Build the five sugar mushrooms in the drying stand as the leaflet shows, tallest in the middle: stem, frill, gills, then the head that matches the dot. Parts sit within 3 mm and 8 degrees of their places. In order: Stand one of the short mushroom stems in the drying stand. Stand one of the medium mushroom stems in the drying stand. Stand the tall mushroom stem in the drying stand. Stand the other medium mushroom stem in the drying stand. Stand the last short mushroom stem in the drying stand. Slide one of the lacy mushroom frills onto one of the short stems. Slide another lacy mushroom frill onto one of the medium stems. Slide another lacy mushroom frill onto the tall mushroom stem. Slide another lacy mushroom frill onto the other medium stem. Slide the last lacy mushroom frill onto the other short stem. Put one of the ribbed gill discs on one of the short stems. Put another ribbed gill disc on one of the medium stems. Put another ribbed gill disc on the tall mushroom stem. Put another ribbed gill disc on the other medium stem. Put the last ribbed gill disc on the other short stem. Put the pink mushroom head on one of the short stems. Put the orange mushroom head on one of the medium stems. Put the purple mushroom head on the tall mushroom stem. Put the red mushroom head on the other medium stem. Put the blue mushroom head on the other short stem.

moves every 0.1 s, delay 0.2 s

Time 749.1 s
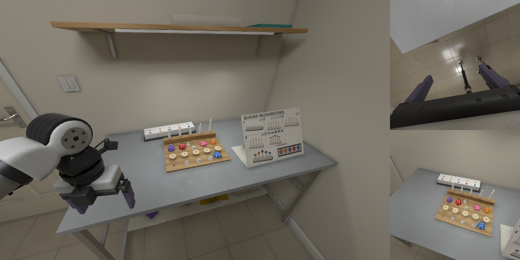C532 R444590299501600500599499512110e420553215 E494532

hold
R500498500
R500491500e500491500
R500482500e500482500
R500475500e500476500
R500473500e500476501
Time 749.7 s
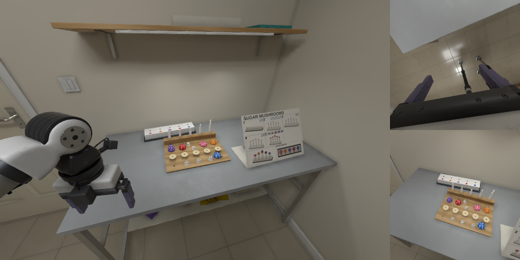C532 R444589299501600500599499513110e420553215 E494532

R500474500e500476501
R500476500e500476500
R500477500e500476500
R500481500e500478499
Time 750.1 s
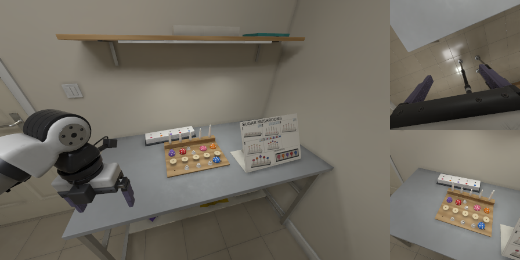C532 R444588299501600500599499512110e420552215 E494532

R500488500e500484499
hold
hold
hold
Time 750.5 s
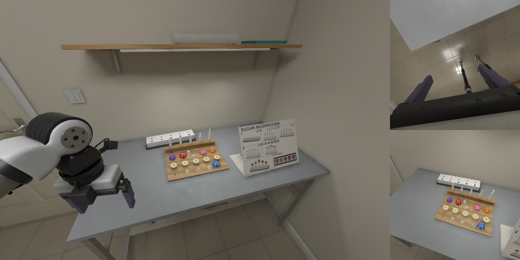C532 R444590299501600500599499512110e420553215 E494532

hold
hold
B503500500
B511499500
B522497500
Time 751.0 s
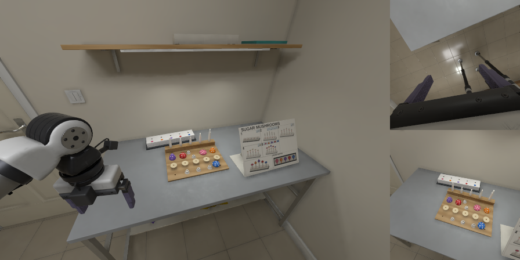C532 R444589299501600500599499512110e420553215 E494532

B535495500
B546493500
B555493500
B562492500
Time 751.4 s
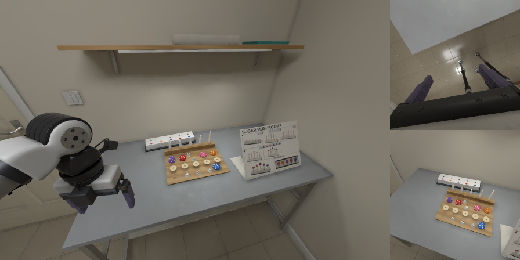C532 R444589299501600500599499513110e420553218 E494532

B566491500
B569491501
B568491501
B566491500
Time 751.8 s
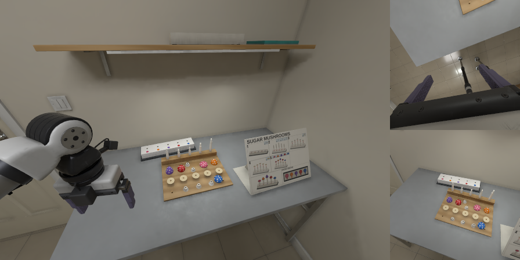C532 R444589299501600500599499512110e420553218 E494532

B561492500
B554493500
B545494500
B535495500
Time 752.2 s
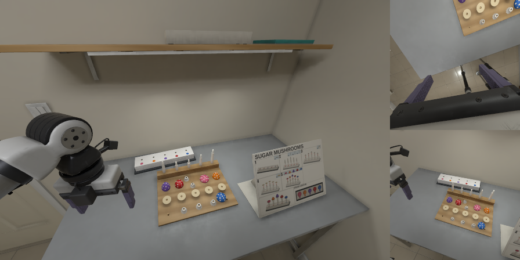C532 R444589299501600500599499512110e420553217 E494532

B524497500
B511498500
hold
hold
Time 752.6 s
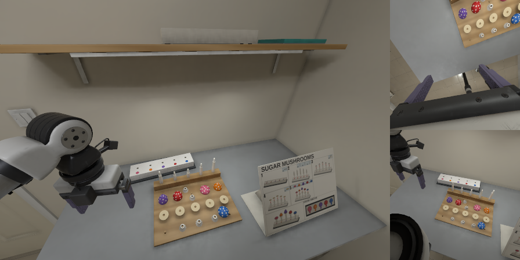C532 R444589299501600500599499512110e420552214 E494532

hold
hold
hold
hold
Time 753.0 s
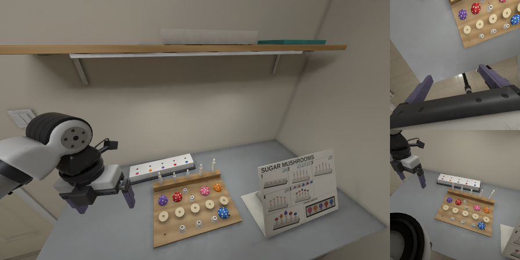C532 R444589299501600500599499513110e420553215 E494532

hold
E508513
E521535
E534556
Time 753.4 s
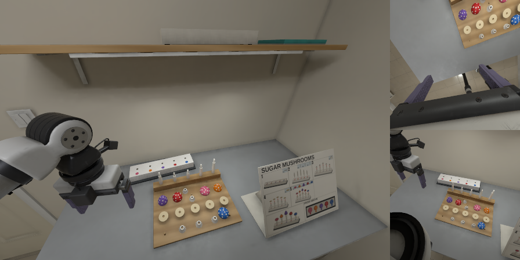C532 R444589299501600500599499512110e420553215 E494532

E536560
E526543
hold
hold
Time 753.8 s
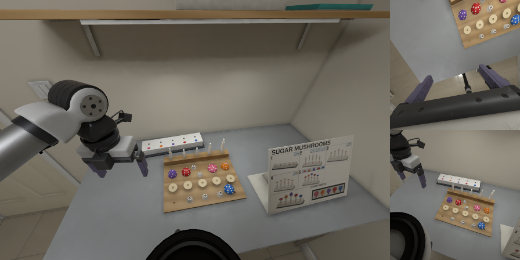C543 R453585308501600500600499500110e419549227 E501544

hold
hold
hold
hold
R506505510500499500500
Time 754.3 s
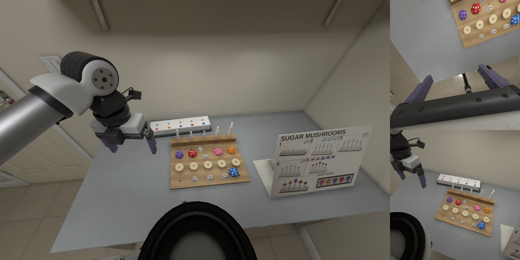C546 R456584310501600500600499497110e419548230 E502547

R513510521500497500460
R520515533500495500460
R524518540500493500460
R526519543500491500500e503487551
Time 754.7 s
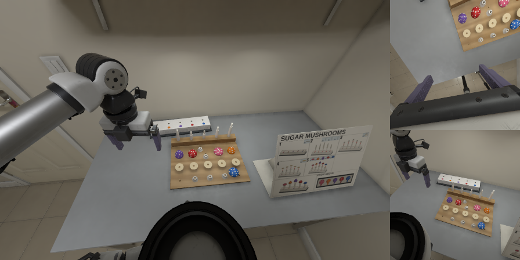C546 R460588318501600500600499501110e418546239 E502547

R526520544501490500460e502499554
R526520544501489500460e502510556
R526520544501489500460e505511555
R526520544501489500460e511504552
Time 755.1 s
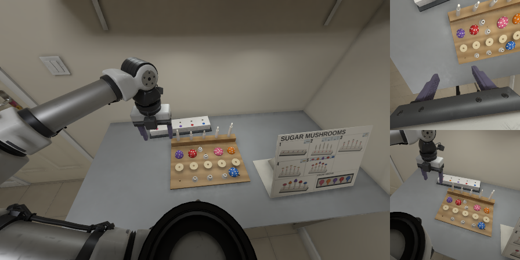C546 R471596335500600499599500515070e419545262 E502547

R526520544501489500460e515501549
R526522543500488500469
R525523543500489500500
R525526541501490499500
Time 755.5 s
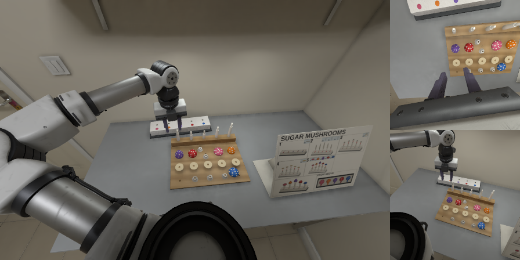C546 R481605353500600499595500530026e425546283 E502547

R524529539501490499500
R522534537501491500500
R520537533501493500500
R515539525501496500500
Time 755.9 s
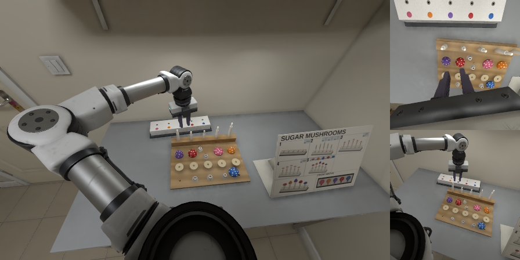C546 R491617369500600499590500543023e433551301 E502547

R509537517
R504528508
R502516503
R500506501
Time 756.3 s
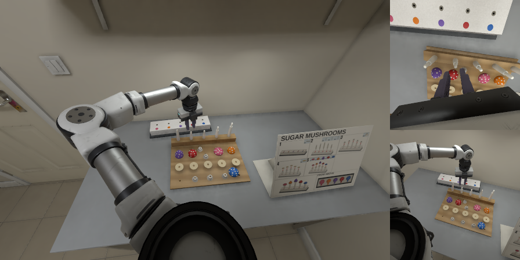C546 R495631377500600499589500546023e437559309 E502547

R500502500
hold
hold
hold
R500508499
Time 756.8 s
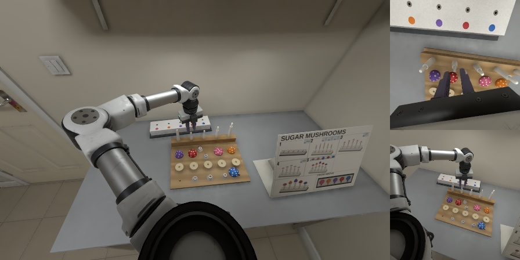C546 R495633377500600500589500546023e437560309 E502547

R500517499
R500521499
R500519500
R500513500
R500508500
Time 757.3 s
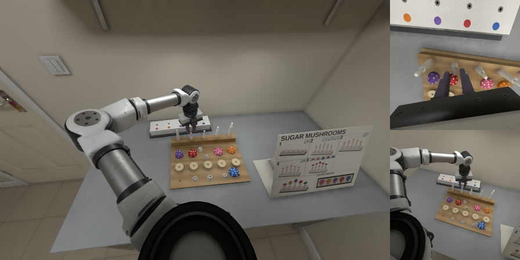C546 R495639377500600500589500546023e437563310 E502547

hold
R500501500
hold
R500500500500499500476
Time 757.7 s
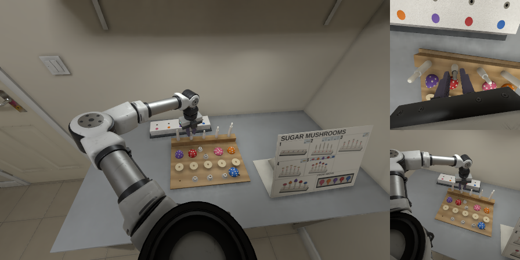C546 R495642377500600500589500546023e437564310 E502547

hold
hold
hold
hold
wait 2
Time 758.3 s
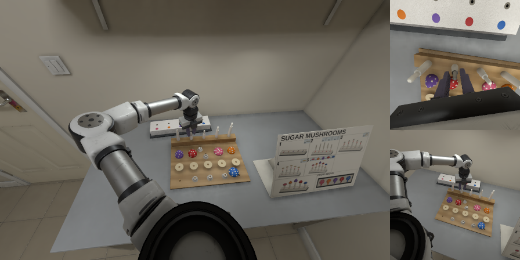C546 R495642377500600500588500547023e437564310 E502547

hold
hold
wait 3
R500490500
R500480500
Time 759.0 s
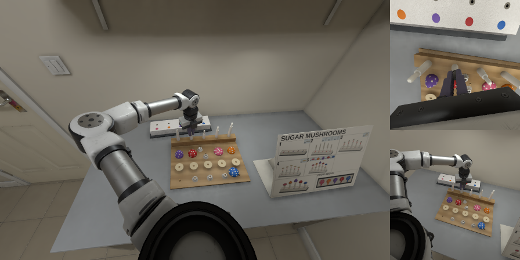C546 R495642377500600500588500547007e437564310 E502547

R499472500
R497471501
R486471507
R471475515
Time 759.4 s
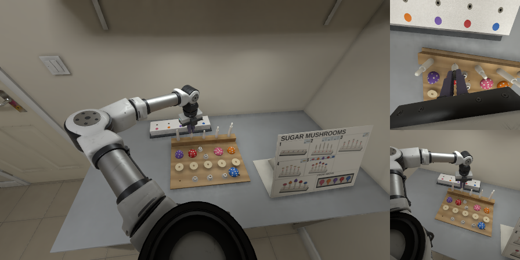C546 R495634377500600500588500547007e437559309 E502547

R454484524
R443494529
R438501532
R437502532
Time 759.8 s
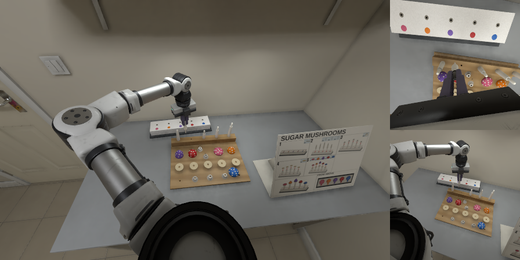C546 R481625384501600500588500547007e435558306 E502547

R437502532
R438503532
R446507528
R457511523
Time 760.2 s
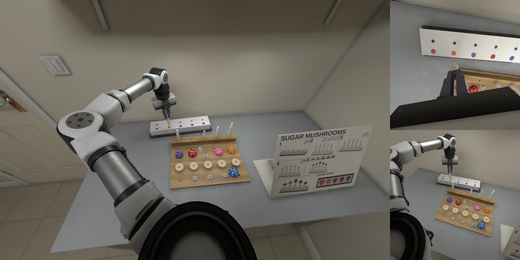C546 R455626396501600499588500547007e437563309 E502547

R474513514
R488511507500500501500
R497507503
hold
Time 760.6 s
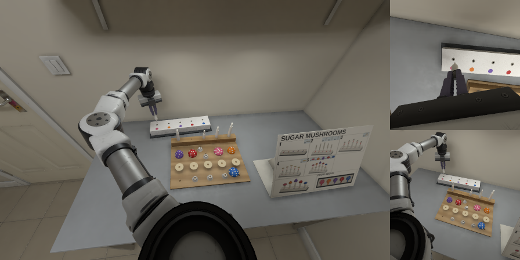C546 R440630404500600499588500547007e440567314 E502547

hold
hold
R500500500
hold
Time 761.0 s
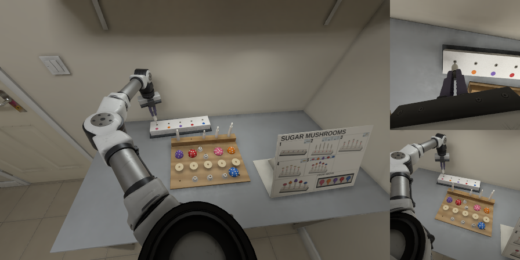C546 R440631404500600499588500547007e441568315 E502547

hold
R500501500
R500502500501500500500
R500504500
R500504500
R500505499
R500506500
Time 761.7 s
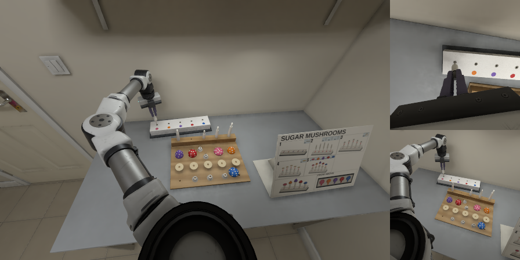C546 R440632404500600500588500547007e440568314 E502547

R500506500
R500506500
R500505500
R500505500
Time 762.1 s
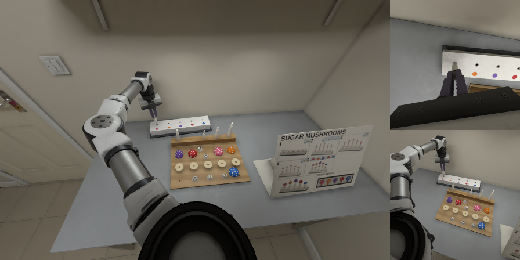C546 R440634404500600500588500547007e440569314 E502547

R500505500
R500506500
R500506500
R500505500
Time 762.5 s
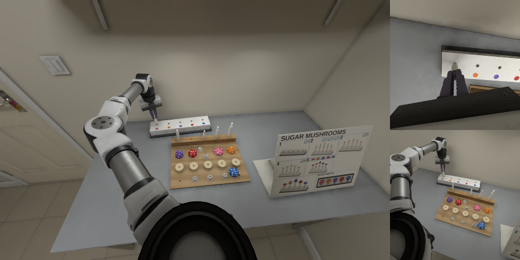C546 R440637404500600500588500547007e440570314 E502547

R500505500
R500505500
R500506500
R500506500
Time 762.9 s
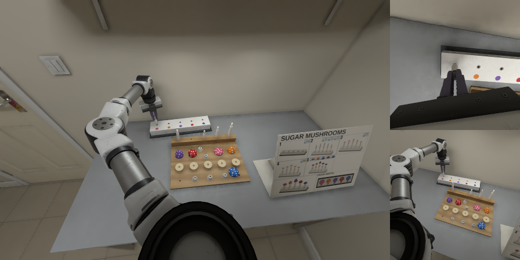C546 R440639404500600500588500547007e440572314 E502547

R500505500
R500503500
hold
hold
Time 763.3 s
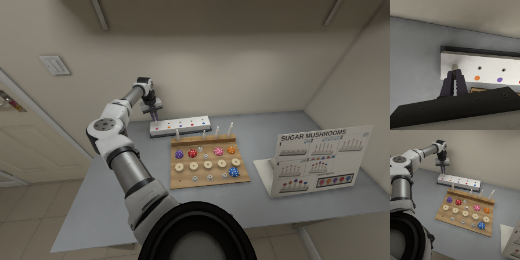C546 R440641404500600500588500547007e440573314 E502547

hold
R500500500500500500513
hold
hold
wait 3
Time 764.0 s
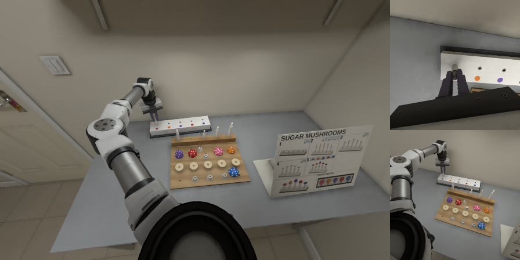C546 R440641404500600500588500547020e440573314 E502547

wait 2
R500486500
R501470500
R503452497
R508444493500500500503
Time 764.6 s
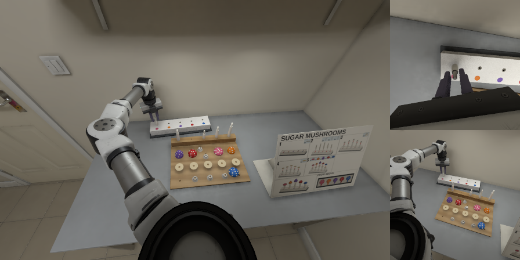C546 R440637404500600500588500547020e440570314 E502547

R517451486
R527468477
R539490468
R547506461
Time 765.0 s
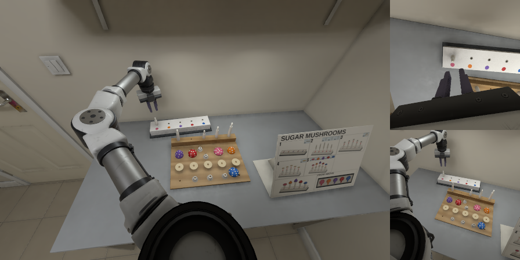C546 R445618401500600501588500547020e437559309 E502547

R552515457
R552518457e489494484
R545520463
R536522471
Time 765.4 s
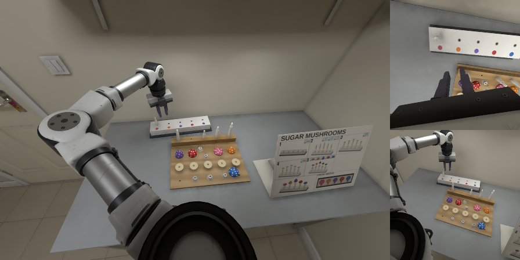C546 R464620385500600501588500547023e431556300 E502547

R521520483
R510514493
R503507498
hold
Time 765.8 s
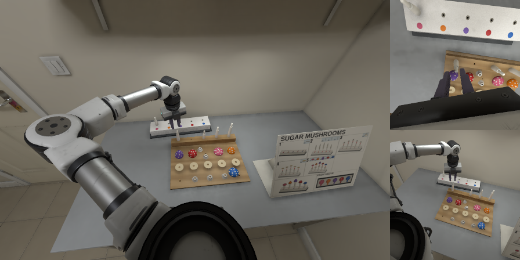C546 R476628375500600500588500547023e429557298 E502547

R500501500
hold
hold
hold
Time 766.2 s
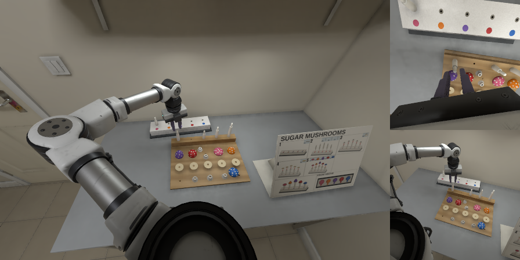C546 R477629375500600500588500547023e429558299 E502547

R500507500
R500514500
R500518500
R500516500
R500511500
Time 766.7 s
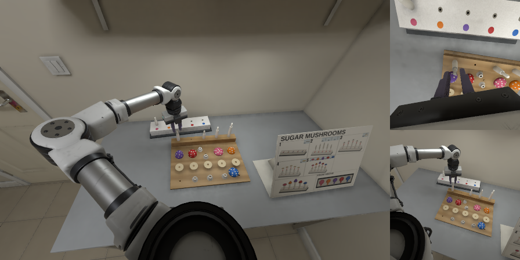C546 R477634375500600500588500547023e429560299 E502547

R500506500
hold
R500501500
R500500500500500501476
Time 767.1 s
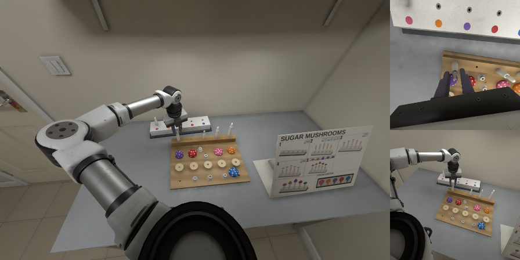C546 R477637375500600500588500547023e429562300 E502547

hold
R500500500
hold
hold
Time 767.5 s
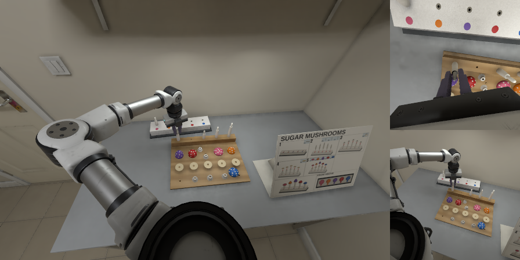C546 R477637375499600500588501547008e429561300 E502547

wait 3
R500491500
R499481500
R499474500
R499471502
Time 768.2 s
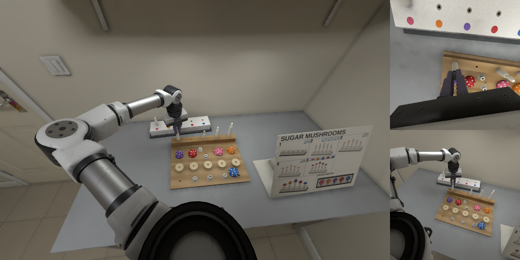C546 R477633375499600500588501547007e429559299 E502547

R496467508
R492466516
R483478531
R476494544
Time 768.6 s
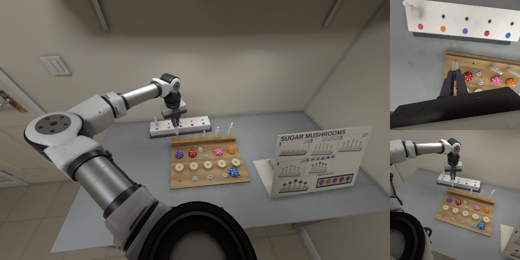C546 R475620378499600500588500547007e431554299 E502547

R471505553
R470510555
R473514548
R480518536
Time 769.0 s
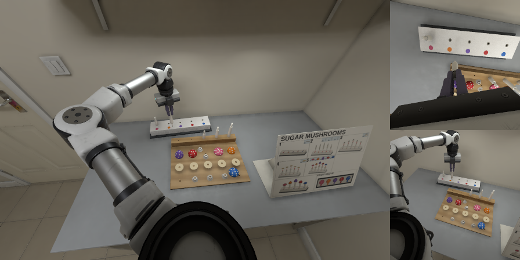C546 R464620398500600499588500547007e439558311 E502547

R488517521
R495512509
R498507502
hold
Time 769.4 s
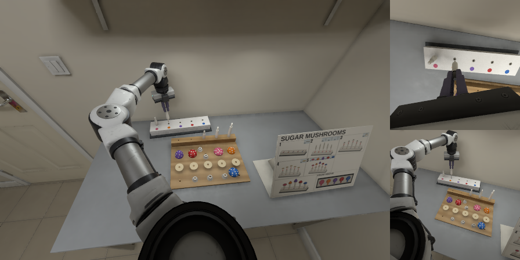C546 R458626407499600500588501547007e445564318 E502547

hold
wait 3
R500502501
R500504501
R500505500
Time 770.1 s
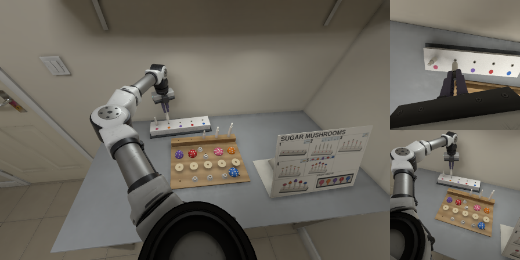C546 R458627408499600500588501547007e445564318 E502547

R500505500
R500506500
R500506500
R500506500
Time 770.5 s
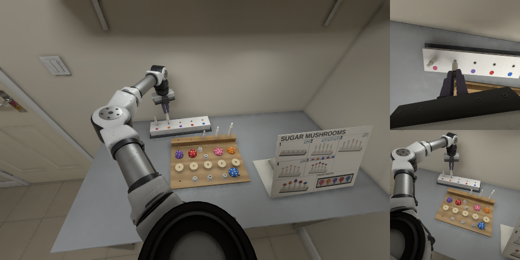C546 R458629408499600500588501547007e445566318 E502547

R500505500
R500505500
R500506500
R500506500
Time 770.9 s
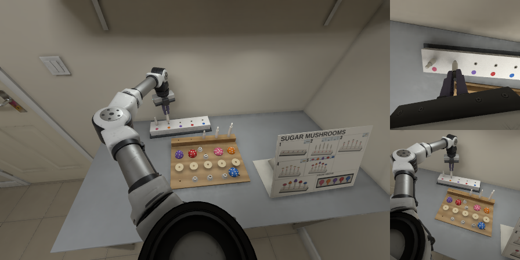C546 R458631408499600500588501547007e445567318 E502547

R500506500
R500505500
R500505500
R500505500
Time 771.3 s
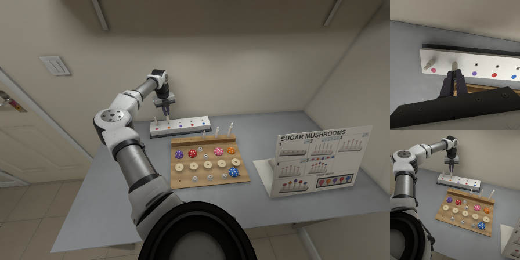C546 R458634408499600500588501547007e445568318 E502547

R500505500
R500504500
hold
hold
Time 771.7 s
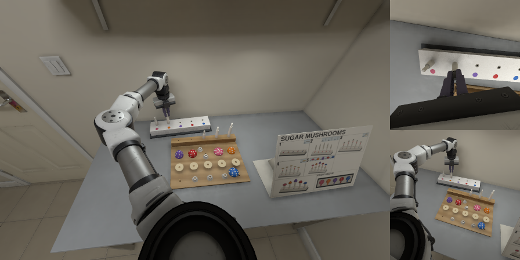C546 R458635408499600500588501547007e445569319 E502547

hold
R499500500500500500513
hold
R500500500
R500500500
hold
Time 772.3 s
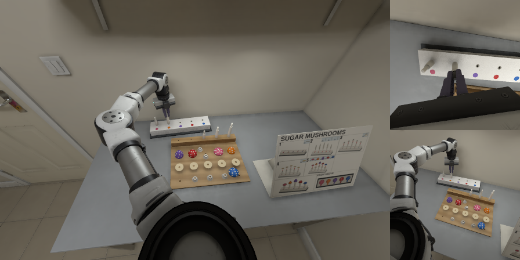C546 R458636408499600500588501547007e445569319 E502547

hold
hold
hold
R500486500
R501470500
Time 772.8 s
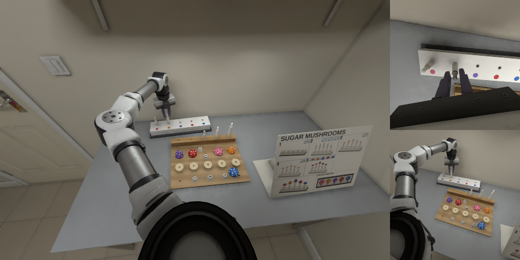C546 R458636408499600500588501547020e445569319 E502547

R507452498
R515443495500500500503
R531445491
R547457487
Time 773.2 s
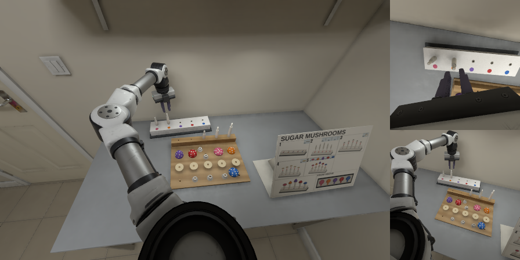C546 R460619407499600500588501547020e446560318 E502547

R560473484
R565486482
R567496480
R568501480
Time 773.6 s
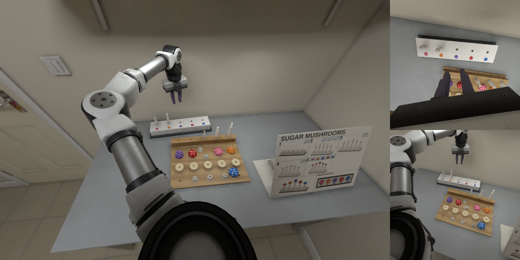C546 R483606401499600501588501547023e449552318 E502547

R568505481
R567509482
R566513482e524499514
R566516481e527501515
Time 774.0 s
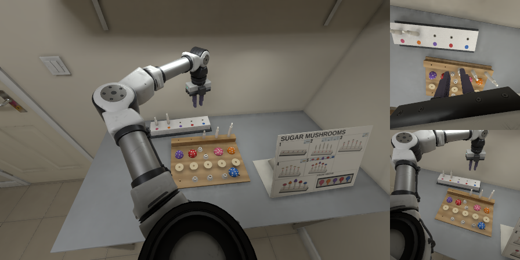C546 R511607394499600500588501547023e456550322 E502547

R565519482500500499500e530504517
R563522482
R554523485
R543523488
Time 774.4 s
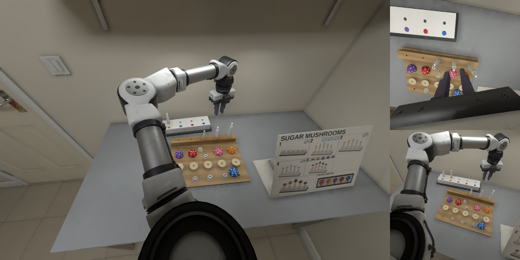C546 R538615386499600500588501547023e468551329 E502547

R526518493
R512512496
R503506499
hold
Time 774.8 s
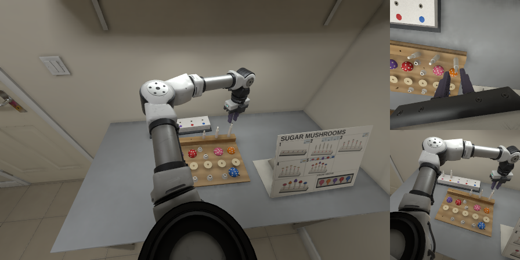C546 R550623383499600500588500547023e475555333 E502547

hold
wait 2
R500508501
R500515501
R500518500
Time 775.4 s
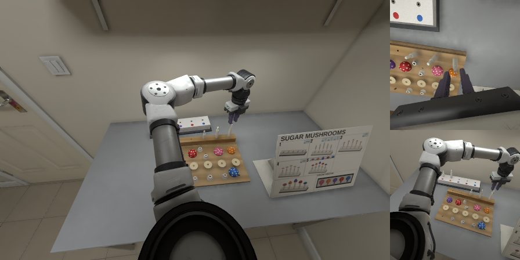C546 R550623383500600500588500547023e476556333 E502547

R500516500
R501511500
R500507500
hold
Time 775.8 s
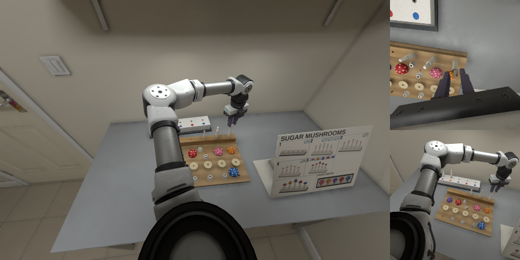C546 R550630383500600500588500547023e476559334 E502547

hold
hold
R500500500500500500476
hold
hold
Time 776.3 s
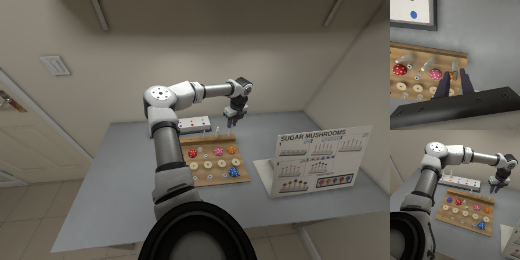C546 R550631383500600500588500547023e476559334 E502547

hold
hold
hold
hold
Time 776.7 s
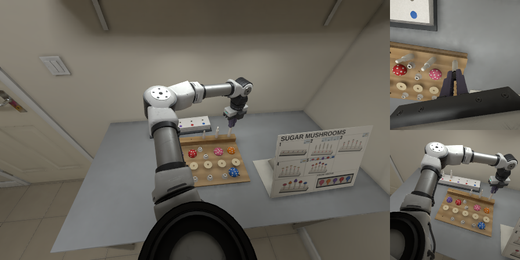C546 R550631383500600500588500547007e476559334 E502547

hold
R500490500
R500479500
R500470500
R497470501
R483472507
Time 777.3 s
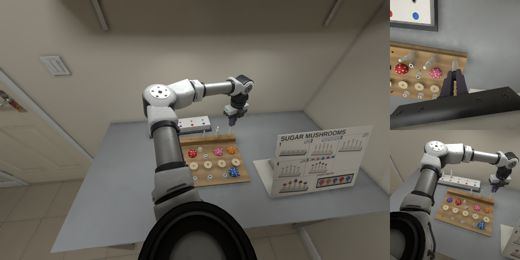C546 R550626383500600501588500547007e475556333 E502547

R466477513
R449486520
R439495524
R434500526
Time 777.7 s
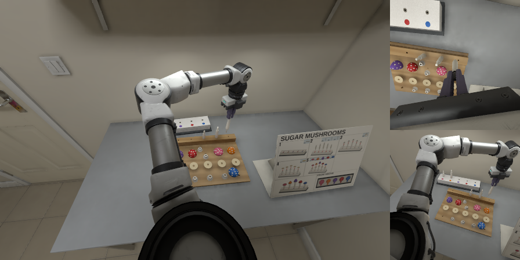C546 R541615386500600501588500547007e469552329 E502547

R433502526
R433502526
R433502526
R433503526
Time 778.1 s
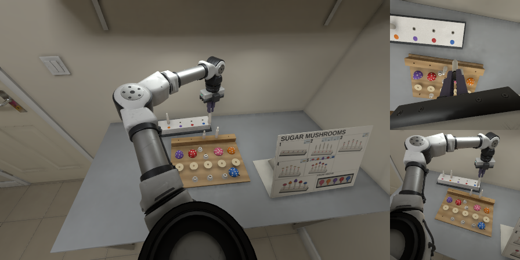C546 R514615397500600500588500547007e458555325 E502547

R434504526
R442508523
R453512519
R471512512
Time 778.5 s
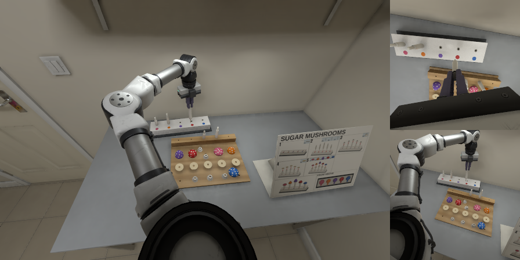C546 R487616407500600500588500547007e453559323 E502547

R487510506
R497506501
hold
R500500500
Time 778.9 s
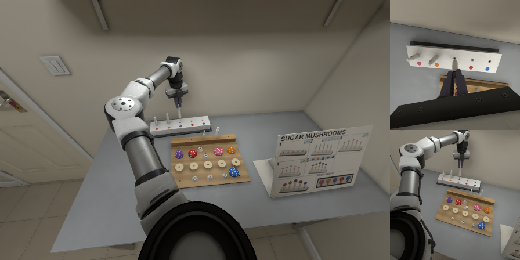C546 R476621411500600500588500547007e453562323 E502547

hold
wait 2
R500501500
R500502500
R500504500
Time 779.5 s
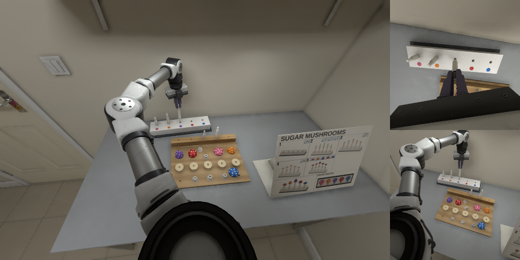C546 R476621411499600500588500547007e453562323 E502547

R500505500
R500505500
R500505500
R500506500
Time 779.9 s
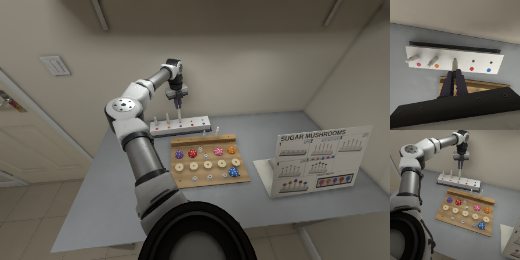C546 R476623411499600500588500547007e453563323 E502547

R500506500
R500506500
R500505500
R500505500
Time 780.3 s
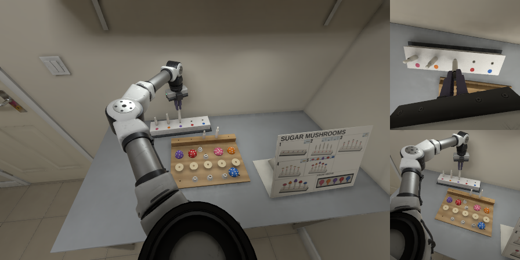C546 R476625411499600500588500547007e453564324 E502547

R500505500
R500506500
R500506500
R500505500
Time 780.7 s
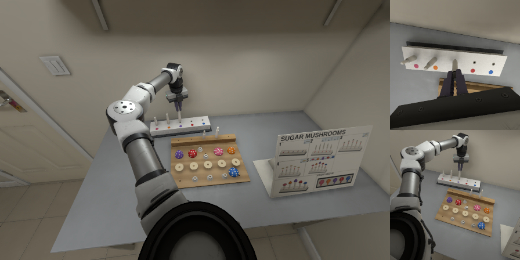C546 R476627411499600500588500547007e453565324 E502547

R500505500
R500504500
R500503500
R500502500
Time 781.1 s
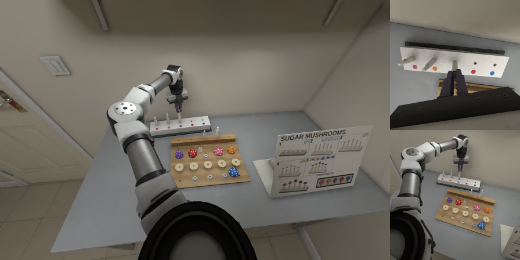C546 R476630411499600500588500547007e453566324 E502547

hold
hold
hold
R500500500500500500513
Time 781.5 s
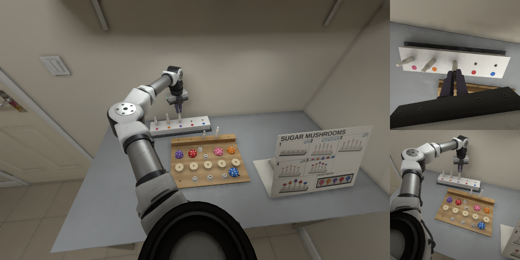C546 R476630411499600500588500547007e453566324 E502547

hold
hold
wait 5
R500486500
R501470500
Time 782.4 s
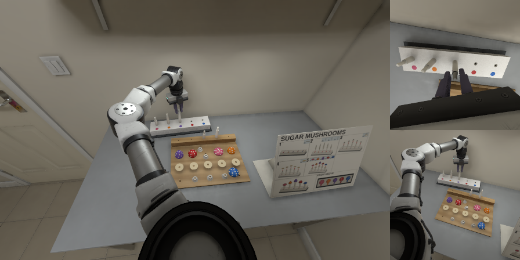C546 R476630411499600500588500547020e453566324 E502547

R505452497
R511446493500500500503
R524456487
R537475480
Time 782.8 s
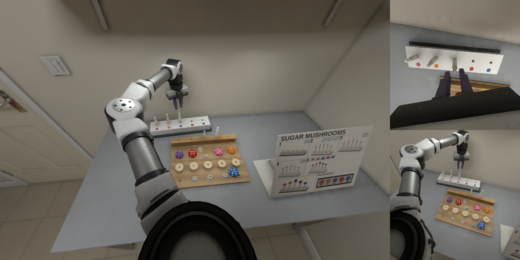C546 R477617410500600501588500547020e453558323 E502547

R549498473e498487494
R555514469
R558522467
R559524467
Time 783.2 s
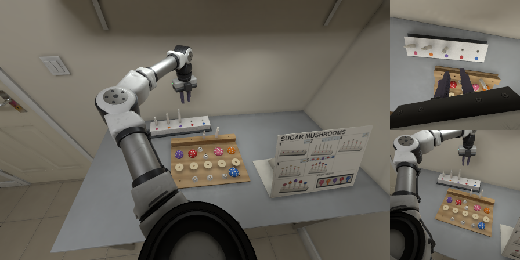C546 R493609402499600501588500547023e453552321 E502547

R559524467
R558525468
R550526473
R539526479
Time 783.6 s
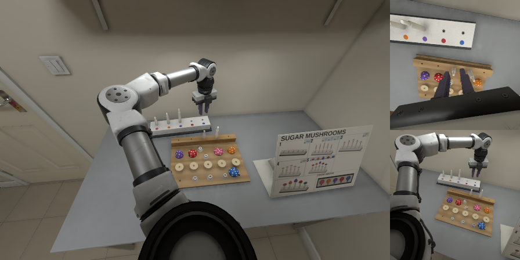C546 R518618389499600501588500547023e457553323 E502547

R523520487
R510513494
R503507499
hold
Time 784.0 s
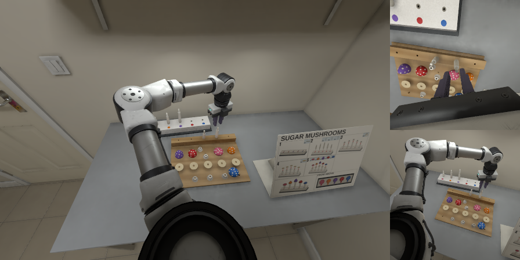C546 R531628381499600500588500547023e460556327 E502547

hold
hold
hold
R499507500
R499514500
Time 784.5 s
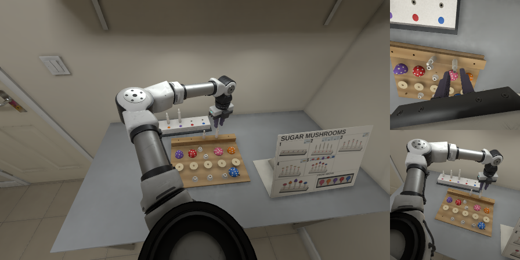C546 R532629381500600500588500547023e461557327 E502547

R500518500
R501516500
R500511500
R499506500
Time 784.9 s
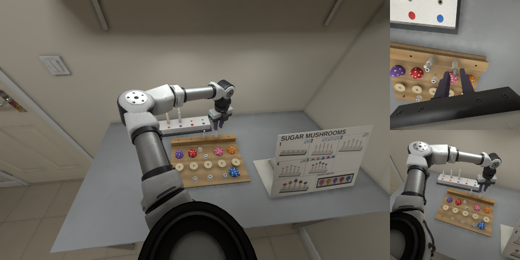C546 R532635381500600500588500547023e461560327 E502547

R500503500
hold
hold
R500500500500500500476
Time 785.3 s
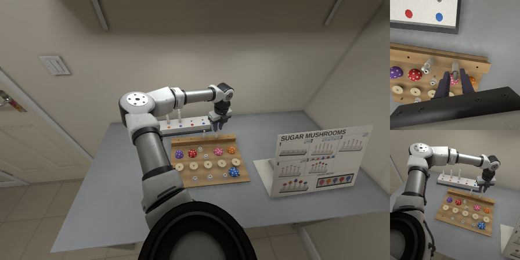C546 R532637381500600500588500547023e461561328 E502547

hold
hold
hold
hold
hold
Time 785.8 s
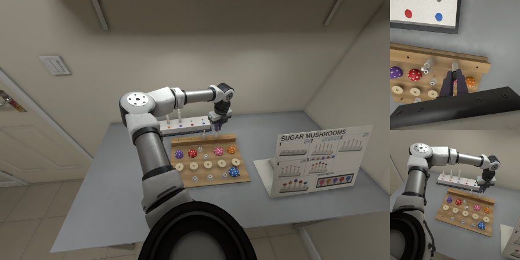C546 R532637381500600500588500547008e461561328 E502547

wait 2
R500490500
R500481500
R499474500
R498472501
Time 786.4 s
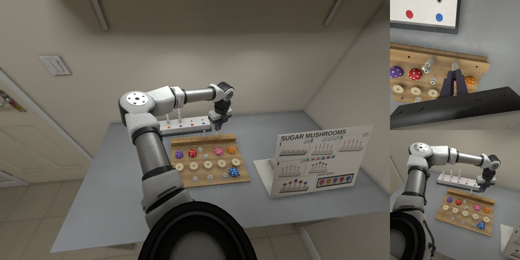C546 R532633381500600500588500547007e461559327 E502547

R492465507
R484460514
R472464526
R461475536
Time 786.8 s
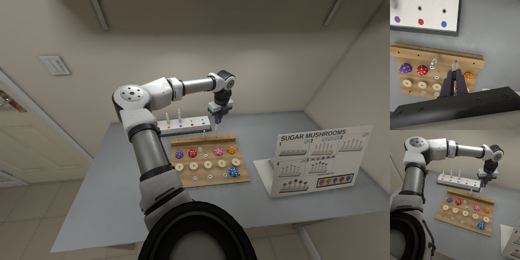C546 R529619384500600500588500547007e460553325 E502547

R454490542
R452502543
R453514543
R456522540
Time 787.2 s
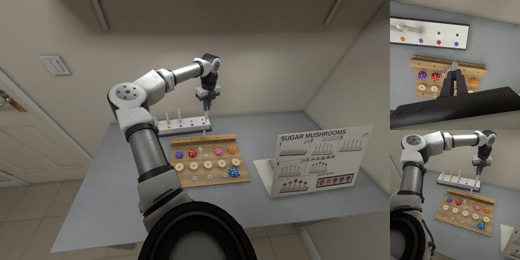C546 R511613399500600500588500547007e459554325 E502547

R465528533
R474528524
R486521514
R494514506
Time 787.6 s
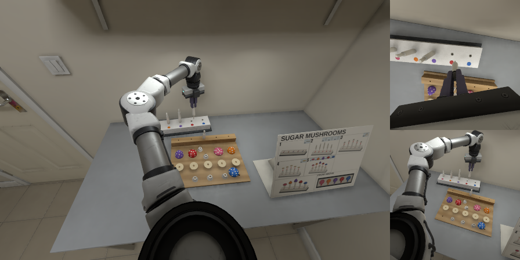C546 R496623413500600500588500547007e462562329 E502547

hold
R500503500
hold
hold
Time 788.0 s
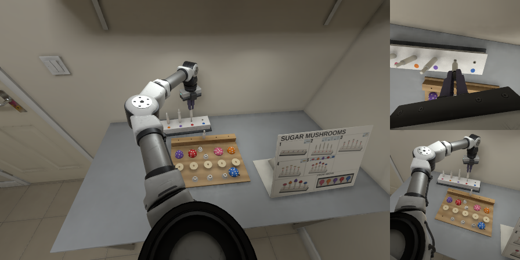C546 R494626414499600500588500547007e463564329 E502547

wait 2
R501501500
R501503500
R500505500
R500505500
R500505500
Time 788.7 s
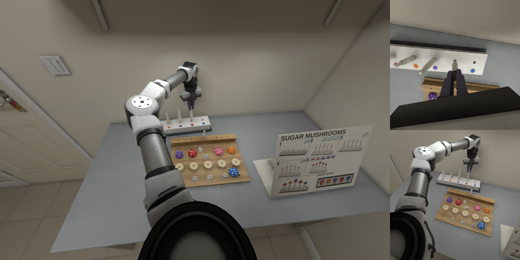C546 R494627414499600500588500547007e463564329 E502547

R500505500
R500506500
R500506500501500500500
R500506500
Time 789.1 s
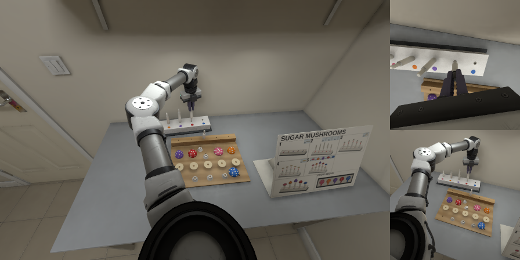C546 R494629414499600500588500547007e463566330 E502547

R500505500
R500506500
R500506500
R500506500
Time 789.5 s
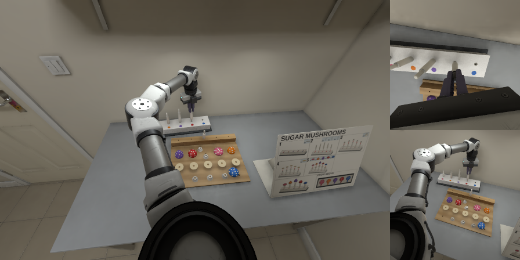C546 R494632414499600501588500547007e462567329 E502547

R500505500
R500505500
R500505500
R500504500
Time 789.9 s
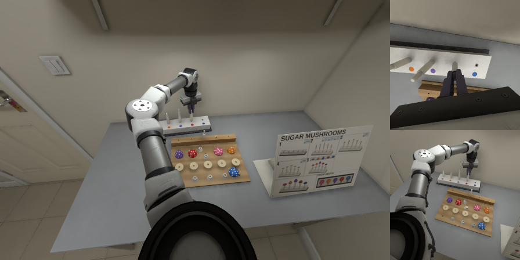C546 R494634414499600501588500547007e462568329 E502547

hold
R500501500
hold
hold
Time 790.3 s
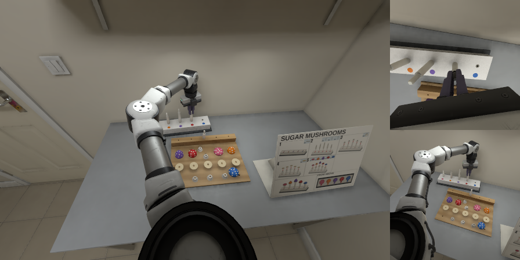C546 R494636414499600501588500547007e462568329 E502547

R500500500500500500513
hold
hold
hold
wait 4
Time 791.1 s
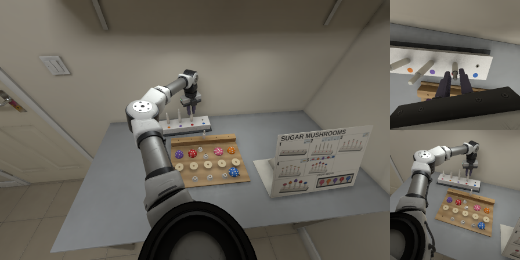C546 R494636414499600501588500547020e462568329 E502547

R500489500
R500476500
R501465498
R503464493499500500503
R510473481
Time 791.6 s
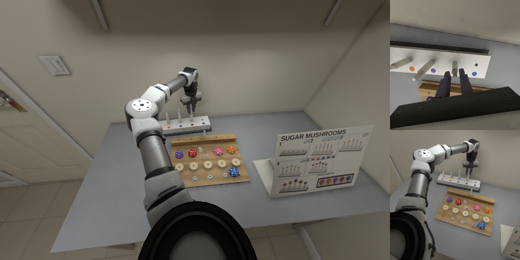C546 R494629414499600501588500547020e462564329 E502547

R518488467
R524501454
R528508447e476488482
R529513445
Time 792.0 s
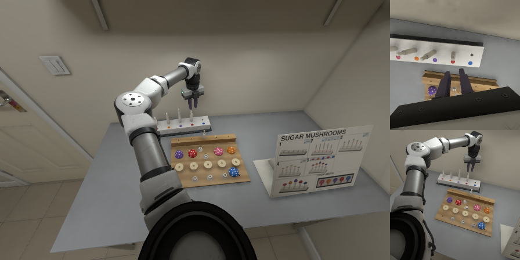C546 R499621405499600501588500547023e455558324 E502547

R527517448
R520523461
R513527475
R507523488
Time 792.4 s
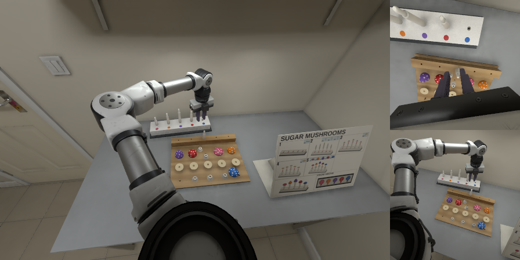C546 R511626383499600501588500547023e448556319 E502547

R503514495
R501506499499501500500
R500503500
hold
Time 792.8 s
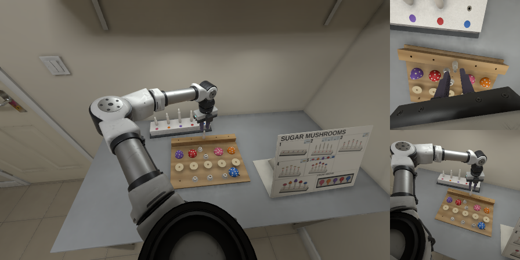C546 R513634379500600501588500547023e448559319 E502547

hold
hold
R500507499
R500514499
R500518500
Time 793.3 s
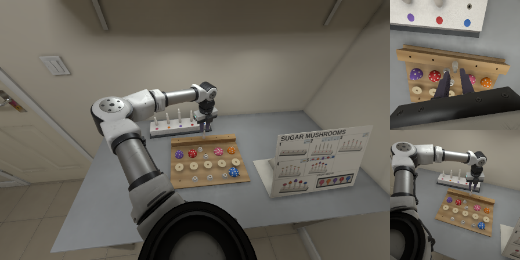C546 R513635379500600500588500547023e448559319 E502547

R501516501
R500511500
R500506500
hold
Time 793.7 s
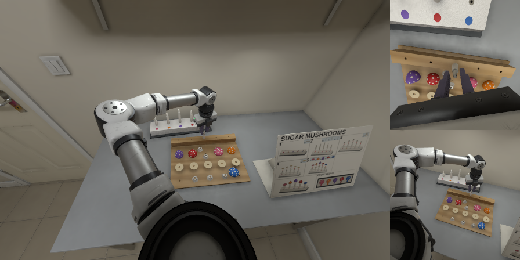C546 R514641379499600500588501547023e448563320 E502547

R500501500
R500501500500500500476
hold
R500500500
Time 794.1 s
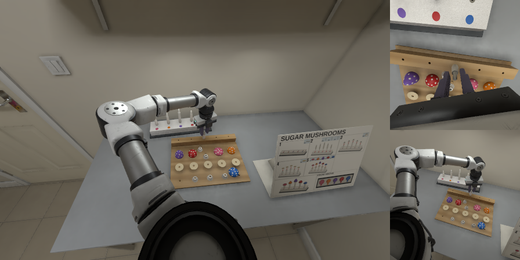C546 R513642379499600500588501547023e448563320 E502547

hold
hold
hold
hold
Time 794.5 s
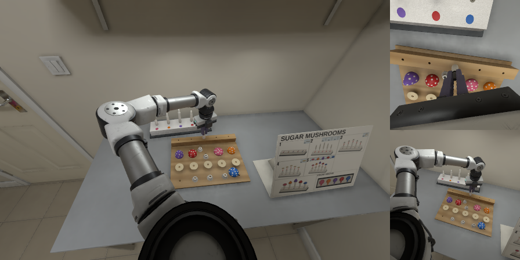C546 R513642379499600500588501547007e448563320 E502547

hold
R500490500
R500480500
R500473500
R500472501
R500468509
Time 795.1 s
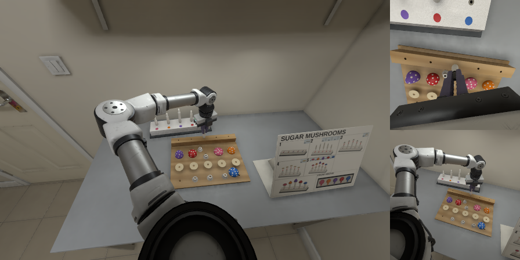C546 R513637379499600500588501547007e448560319 E502547

R499467520
R500478536
R500494551
R500506561
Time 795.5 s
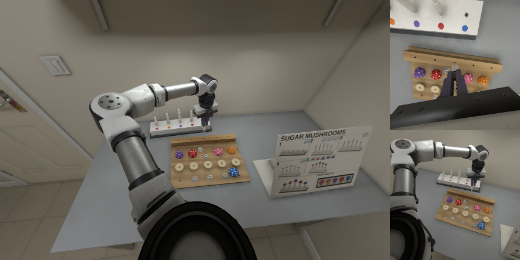C546 R513624384500600500588500547007e452556321 E502547

R499510564
R499515555
R500518542
R499517525
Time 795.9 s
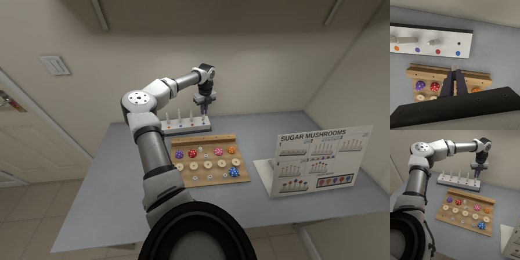C546 R513626408500600499588501547007e469563332 E502547

R499512511
R499507503501500500500
hold
hold
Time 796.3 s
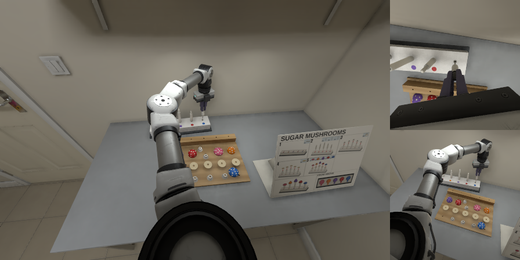C546 R513632417499600500589501547007e476567335 E502547

hold
hold
R500501500
R500502500501500500500
R500504500
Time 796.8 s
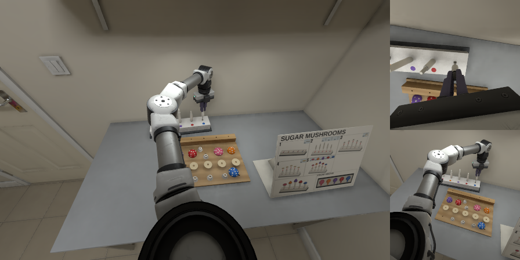C546 R512632417500600500588500547007e476567335 E502547

R500505500
R500505500
R500505500
R500506500
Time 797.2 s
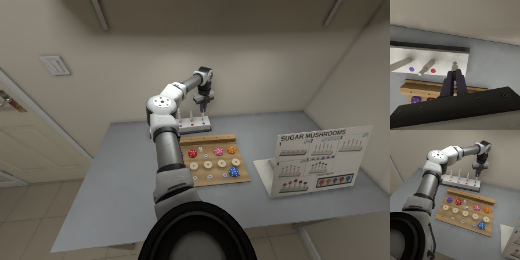C546 R513634417500600501588500547007e475568335 E502547

R500506500
R500506500
R500506500
R500506500
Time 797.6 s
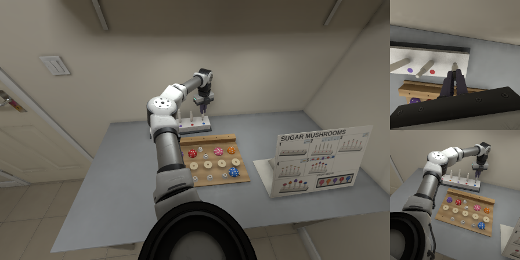C546 R513636417499600501588500547007e475569335 E502547

R500506500
R500505500
R500505500
R500505500
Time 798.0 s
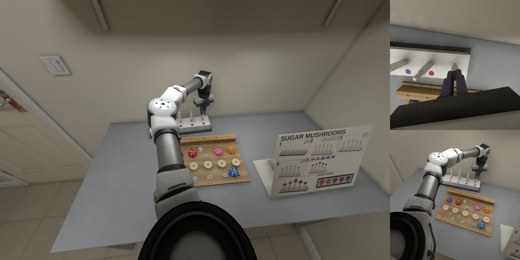C546 R513639417499600501588500547007e475571335 E502547

R500506500
R500505500
R500503500
hold
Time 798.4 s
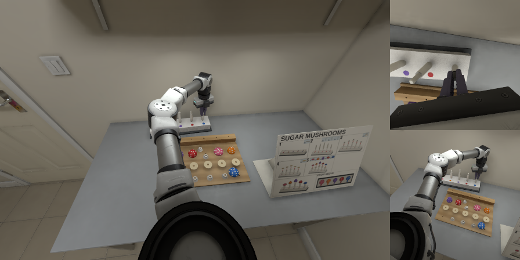C546 R513641417499600501588500547007e475572335 E502547

R500501500
hold
hold
hold
R500500500500500500513
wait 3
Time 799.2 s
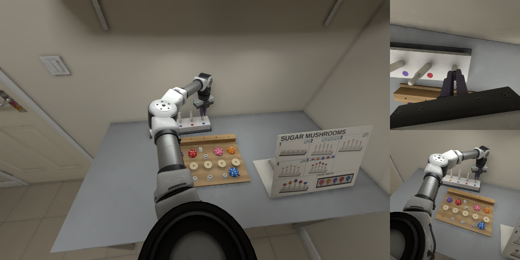C546 R513641417499600501588500547007e475572335 E502547

hold
hold
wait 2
R500486500
R500472498
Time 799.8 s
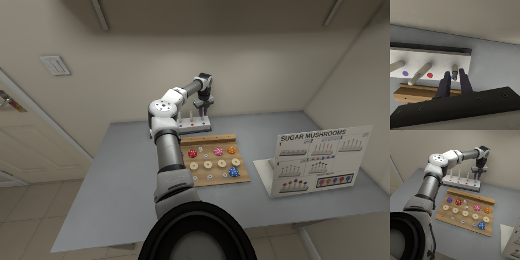C546 R513641417499600501588500547020e475572335 E502547

R500463491
R501466480500500500513
R501482463
R502502448
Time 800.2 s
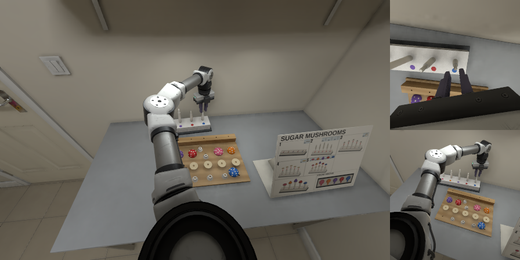C546 R513629413499600501588500547020e471564333 E502547

R502519439
R502526436
R502529435
R503530435
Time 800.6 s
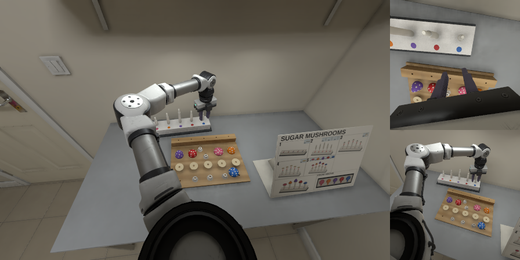C546 R514633391499600502588500547033e454561324 E502547

R503530436
R503531438498500500500
R502531446
R502529459
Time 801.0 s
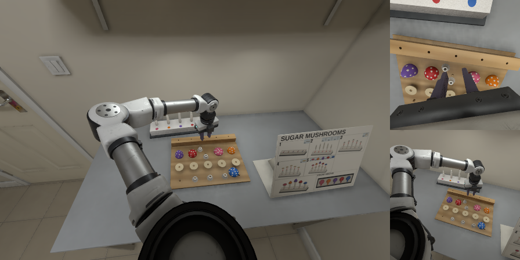C546 R515646365499600501588500547033e443563316 E502547

R501522476
R501515489
R500507496
hold
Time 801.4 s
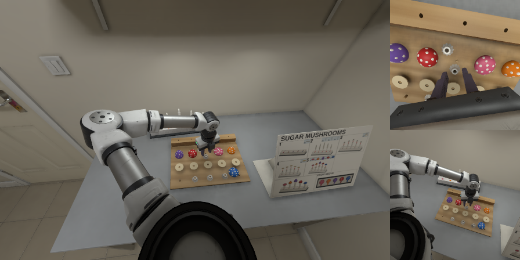C546 R516655353499600500588501547033e440566314 E502547

R500500500
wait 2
R500505501
R501510501
R501510501
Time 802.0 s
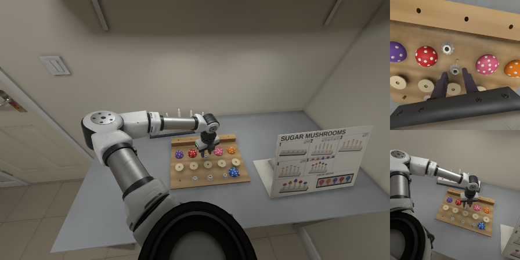C546 R516656352499600500588501547033e440567314 E502547

R500506500
hold
hold
R500500500500499499477
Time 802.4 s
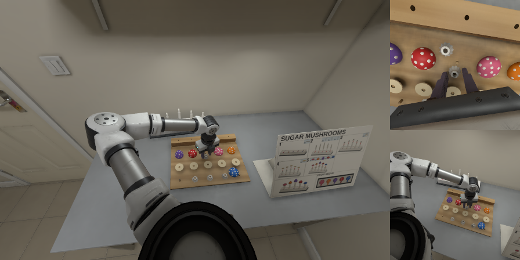C546 R516659353499600500589501547033e441568314 E502547

hold
R500500500500500500500
hold
hold
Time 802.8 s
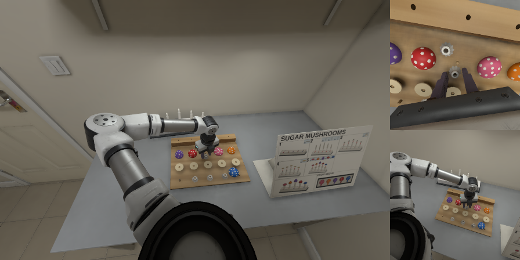C546 R516659353500600500588500547030e440568314 E502547

hold
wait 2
R497487502
R492472505
R479459513
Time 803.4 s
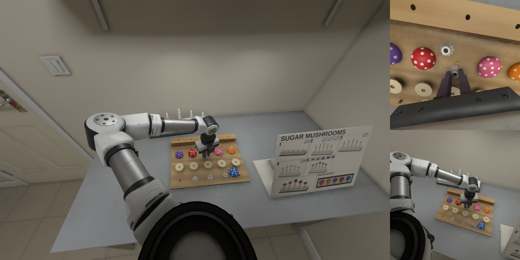C546 R516659353500600500588500547017e440567314 E502547

R466455523
R455458531
R450465535
R447471537
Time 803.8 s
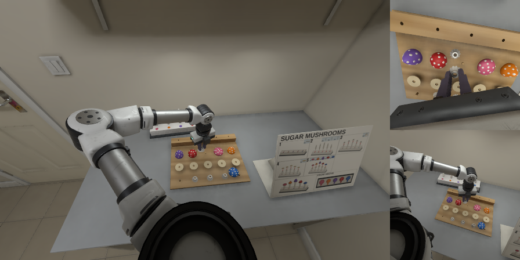C546 R506642360500600500588500547017e435558306 E502547

R445474539
R444478539
R443482540
R442487540
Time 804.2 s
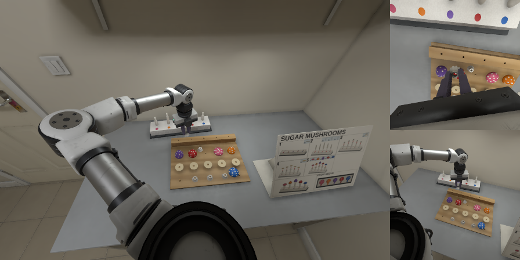C546 R483630375501600499588500547017e432556302 E502547

R442490541
R442496541
R443502541
R451511535
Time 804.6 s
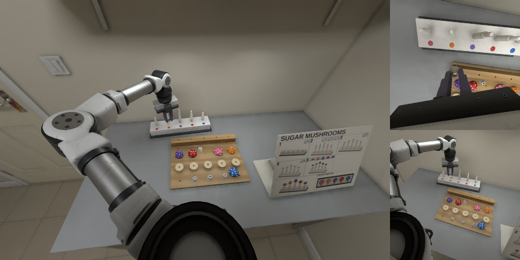C546 R459624391501600499588500547017e434559306 E502547

R462518527
R478519517
R491515508
R498509502
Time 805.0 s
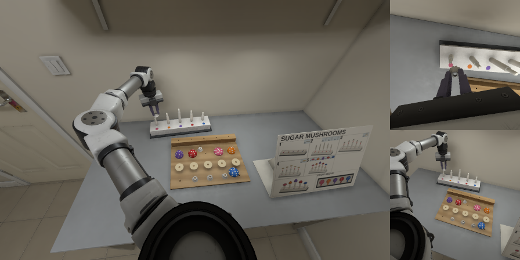C546 R441629404501600499588500547017e441566314 E502547

hold
hold
R501500501
hold
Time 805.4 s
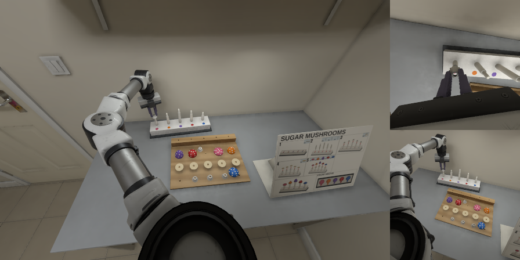C546 R439632405500600500588500547017e441567314 E502547

hold
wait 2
R500501499
R501503499
R501505500
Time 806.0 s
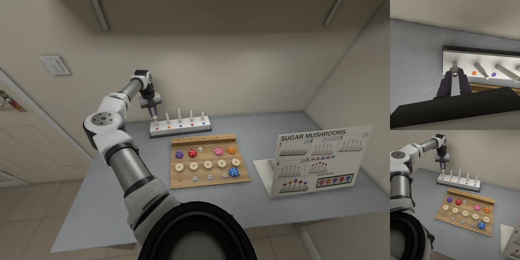C546 R439632405500600500588500547017e441567315 E502547

R500505500
R500505500
R500505500
R500506500
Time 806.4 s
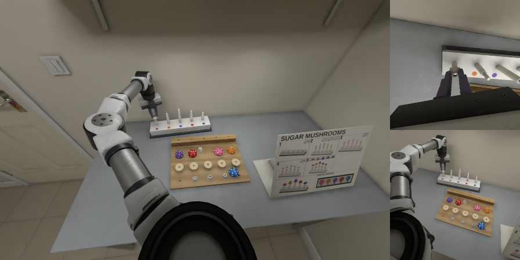C546 R440634404500600500588500547017e441568314 E502547

R500506500
R500506500
R500505500
R500505500
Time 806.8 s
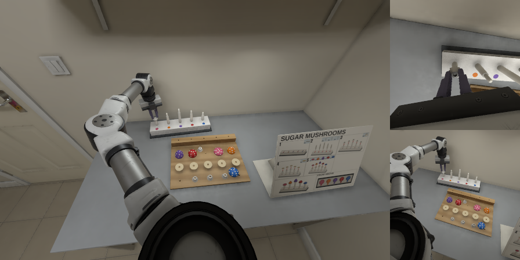C546 R440636405500600500588500547017e441569315 E502547

R500506500
R500506500
R500505500
R500505500
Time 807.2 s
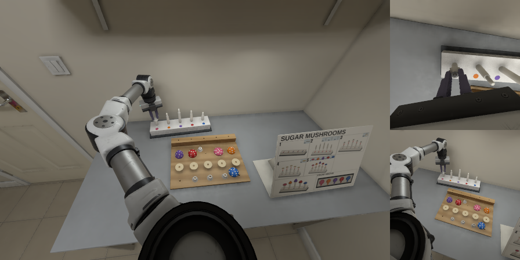C546 R440638405500600500588500547017e441571315 E502547

R500505500
R500504500
R500502500
R500501500
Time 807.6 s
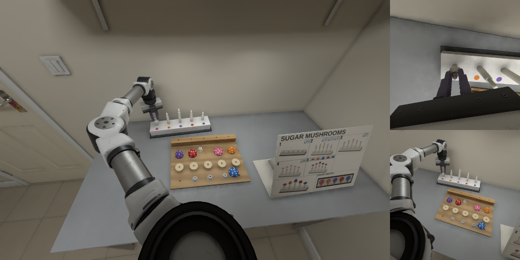C546 R440641405500600500588500547017e441571315 E502547

hold
hold
R500500500500500500513
hold
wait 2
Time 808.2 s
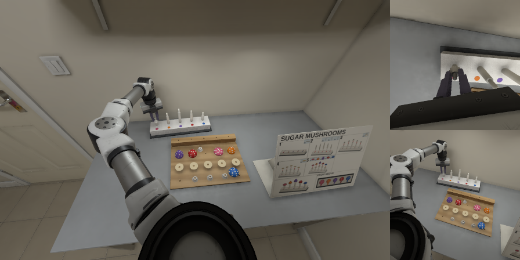C546 R440641405500600500588501547017e441572315 E502547

hold
hold
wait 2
R500488499
R502474497500500500503
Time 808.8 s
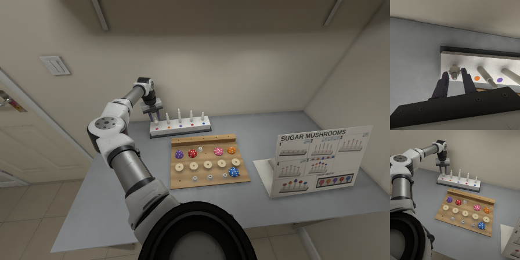C546 R440641405500600500588500547030e441572315 E502547

R508460488
R516457477
R525465464
R533479454
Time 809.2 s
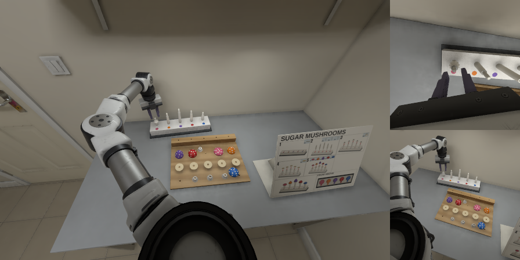C546 R442630401499600500588501547030e437563310 E502547

R537494448e477480462
R539504446
R539511445
R539515446
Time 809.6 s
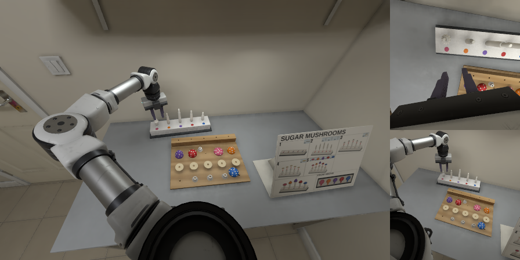C546 R455622383499600500588500547033e428555295 E502547

R538518447
R538520448
R537522449
R537524449
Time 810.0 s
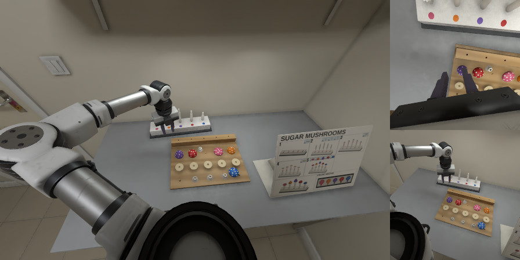C546 R471628362499600500588500547033e423553286 E502547

R536527450
R536529451
R535530452
R533530454
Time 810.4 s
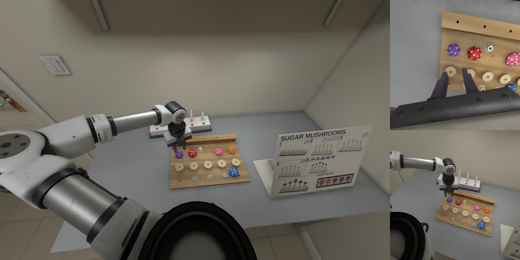C546 R486639341500600500588500547033e422554284 E502547

R528529462
R521526471
R512519483
R506512492
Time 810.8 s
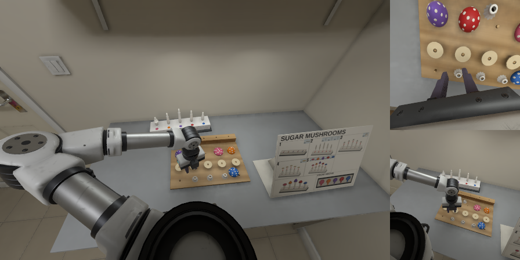C546 R499651324500600500588500547033e423560289 E502547

R502506498
hold
hold
hold
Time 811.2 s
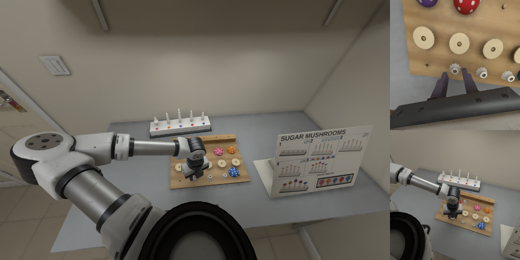C546 R501655321500600500588500547033e424562291 E502547

hold
R500505501
R499510501
R500510500
R500506500
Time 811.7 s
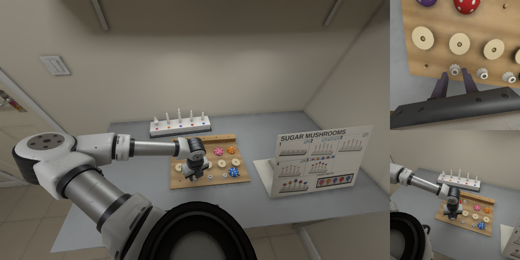C546 R501657321500600500588500547033e424563291 E502547

hold
hold
R500500500500500500478
hold
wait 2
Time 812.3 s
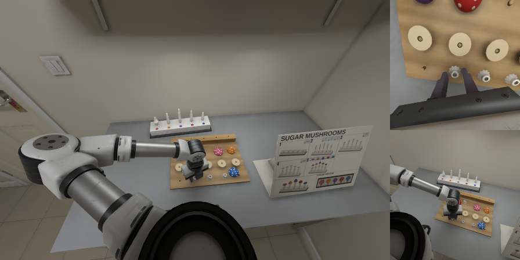C546 R501659321500600499588500547033e424564291 E502547

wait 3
R500500500500500500494
hold
hold
R499490500
R499478501
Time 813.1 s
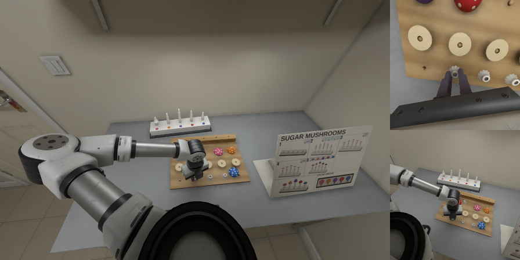C546 R501659321500600499588500547016e424564291 E502547

R497462505
R493452512
R486450527500500500500
R479455542
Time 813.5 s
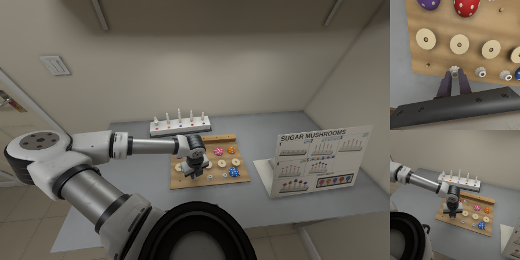C546 R500648322500600500588500547016e423555287 E502547

R474466554
R471476560
R470484564
R469487565
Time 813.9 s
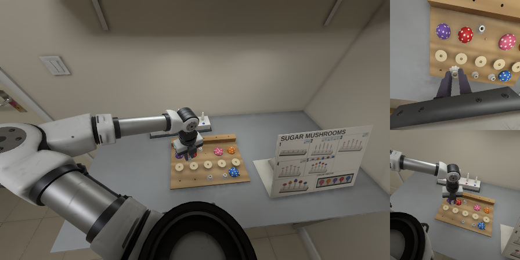C546 R491631340500600499588500547016e424549285 E502547

R469488565
R469488565
R469489565
R468490565
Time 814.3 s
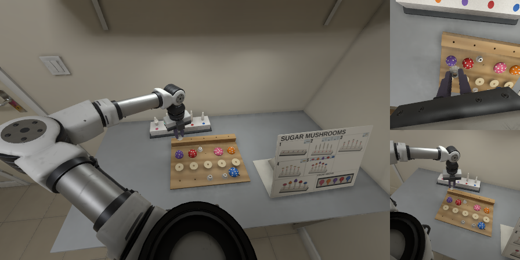C546 R479625366501600499588500547016e428552295 E502547

R468491565
R469494563
R473504555
R479513545
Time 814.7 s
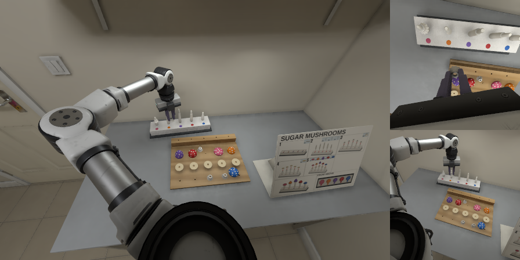C546 R465621392501600499588500547016e438557309 E502547

R487516527
R494513512
R498508503
hold
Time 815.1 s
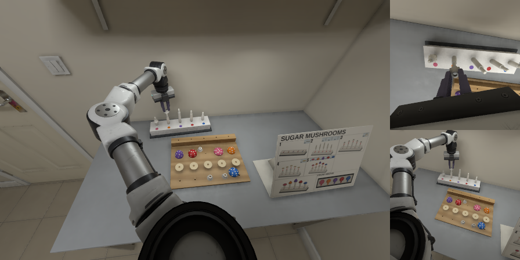C546 R458625407500600499588500547016e446563318 E502547

hold
hold
hold
hold
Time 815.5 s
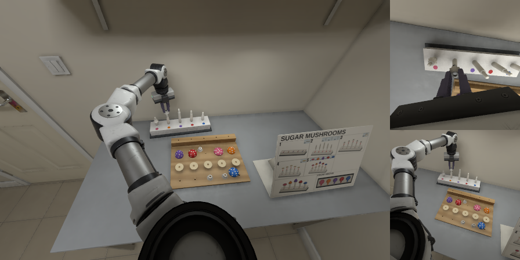C546 R458626408500600500588500547016e446563318 E502547

hold
R500501500
R500502500
R500504500
R500505500
R500505500
R500505500
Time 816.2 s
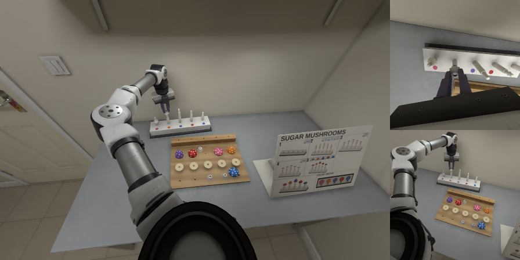C546 R458628408500600500588500547016e446564318 E502547

R500506500
R500506500
R500505500
R500505500
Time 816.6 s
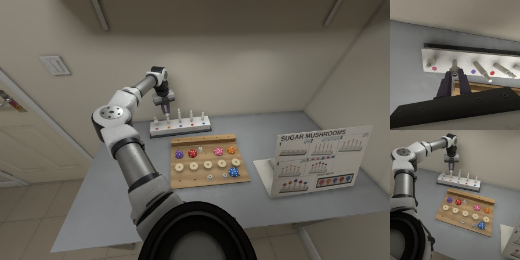C546 R458630408500600500588500547016e446565318 E502547

R500505500
R500505500
R500505500
R500506500
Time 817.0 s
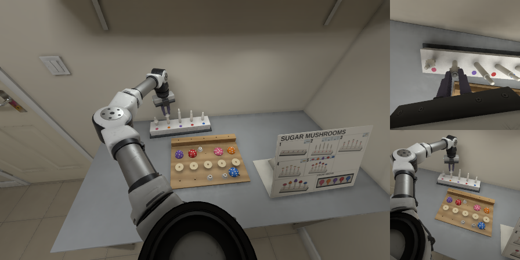C546 R458632408500600500588500547016e446566318 E502547

R500506500
R500506500
R500505500
hold
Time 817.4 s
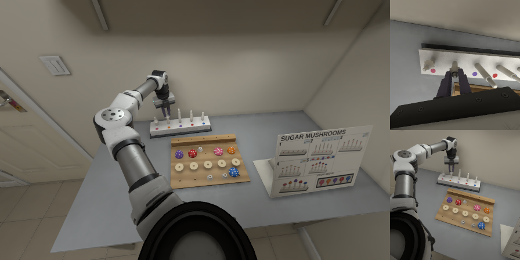C546 R458635408500600500588500547016e445567319 E502547

R500501500
hold
hold
R500500500500500500514
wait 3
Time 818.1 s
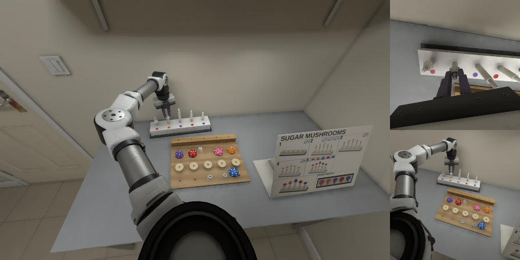C546 R458635408500600500588500547016e445568319 E502547

hold
hold
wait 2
R500487500
R500474499
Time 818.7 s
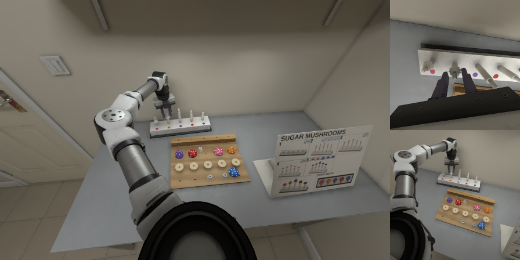C546 R458635408500600500588500547030e445568319 E502547

R505465493
R512468483500500500503
R522480468
R531495456
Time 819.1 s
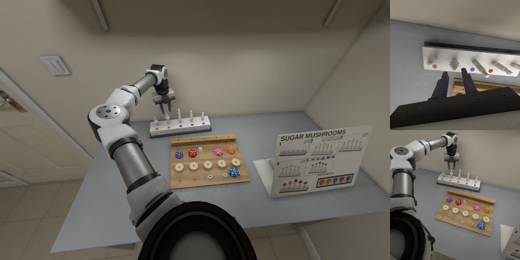C546 R460624405499600500588500547030e444561316 E502547

R536508449
R538516447
R538520446
R538521447
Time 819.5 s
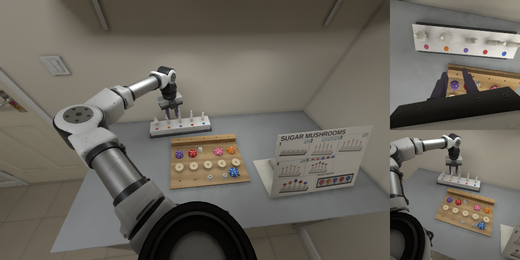C546 R474625386499600501588500547033e434556305 E502547

R538522447
R538523447
R537522447
R537522448
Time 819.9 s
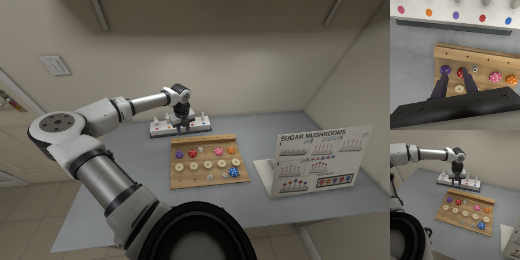C546 R490634364499600501588500547033e430555299 E502547

R538522448
R538522448
R537523449
R535524451
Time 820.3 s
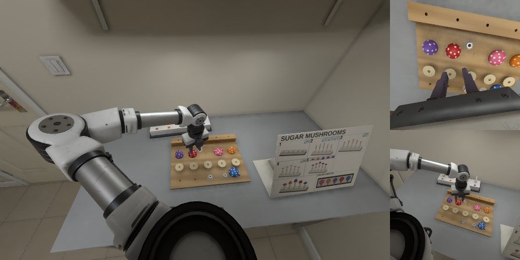C546 R505642343499600500588500547033e430557300 E502547

R530524458
R524522467
R515518480
R507512491
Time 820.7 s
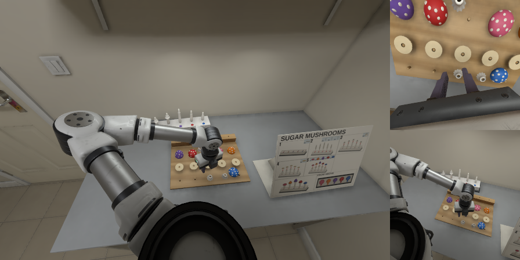C546 R518652325500600500588500547033e435561308 E502547

R501506498
hold
R500500500
hold
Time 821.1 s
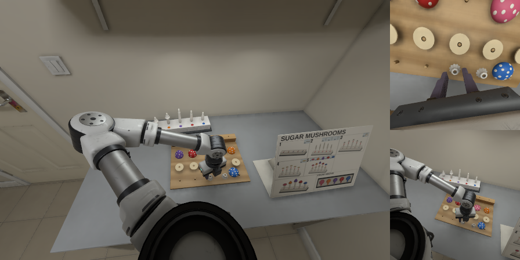C546 R520655323500600500588500547033e437564310 E502547

R500500500
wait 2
R500505500
R500510500
R500510500
R500506500
hold
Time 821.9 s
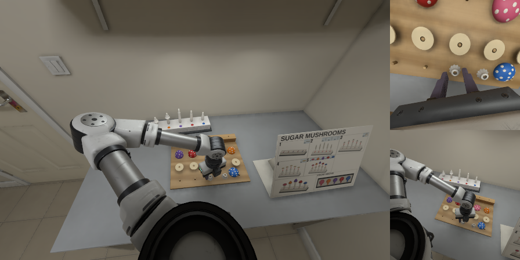C546 R519658323500600500588500547033e437565310 E502547

hold
R500500500500500500477
hold
hold
hold
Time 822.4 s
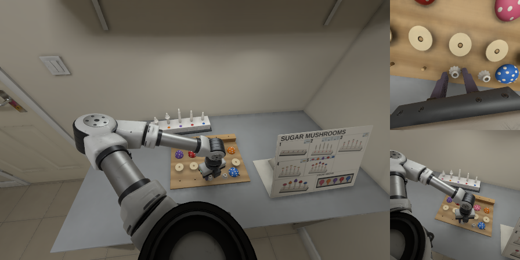C546 R519659323500600500588500547033e437566310 E502547

hold
hold
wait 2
R500491500
R500479501
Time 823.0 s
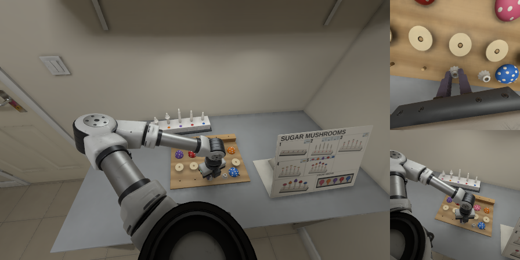C546 R519659323500600500588500547017e437566310 E502547

R498465504
R495455509
R489449520
R484449531
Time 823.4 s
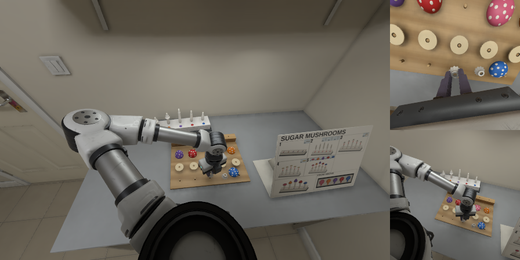C546 R519646325500600500588500547017e435557306 E502547

R479454542
R476461549
R474469555
R473474557
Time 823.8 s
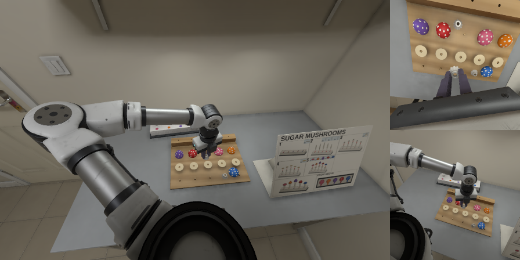C546 R511627340500600500588500547017e433549299 E502547

R472478559
R472481559
R472485560
R471488561
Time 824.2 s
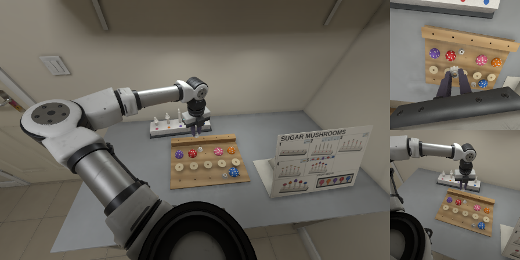C546 R499617364500600499588500547017e434549302 E502547

R470491562
R470494562
R471500561
R472505560
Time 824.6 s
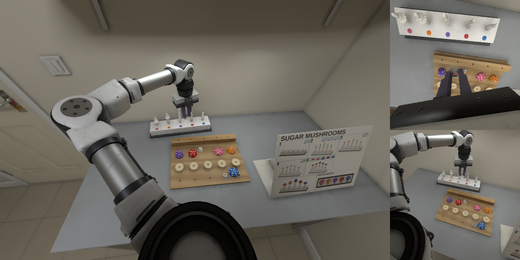C546 R487613389501600499588500547017e441552311 E502547

R476513550
R482519538
R489518522
R495513510
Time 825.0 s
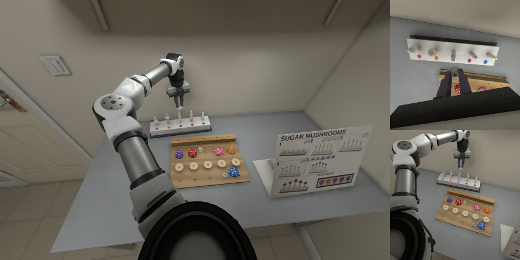C546 R477617409500600499588500547017e452559322 E502547

R499507503
hold
R500501500
hold
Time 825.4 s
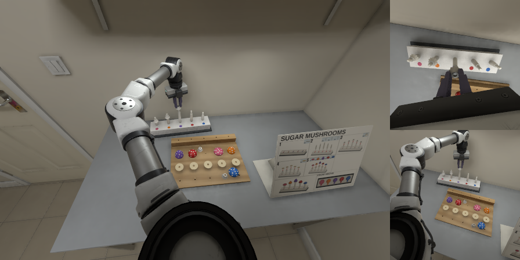C546 R476621411500600500588500547017e454561324 E502547

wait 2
R500501500
R501502499
R501504499
R500505500
R499506500
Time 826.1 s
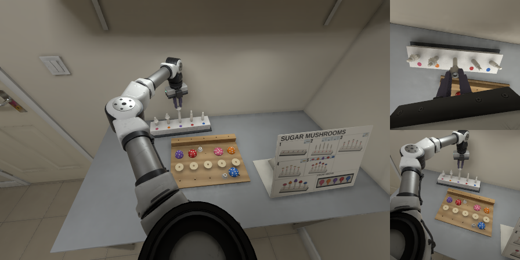C546 R476621411499600500588500547017e453562323 E502547

R500505500
R500505500
R500506500
R500506500
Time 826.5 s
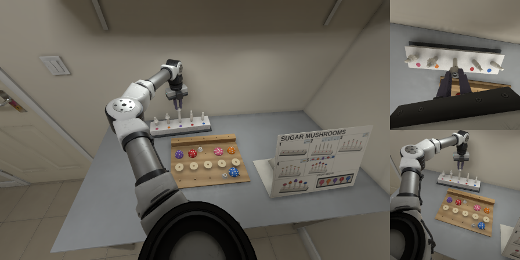C546 R476623411499600500588500547017e453563324 E502547

R500506500
R500505500
R500506500
R500506500
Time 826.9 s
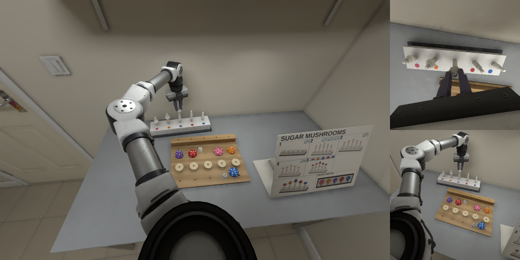C546 R476626411499600500588500547017e453564324 E502547

R500506500
R500505500
R500505500
R500504500
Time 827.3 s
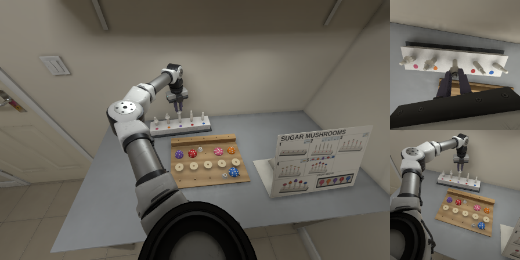C546 R476628411499600500588500547017e453565324 E502547

R500503500
R500502500
hold
hold
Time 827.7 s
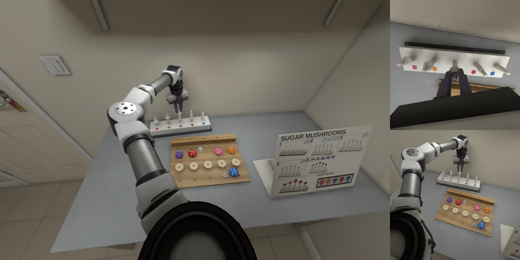C546 R476630411499600500588500547017e453566324 E502547

hold
R500500500500500500513
hold
hold
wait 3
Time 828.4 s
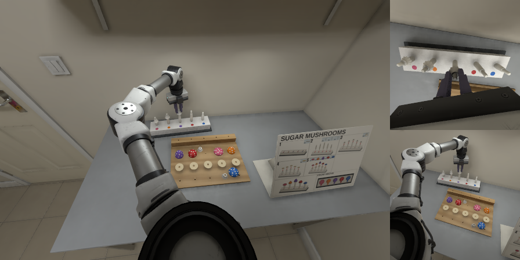C546 R476630411499600500588500547029e453566324 E502547

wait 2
R500487500
R501474498
R506469490500502500500
R514475479500504500503
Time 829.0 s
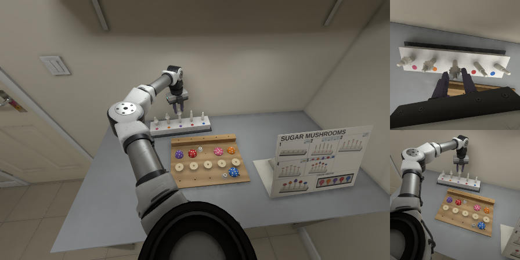C546 R476627411499600500588500547030e453563323 E502547

R523487466500510500500
R529499456500515500500
R530509454500518500500
R528514458499519499500
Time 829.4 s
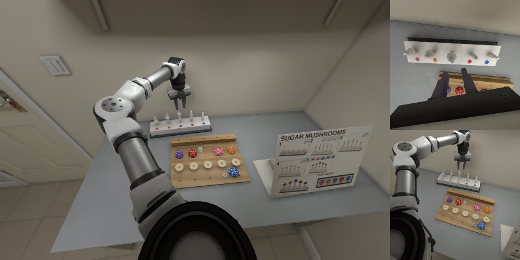C546 R483619401499600501592500538033e445558317 E502547

R526519462499519499500
R525523464499519500500
R524526465499519500500
R523530466500519500500
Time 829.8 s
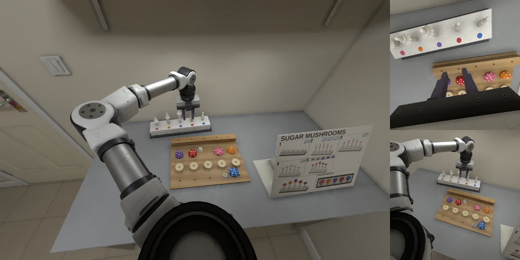C546 R494625384500600501599500513033e440559312 E502547

R523539467500518499500
R521546468499516499500
R517547476499511500500
R511543485500505500500
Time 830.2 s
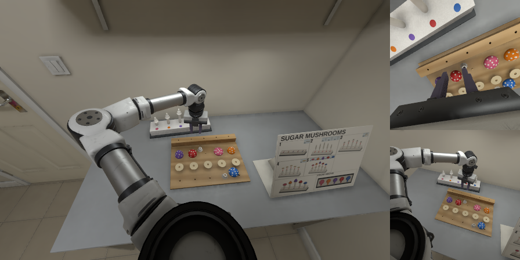C546 R504639370500600500599500486033e437566311 E502547

R506531493
R502518497
R500507500
hold
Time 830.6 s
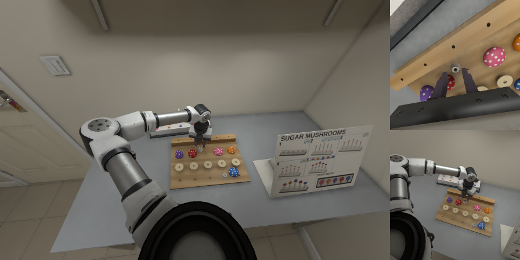C546 R508654364500600500598500479033e438572312 E502547

hold
R500500500
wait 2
R500505500
R500510500
R500510500
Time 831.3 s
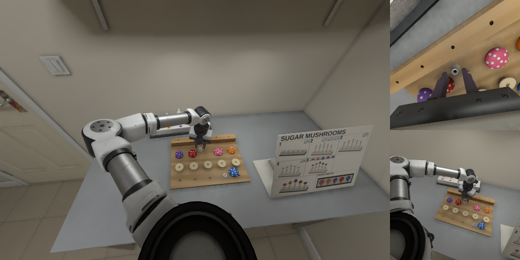C546 R508656365500600500598500480033e438573312 E502547

R500506500
R500502500
R500501500
R500500500500500500478
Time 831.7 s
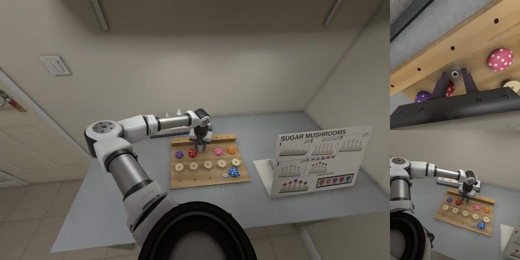C546 R508659365500600500598500480033e438574313 E502547

R500500500
hold
hold
hold
hold
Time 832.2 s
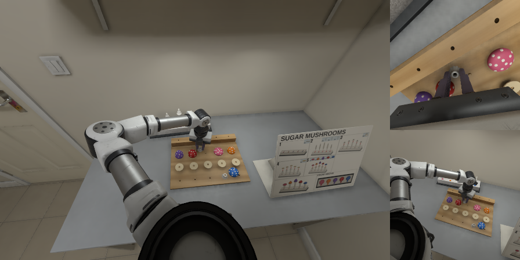C546 R508659365500600500598500480017e438574313 E502547

hold
R500500500500500500494
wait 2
R500486500
R499469501500499500500
R498451506500494500500
R496443511500487500500
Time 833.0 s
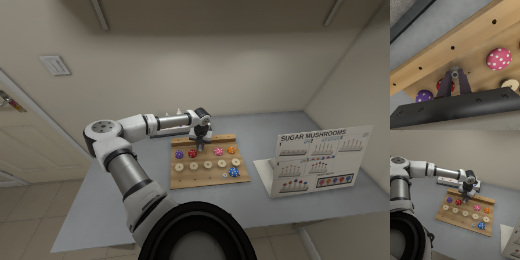C546 R508653365500600500598500480017e438571312 E502547

R495445519499482500500
R493454526499481500500
R492464533500481500500
R490472538500481500500
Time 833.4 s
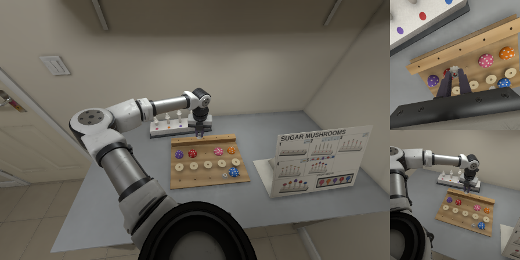C546 R506632372500600500600500502017e439560312 E502547

R489478542500480500500
R488483547500480500500
R486490553501481500500
R485497558501482500500
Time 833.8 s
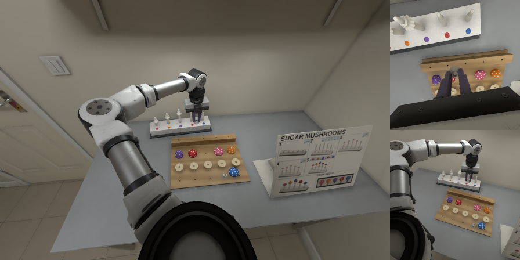C546 R501621389500600499596500530017e446557317 E502547

R486507555501488501500
R488514547501494501500
R492516530
R496513514501499500500
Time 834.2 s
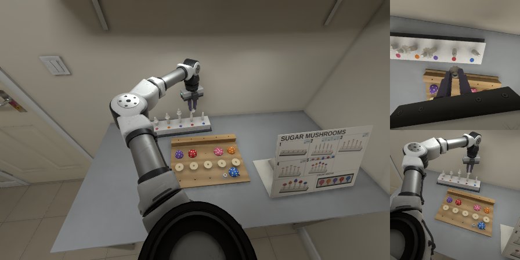C546 R495623410500600500589500546017e460562327 E502547

R499508504
hold
hold
hold
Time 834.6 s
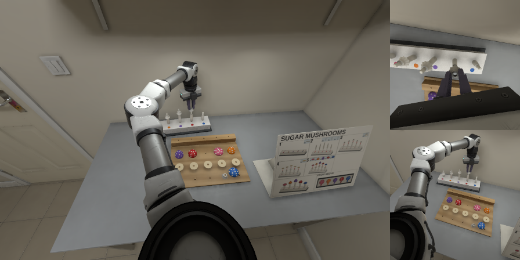C546 R494626414500600500588500547017e463564329 E502547

hold
R500501500
R500502500
R500504500
R499505500
R499506500
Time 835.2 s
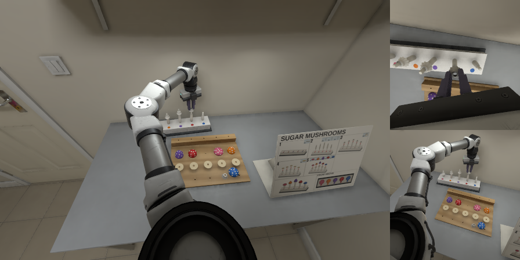C546 R494627414500600500588500547017e463565329 E502547

R500505500
R500505500
R500506500
R500506500
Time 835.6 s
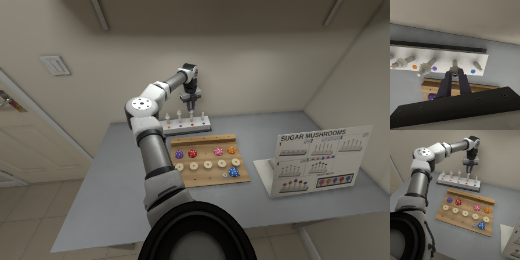C546 R494629414500600500588500547017e462566329 E502547

R500506500
R500505500
R500505500
R500505500
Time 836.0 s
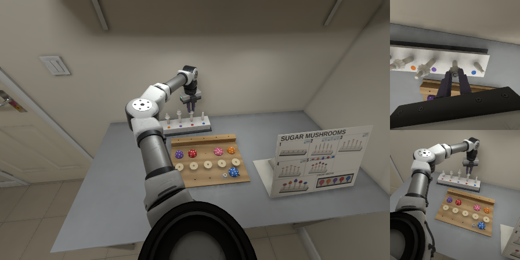C546 R494632414500600500588500547017e462567329 E502547

R500506500
R500506500
R500506500
R500505500
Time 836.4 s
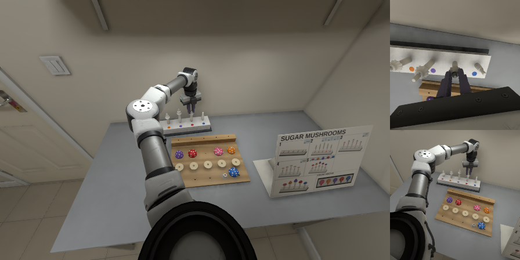C546 R494634414500600500588500547017e462568330 E502547

hold
R500502500
hold
hold
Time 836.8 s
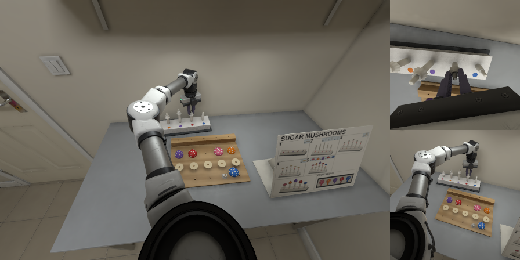C546 R494635414500600500588500547017e462569330 E502547

R500500500500500500513
hold
hold
hold
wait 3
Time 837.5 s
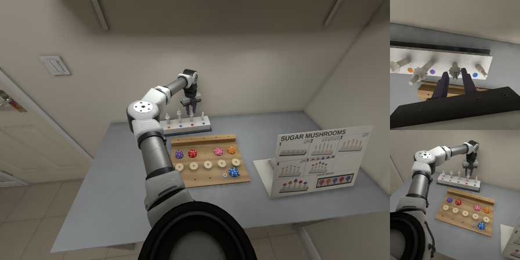C546 R494635414500600500588500547030e462569330 E502547

hold
R501486499
R502472495500499500504
R507461484500495500500
R514463471500491500500
R521479455500488500500
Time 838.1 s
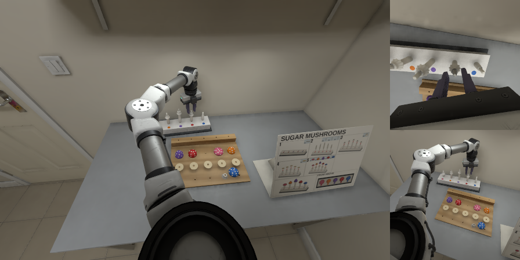C546 R495628413500600501588500548030e460564328 E502547

R527498444499486500500
R529514439499483500500
R529521439499481500500
R528525440499481500500
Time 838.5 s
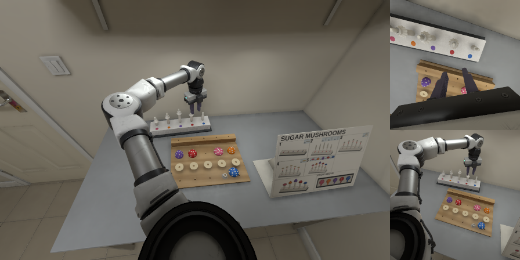C546 R504622394500600501578500563034e450557320 E502547

R528525441499481500500
R528525441499480499500
R529526440499481499500
R529526439500482499500
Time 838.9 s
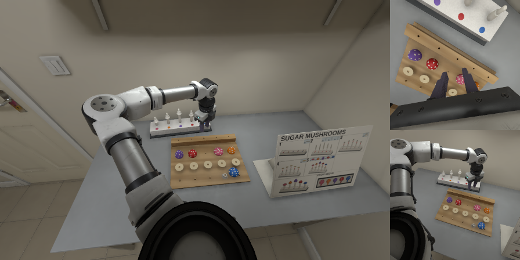C546 R516631370499600500558500581034e445555316 E502547

R529526439500484500500
R529527440499486499500
R528528442499489499500
R524527450
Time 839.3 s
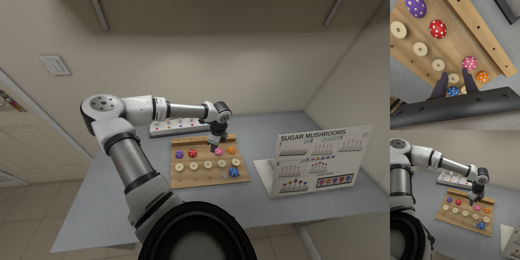C546 R528642345499600501536500593034e447556318 E502547

R519525461
R512520476
R506514488
hold
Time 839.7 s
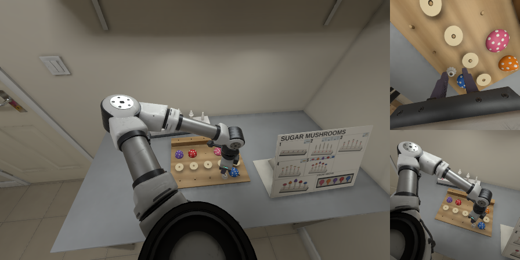C546 R537653326500600500530500595034e454561324 E502547

R500502499
hold
hold
hold
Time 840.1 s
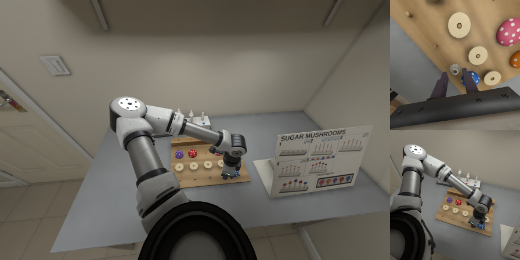C546 R538655325500600500530500595034e454562324 E502547

R500505501
R500510501
R500510500
R500506500
hold
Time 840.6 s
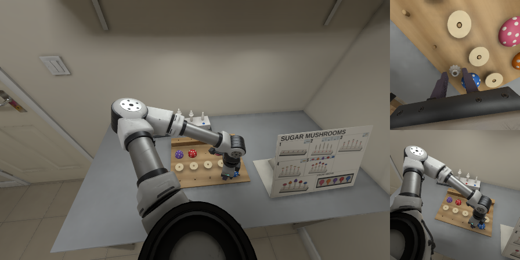C546 R538658325500600500530500595034e455564325 E502547

hold
R500500500500499500477
hold
R500500500500500500500
hold
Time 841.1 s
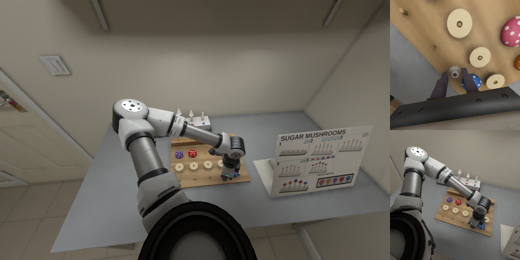C546 R538659325500600500529500596034e455565325 E502547

hold
hold
hold
hold
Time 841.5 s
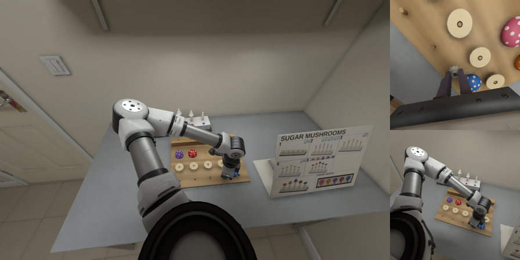C546 R538659325500600500529500596017e455565325 E502547

R500490500
R499477501
R498461506500503500500
R496452513500507500500
R492448528500511501500
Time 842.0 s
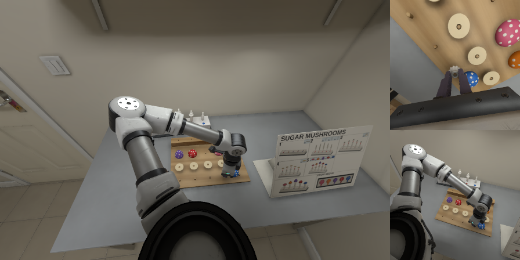C546 R538650326500600500531500595017e453559323 E502547

R488452543500514501500
R486461555499517500500
R484472562500519500500
R483481565500519500500
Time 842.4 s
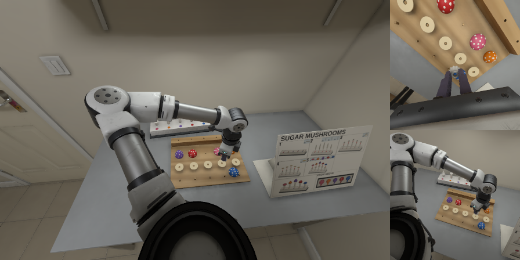C546 R533631341500600500548500588017e449550317 E502547

R483486565501519500500
R483490566501520500500
R483494567501520501500
R482499569501519501500
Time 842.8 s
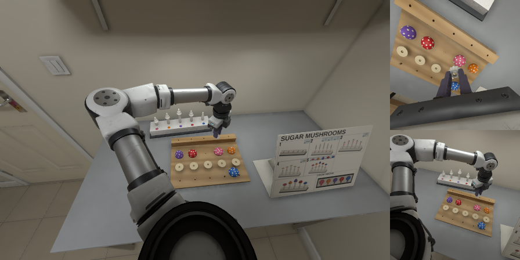C546 R526624368501600500570500571017e450553319 E502547

R482503570501517500500
R482507571501514500500
R482510569501511501500
R485514561501507501500
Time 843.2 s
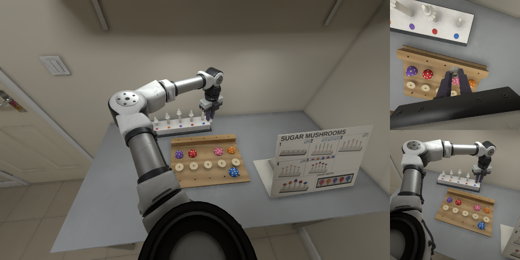C546 R518624396501600499585500552017e460560327 E502547

R487517549
R492516531
R496512516
R499507506
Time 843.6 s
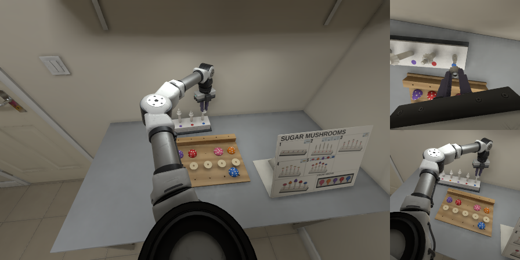C546 R513630416500600499588500547017e474567334 E502547

hold
hold
R500501500
hold
hold
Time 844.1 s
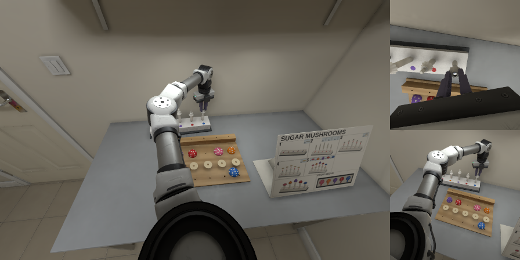C546 R513632417499600500588500547017e475568335 E502547

hold
R500501500
R500502500
R500504499
R500505499
R500505500
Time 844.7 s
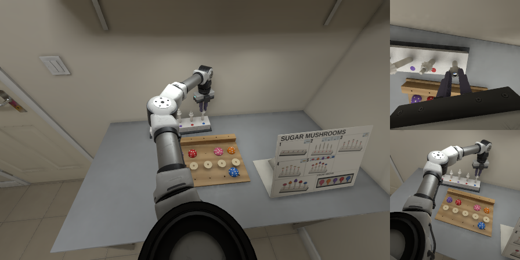C546 R513633417499600500588500547017e475569335 E502547

R500505500
R500506500
R500506500
R500506501
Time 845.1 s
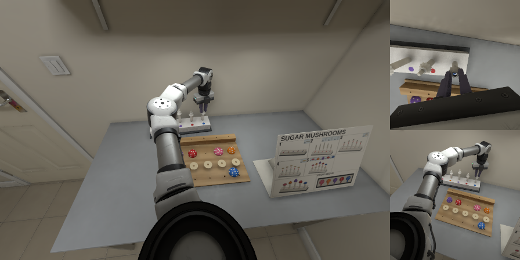C546 R513635417499600500588500547017e475570335 E502547

R500505500
R500505500
R500505500
R500506500
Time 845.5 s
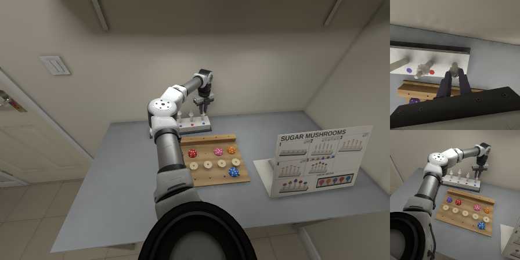C546 R513637417499600500588500547017e475571335 E502547

R500506500
R500506500
R500506500
R500505500
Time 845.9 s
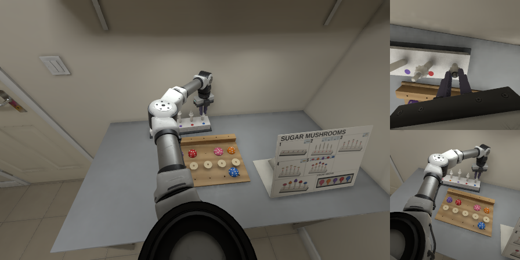C546 R513639417499600500588500547017e475572335 E502547

R500503500
hold
hold
R500500500500500500513
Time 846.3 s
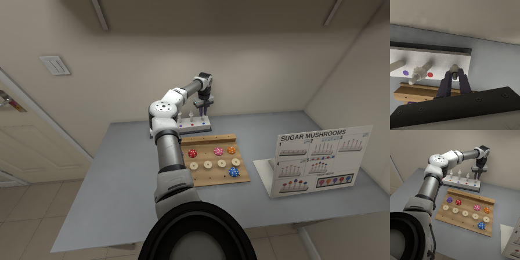C546 R513641417499600500588500547017e475573335 E502547

hold
hold
hold
hold
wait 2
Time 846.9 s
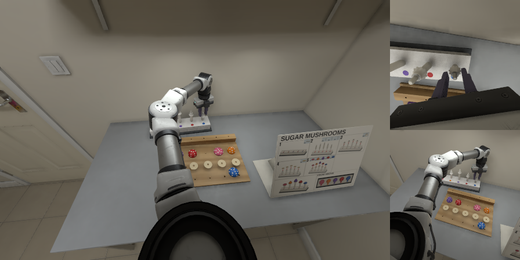C546 R513641417499600500588500547030e475573335 E502547

hold
R500488500
R499477498
R496471491
R492475480500500500528
R485482464
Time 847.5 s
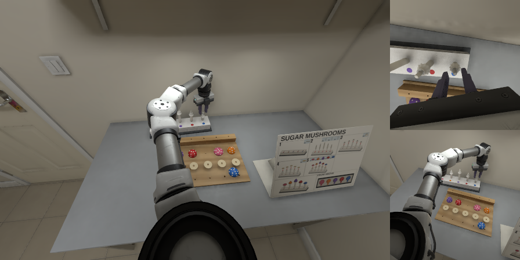C546 R512634416499600500588500547030e473569334 E502547

R479491450
R476499441
R476504439
R476509439
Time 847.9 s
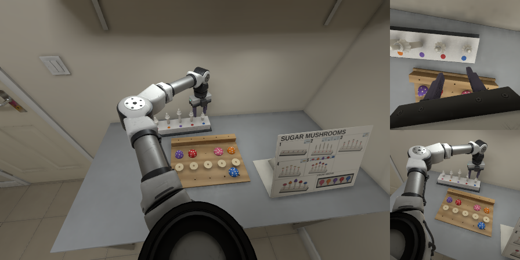C546 R505629398499600501588500547058e453562323 E502547

R476512440
R476516440
R477520441
R478523442
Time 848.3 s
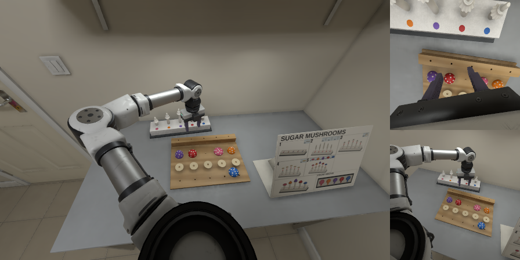C546 R495633373500600501588500547058e435560307 E502547

R478526444
R478528446
R480530448
R483529457
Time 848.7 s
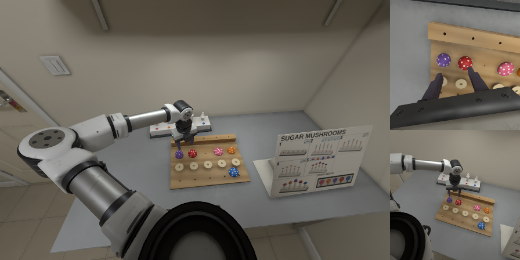C546 R486644350500600501588500547058e423562289 E502547

R488526468
R493519481
R497512491
R499506498
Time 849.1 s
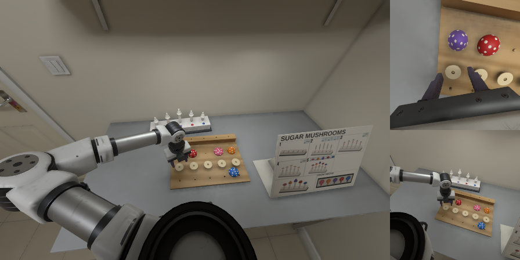C546 R481654336500600500588500547058e418566278 E502547

hold
hold
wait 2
R500506500
R500511500
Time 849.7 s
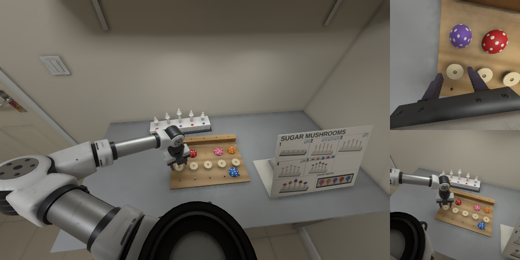C546 R481656335500600500588500547058e418566278 E502547

R500511500
R500506500
R500503500
hold
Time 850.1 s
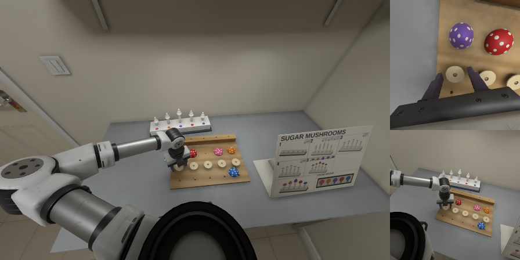C546 R481659335500600500588500547058e418569279 E502547

hold
R500500500500500500477
hold
hold
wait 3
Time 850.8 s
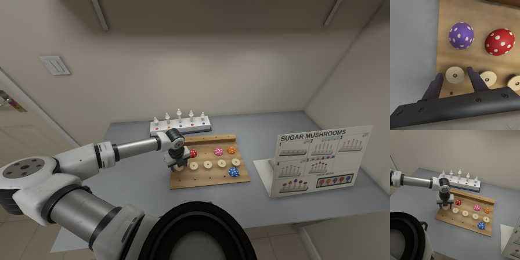C546 R481660335500600500588500547051e418569279 E502547

hold
hold
R500489500
R499476501
R494461509
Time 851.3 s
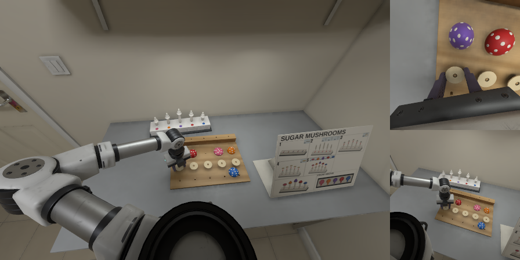C546 R481660335500600500588500547042e418568279 E502547

R488454520
R480456534
R474463545
R470470552
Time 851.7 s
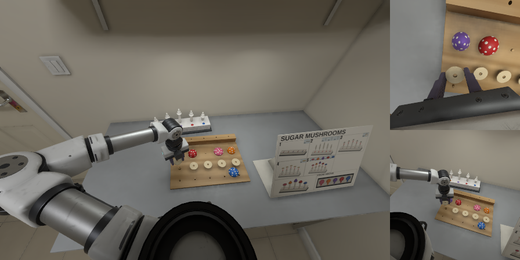C546 R478643340500600500588500547042e418559277 E502547

R468476555
R468482556
R467486557
R467491558
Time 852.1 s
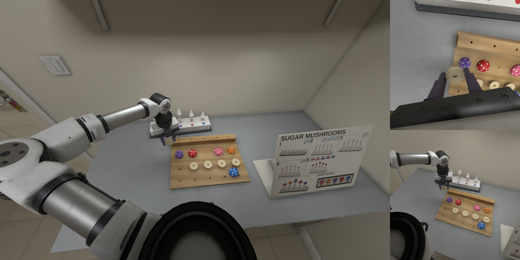C546 R465632362501600500588500547042e422557285 E502547

R466496559
R466502559
R467506557
R472511549
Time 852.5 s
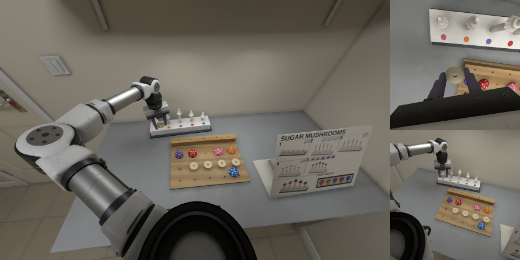C546 R451628385501600499588500547042e430561300 E502547

R478514539
R486514524
R493512511
hold
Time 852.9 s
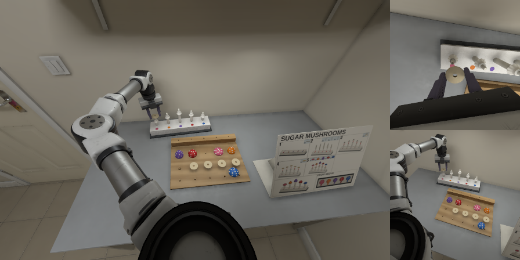C546 R440632403501600500588500547042e440568314 E502547

hold
R500501500
hold
hold
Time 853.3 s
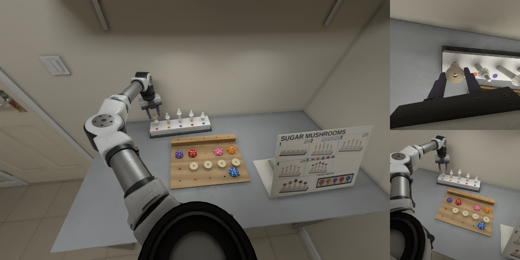C546 R439634405500600500588500547042e441569315 E502547

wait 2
R500502500
R500503500
R500505500
R500505499
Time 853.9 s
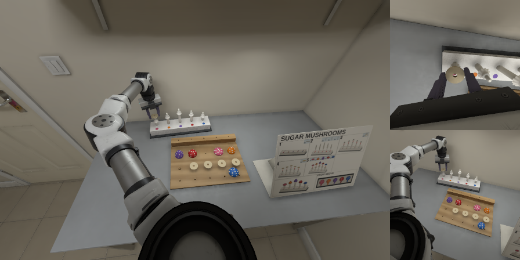C546 R439635405500600500588500547042e441569315 E502547

R500506499
R500505500
R500506500
R500506500
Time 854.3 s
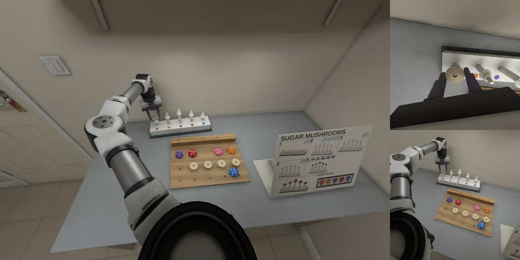C546 R439637405500600500588500547042e440570314 E502547

R500506500
R500505501
R500504500
hold
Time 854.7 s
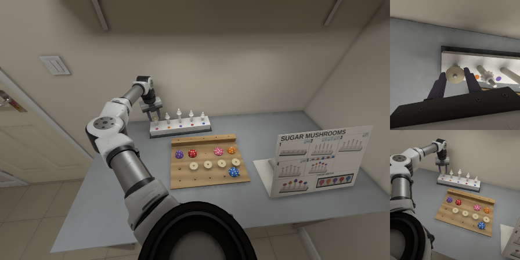C546 R439640405500600500588500547042e441572315 E502547

R500501500
hold
hold
R500501500500500500513
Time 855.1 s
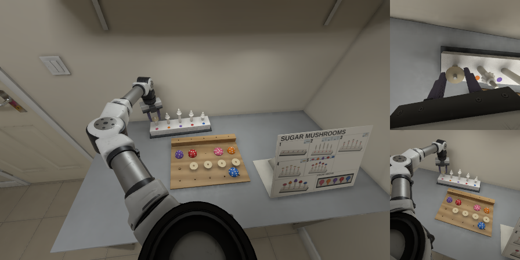C546 R439640405500600500588500547042e441572315 E502547

hold
hold
hold
hold
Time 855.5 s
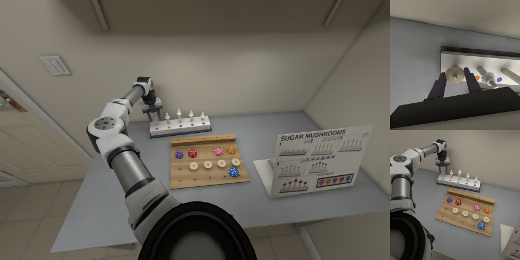C546 R439640405500600500588500547055e441572315 E502547

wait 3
R501487497
R503475491500500500503
R509473474
R516483455
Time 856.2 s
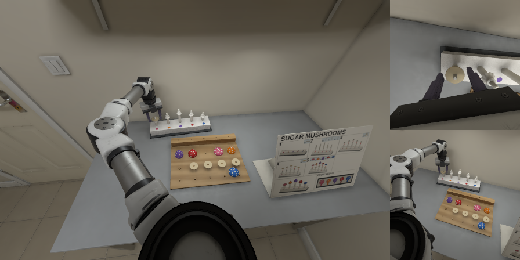C546 R440637404500600500588500547055e439569313 E502547

R520496442
R523507436
R528515436
R533518438
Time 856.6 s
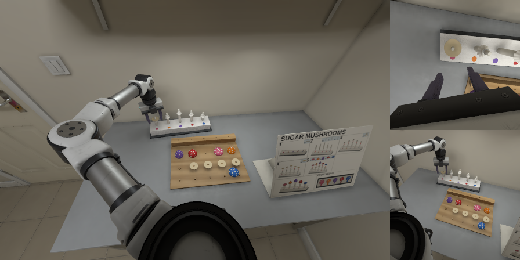C546 R446632386499600501588500547058e426562295 E502547

R539518442
R545519447
R551519453
R556519458
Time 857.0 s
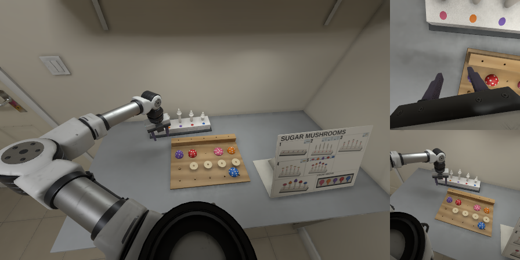C546 R461639361499600501588500547058e420561282 E502547

R560519463
R559520467
R552521473
R541521478
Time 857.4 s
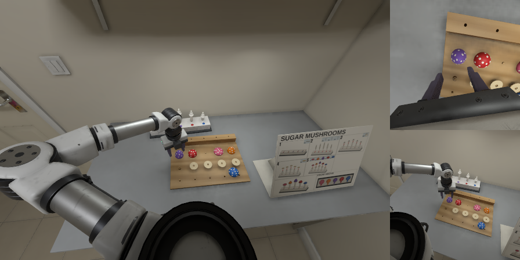C546 R484647345500600500588500547058e422562287 E502547

R526517486
R512512493
R503507498
R501503500
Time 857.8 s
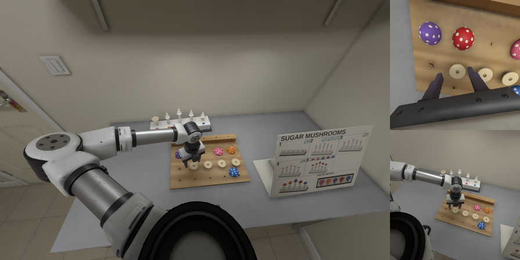C546 R499654337500600500588500547058e425566294 E502547

hold
hold
hold
R500505500
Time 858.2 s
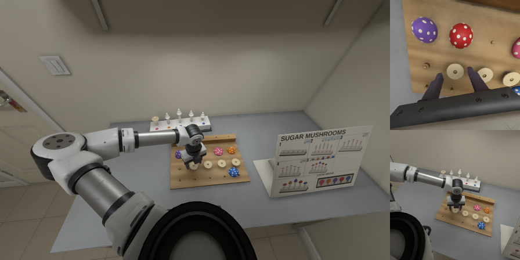C546 R499656337500600500588500547058e425567295 E502547

R501511500
R501511500e502511503
R500507501
hold
hold
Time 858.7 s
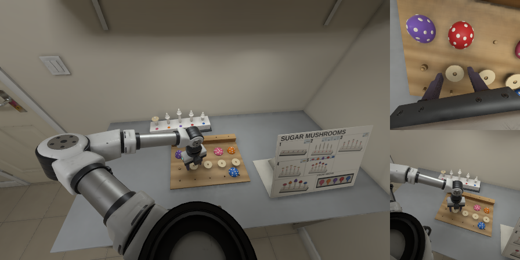C546 R500659337500600500588500547058e425570295 E502547

R500501500500500500477
hold
R500500500
hold
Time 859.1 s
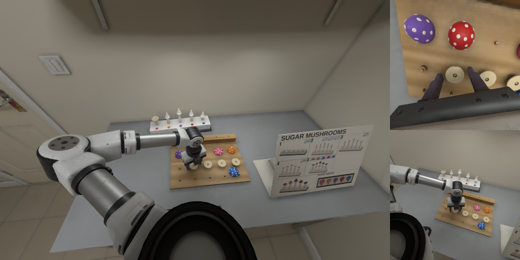C546 R499659337500600500588500547058e425570295 E502547

hold
hold
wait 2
R500489500500500500504
R498477502
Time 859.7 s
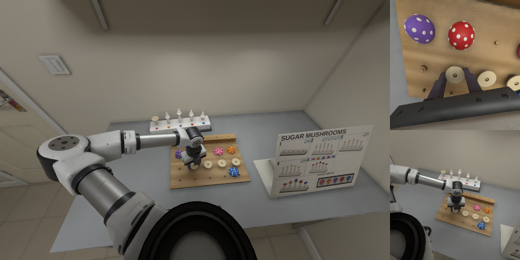C546 R499659337500600500588500547042e425570295 E502547

R491469514
R484467528
R476469543
R471472550
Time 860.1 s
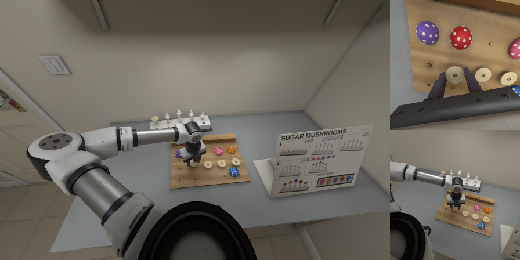C546 R497650341500600500588500547042e425563293 E502547

R469475554
R469477555
R469479556500500501500
R468479556
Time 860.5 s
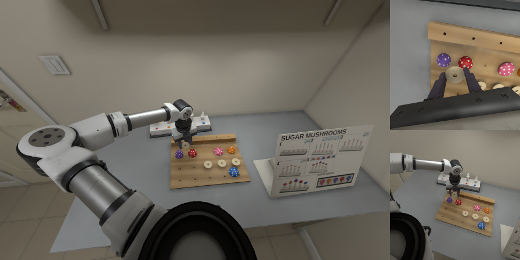C546 R485638361500600499588500547042e427560296 E502547

R468478556
R468478555
R468481556
R469485555
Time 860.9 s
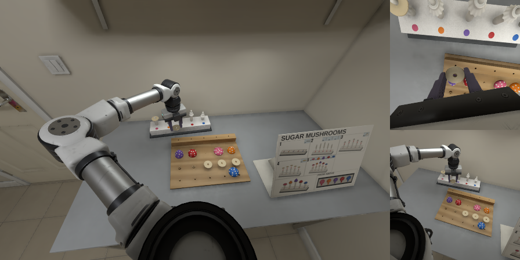C546 R472629384500600499588500547042e434560305 E502547

R474496547
R479507536
R487512521
R495512509
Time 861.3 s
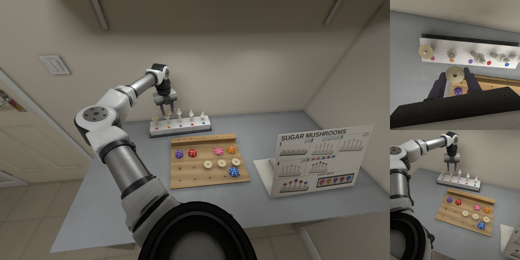C546 R460625404500600499588500547042e444563317 E502547

R499507502
R500503501
hold
hold
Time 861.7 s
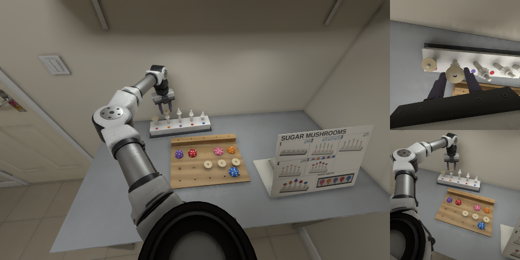C546 R458628408499600500588501547042e446565319 E502547

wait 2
R500501499
R500503499
R500505500
R500506500
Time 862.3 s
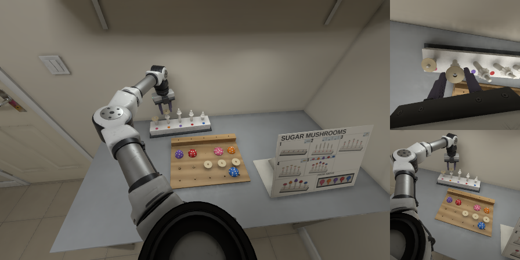C546 R458629408499600500588501547042e446565318 E502547

R500506500
R500506499
R500506500
R500506500
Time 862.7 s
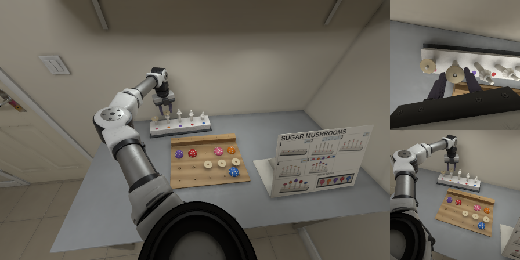C546 R458631408499600500588501547042e446567319 E502547

R500506500
R500505500
R500504500
hold
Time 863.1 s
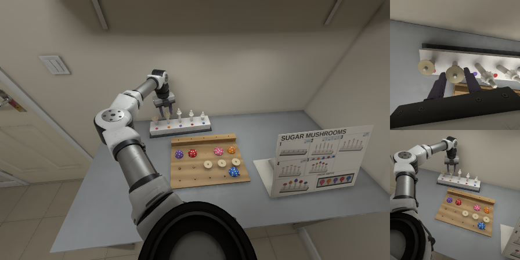C546 R458634408499600500588501547042e446568319 E502547

R500501500
hold
hold
R500501500500500500513
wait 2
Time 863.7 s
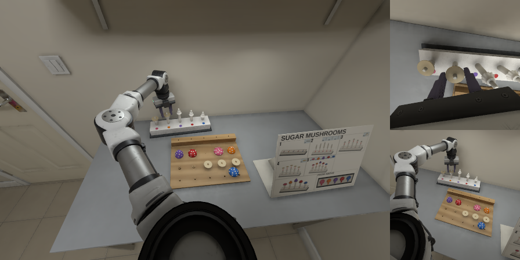C546 R458634408499600500588501547042e445568319 E502547

hold
hold
hold
R501488498
R503478493500500500503
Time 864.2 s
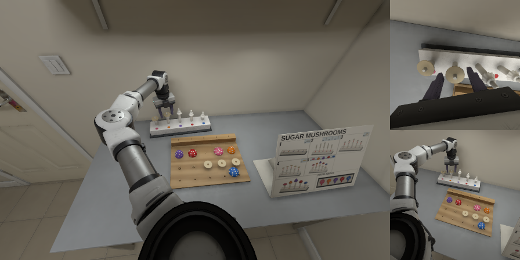C546 R458634408499600500588501547055e445568319 E502547

R508475478
R513483462
R516495450
R520507443
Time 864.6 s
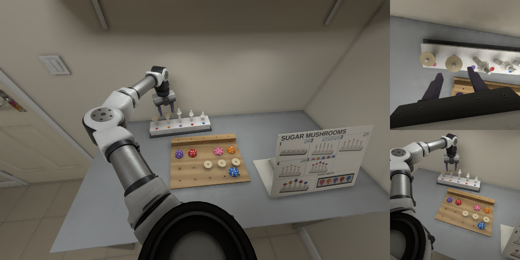C546 R461626400499600500588501547058e439562312 E502547

R523515441
R526518442
R531520445
R536520448
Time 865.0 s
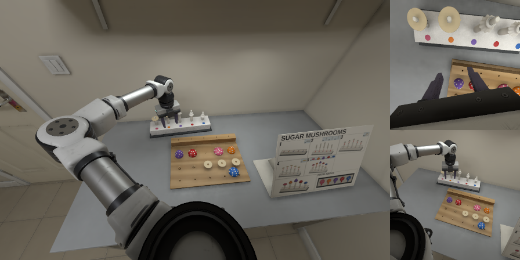C546 R470631377499600500588501547058e428559298 E502547

R541521453
R545521457
R550520462
R553519465
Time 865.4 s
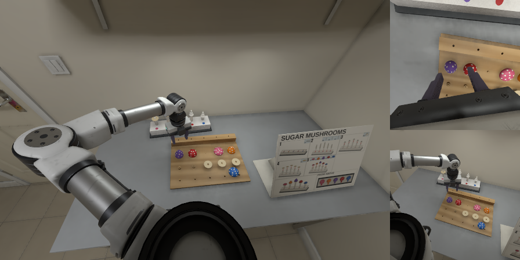C546 R486639357499600500588501547058e426560294 E502547

R554521468
R552522471
R543522477
R533521482500500499500
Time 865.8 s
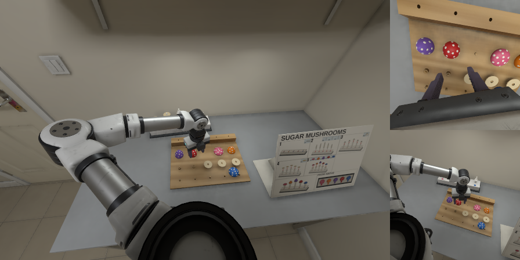C546 R508647344499600500588501547058e432563304 E502547

R520516489
R509511495
R503505499
hold
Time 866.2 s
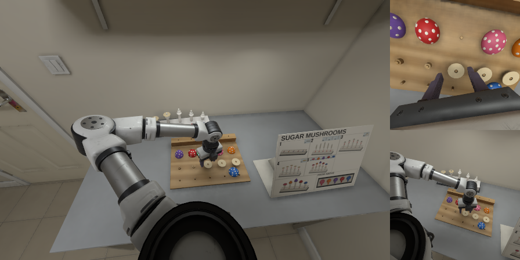C546 R518654339500600500588500547058e437567310 E502547

hold
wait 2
R500506501e498506500
R500512501e499511501
R500512500
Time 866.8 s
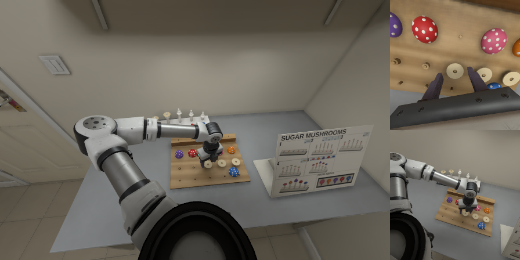C546 R518655339500600500588500547058e437568311 E502547

R500507500
hold
R500501500
R500500500500500500477
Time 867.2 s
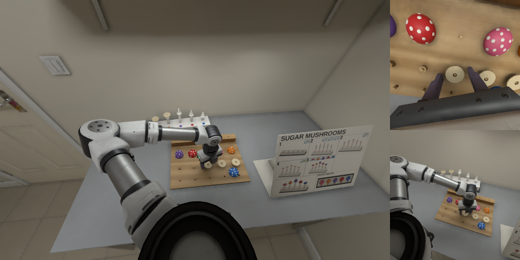C546 R518659339500600500588500547058e437572311 E502547

hold
hold
hold
hold
hold
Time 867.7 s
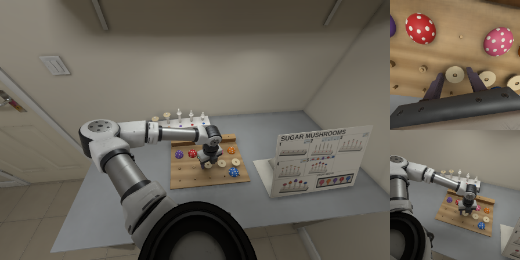C546 R518659339500600500588500547042e437572311 E502547

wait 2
R499488500500500500504
R498474502
R495456508
R491446516
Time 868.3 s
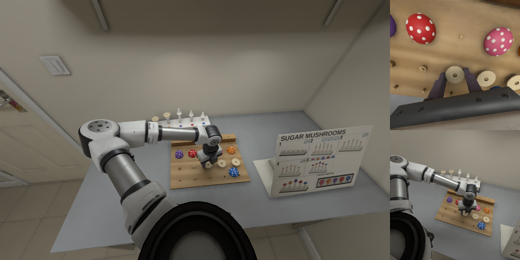C546 R518656339500600500588500547042e436568310 E502547

R483444529
R477450540
R472459550
R469468555
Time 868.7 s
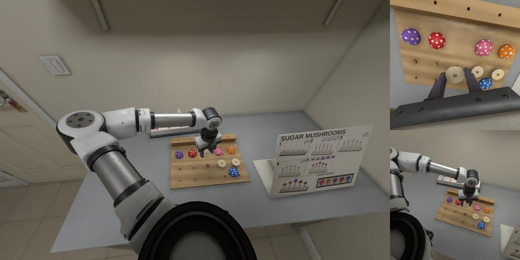C546 R513635348500600500588500547042e434557305 E502547

R467475558
R466480560
R466485561
R465490562
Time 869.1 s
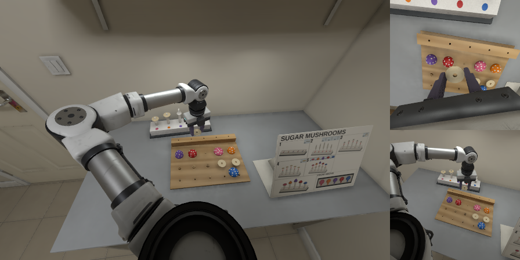C546 R500622370501600499588500547042e437555307 E502547

R465495563
R465500562
R469506555
R475511545
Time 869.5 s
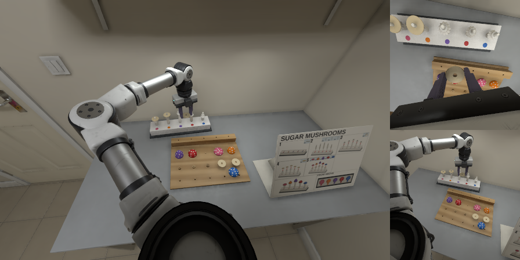C546 R485618395501600499588500547042e445559317 E502547

R484513528
R493511513
R498507504
hold
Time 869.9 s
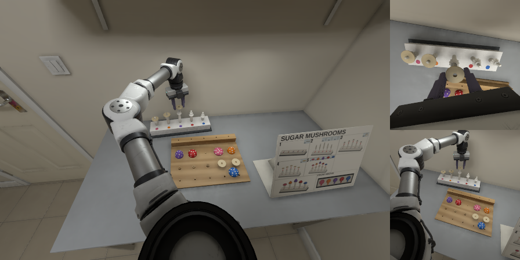C546 R476622410500600499588500547042e453563323 E502547

hold
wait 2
R500501500
R500503500
R500504500
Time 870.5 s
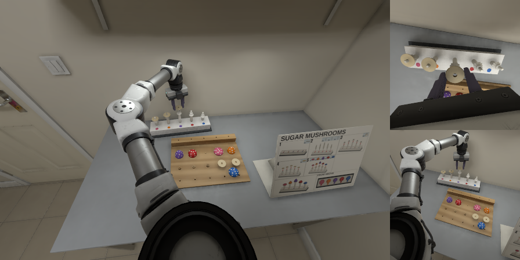C546 R476623411500600500588500547042e453564324 E502547

R500505500
R500505500
R500506500
R500506500
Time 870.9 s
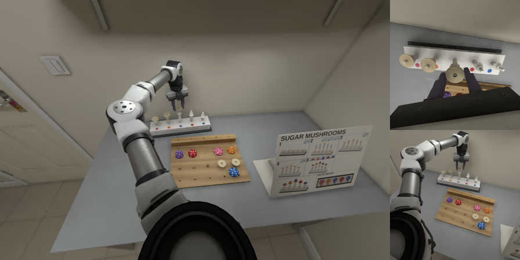C546 R476625411500600500588500547042e453565324 E502547

R500506500
R500506500
R500506500
R500505500
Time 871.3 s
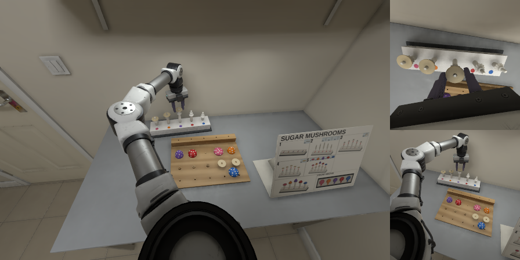C546 R476627411500600500588500547042e453566324 E502547

R500503500
hold
R500501500
hold
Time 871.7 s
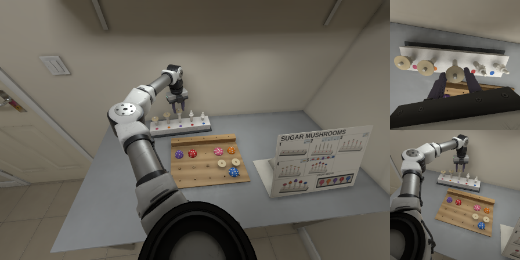C546 R476629411500600500588500547042e453566324 E502547

hold
R500501500500500500513
hold
hold
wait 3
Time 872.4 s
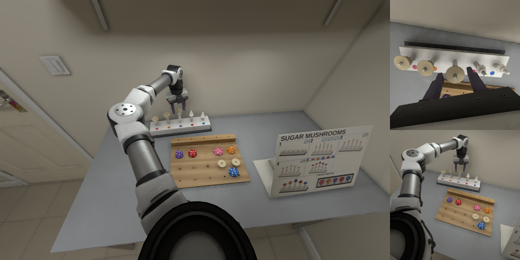C546 R476629411500600500588500547055e453567324 E502547

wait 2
R502487498
R506476492500500500503
R518477478
R530489464
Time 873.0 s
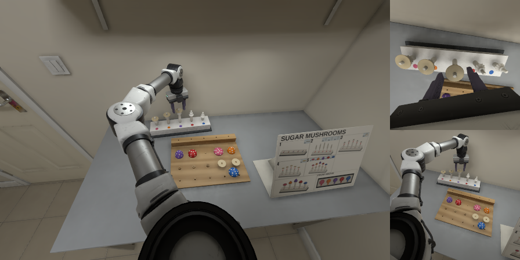C546 R477624410500600500588500547055e452564323 E502547

R538505454
R542516449
R544523447
R544525447
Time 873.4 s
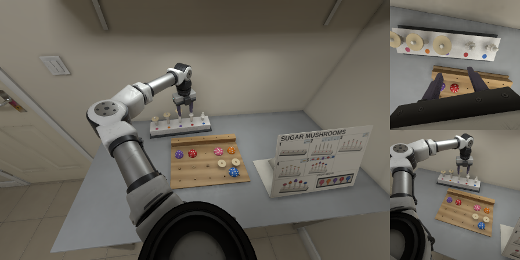C546 R491625393499600500588500547058e444560316 E502547

R544526448
R544527448
R544527448
R544526448
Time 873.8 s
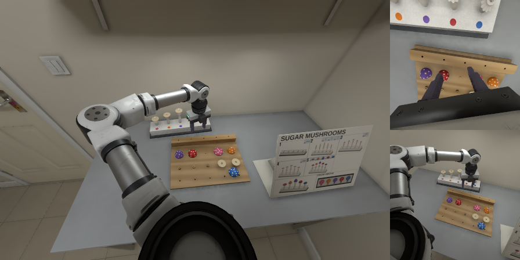C546 R509635372499600500588500547058e441562314 E502547

R543527448
R542528450
R536528456
R529526466
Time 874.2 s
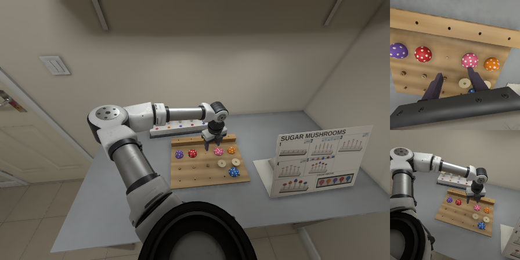C546 R527646351499600500588500547058e446565319 E502547

R518520479
R509514490
R502507497
hold
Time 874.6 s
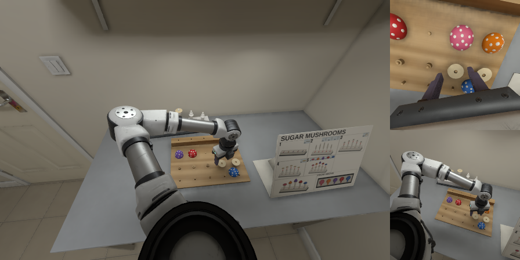C546 R536655341500600500588500547058e451570323 E502547

R500500500
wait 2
R500506500
R500511501
R500511501
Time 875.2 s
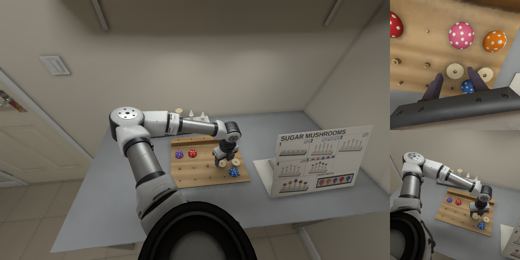C546 R536656341500600500588500547058e451571323 E502547

R500507500
hold
R500501500
hold
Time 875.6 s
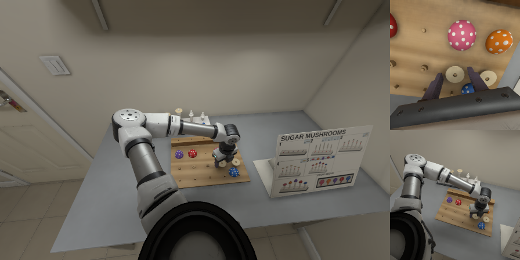C546 R536660341500600500588500547058e452572324 E502547

R500500500500500500477
R500500500
hold
hold
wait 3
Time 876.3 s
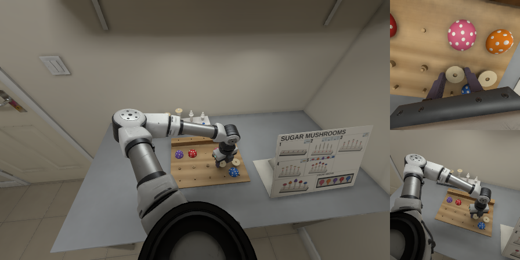C546 R536660341500600500588500547042e452572324 E502547

hold
hold
R500500500500500500504
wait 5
R500489500
R498477503e495491496
R491468515
R483466530
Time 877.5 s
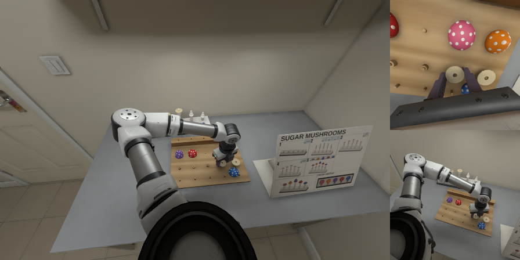C546 R536655341500600500588500547042e451570323 E502547

R475469544
R471473552
R469476556
R469477557
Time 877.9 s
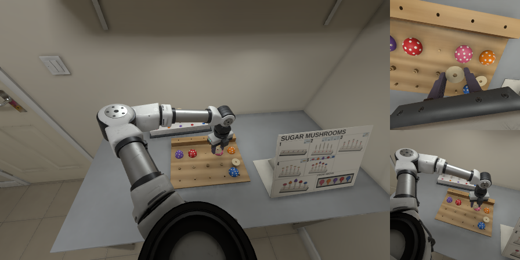C546 R527642357500600499588500547042e447564319 E502547

R469478557
R469479556
R469479556
R469479557
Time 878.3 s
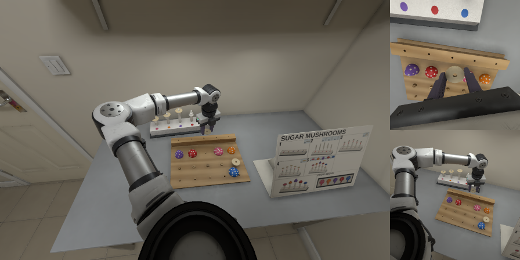C546 R513633380500600499588500547042e448562320 E502547

R468480558
R469484556
R474496548
R480507538
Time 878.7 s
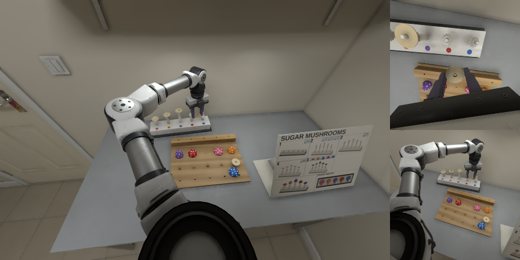C546 R500625404500600499588500547042e456562325 E502547

R488512523
R495511510
R499507502
hold
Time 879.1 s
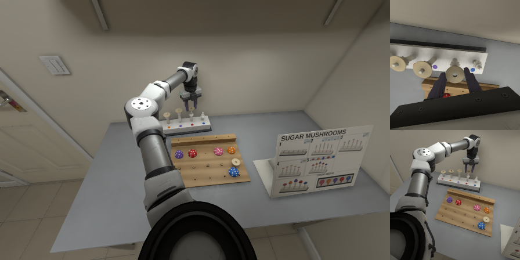C546 R494628414500600500588500547042e463566329 E502547

R500501500
hold
hold
hold
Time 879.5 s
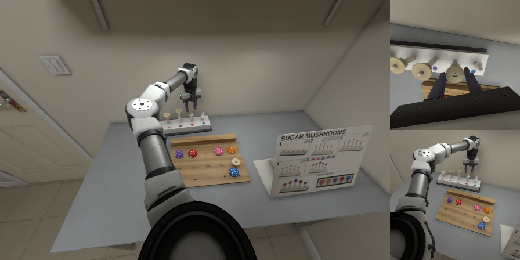C546 R494629414500600500588500547042e463566330 E502547

R501501500
R501502500
R500504500
R500505500
R500506500
R500506500
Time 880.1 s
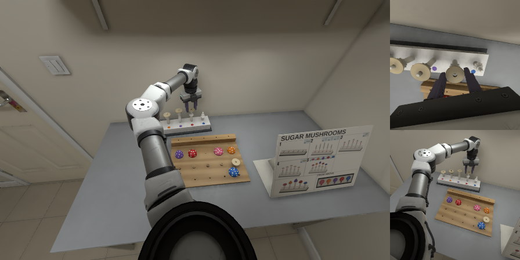C546 R494630414500600500588500547042e463567330 E502547

R500506500
R500505500
R500505500
R500506500
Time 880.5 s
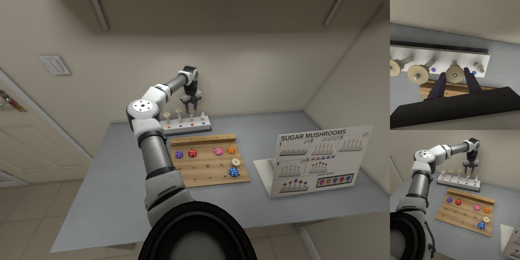C546 R494632414500600500588500547042e463568330 E502547

R500506500
hold
R500501500
R500501500
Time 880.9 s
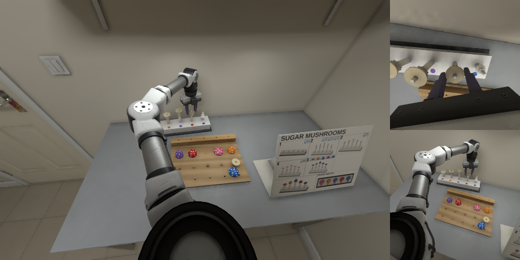C546 R494634414500600500588500547042e463569330 E502547

hold
hold
R500501500500500500513
hold
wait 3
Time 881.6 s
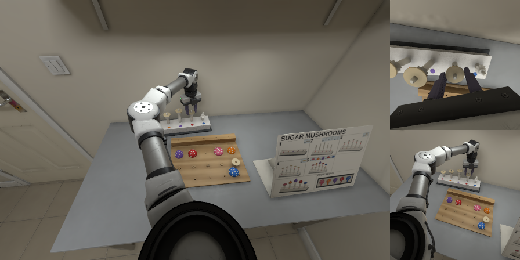C546 R494635414500600500588500547054e462569330 E502547

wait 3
R500489499
R502480497500500500503
R511479486
R522488474
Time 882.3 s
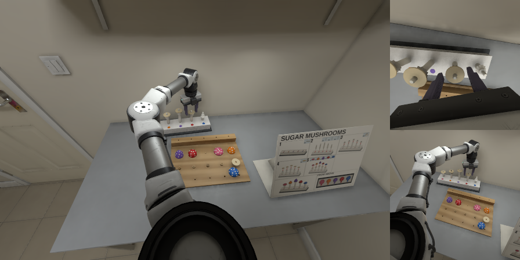C546 R495632414500600500588500547055e462567329 E502547

R532498462500501500500
R538506455500502500500
R541512450499502500500
R541515450499502500500
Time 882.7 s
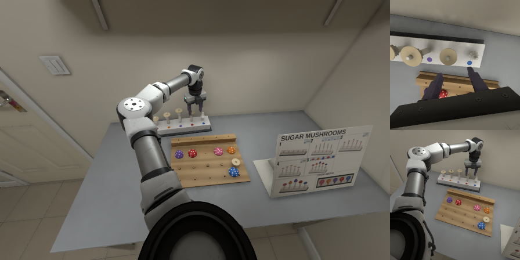C546 R504628402499600501589500546058e456563325 E502547

R541516450499502500500
R541516450500503499500
R541516450
R541516451499502499500
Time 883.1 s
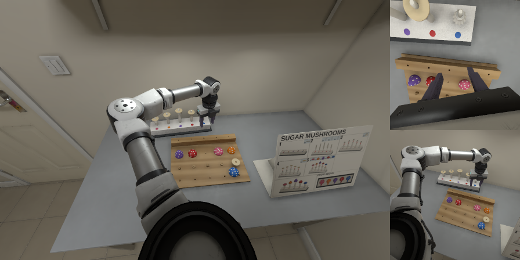C546 R521634382499600500590501544058e454563324 E502547

R542516451499502500500
R542516451499502500500
R540519452499502500500
R537523454
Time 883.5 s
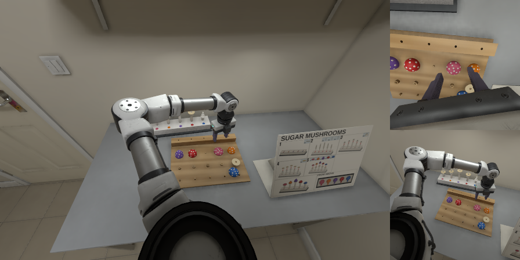C546 R539641362499600500591500541058e459564327 E502547

R530526464500501499500
R521526474
R512521486
R505514494
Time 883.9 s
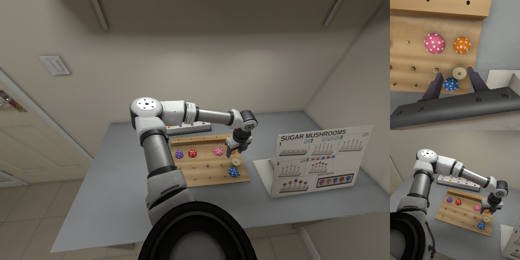C546 R552650345500600500592500539058e467569332 E502547

hold
R500502500
hold
hold
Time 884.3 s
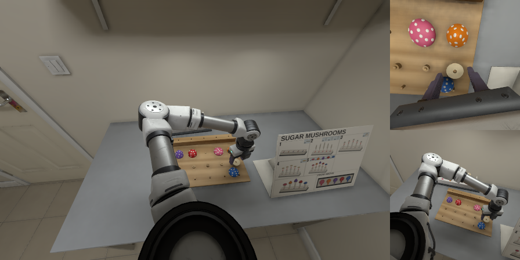C546 R555655343500600500592500539058e468571333 E502547

hold
R500506501
R500511501
R500511500
R500507500
hold
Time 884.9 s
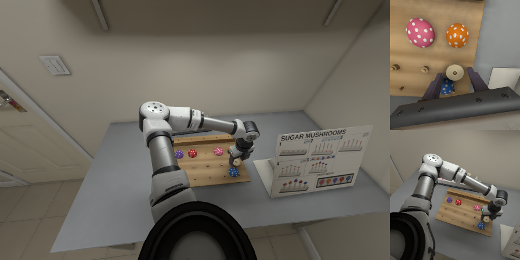C546 R555658343500600500592500539058e469573333 E502547

hold
hold
R500500500500500500477
hold
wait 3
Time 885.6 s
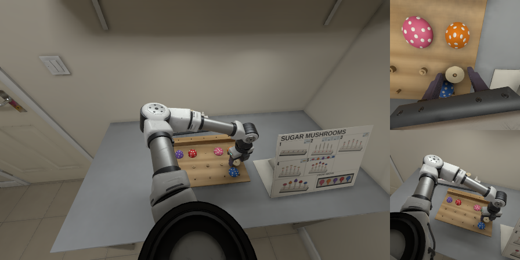C546 R555659343500600500592500539058e469573333 E502547

hold
hold
hold
hold
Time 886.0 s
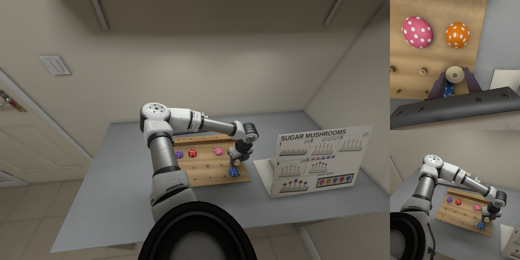C546 R555659343500600500592500539041e469574333 E502547

hold
R500489500
R498477503
R491467515
R484464529500499500500e487485493
R477465542500498500500
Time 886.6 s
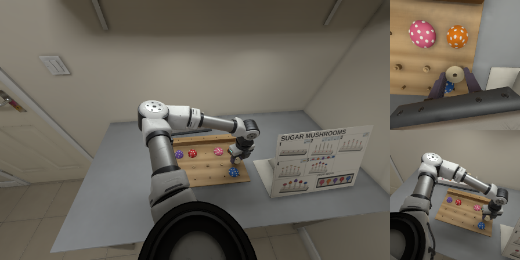C546 R553652345500600500592500539041e467569332 E502547

R472468549500498500500
R470472554500498501500
R469475556500497501500
R469479557
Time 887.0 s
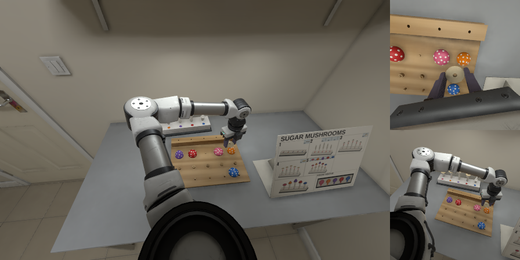C546 R543639364500600500591500542041e461564329 E502547

R468483557501497500500
R468488558501497500500
R468492559
R468497560500498500500
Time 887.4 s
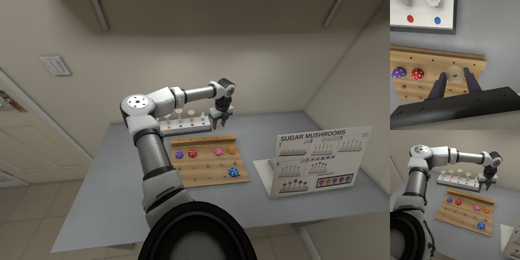C546 R529631388500600500589500545041e462563329 E502547

R469501558
R473506551
R479510540
R487511525
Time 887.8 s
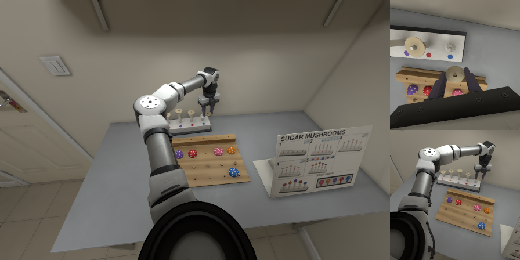C546 R516631411500600499588500547041e471567333 E502547

R494510512
R499507504
hold
hold
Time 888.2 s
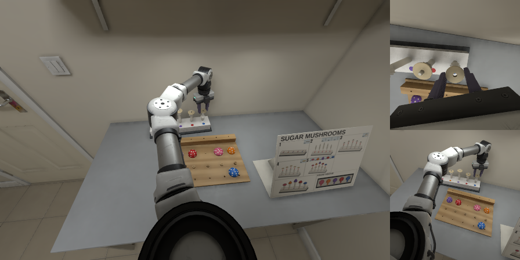C546 R513634417500600500588500547041e476570335 E502547

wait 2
R500501500
R500502499
R500504499
R500505500
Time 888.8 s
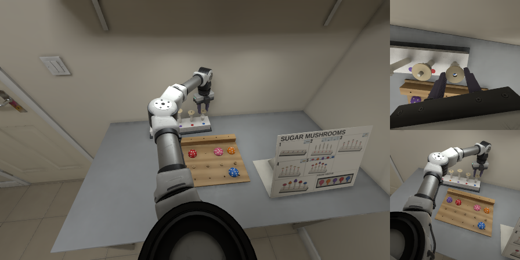C546 R513635417500600500588500547041e476570335 E502547

R500506500
R500506500
R500506500
R500506500
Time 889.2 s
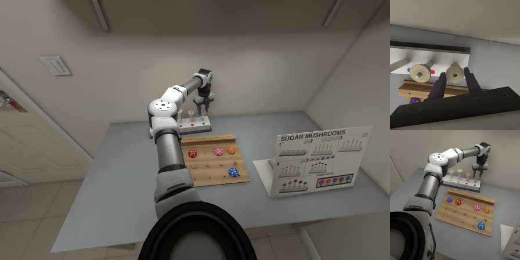C546 R512637417500600500588500547041e475572335 E502547

R501506500
R500506500
R500505500
R500503500
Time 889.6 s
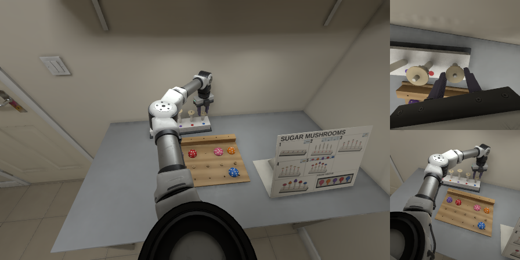C546 R513640417500600500588500547041e476573335 E502547

R500501500
R500501500
hold
hold
R500501500500500500514
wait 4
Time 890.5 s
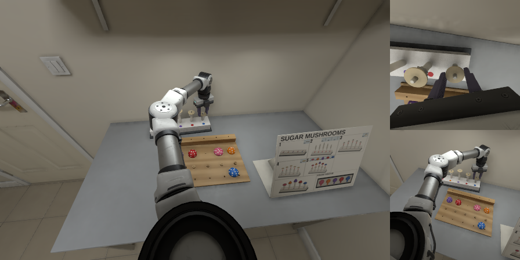C546 R513640417500600500588500547041e476573335 E502547

hold
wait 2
R501491496
R504483488500499500514
R511485471
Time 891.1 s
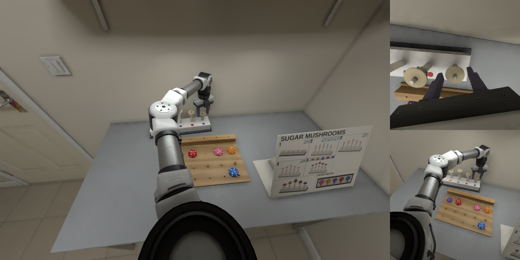C546 R513640417500600500588500547055e475573335 E502547

R517496455500498500500
R520506444500497500500
R522512439500497500500
R523514438499497500500
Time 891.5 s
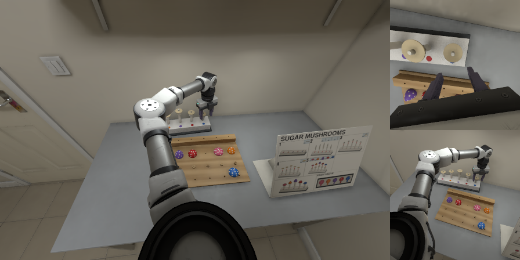C546 R519637401499600501587500549069e463568330 E502547

R523515438499497500500
R523517439499497500500
R522520441499497500500
R518525453499498499500
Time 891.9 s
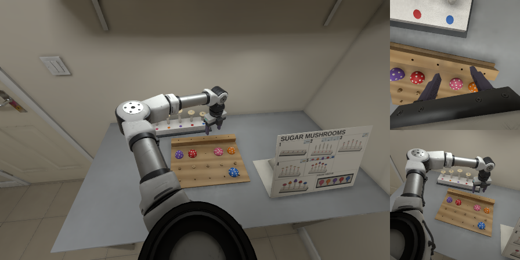C546 R528643376499600501585500553069e455567326 E502547

R512529468
R506524483
R503515493
R501507499
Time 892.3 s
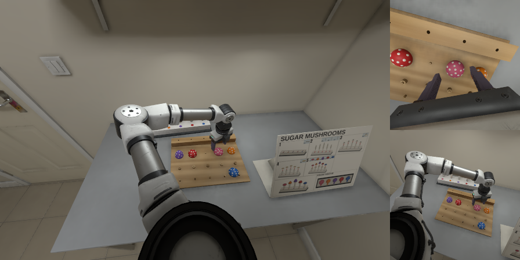C546 R534653361500600500584500554069e454571325 E502547

hold
hold
hold
hold
R500509500
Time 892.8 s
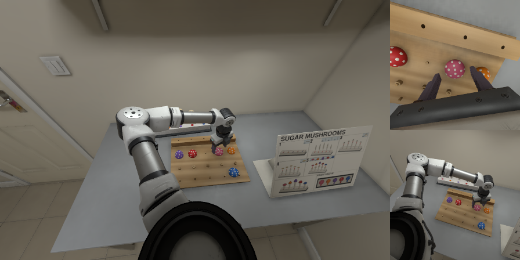C546 R534655361500600500584500554069e455572325 E502547

R500518500
R500519500
R500512500
hold
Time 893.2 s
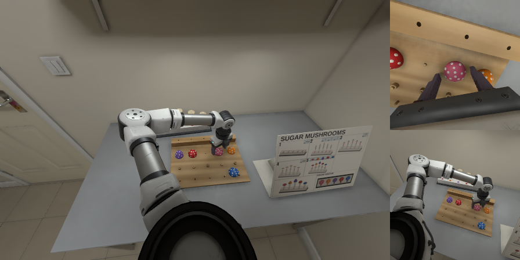C546 R534660361500600500584500554069e455575326 E502547

R500502500
hold
R500500500500500500477
hold
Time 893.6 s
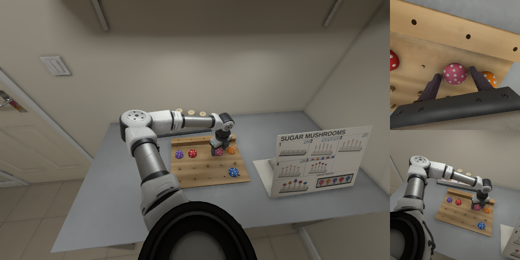C546 R534662361500600500584500554069e455575326 E502547

hold
hold
hold
hold
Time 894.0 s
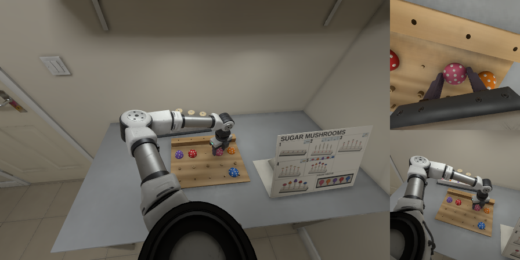C546 R534662361500600500584500554053e455575326 E502547

R500500500500500500493
R500500500500500500504
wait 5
R499489500
R497477501
R484468508
R469466515
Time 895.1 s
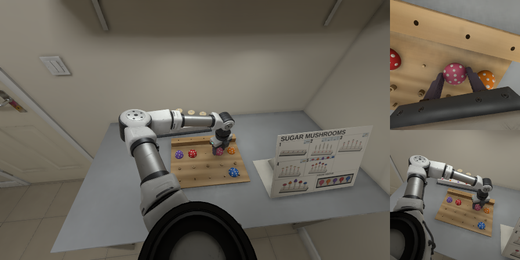C546 R534657361500600500584500554053e454573325 E502547

R454468521500501500500
R447471524
R443474527500501500500
R442476528500502501500
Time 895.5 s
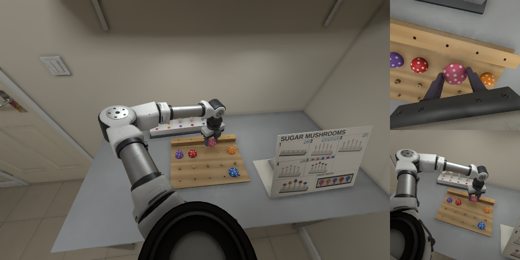C546 R517644369500600500584500554053e445565318 E502547

R441477528500502501500
R442478528500502501500
R442477528500502500500
R442477528500502500500
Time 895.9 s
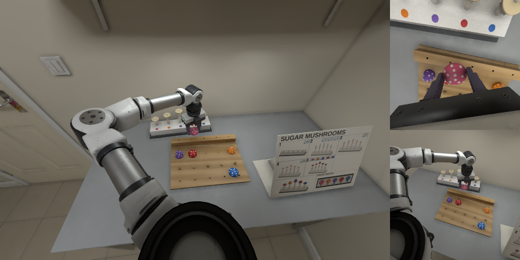C546 R493635380500600500586500551053e437562310 E502547

R441477528500502500500
R441478528500502501500
R441480528
R442484528501501501500
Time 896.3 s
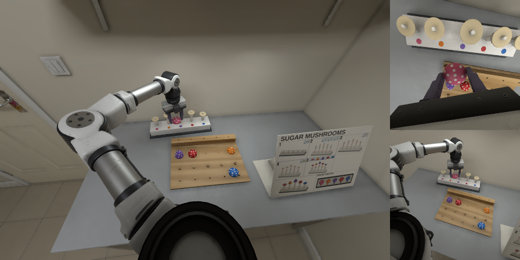C546 R468625391500600499587500549053e435560307 E502547

R444495527501501500500
R449509525
R463525518
R479534511
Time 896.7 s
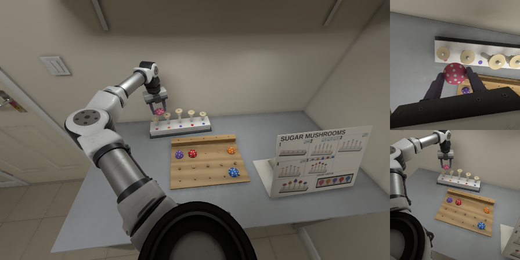C546 R445622402501600500588500548053e439563312 E502547

R491529505
R497518502
R500507501
R501503500
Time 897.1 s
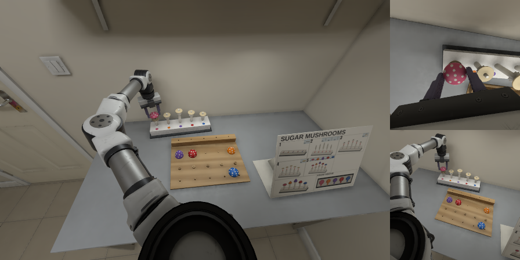C546 R439633404500600500588500548053e440569314 E502547

hold
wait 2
R500501500
R500502500
R501503500
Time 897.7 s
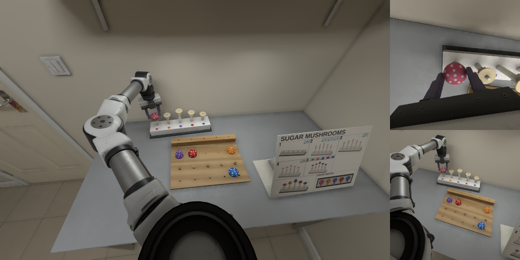C546 R439634404500600500588500548053e440569314 E502547

R501504500
R500505500
R500505500
R500505500
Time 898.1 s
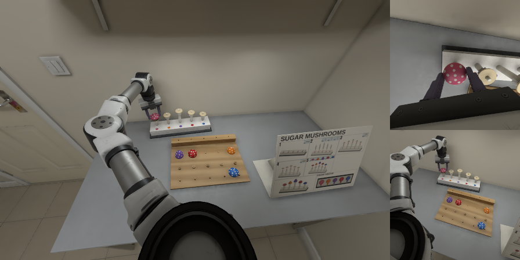C546 R440635404500600500588500548053e440570314 E502547

R500505500
R500505500
hold
R500502500
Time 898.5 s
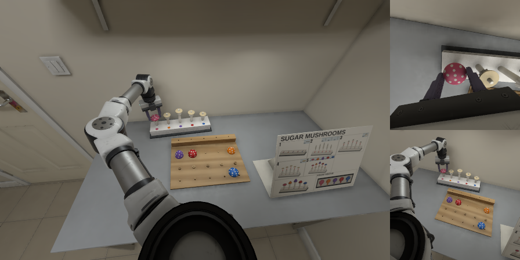C546 R440637404500600500588500548053e440571314 E502547

hold
hold
R500501500500500500513
hold
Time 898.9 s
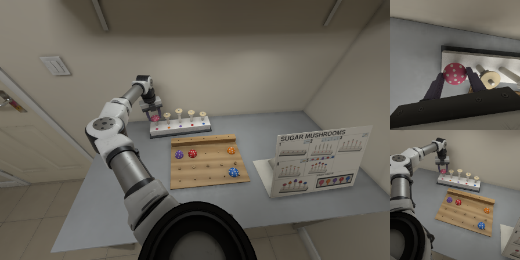C546 R440638405500600500588500548053e440571314 E502547

hold
hold
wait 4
R500487500
R502474500
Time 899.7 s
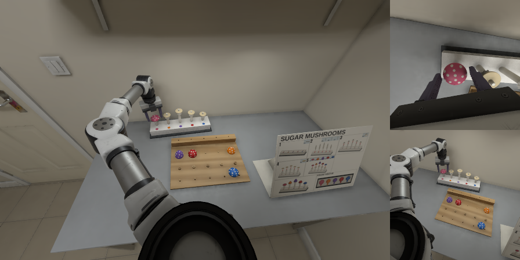C546 R440638404500600500588500548066e440572314 E502547

R509464497
R519465492500501500496
R536475486
R551489480
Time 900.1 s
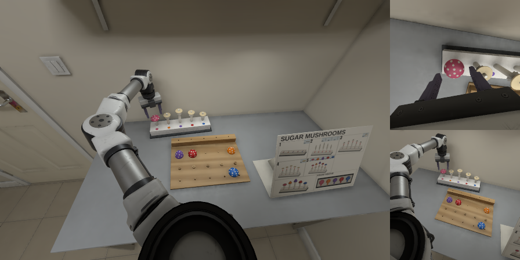C546 R442628404500600500588500547066e439565313 E502547

R560502477499500500500
R561509476
R562513477
R561515477
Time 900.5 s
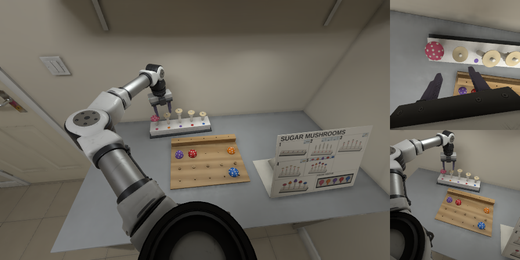C546 R463624396499600500588501547062e437561309 E502547

R561516477
R562516477
R562515476
R561514476
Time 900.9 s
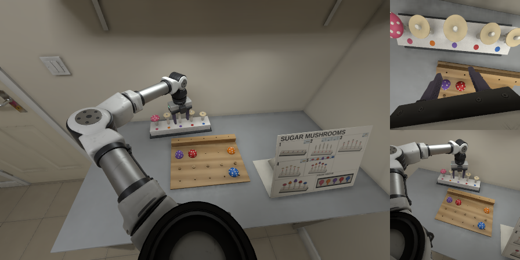C546 R488630387499600500588501547062e440562312 E502547

R560514477
R561515477
R561515477
R561515477
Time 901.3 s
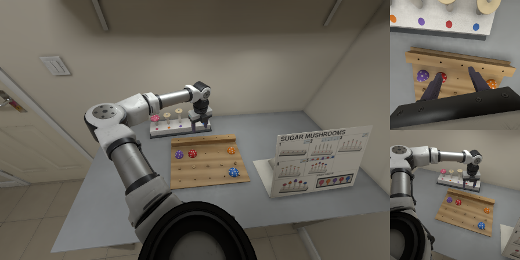C546 R513636377499600500588501547062e448563320 E502547

R560516477
R558518477
R549519481
R539519486
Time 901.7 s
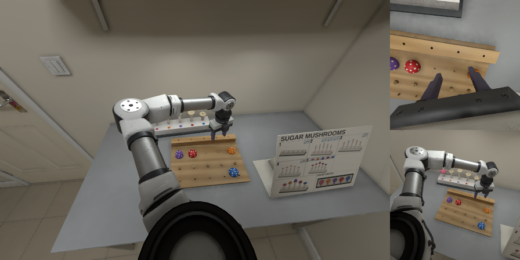C546 R538643368499600500588501547062e462566329 E502547

R523515492
R511510496
R503505499
hold
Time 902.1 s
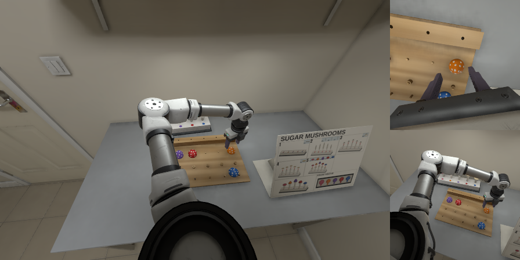C546 R552650363499600500588501547062e470569333 E502547

hold
hold
hold
R499510500
R499519500
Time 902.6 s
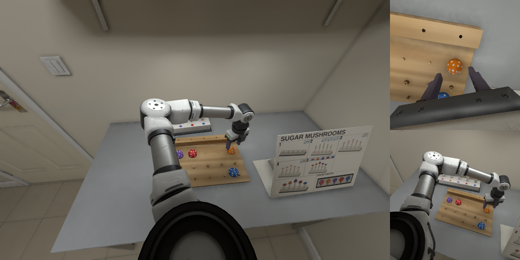C546 R553650363500600500588500547062e470570333 E502547

R500524500
R500522500
R500517500
R500510500
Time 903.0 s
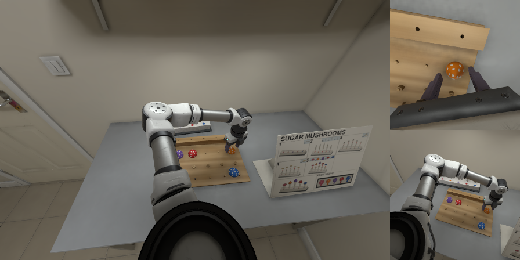C546 R552659363500600500588501547062e471574334 E502547

R500504500
R500502500
hold
R500500500500500500477
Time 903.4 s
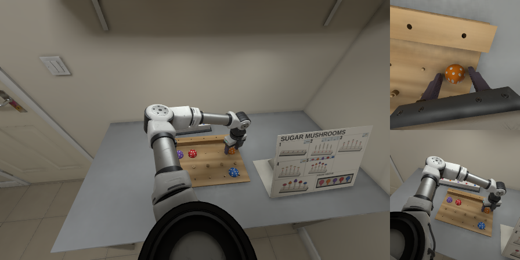C546 R552662363500600500588500547062e471576334 E502547

hold
hold
hold
hold
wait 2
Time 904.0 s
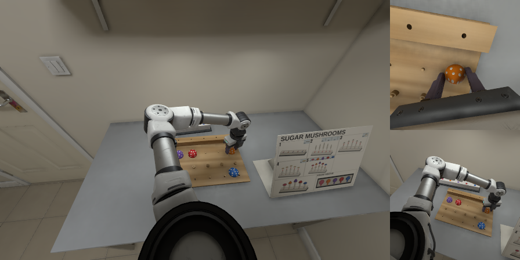C546 R552662363500600500588500547046e471576334 E502547

hold
R500488500500500500504
R497474501
R489457505
R479447510e481474490
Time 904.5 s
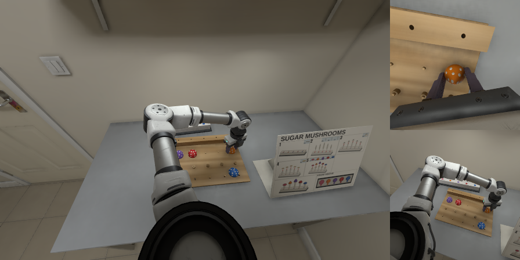C546 R552657363500600500588500547046e470573333 E502547

R466447517e473475485
R454455522e469481482
R445465527e468484480
R441473529
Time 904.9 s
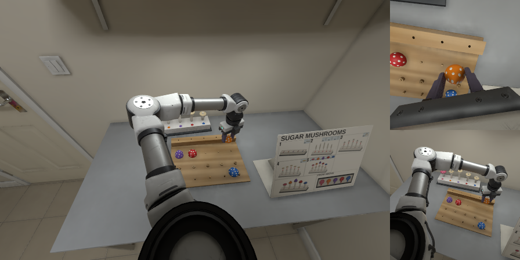C546 R539636369500600500588500547046e460563328 E502547

R440478530
R439480530
R439481530
R438480530
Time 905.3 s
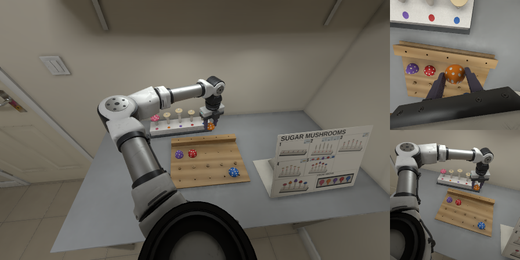C546 R515626381500600499588500547046e449559320 E502547

R439480530
R439480530
R439482530
R439485530
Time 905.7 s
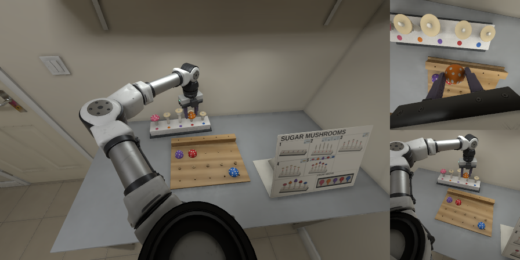C546 R489618393500600499588500547046e444558315 E502547

R440496530
R445510528
R459527520
R475536512
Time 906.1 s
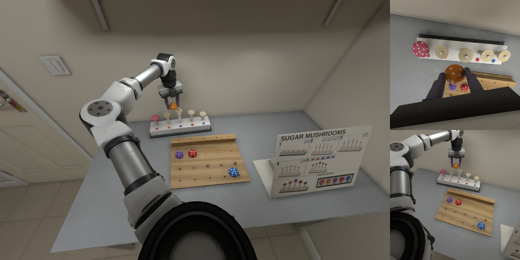C546 R464616405500600499588500547046e445560317 E502547

R490531506
R498519503
R500508501
R500503500
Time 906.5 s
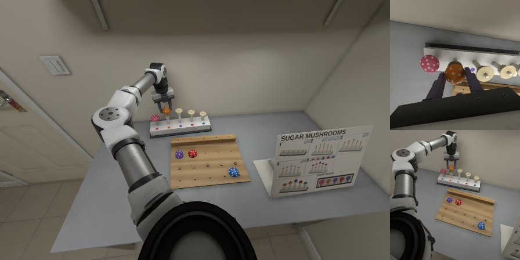C546 R458627408500600499588500547046e446566319 E502547

hold
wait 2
R500501500
R500502500
R500504499
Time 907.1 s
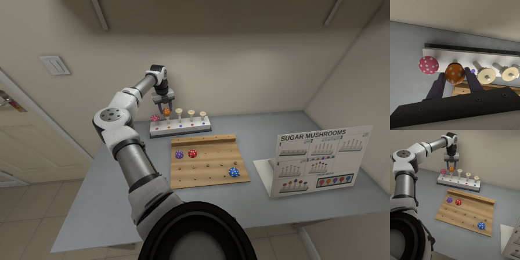C546 R458628408500600500588501547046e446567319 E502547

R500504499
R500505500
R501505500
R501505500
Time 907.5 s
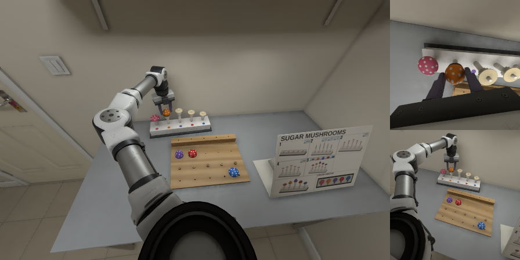C546 R458630408500600500588501547046e445567318 E502547

R500505500
R500504500
R500503500
R500502500
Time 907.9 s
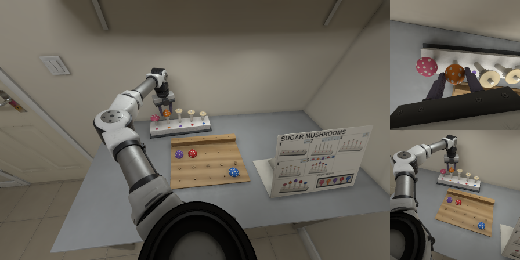C546 R458632408500600500588501547046e445568319 E502547

hold
hold
R500500500500500500514
hold
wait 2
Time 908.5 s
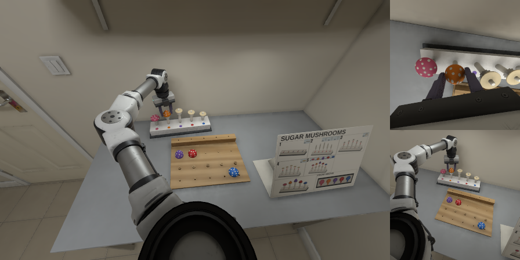C546 R458632408500600500588501547046e445569319 E502547

hold
hold
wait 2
R500487500
R501473499
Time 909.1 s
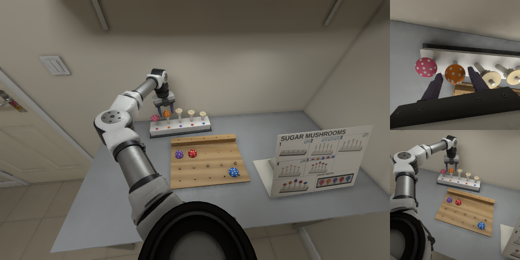C546 R458632408500600500588501547060e445569319 E502547

R502463496
R504465490500500500503
R510477473500499500500
R517493455500498500500
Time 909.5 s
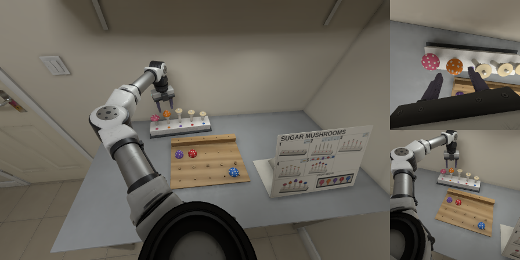C546 R459620406500600500588500547060e444562317 E502547

R521508443500497500500
R523518440499497500500
R522528441499496500500
R521535443499496499500
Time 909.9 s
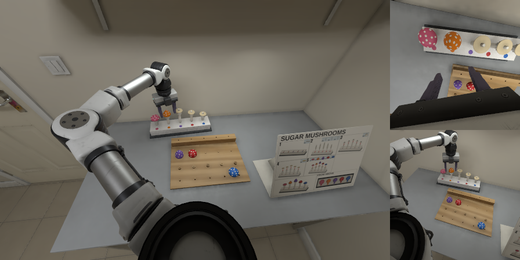C546 R467621386499600500587501550063e432559302 E502547

R520540446499497499500
R520543451499497499500
R517542460
R512537469
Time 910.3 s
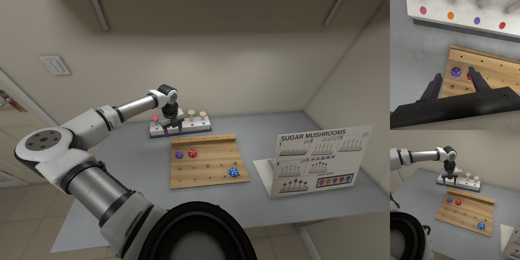C546 R475636364499600500584501554063e424563291 E502547

R507526482
R503515492
R501507498500500500500
hold
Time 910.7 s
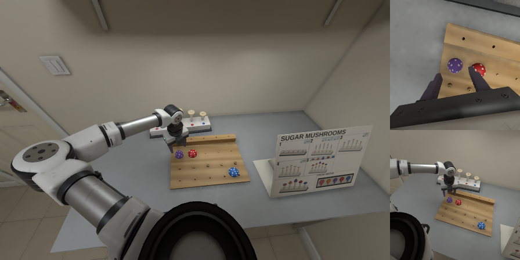C546 R479648355500600500584500555063e422568288 E502547

hold
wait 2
R500511500
R500521500
R500528500
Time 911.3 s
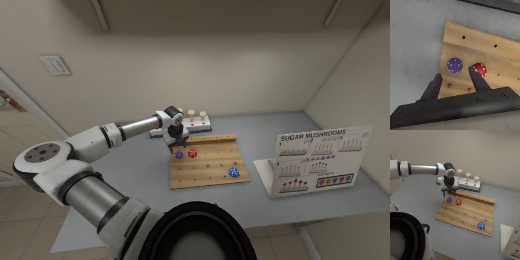C546 R479648355500600500584500555063e422569289 E502547

R500527500
R500520500
R500512500
R500505500
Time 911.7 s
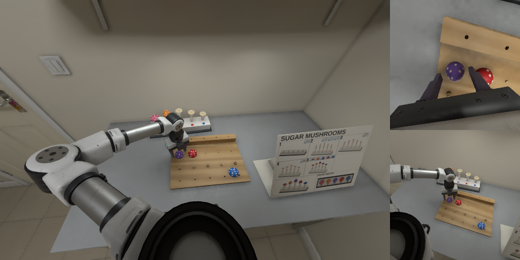C546 R479659355500600499584501555063e422574290 E502547

hold
hold
R500500500500500500477
hold
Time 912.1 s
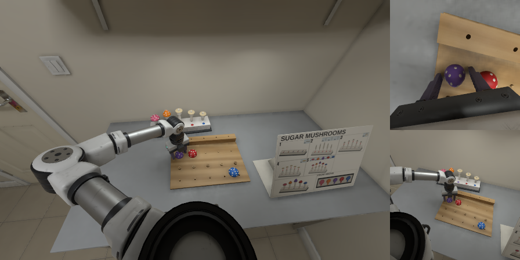C546 R479661355500600499584501555063e422575290 E502547

hold
hold
hold
hold
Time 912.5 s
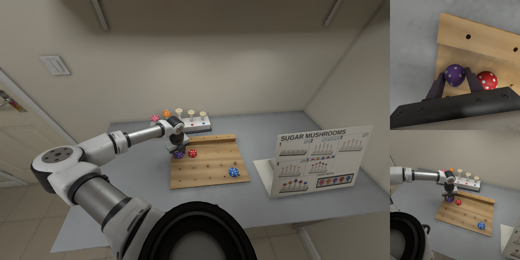C546 R479661355500600499584501555047e422575290 E502547

hold
R500500500500500500504
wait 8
R500489500
R499476501
R499459505500501500500
R499448511
R499443521500502500500
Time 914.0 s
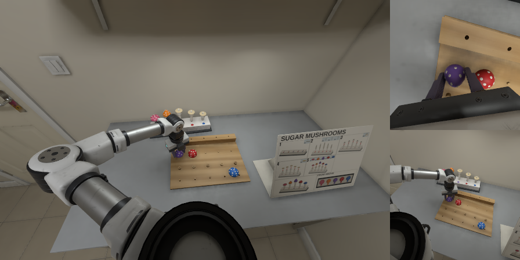C546 R479655355500600500584501555047e422570289 E502547

R499445531500503500500
R499452543500503500500
R498460551500503500500
R498468558500503500500
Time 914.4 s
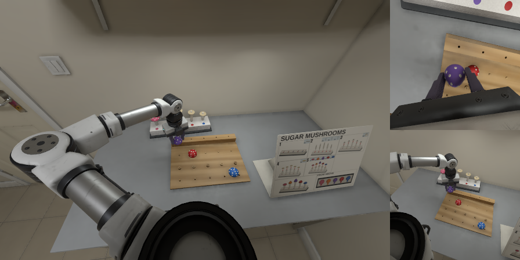C546 R478632365500600500586500552047e426559295 E502547

R498475561501503500500
R498483563501502500500
R497491563501502501500
R498501556
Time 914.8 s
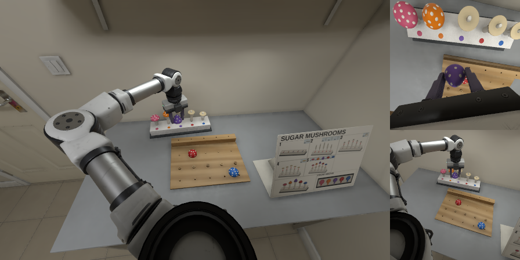C546 R477620389500600499588500548047e439558310 E502547

R498509544
R498512526
R498510512
R499507503
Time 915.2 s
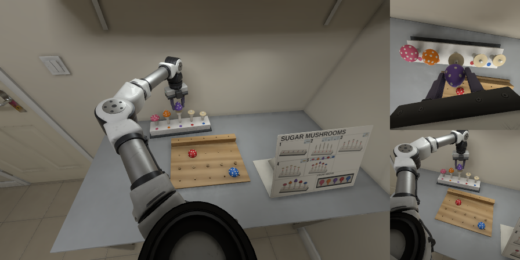C546 R476620409500600499588500547047e453562323 E502547

hold
hold
hold
hold
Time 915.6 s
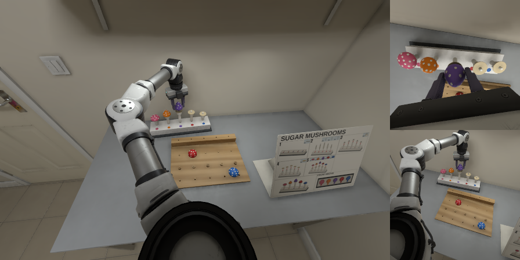C546 R476622411499600500588501547047e453563324 E502547

R500501500
R500502500
R500503500
R500504500
R500505500
R500505500
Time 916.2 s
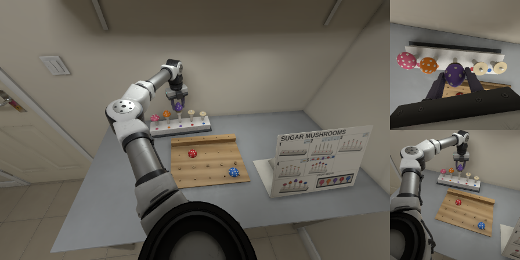C546 R476623411499600500588501547047e453564324 E502547

R500505500
R500505500
R500505500
R500503500
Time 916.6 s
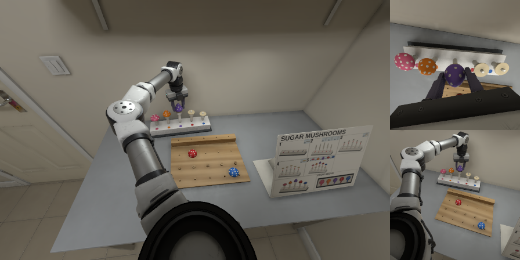C546 R476626411499600500588501547047e453565324 E502547

hold
R500500500
hold
hold
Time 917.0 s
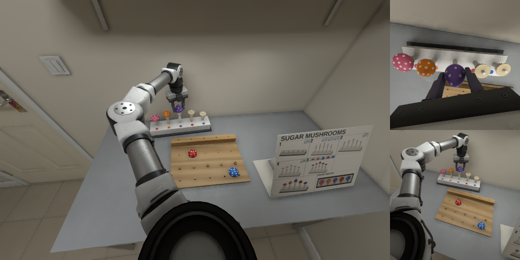C546 R476627411499600500588501547047e453565324 E502547

R500500500500500500513
hold
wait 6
R500487500
R500471498
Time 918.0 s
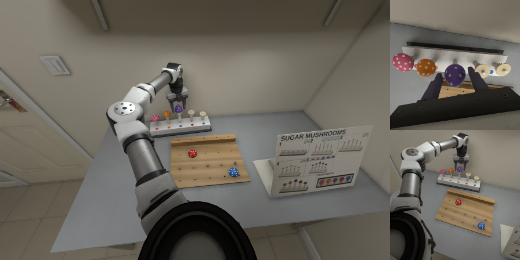C546 R476627411499600500588501547060e453565324 E502547

R503455493
R506451484500500500505
R512464470
R515485457
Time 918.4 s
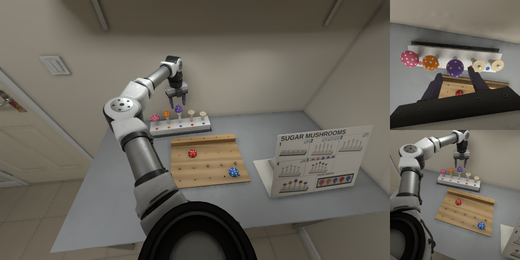C546 R477614409499600500588500547060e452557321 E502547

R519506447
R522519441
R524525437
R524527438
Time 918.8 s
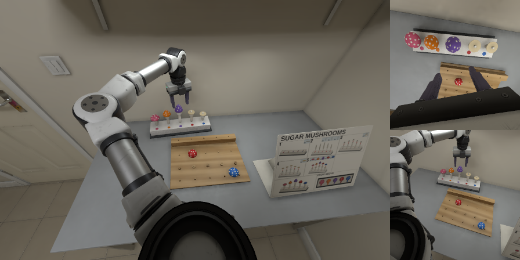C546 R484609391499600501588500547065e440553310 E502547

R522533442
R520542448
R515554461
R511561474499500499500
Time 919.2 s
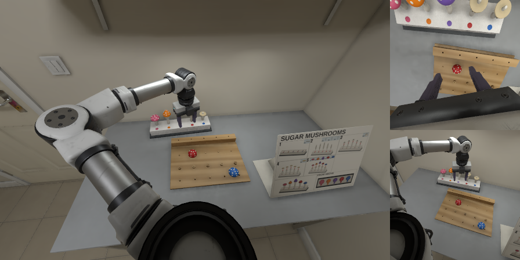C546 R493621367499600501588500547065e431556300 E502547

R507559486
R504550493
R502533497
R500518499
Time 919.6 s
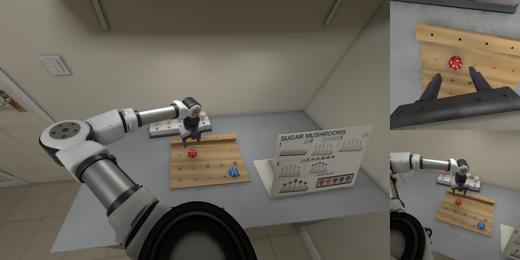C546 R497645357500600500588500547065e430566301 E502547

R500507500
hold
hold
R500500500
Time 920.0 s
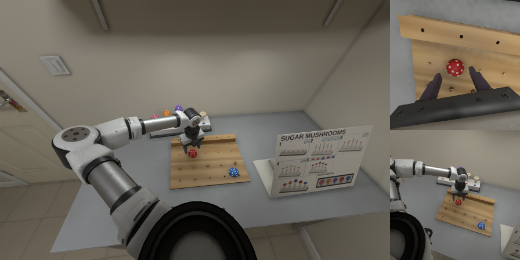C546 R497652357500600500588500547065e430569302 E502547

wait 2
R500508500
R500516500
R500521501
R500519501
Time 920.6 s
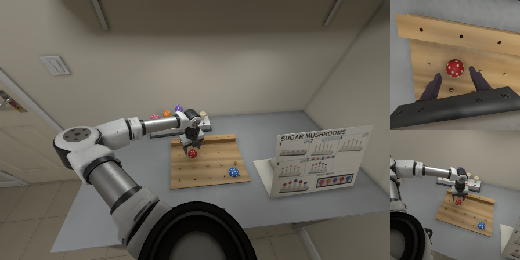C546 R497655357500600500588500547065e430571303 E502547

R500513500
R500508499
hold
hold
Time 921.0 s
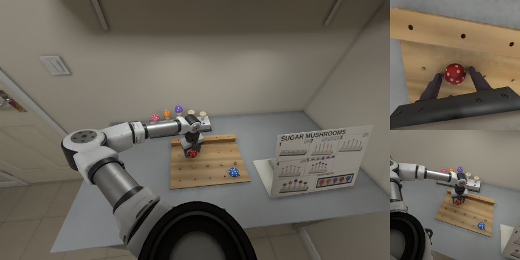C546 R497661357500600500588500547065e430574303 E502547

hold
R500500500500500500477
hold
hold
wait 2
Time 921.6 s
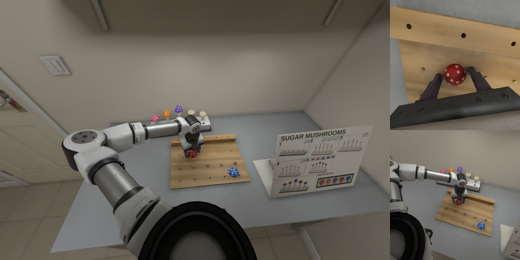C546 R497661357500600500588500547052e430574303 E502547

hold
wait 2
R500489501
R500476502
R499460505500499500500
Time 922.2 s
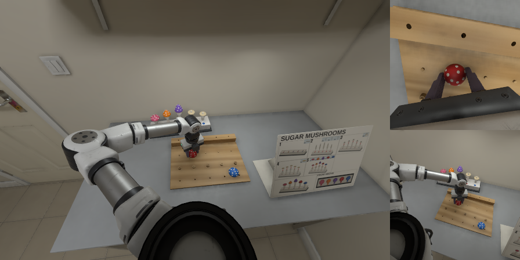C546 R497660357500600500588500547048e430573303 E502547

R498449510
R498444522500498500500
R499447533500497500500
R499456545500497500500
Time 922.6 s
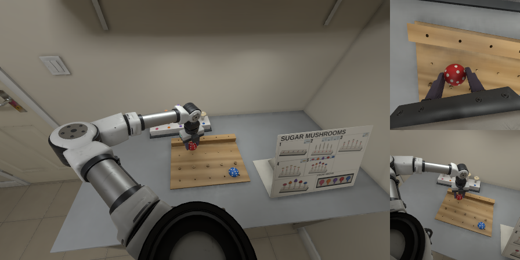C546 R497641362500600500588500548048e431563303 E502547

R498465554500497500500
R498474560500497500500
R498481563500497500500
R498490565
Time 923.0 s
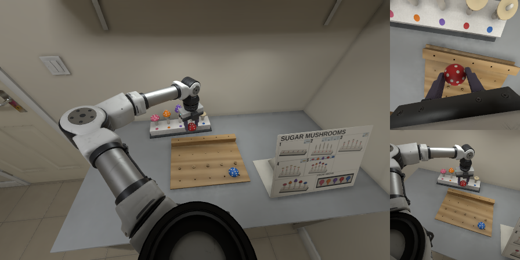C546 R496625383500600499585500552048e440558312 E502547

R497499564501498501500
R498508554
R498513542
R498513525
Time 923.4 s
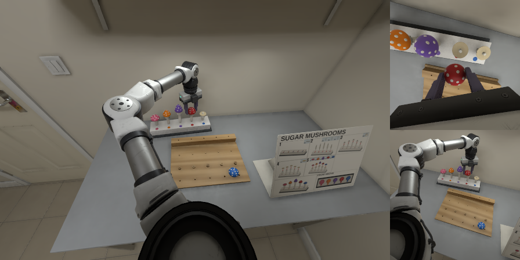C546 R495623407500600499584501555048e457562326 E502547

R499511512
R499507503
hold
hold
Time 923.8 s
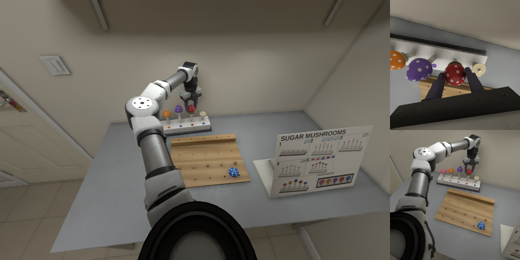C546 R494628414499600500584501555048e463565330 E502547

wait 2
R500501500
R500502500
R500504500
R500505500
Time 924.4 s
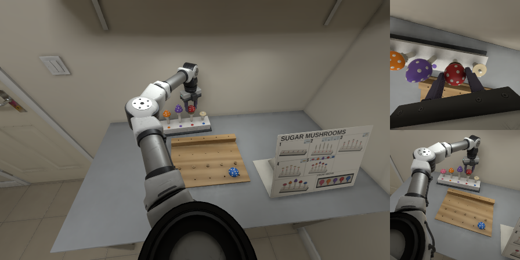C546 R494628414499600500584501555048e463566330 E502547

R500505500
R500505500
R500505500
R500505500
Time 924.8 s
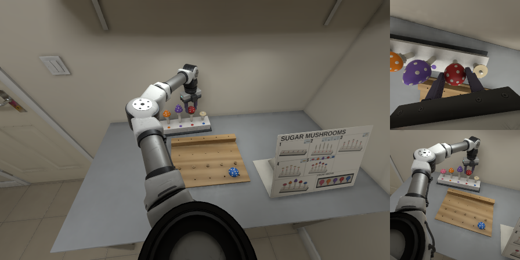C546 R494630414499600500584501555048e463567330 E502547

R500504500
R500503500
hold
hold
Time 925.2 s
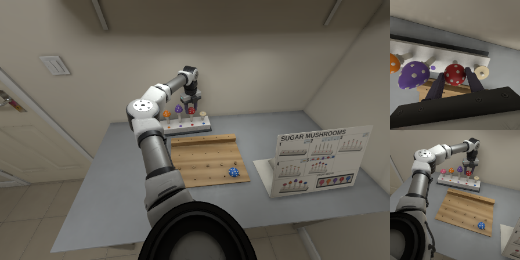C546 R494632414499600500584501555048e463568330 E502547

R500501500500500500514
hold
hold
hold
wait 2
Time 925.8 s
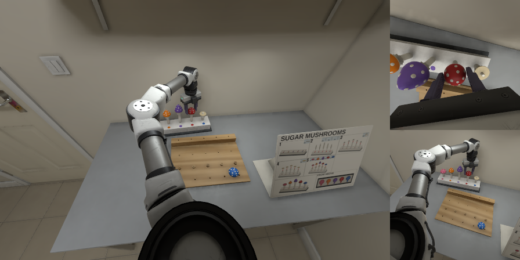C546 R494632414499600500584501555062e463568330 E502547

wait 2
R500487500
R501474499
R504465493
R510468484500500500503
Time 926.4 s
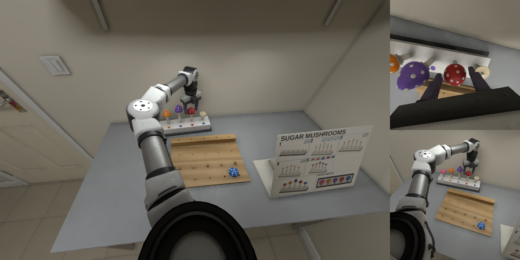C546 R494629414499600500584501555062e463565329 E502547

R519480470500501500500
R528495456
R533509448499502500500
R534516447
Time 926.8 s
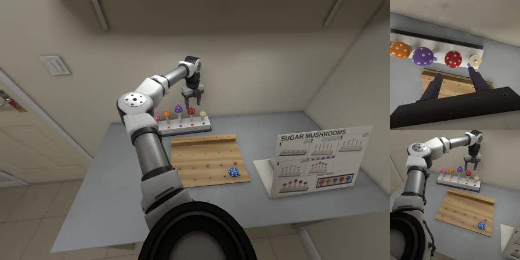C546 R500619405499600500584500554062e456559325 E502547

R535521447499502499500
R534523447500502499500
R534523447500502500500
R534523448499502500500
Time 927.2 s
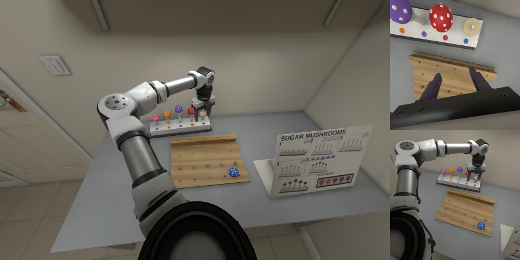C546 R514625384500600500585500552065e450559320 E502547

R534523448499502499500
R534523448499502499500
R534523447499502500500
R534523448499502500500
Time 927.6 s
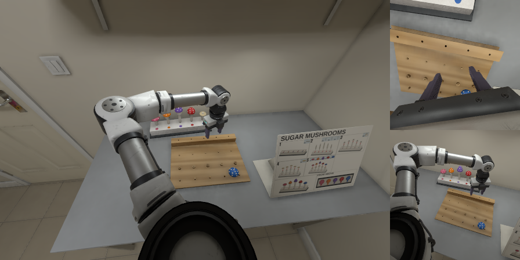C546 R528635363500600500587500550065e450560321 E502547

R534524449
R532525451500501499500
R527525458
R520523468
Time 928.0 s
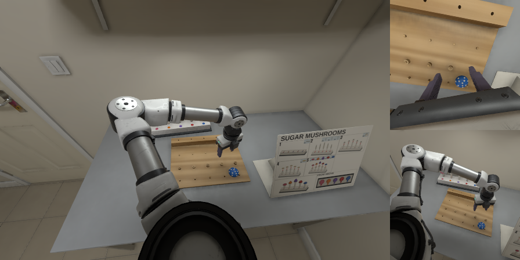C546 R542644341499600500588501548065e458563326 E502547

R512517481
R506511492
R502506498
hold
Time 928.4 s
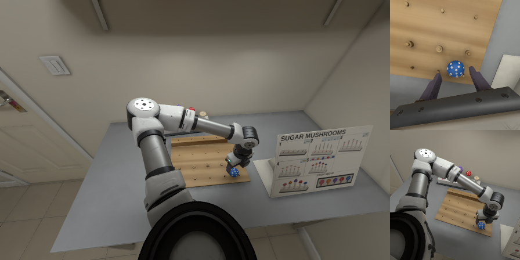C546 R550653330500600500588500547065e463568330 E502547

hold
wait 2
R500507500
R500514500
R500517500
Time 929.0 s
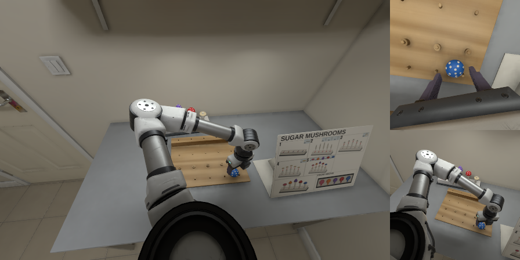C546 R550654330500600500588500547065e464569330 E502547

R500514500
R500510500
R500506500
hold
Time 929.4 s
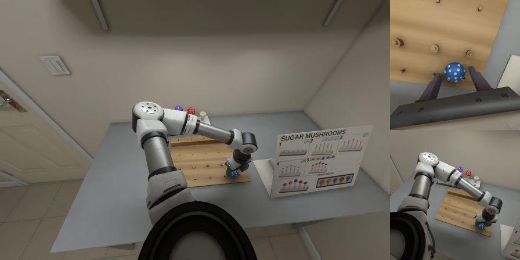C546 R550660330500600500588500547065e465572331 E502547

hold
R500500500500500500477
hold
hold
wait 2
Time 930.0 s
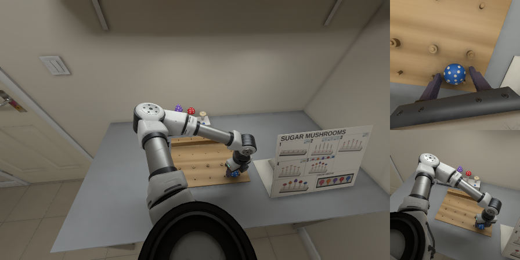C546 R550661330500600500588500547065e465572331 E502547

hold
hold
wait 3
R498486503e494495497
R495471509
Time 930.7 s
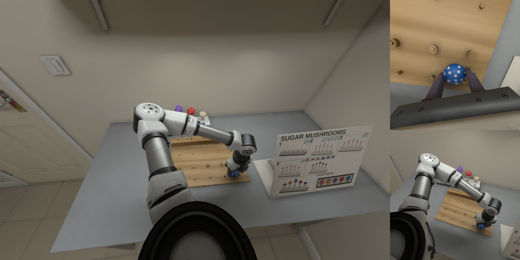C546 R550661330500600500588500547048e465572331 E502547

R489460524
R484457539500499501500
R479460551500498501500
R476466557500498500500
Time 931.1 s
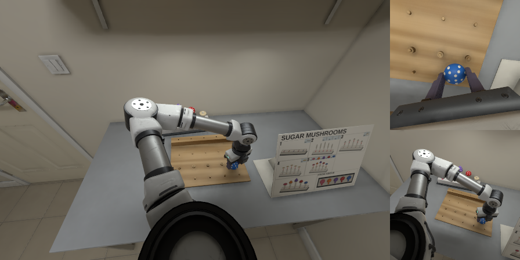C546 R546646339500600500588500548048e459564328 E502547

R475473561500498500500
R474477563500497500500
R474481564
R473484565501498500500
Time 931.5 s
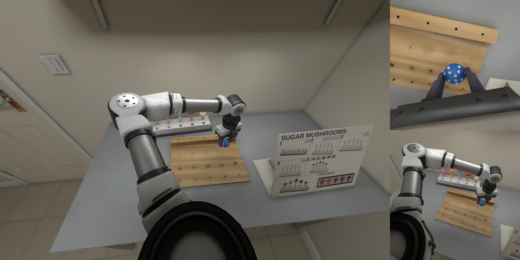C546 R536634363500600499586500551048e456559325 E502547

R473488565501498500500
R473492566501497500500
R473497566
R474501566501499501500
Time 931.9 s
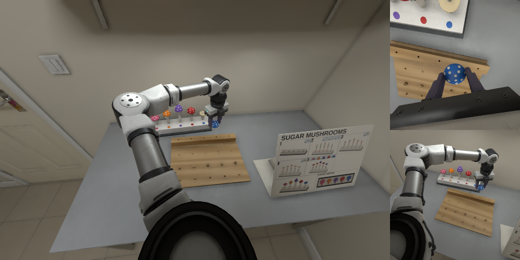C546 R524628390500600499585500553048e460561327 E502547

R477506558501499501500
R482510548
R488511530
R494510515
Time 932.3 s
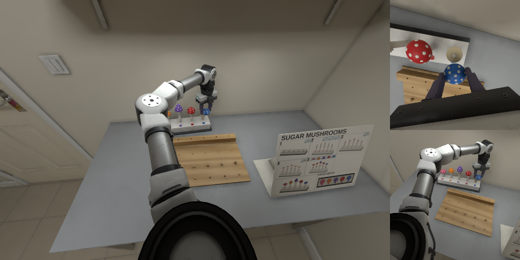C546 R514630413500600499584500555048e472566334 E502547

R499506505
hold
R501501500
hold
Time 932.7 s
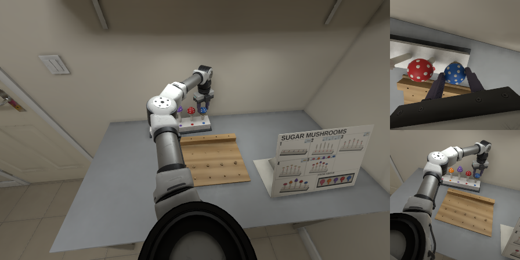C546 R512632417500600500584500555047e475568335 E502547

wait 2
R500501500
R500502499
R500504499
R500505500
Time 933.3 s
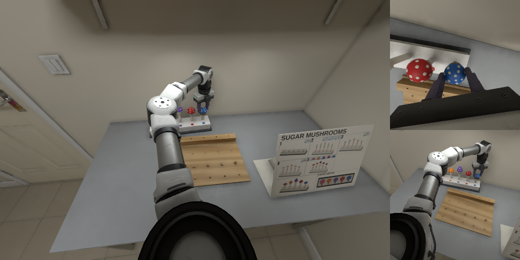C546 R513633417499600500584500555047e475569335 E502547

R500505500
R501505500
R500505500
R500506500
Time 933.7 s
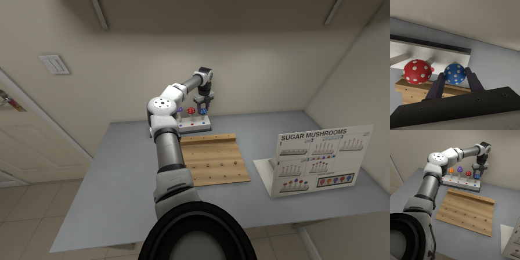C546 R513635417499600500584500555047e475570335 E502547

R500505500
R500503500
hold
hold
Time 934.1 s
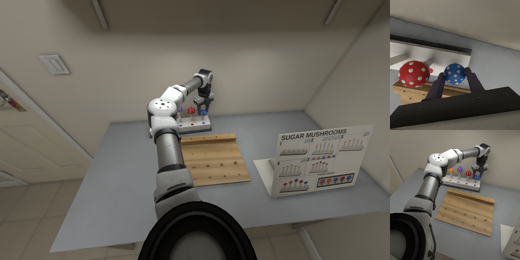C546 R513637417500600500584500555047e475571335 E502547

R500501500500500500514
hold
hold
hold
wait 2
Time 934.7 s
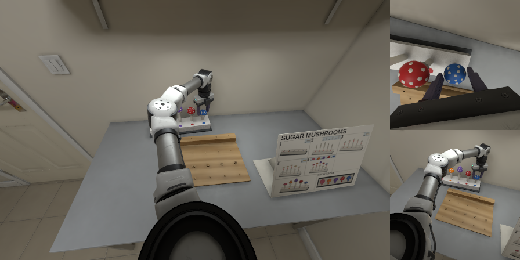C546 R513637417500600500584500555061e475571335 E502547

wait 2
R500487500
R500473499
R499458496
R499452490
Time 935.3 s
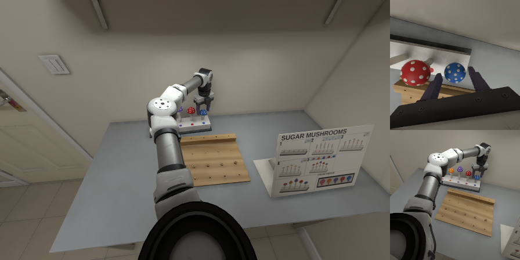C546 R513632417499600500584500555061e475568335 E502547

R499450481
R498454471
R497458465
R497461463499500500540
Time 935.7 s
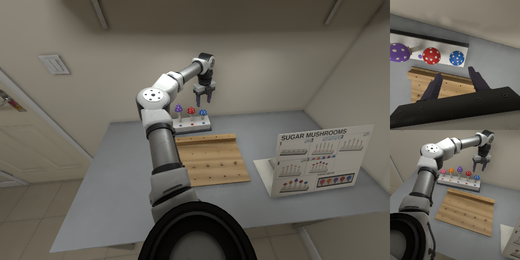C546 R512612410499600501584500555061e468557331 E502547

R498465464499500500540
R498469468499500500540
R499479478499500500540
R499488488499500499531
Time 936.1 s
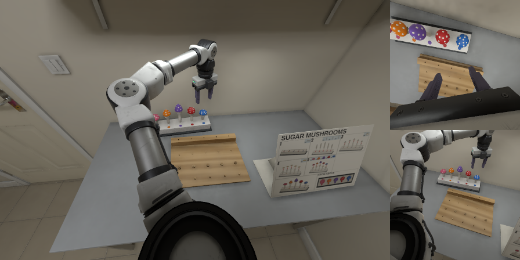C546 R511598396499600501584500555078e458547323 E502547

R500496496
R500499499
hold
hold
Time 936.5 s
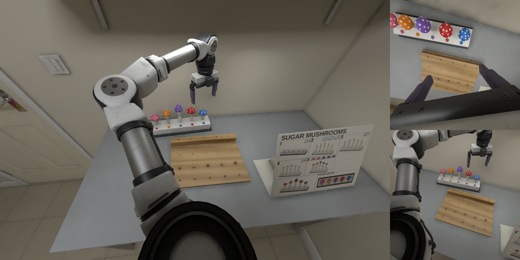C546 R511594392500600500584500555109e457546321 E502547

hold
hold
hold
hold
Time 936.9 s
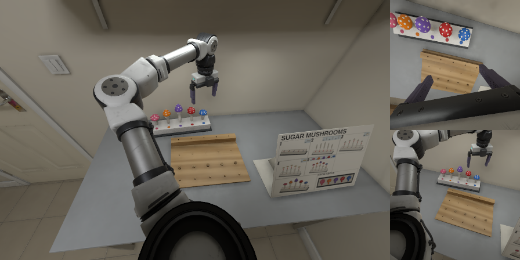C546 R511594392500600500584500555109e457546321 E502547

hold
hold
hold
hold
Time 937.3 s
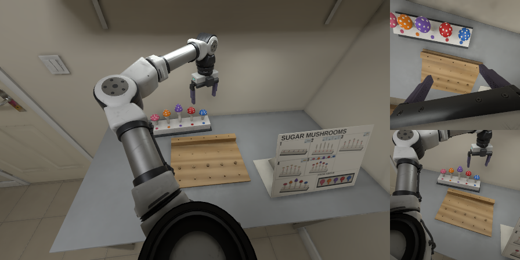C546 R511594393500600500584500555109e457546321 E502547

done
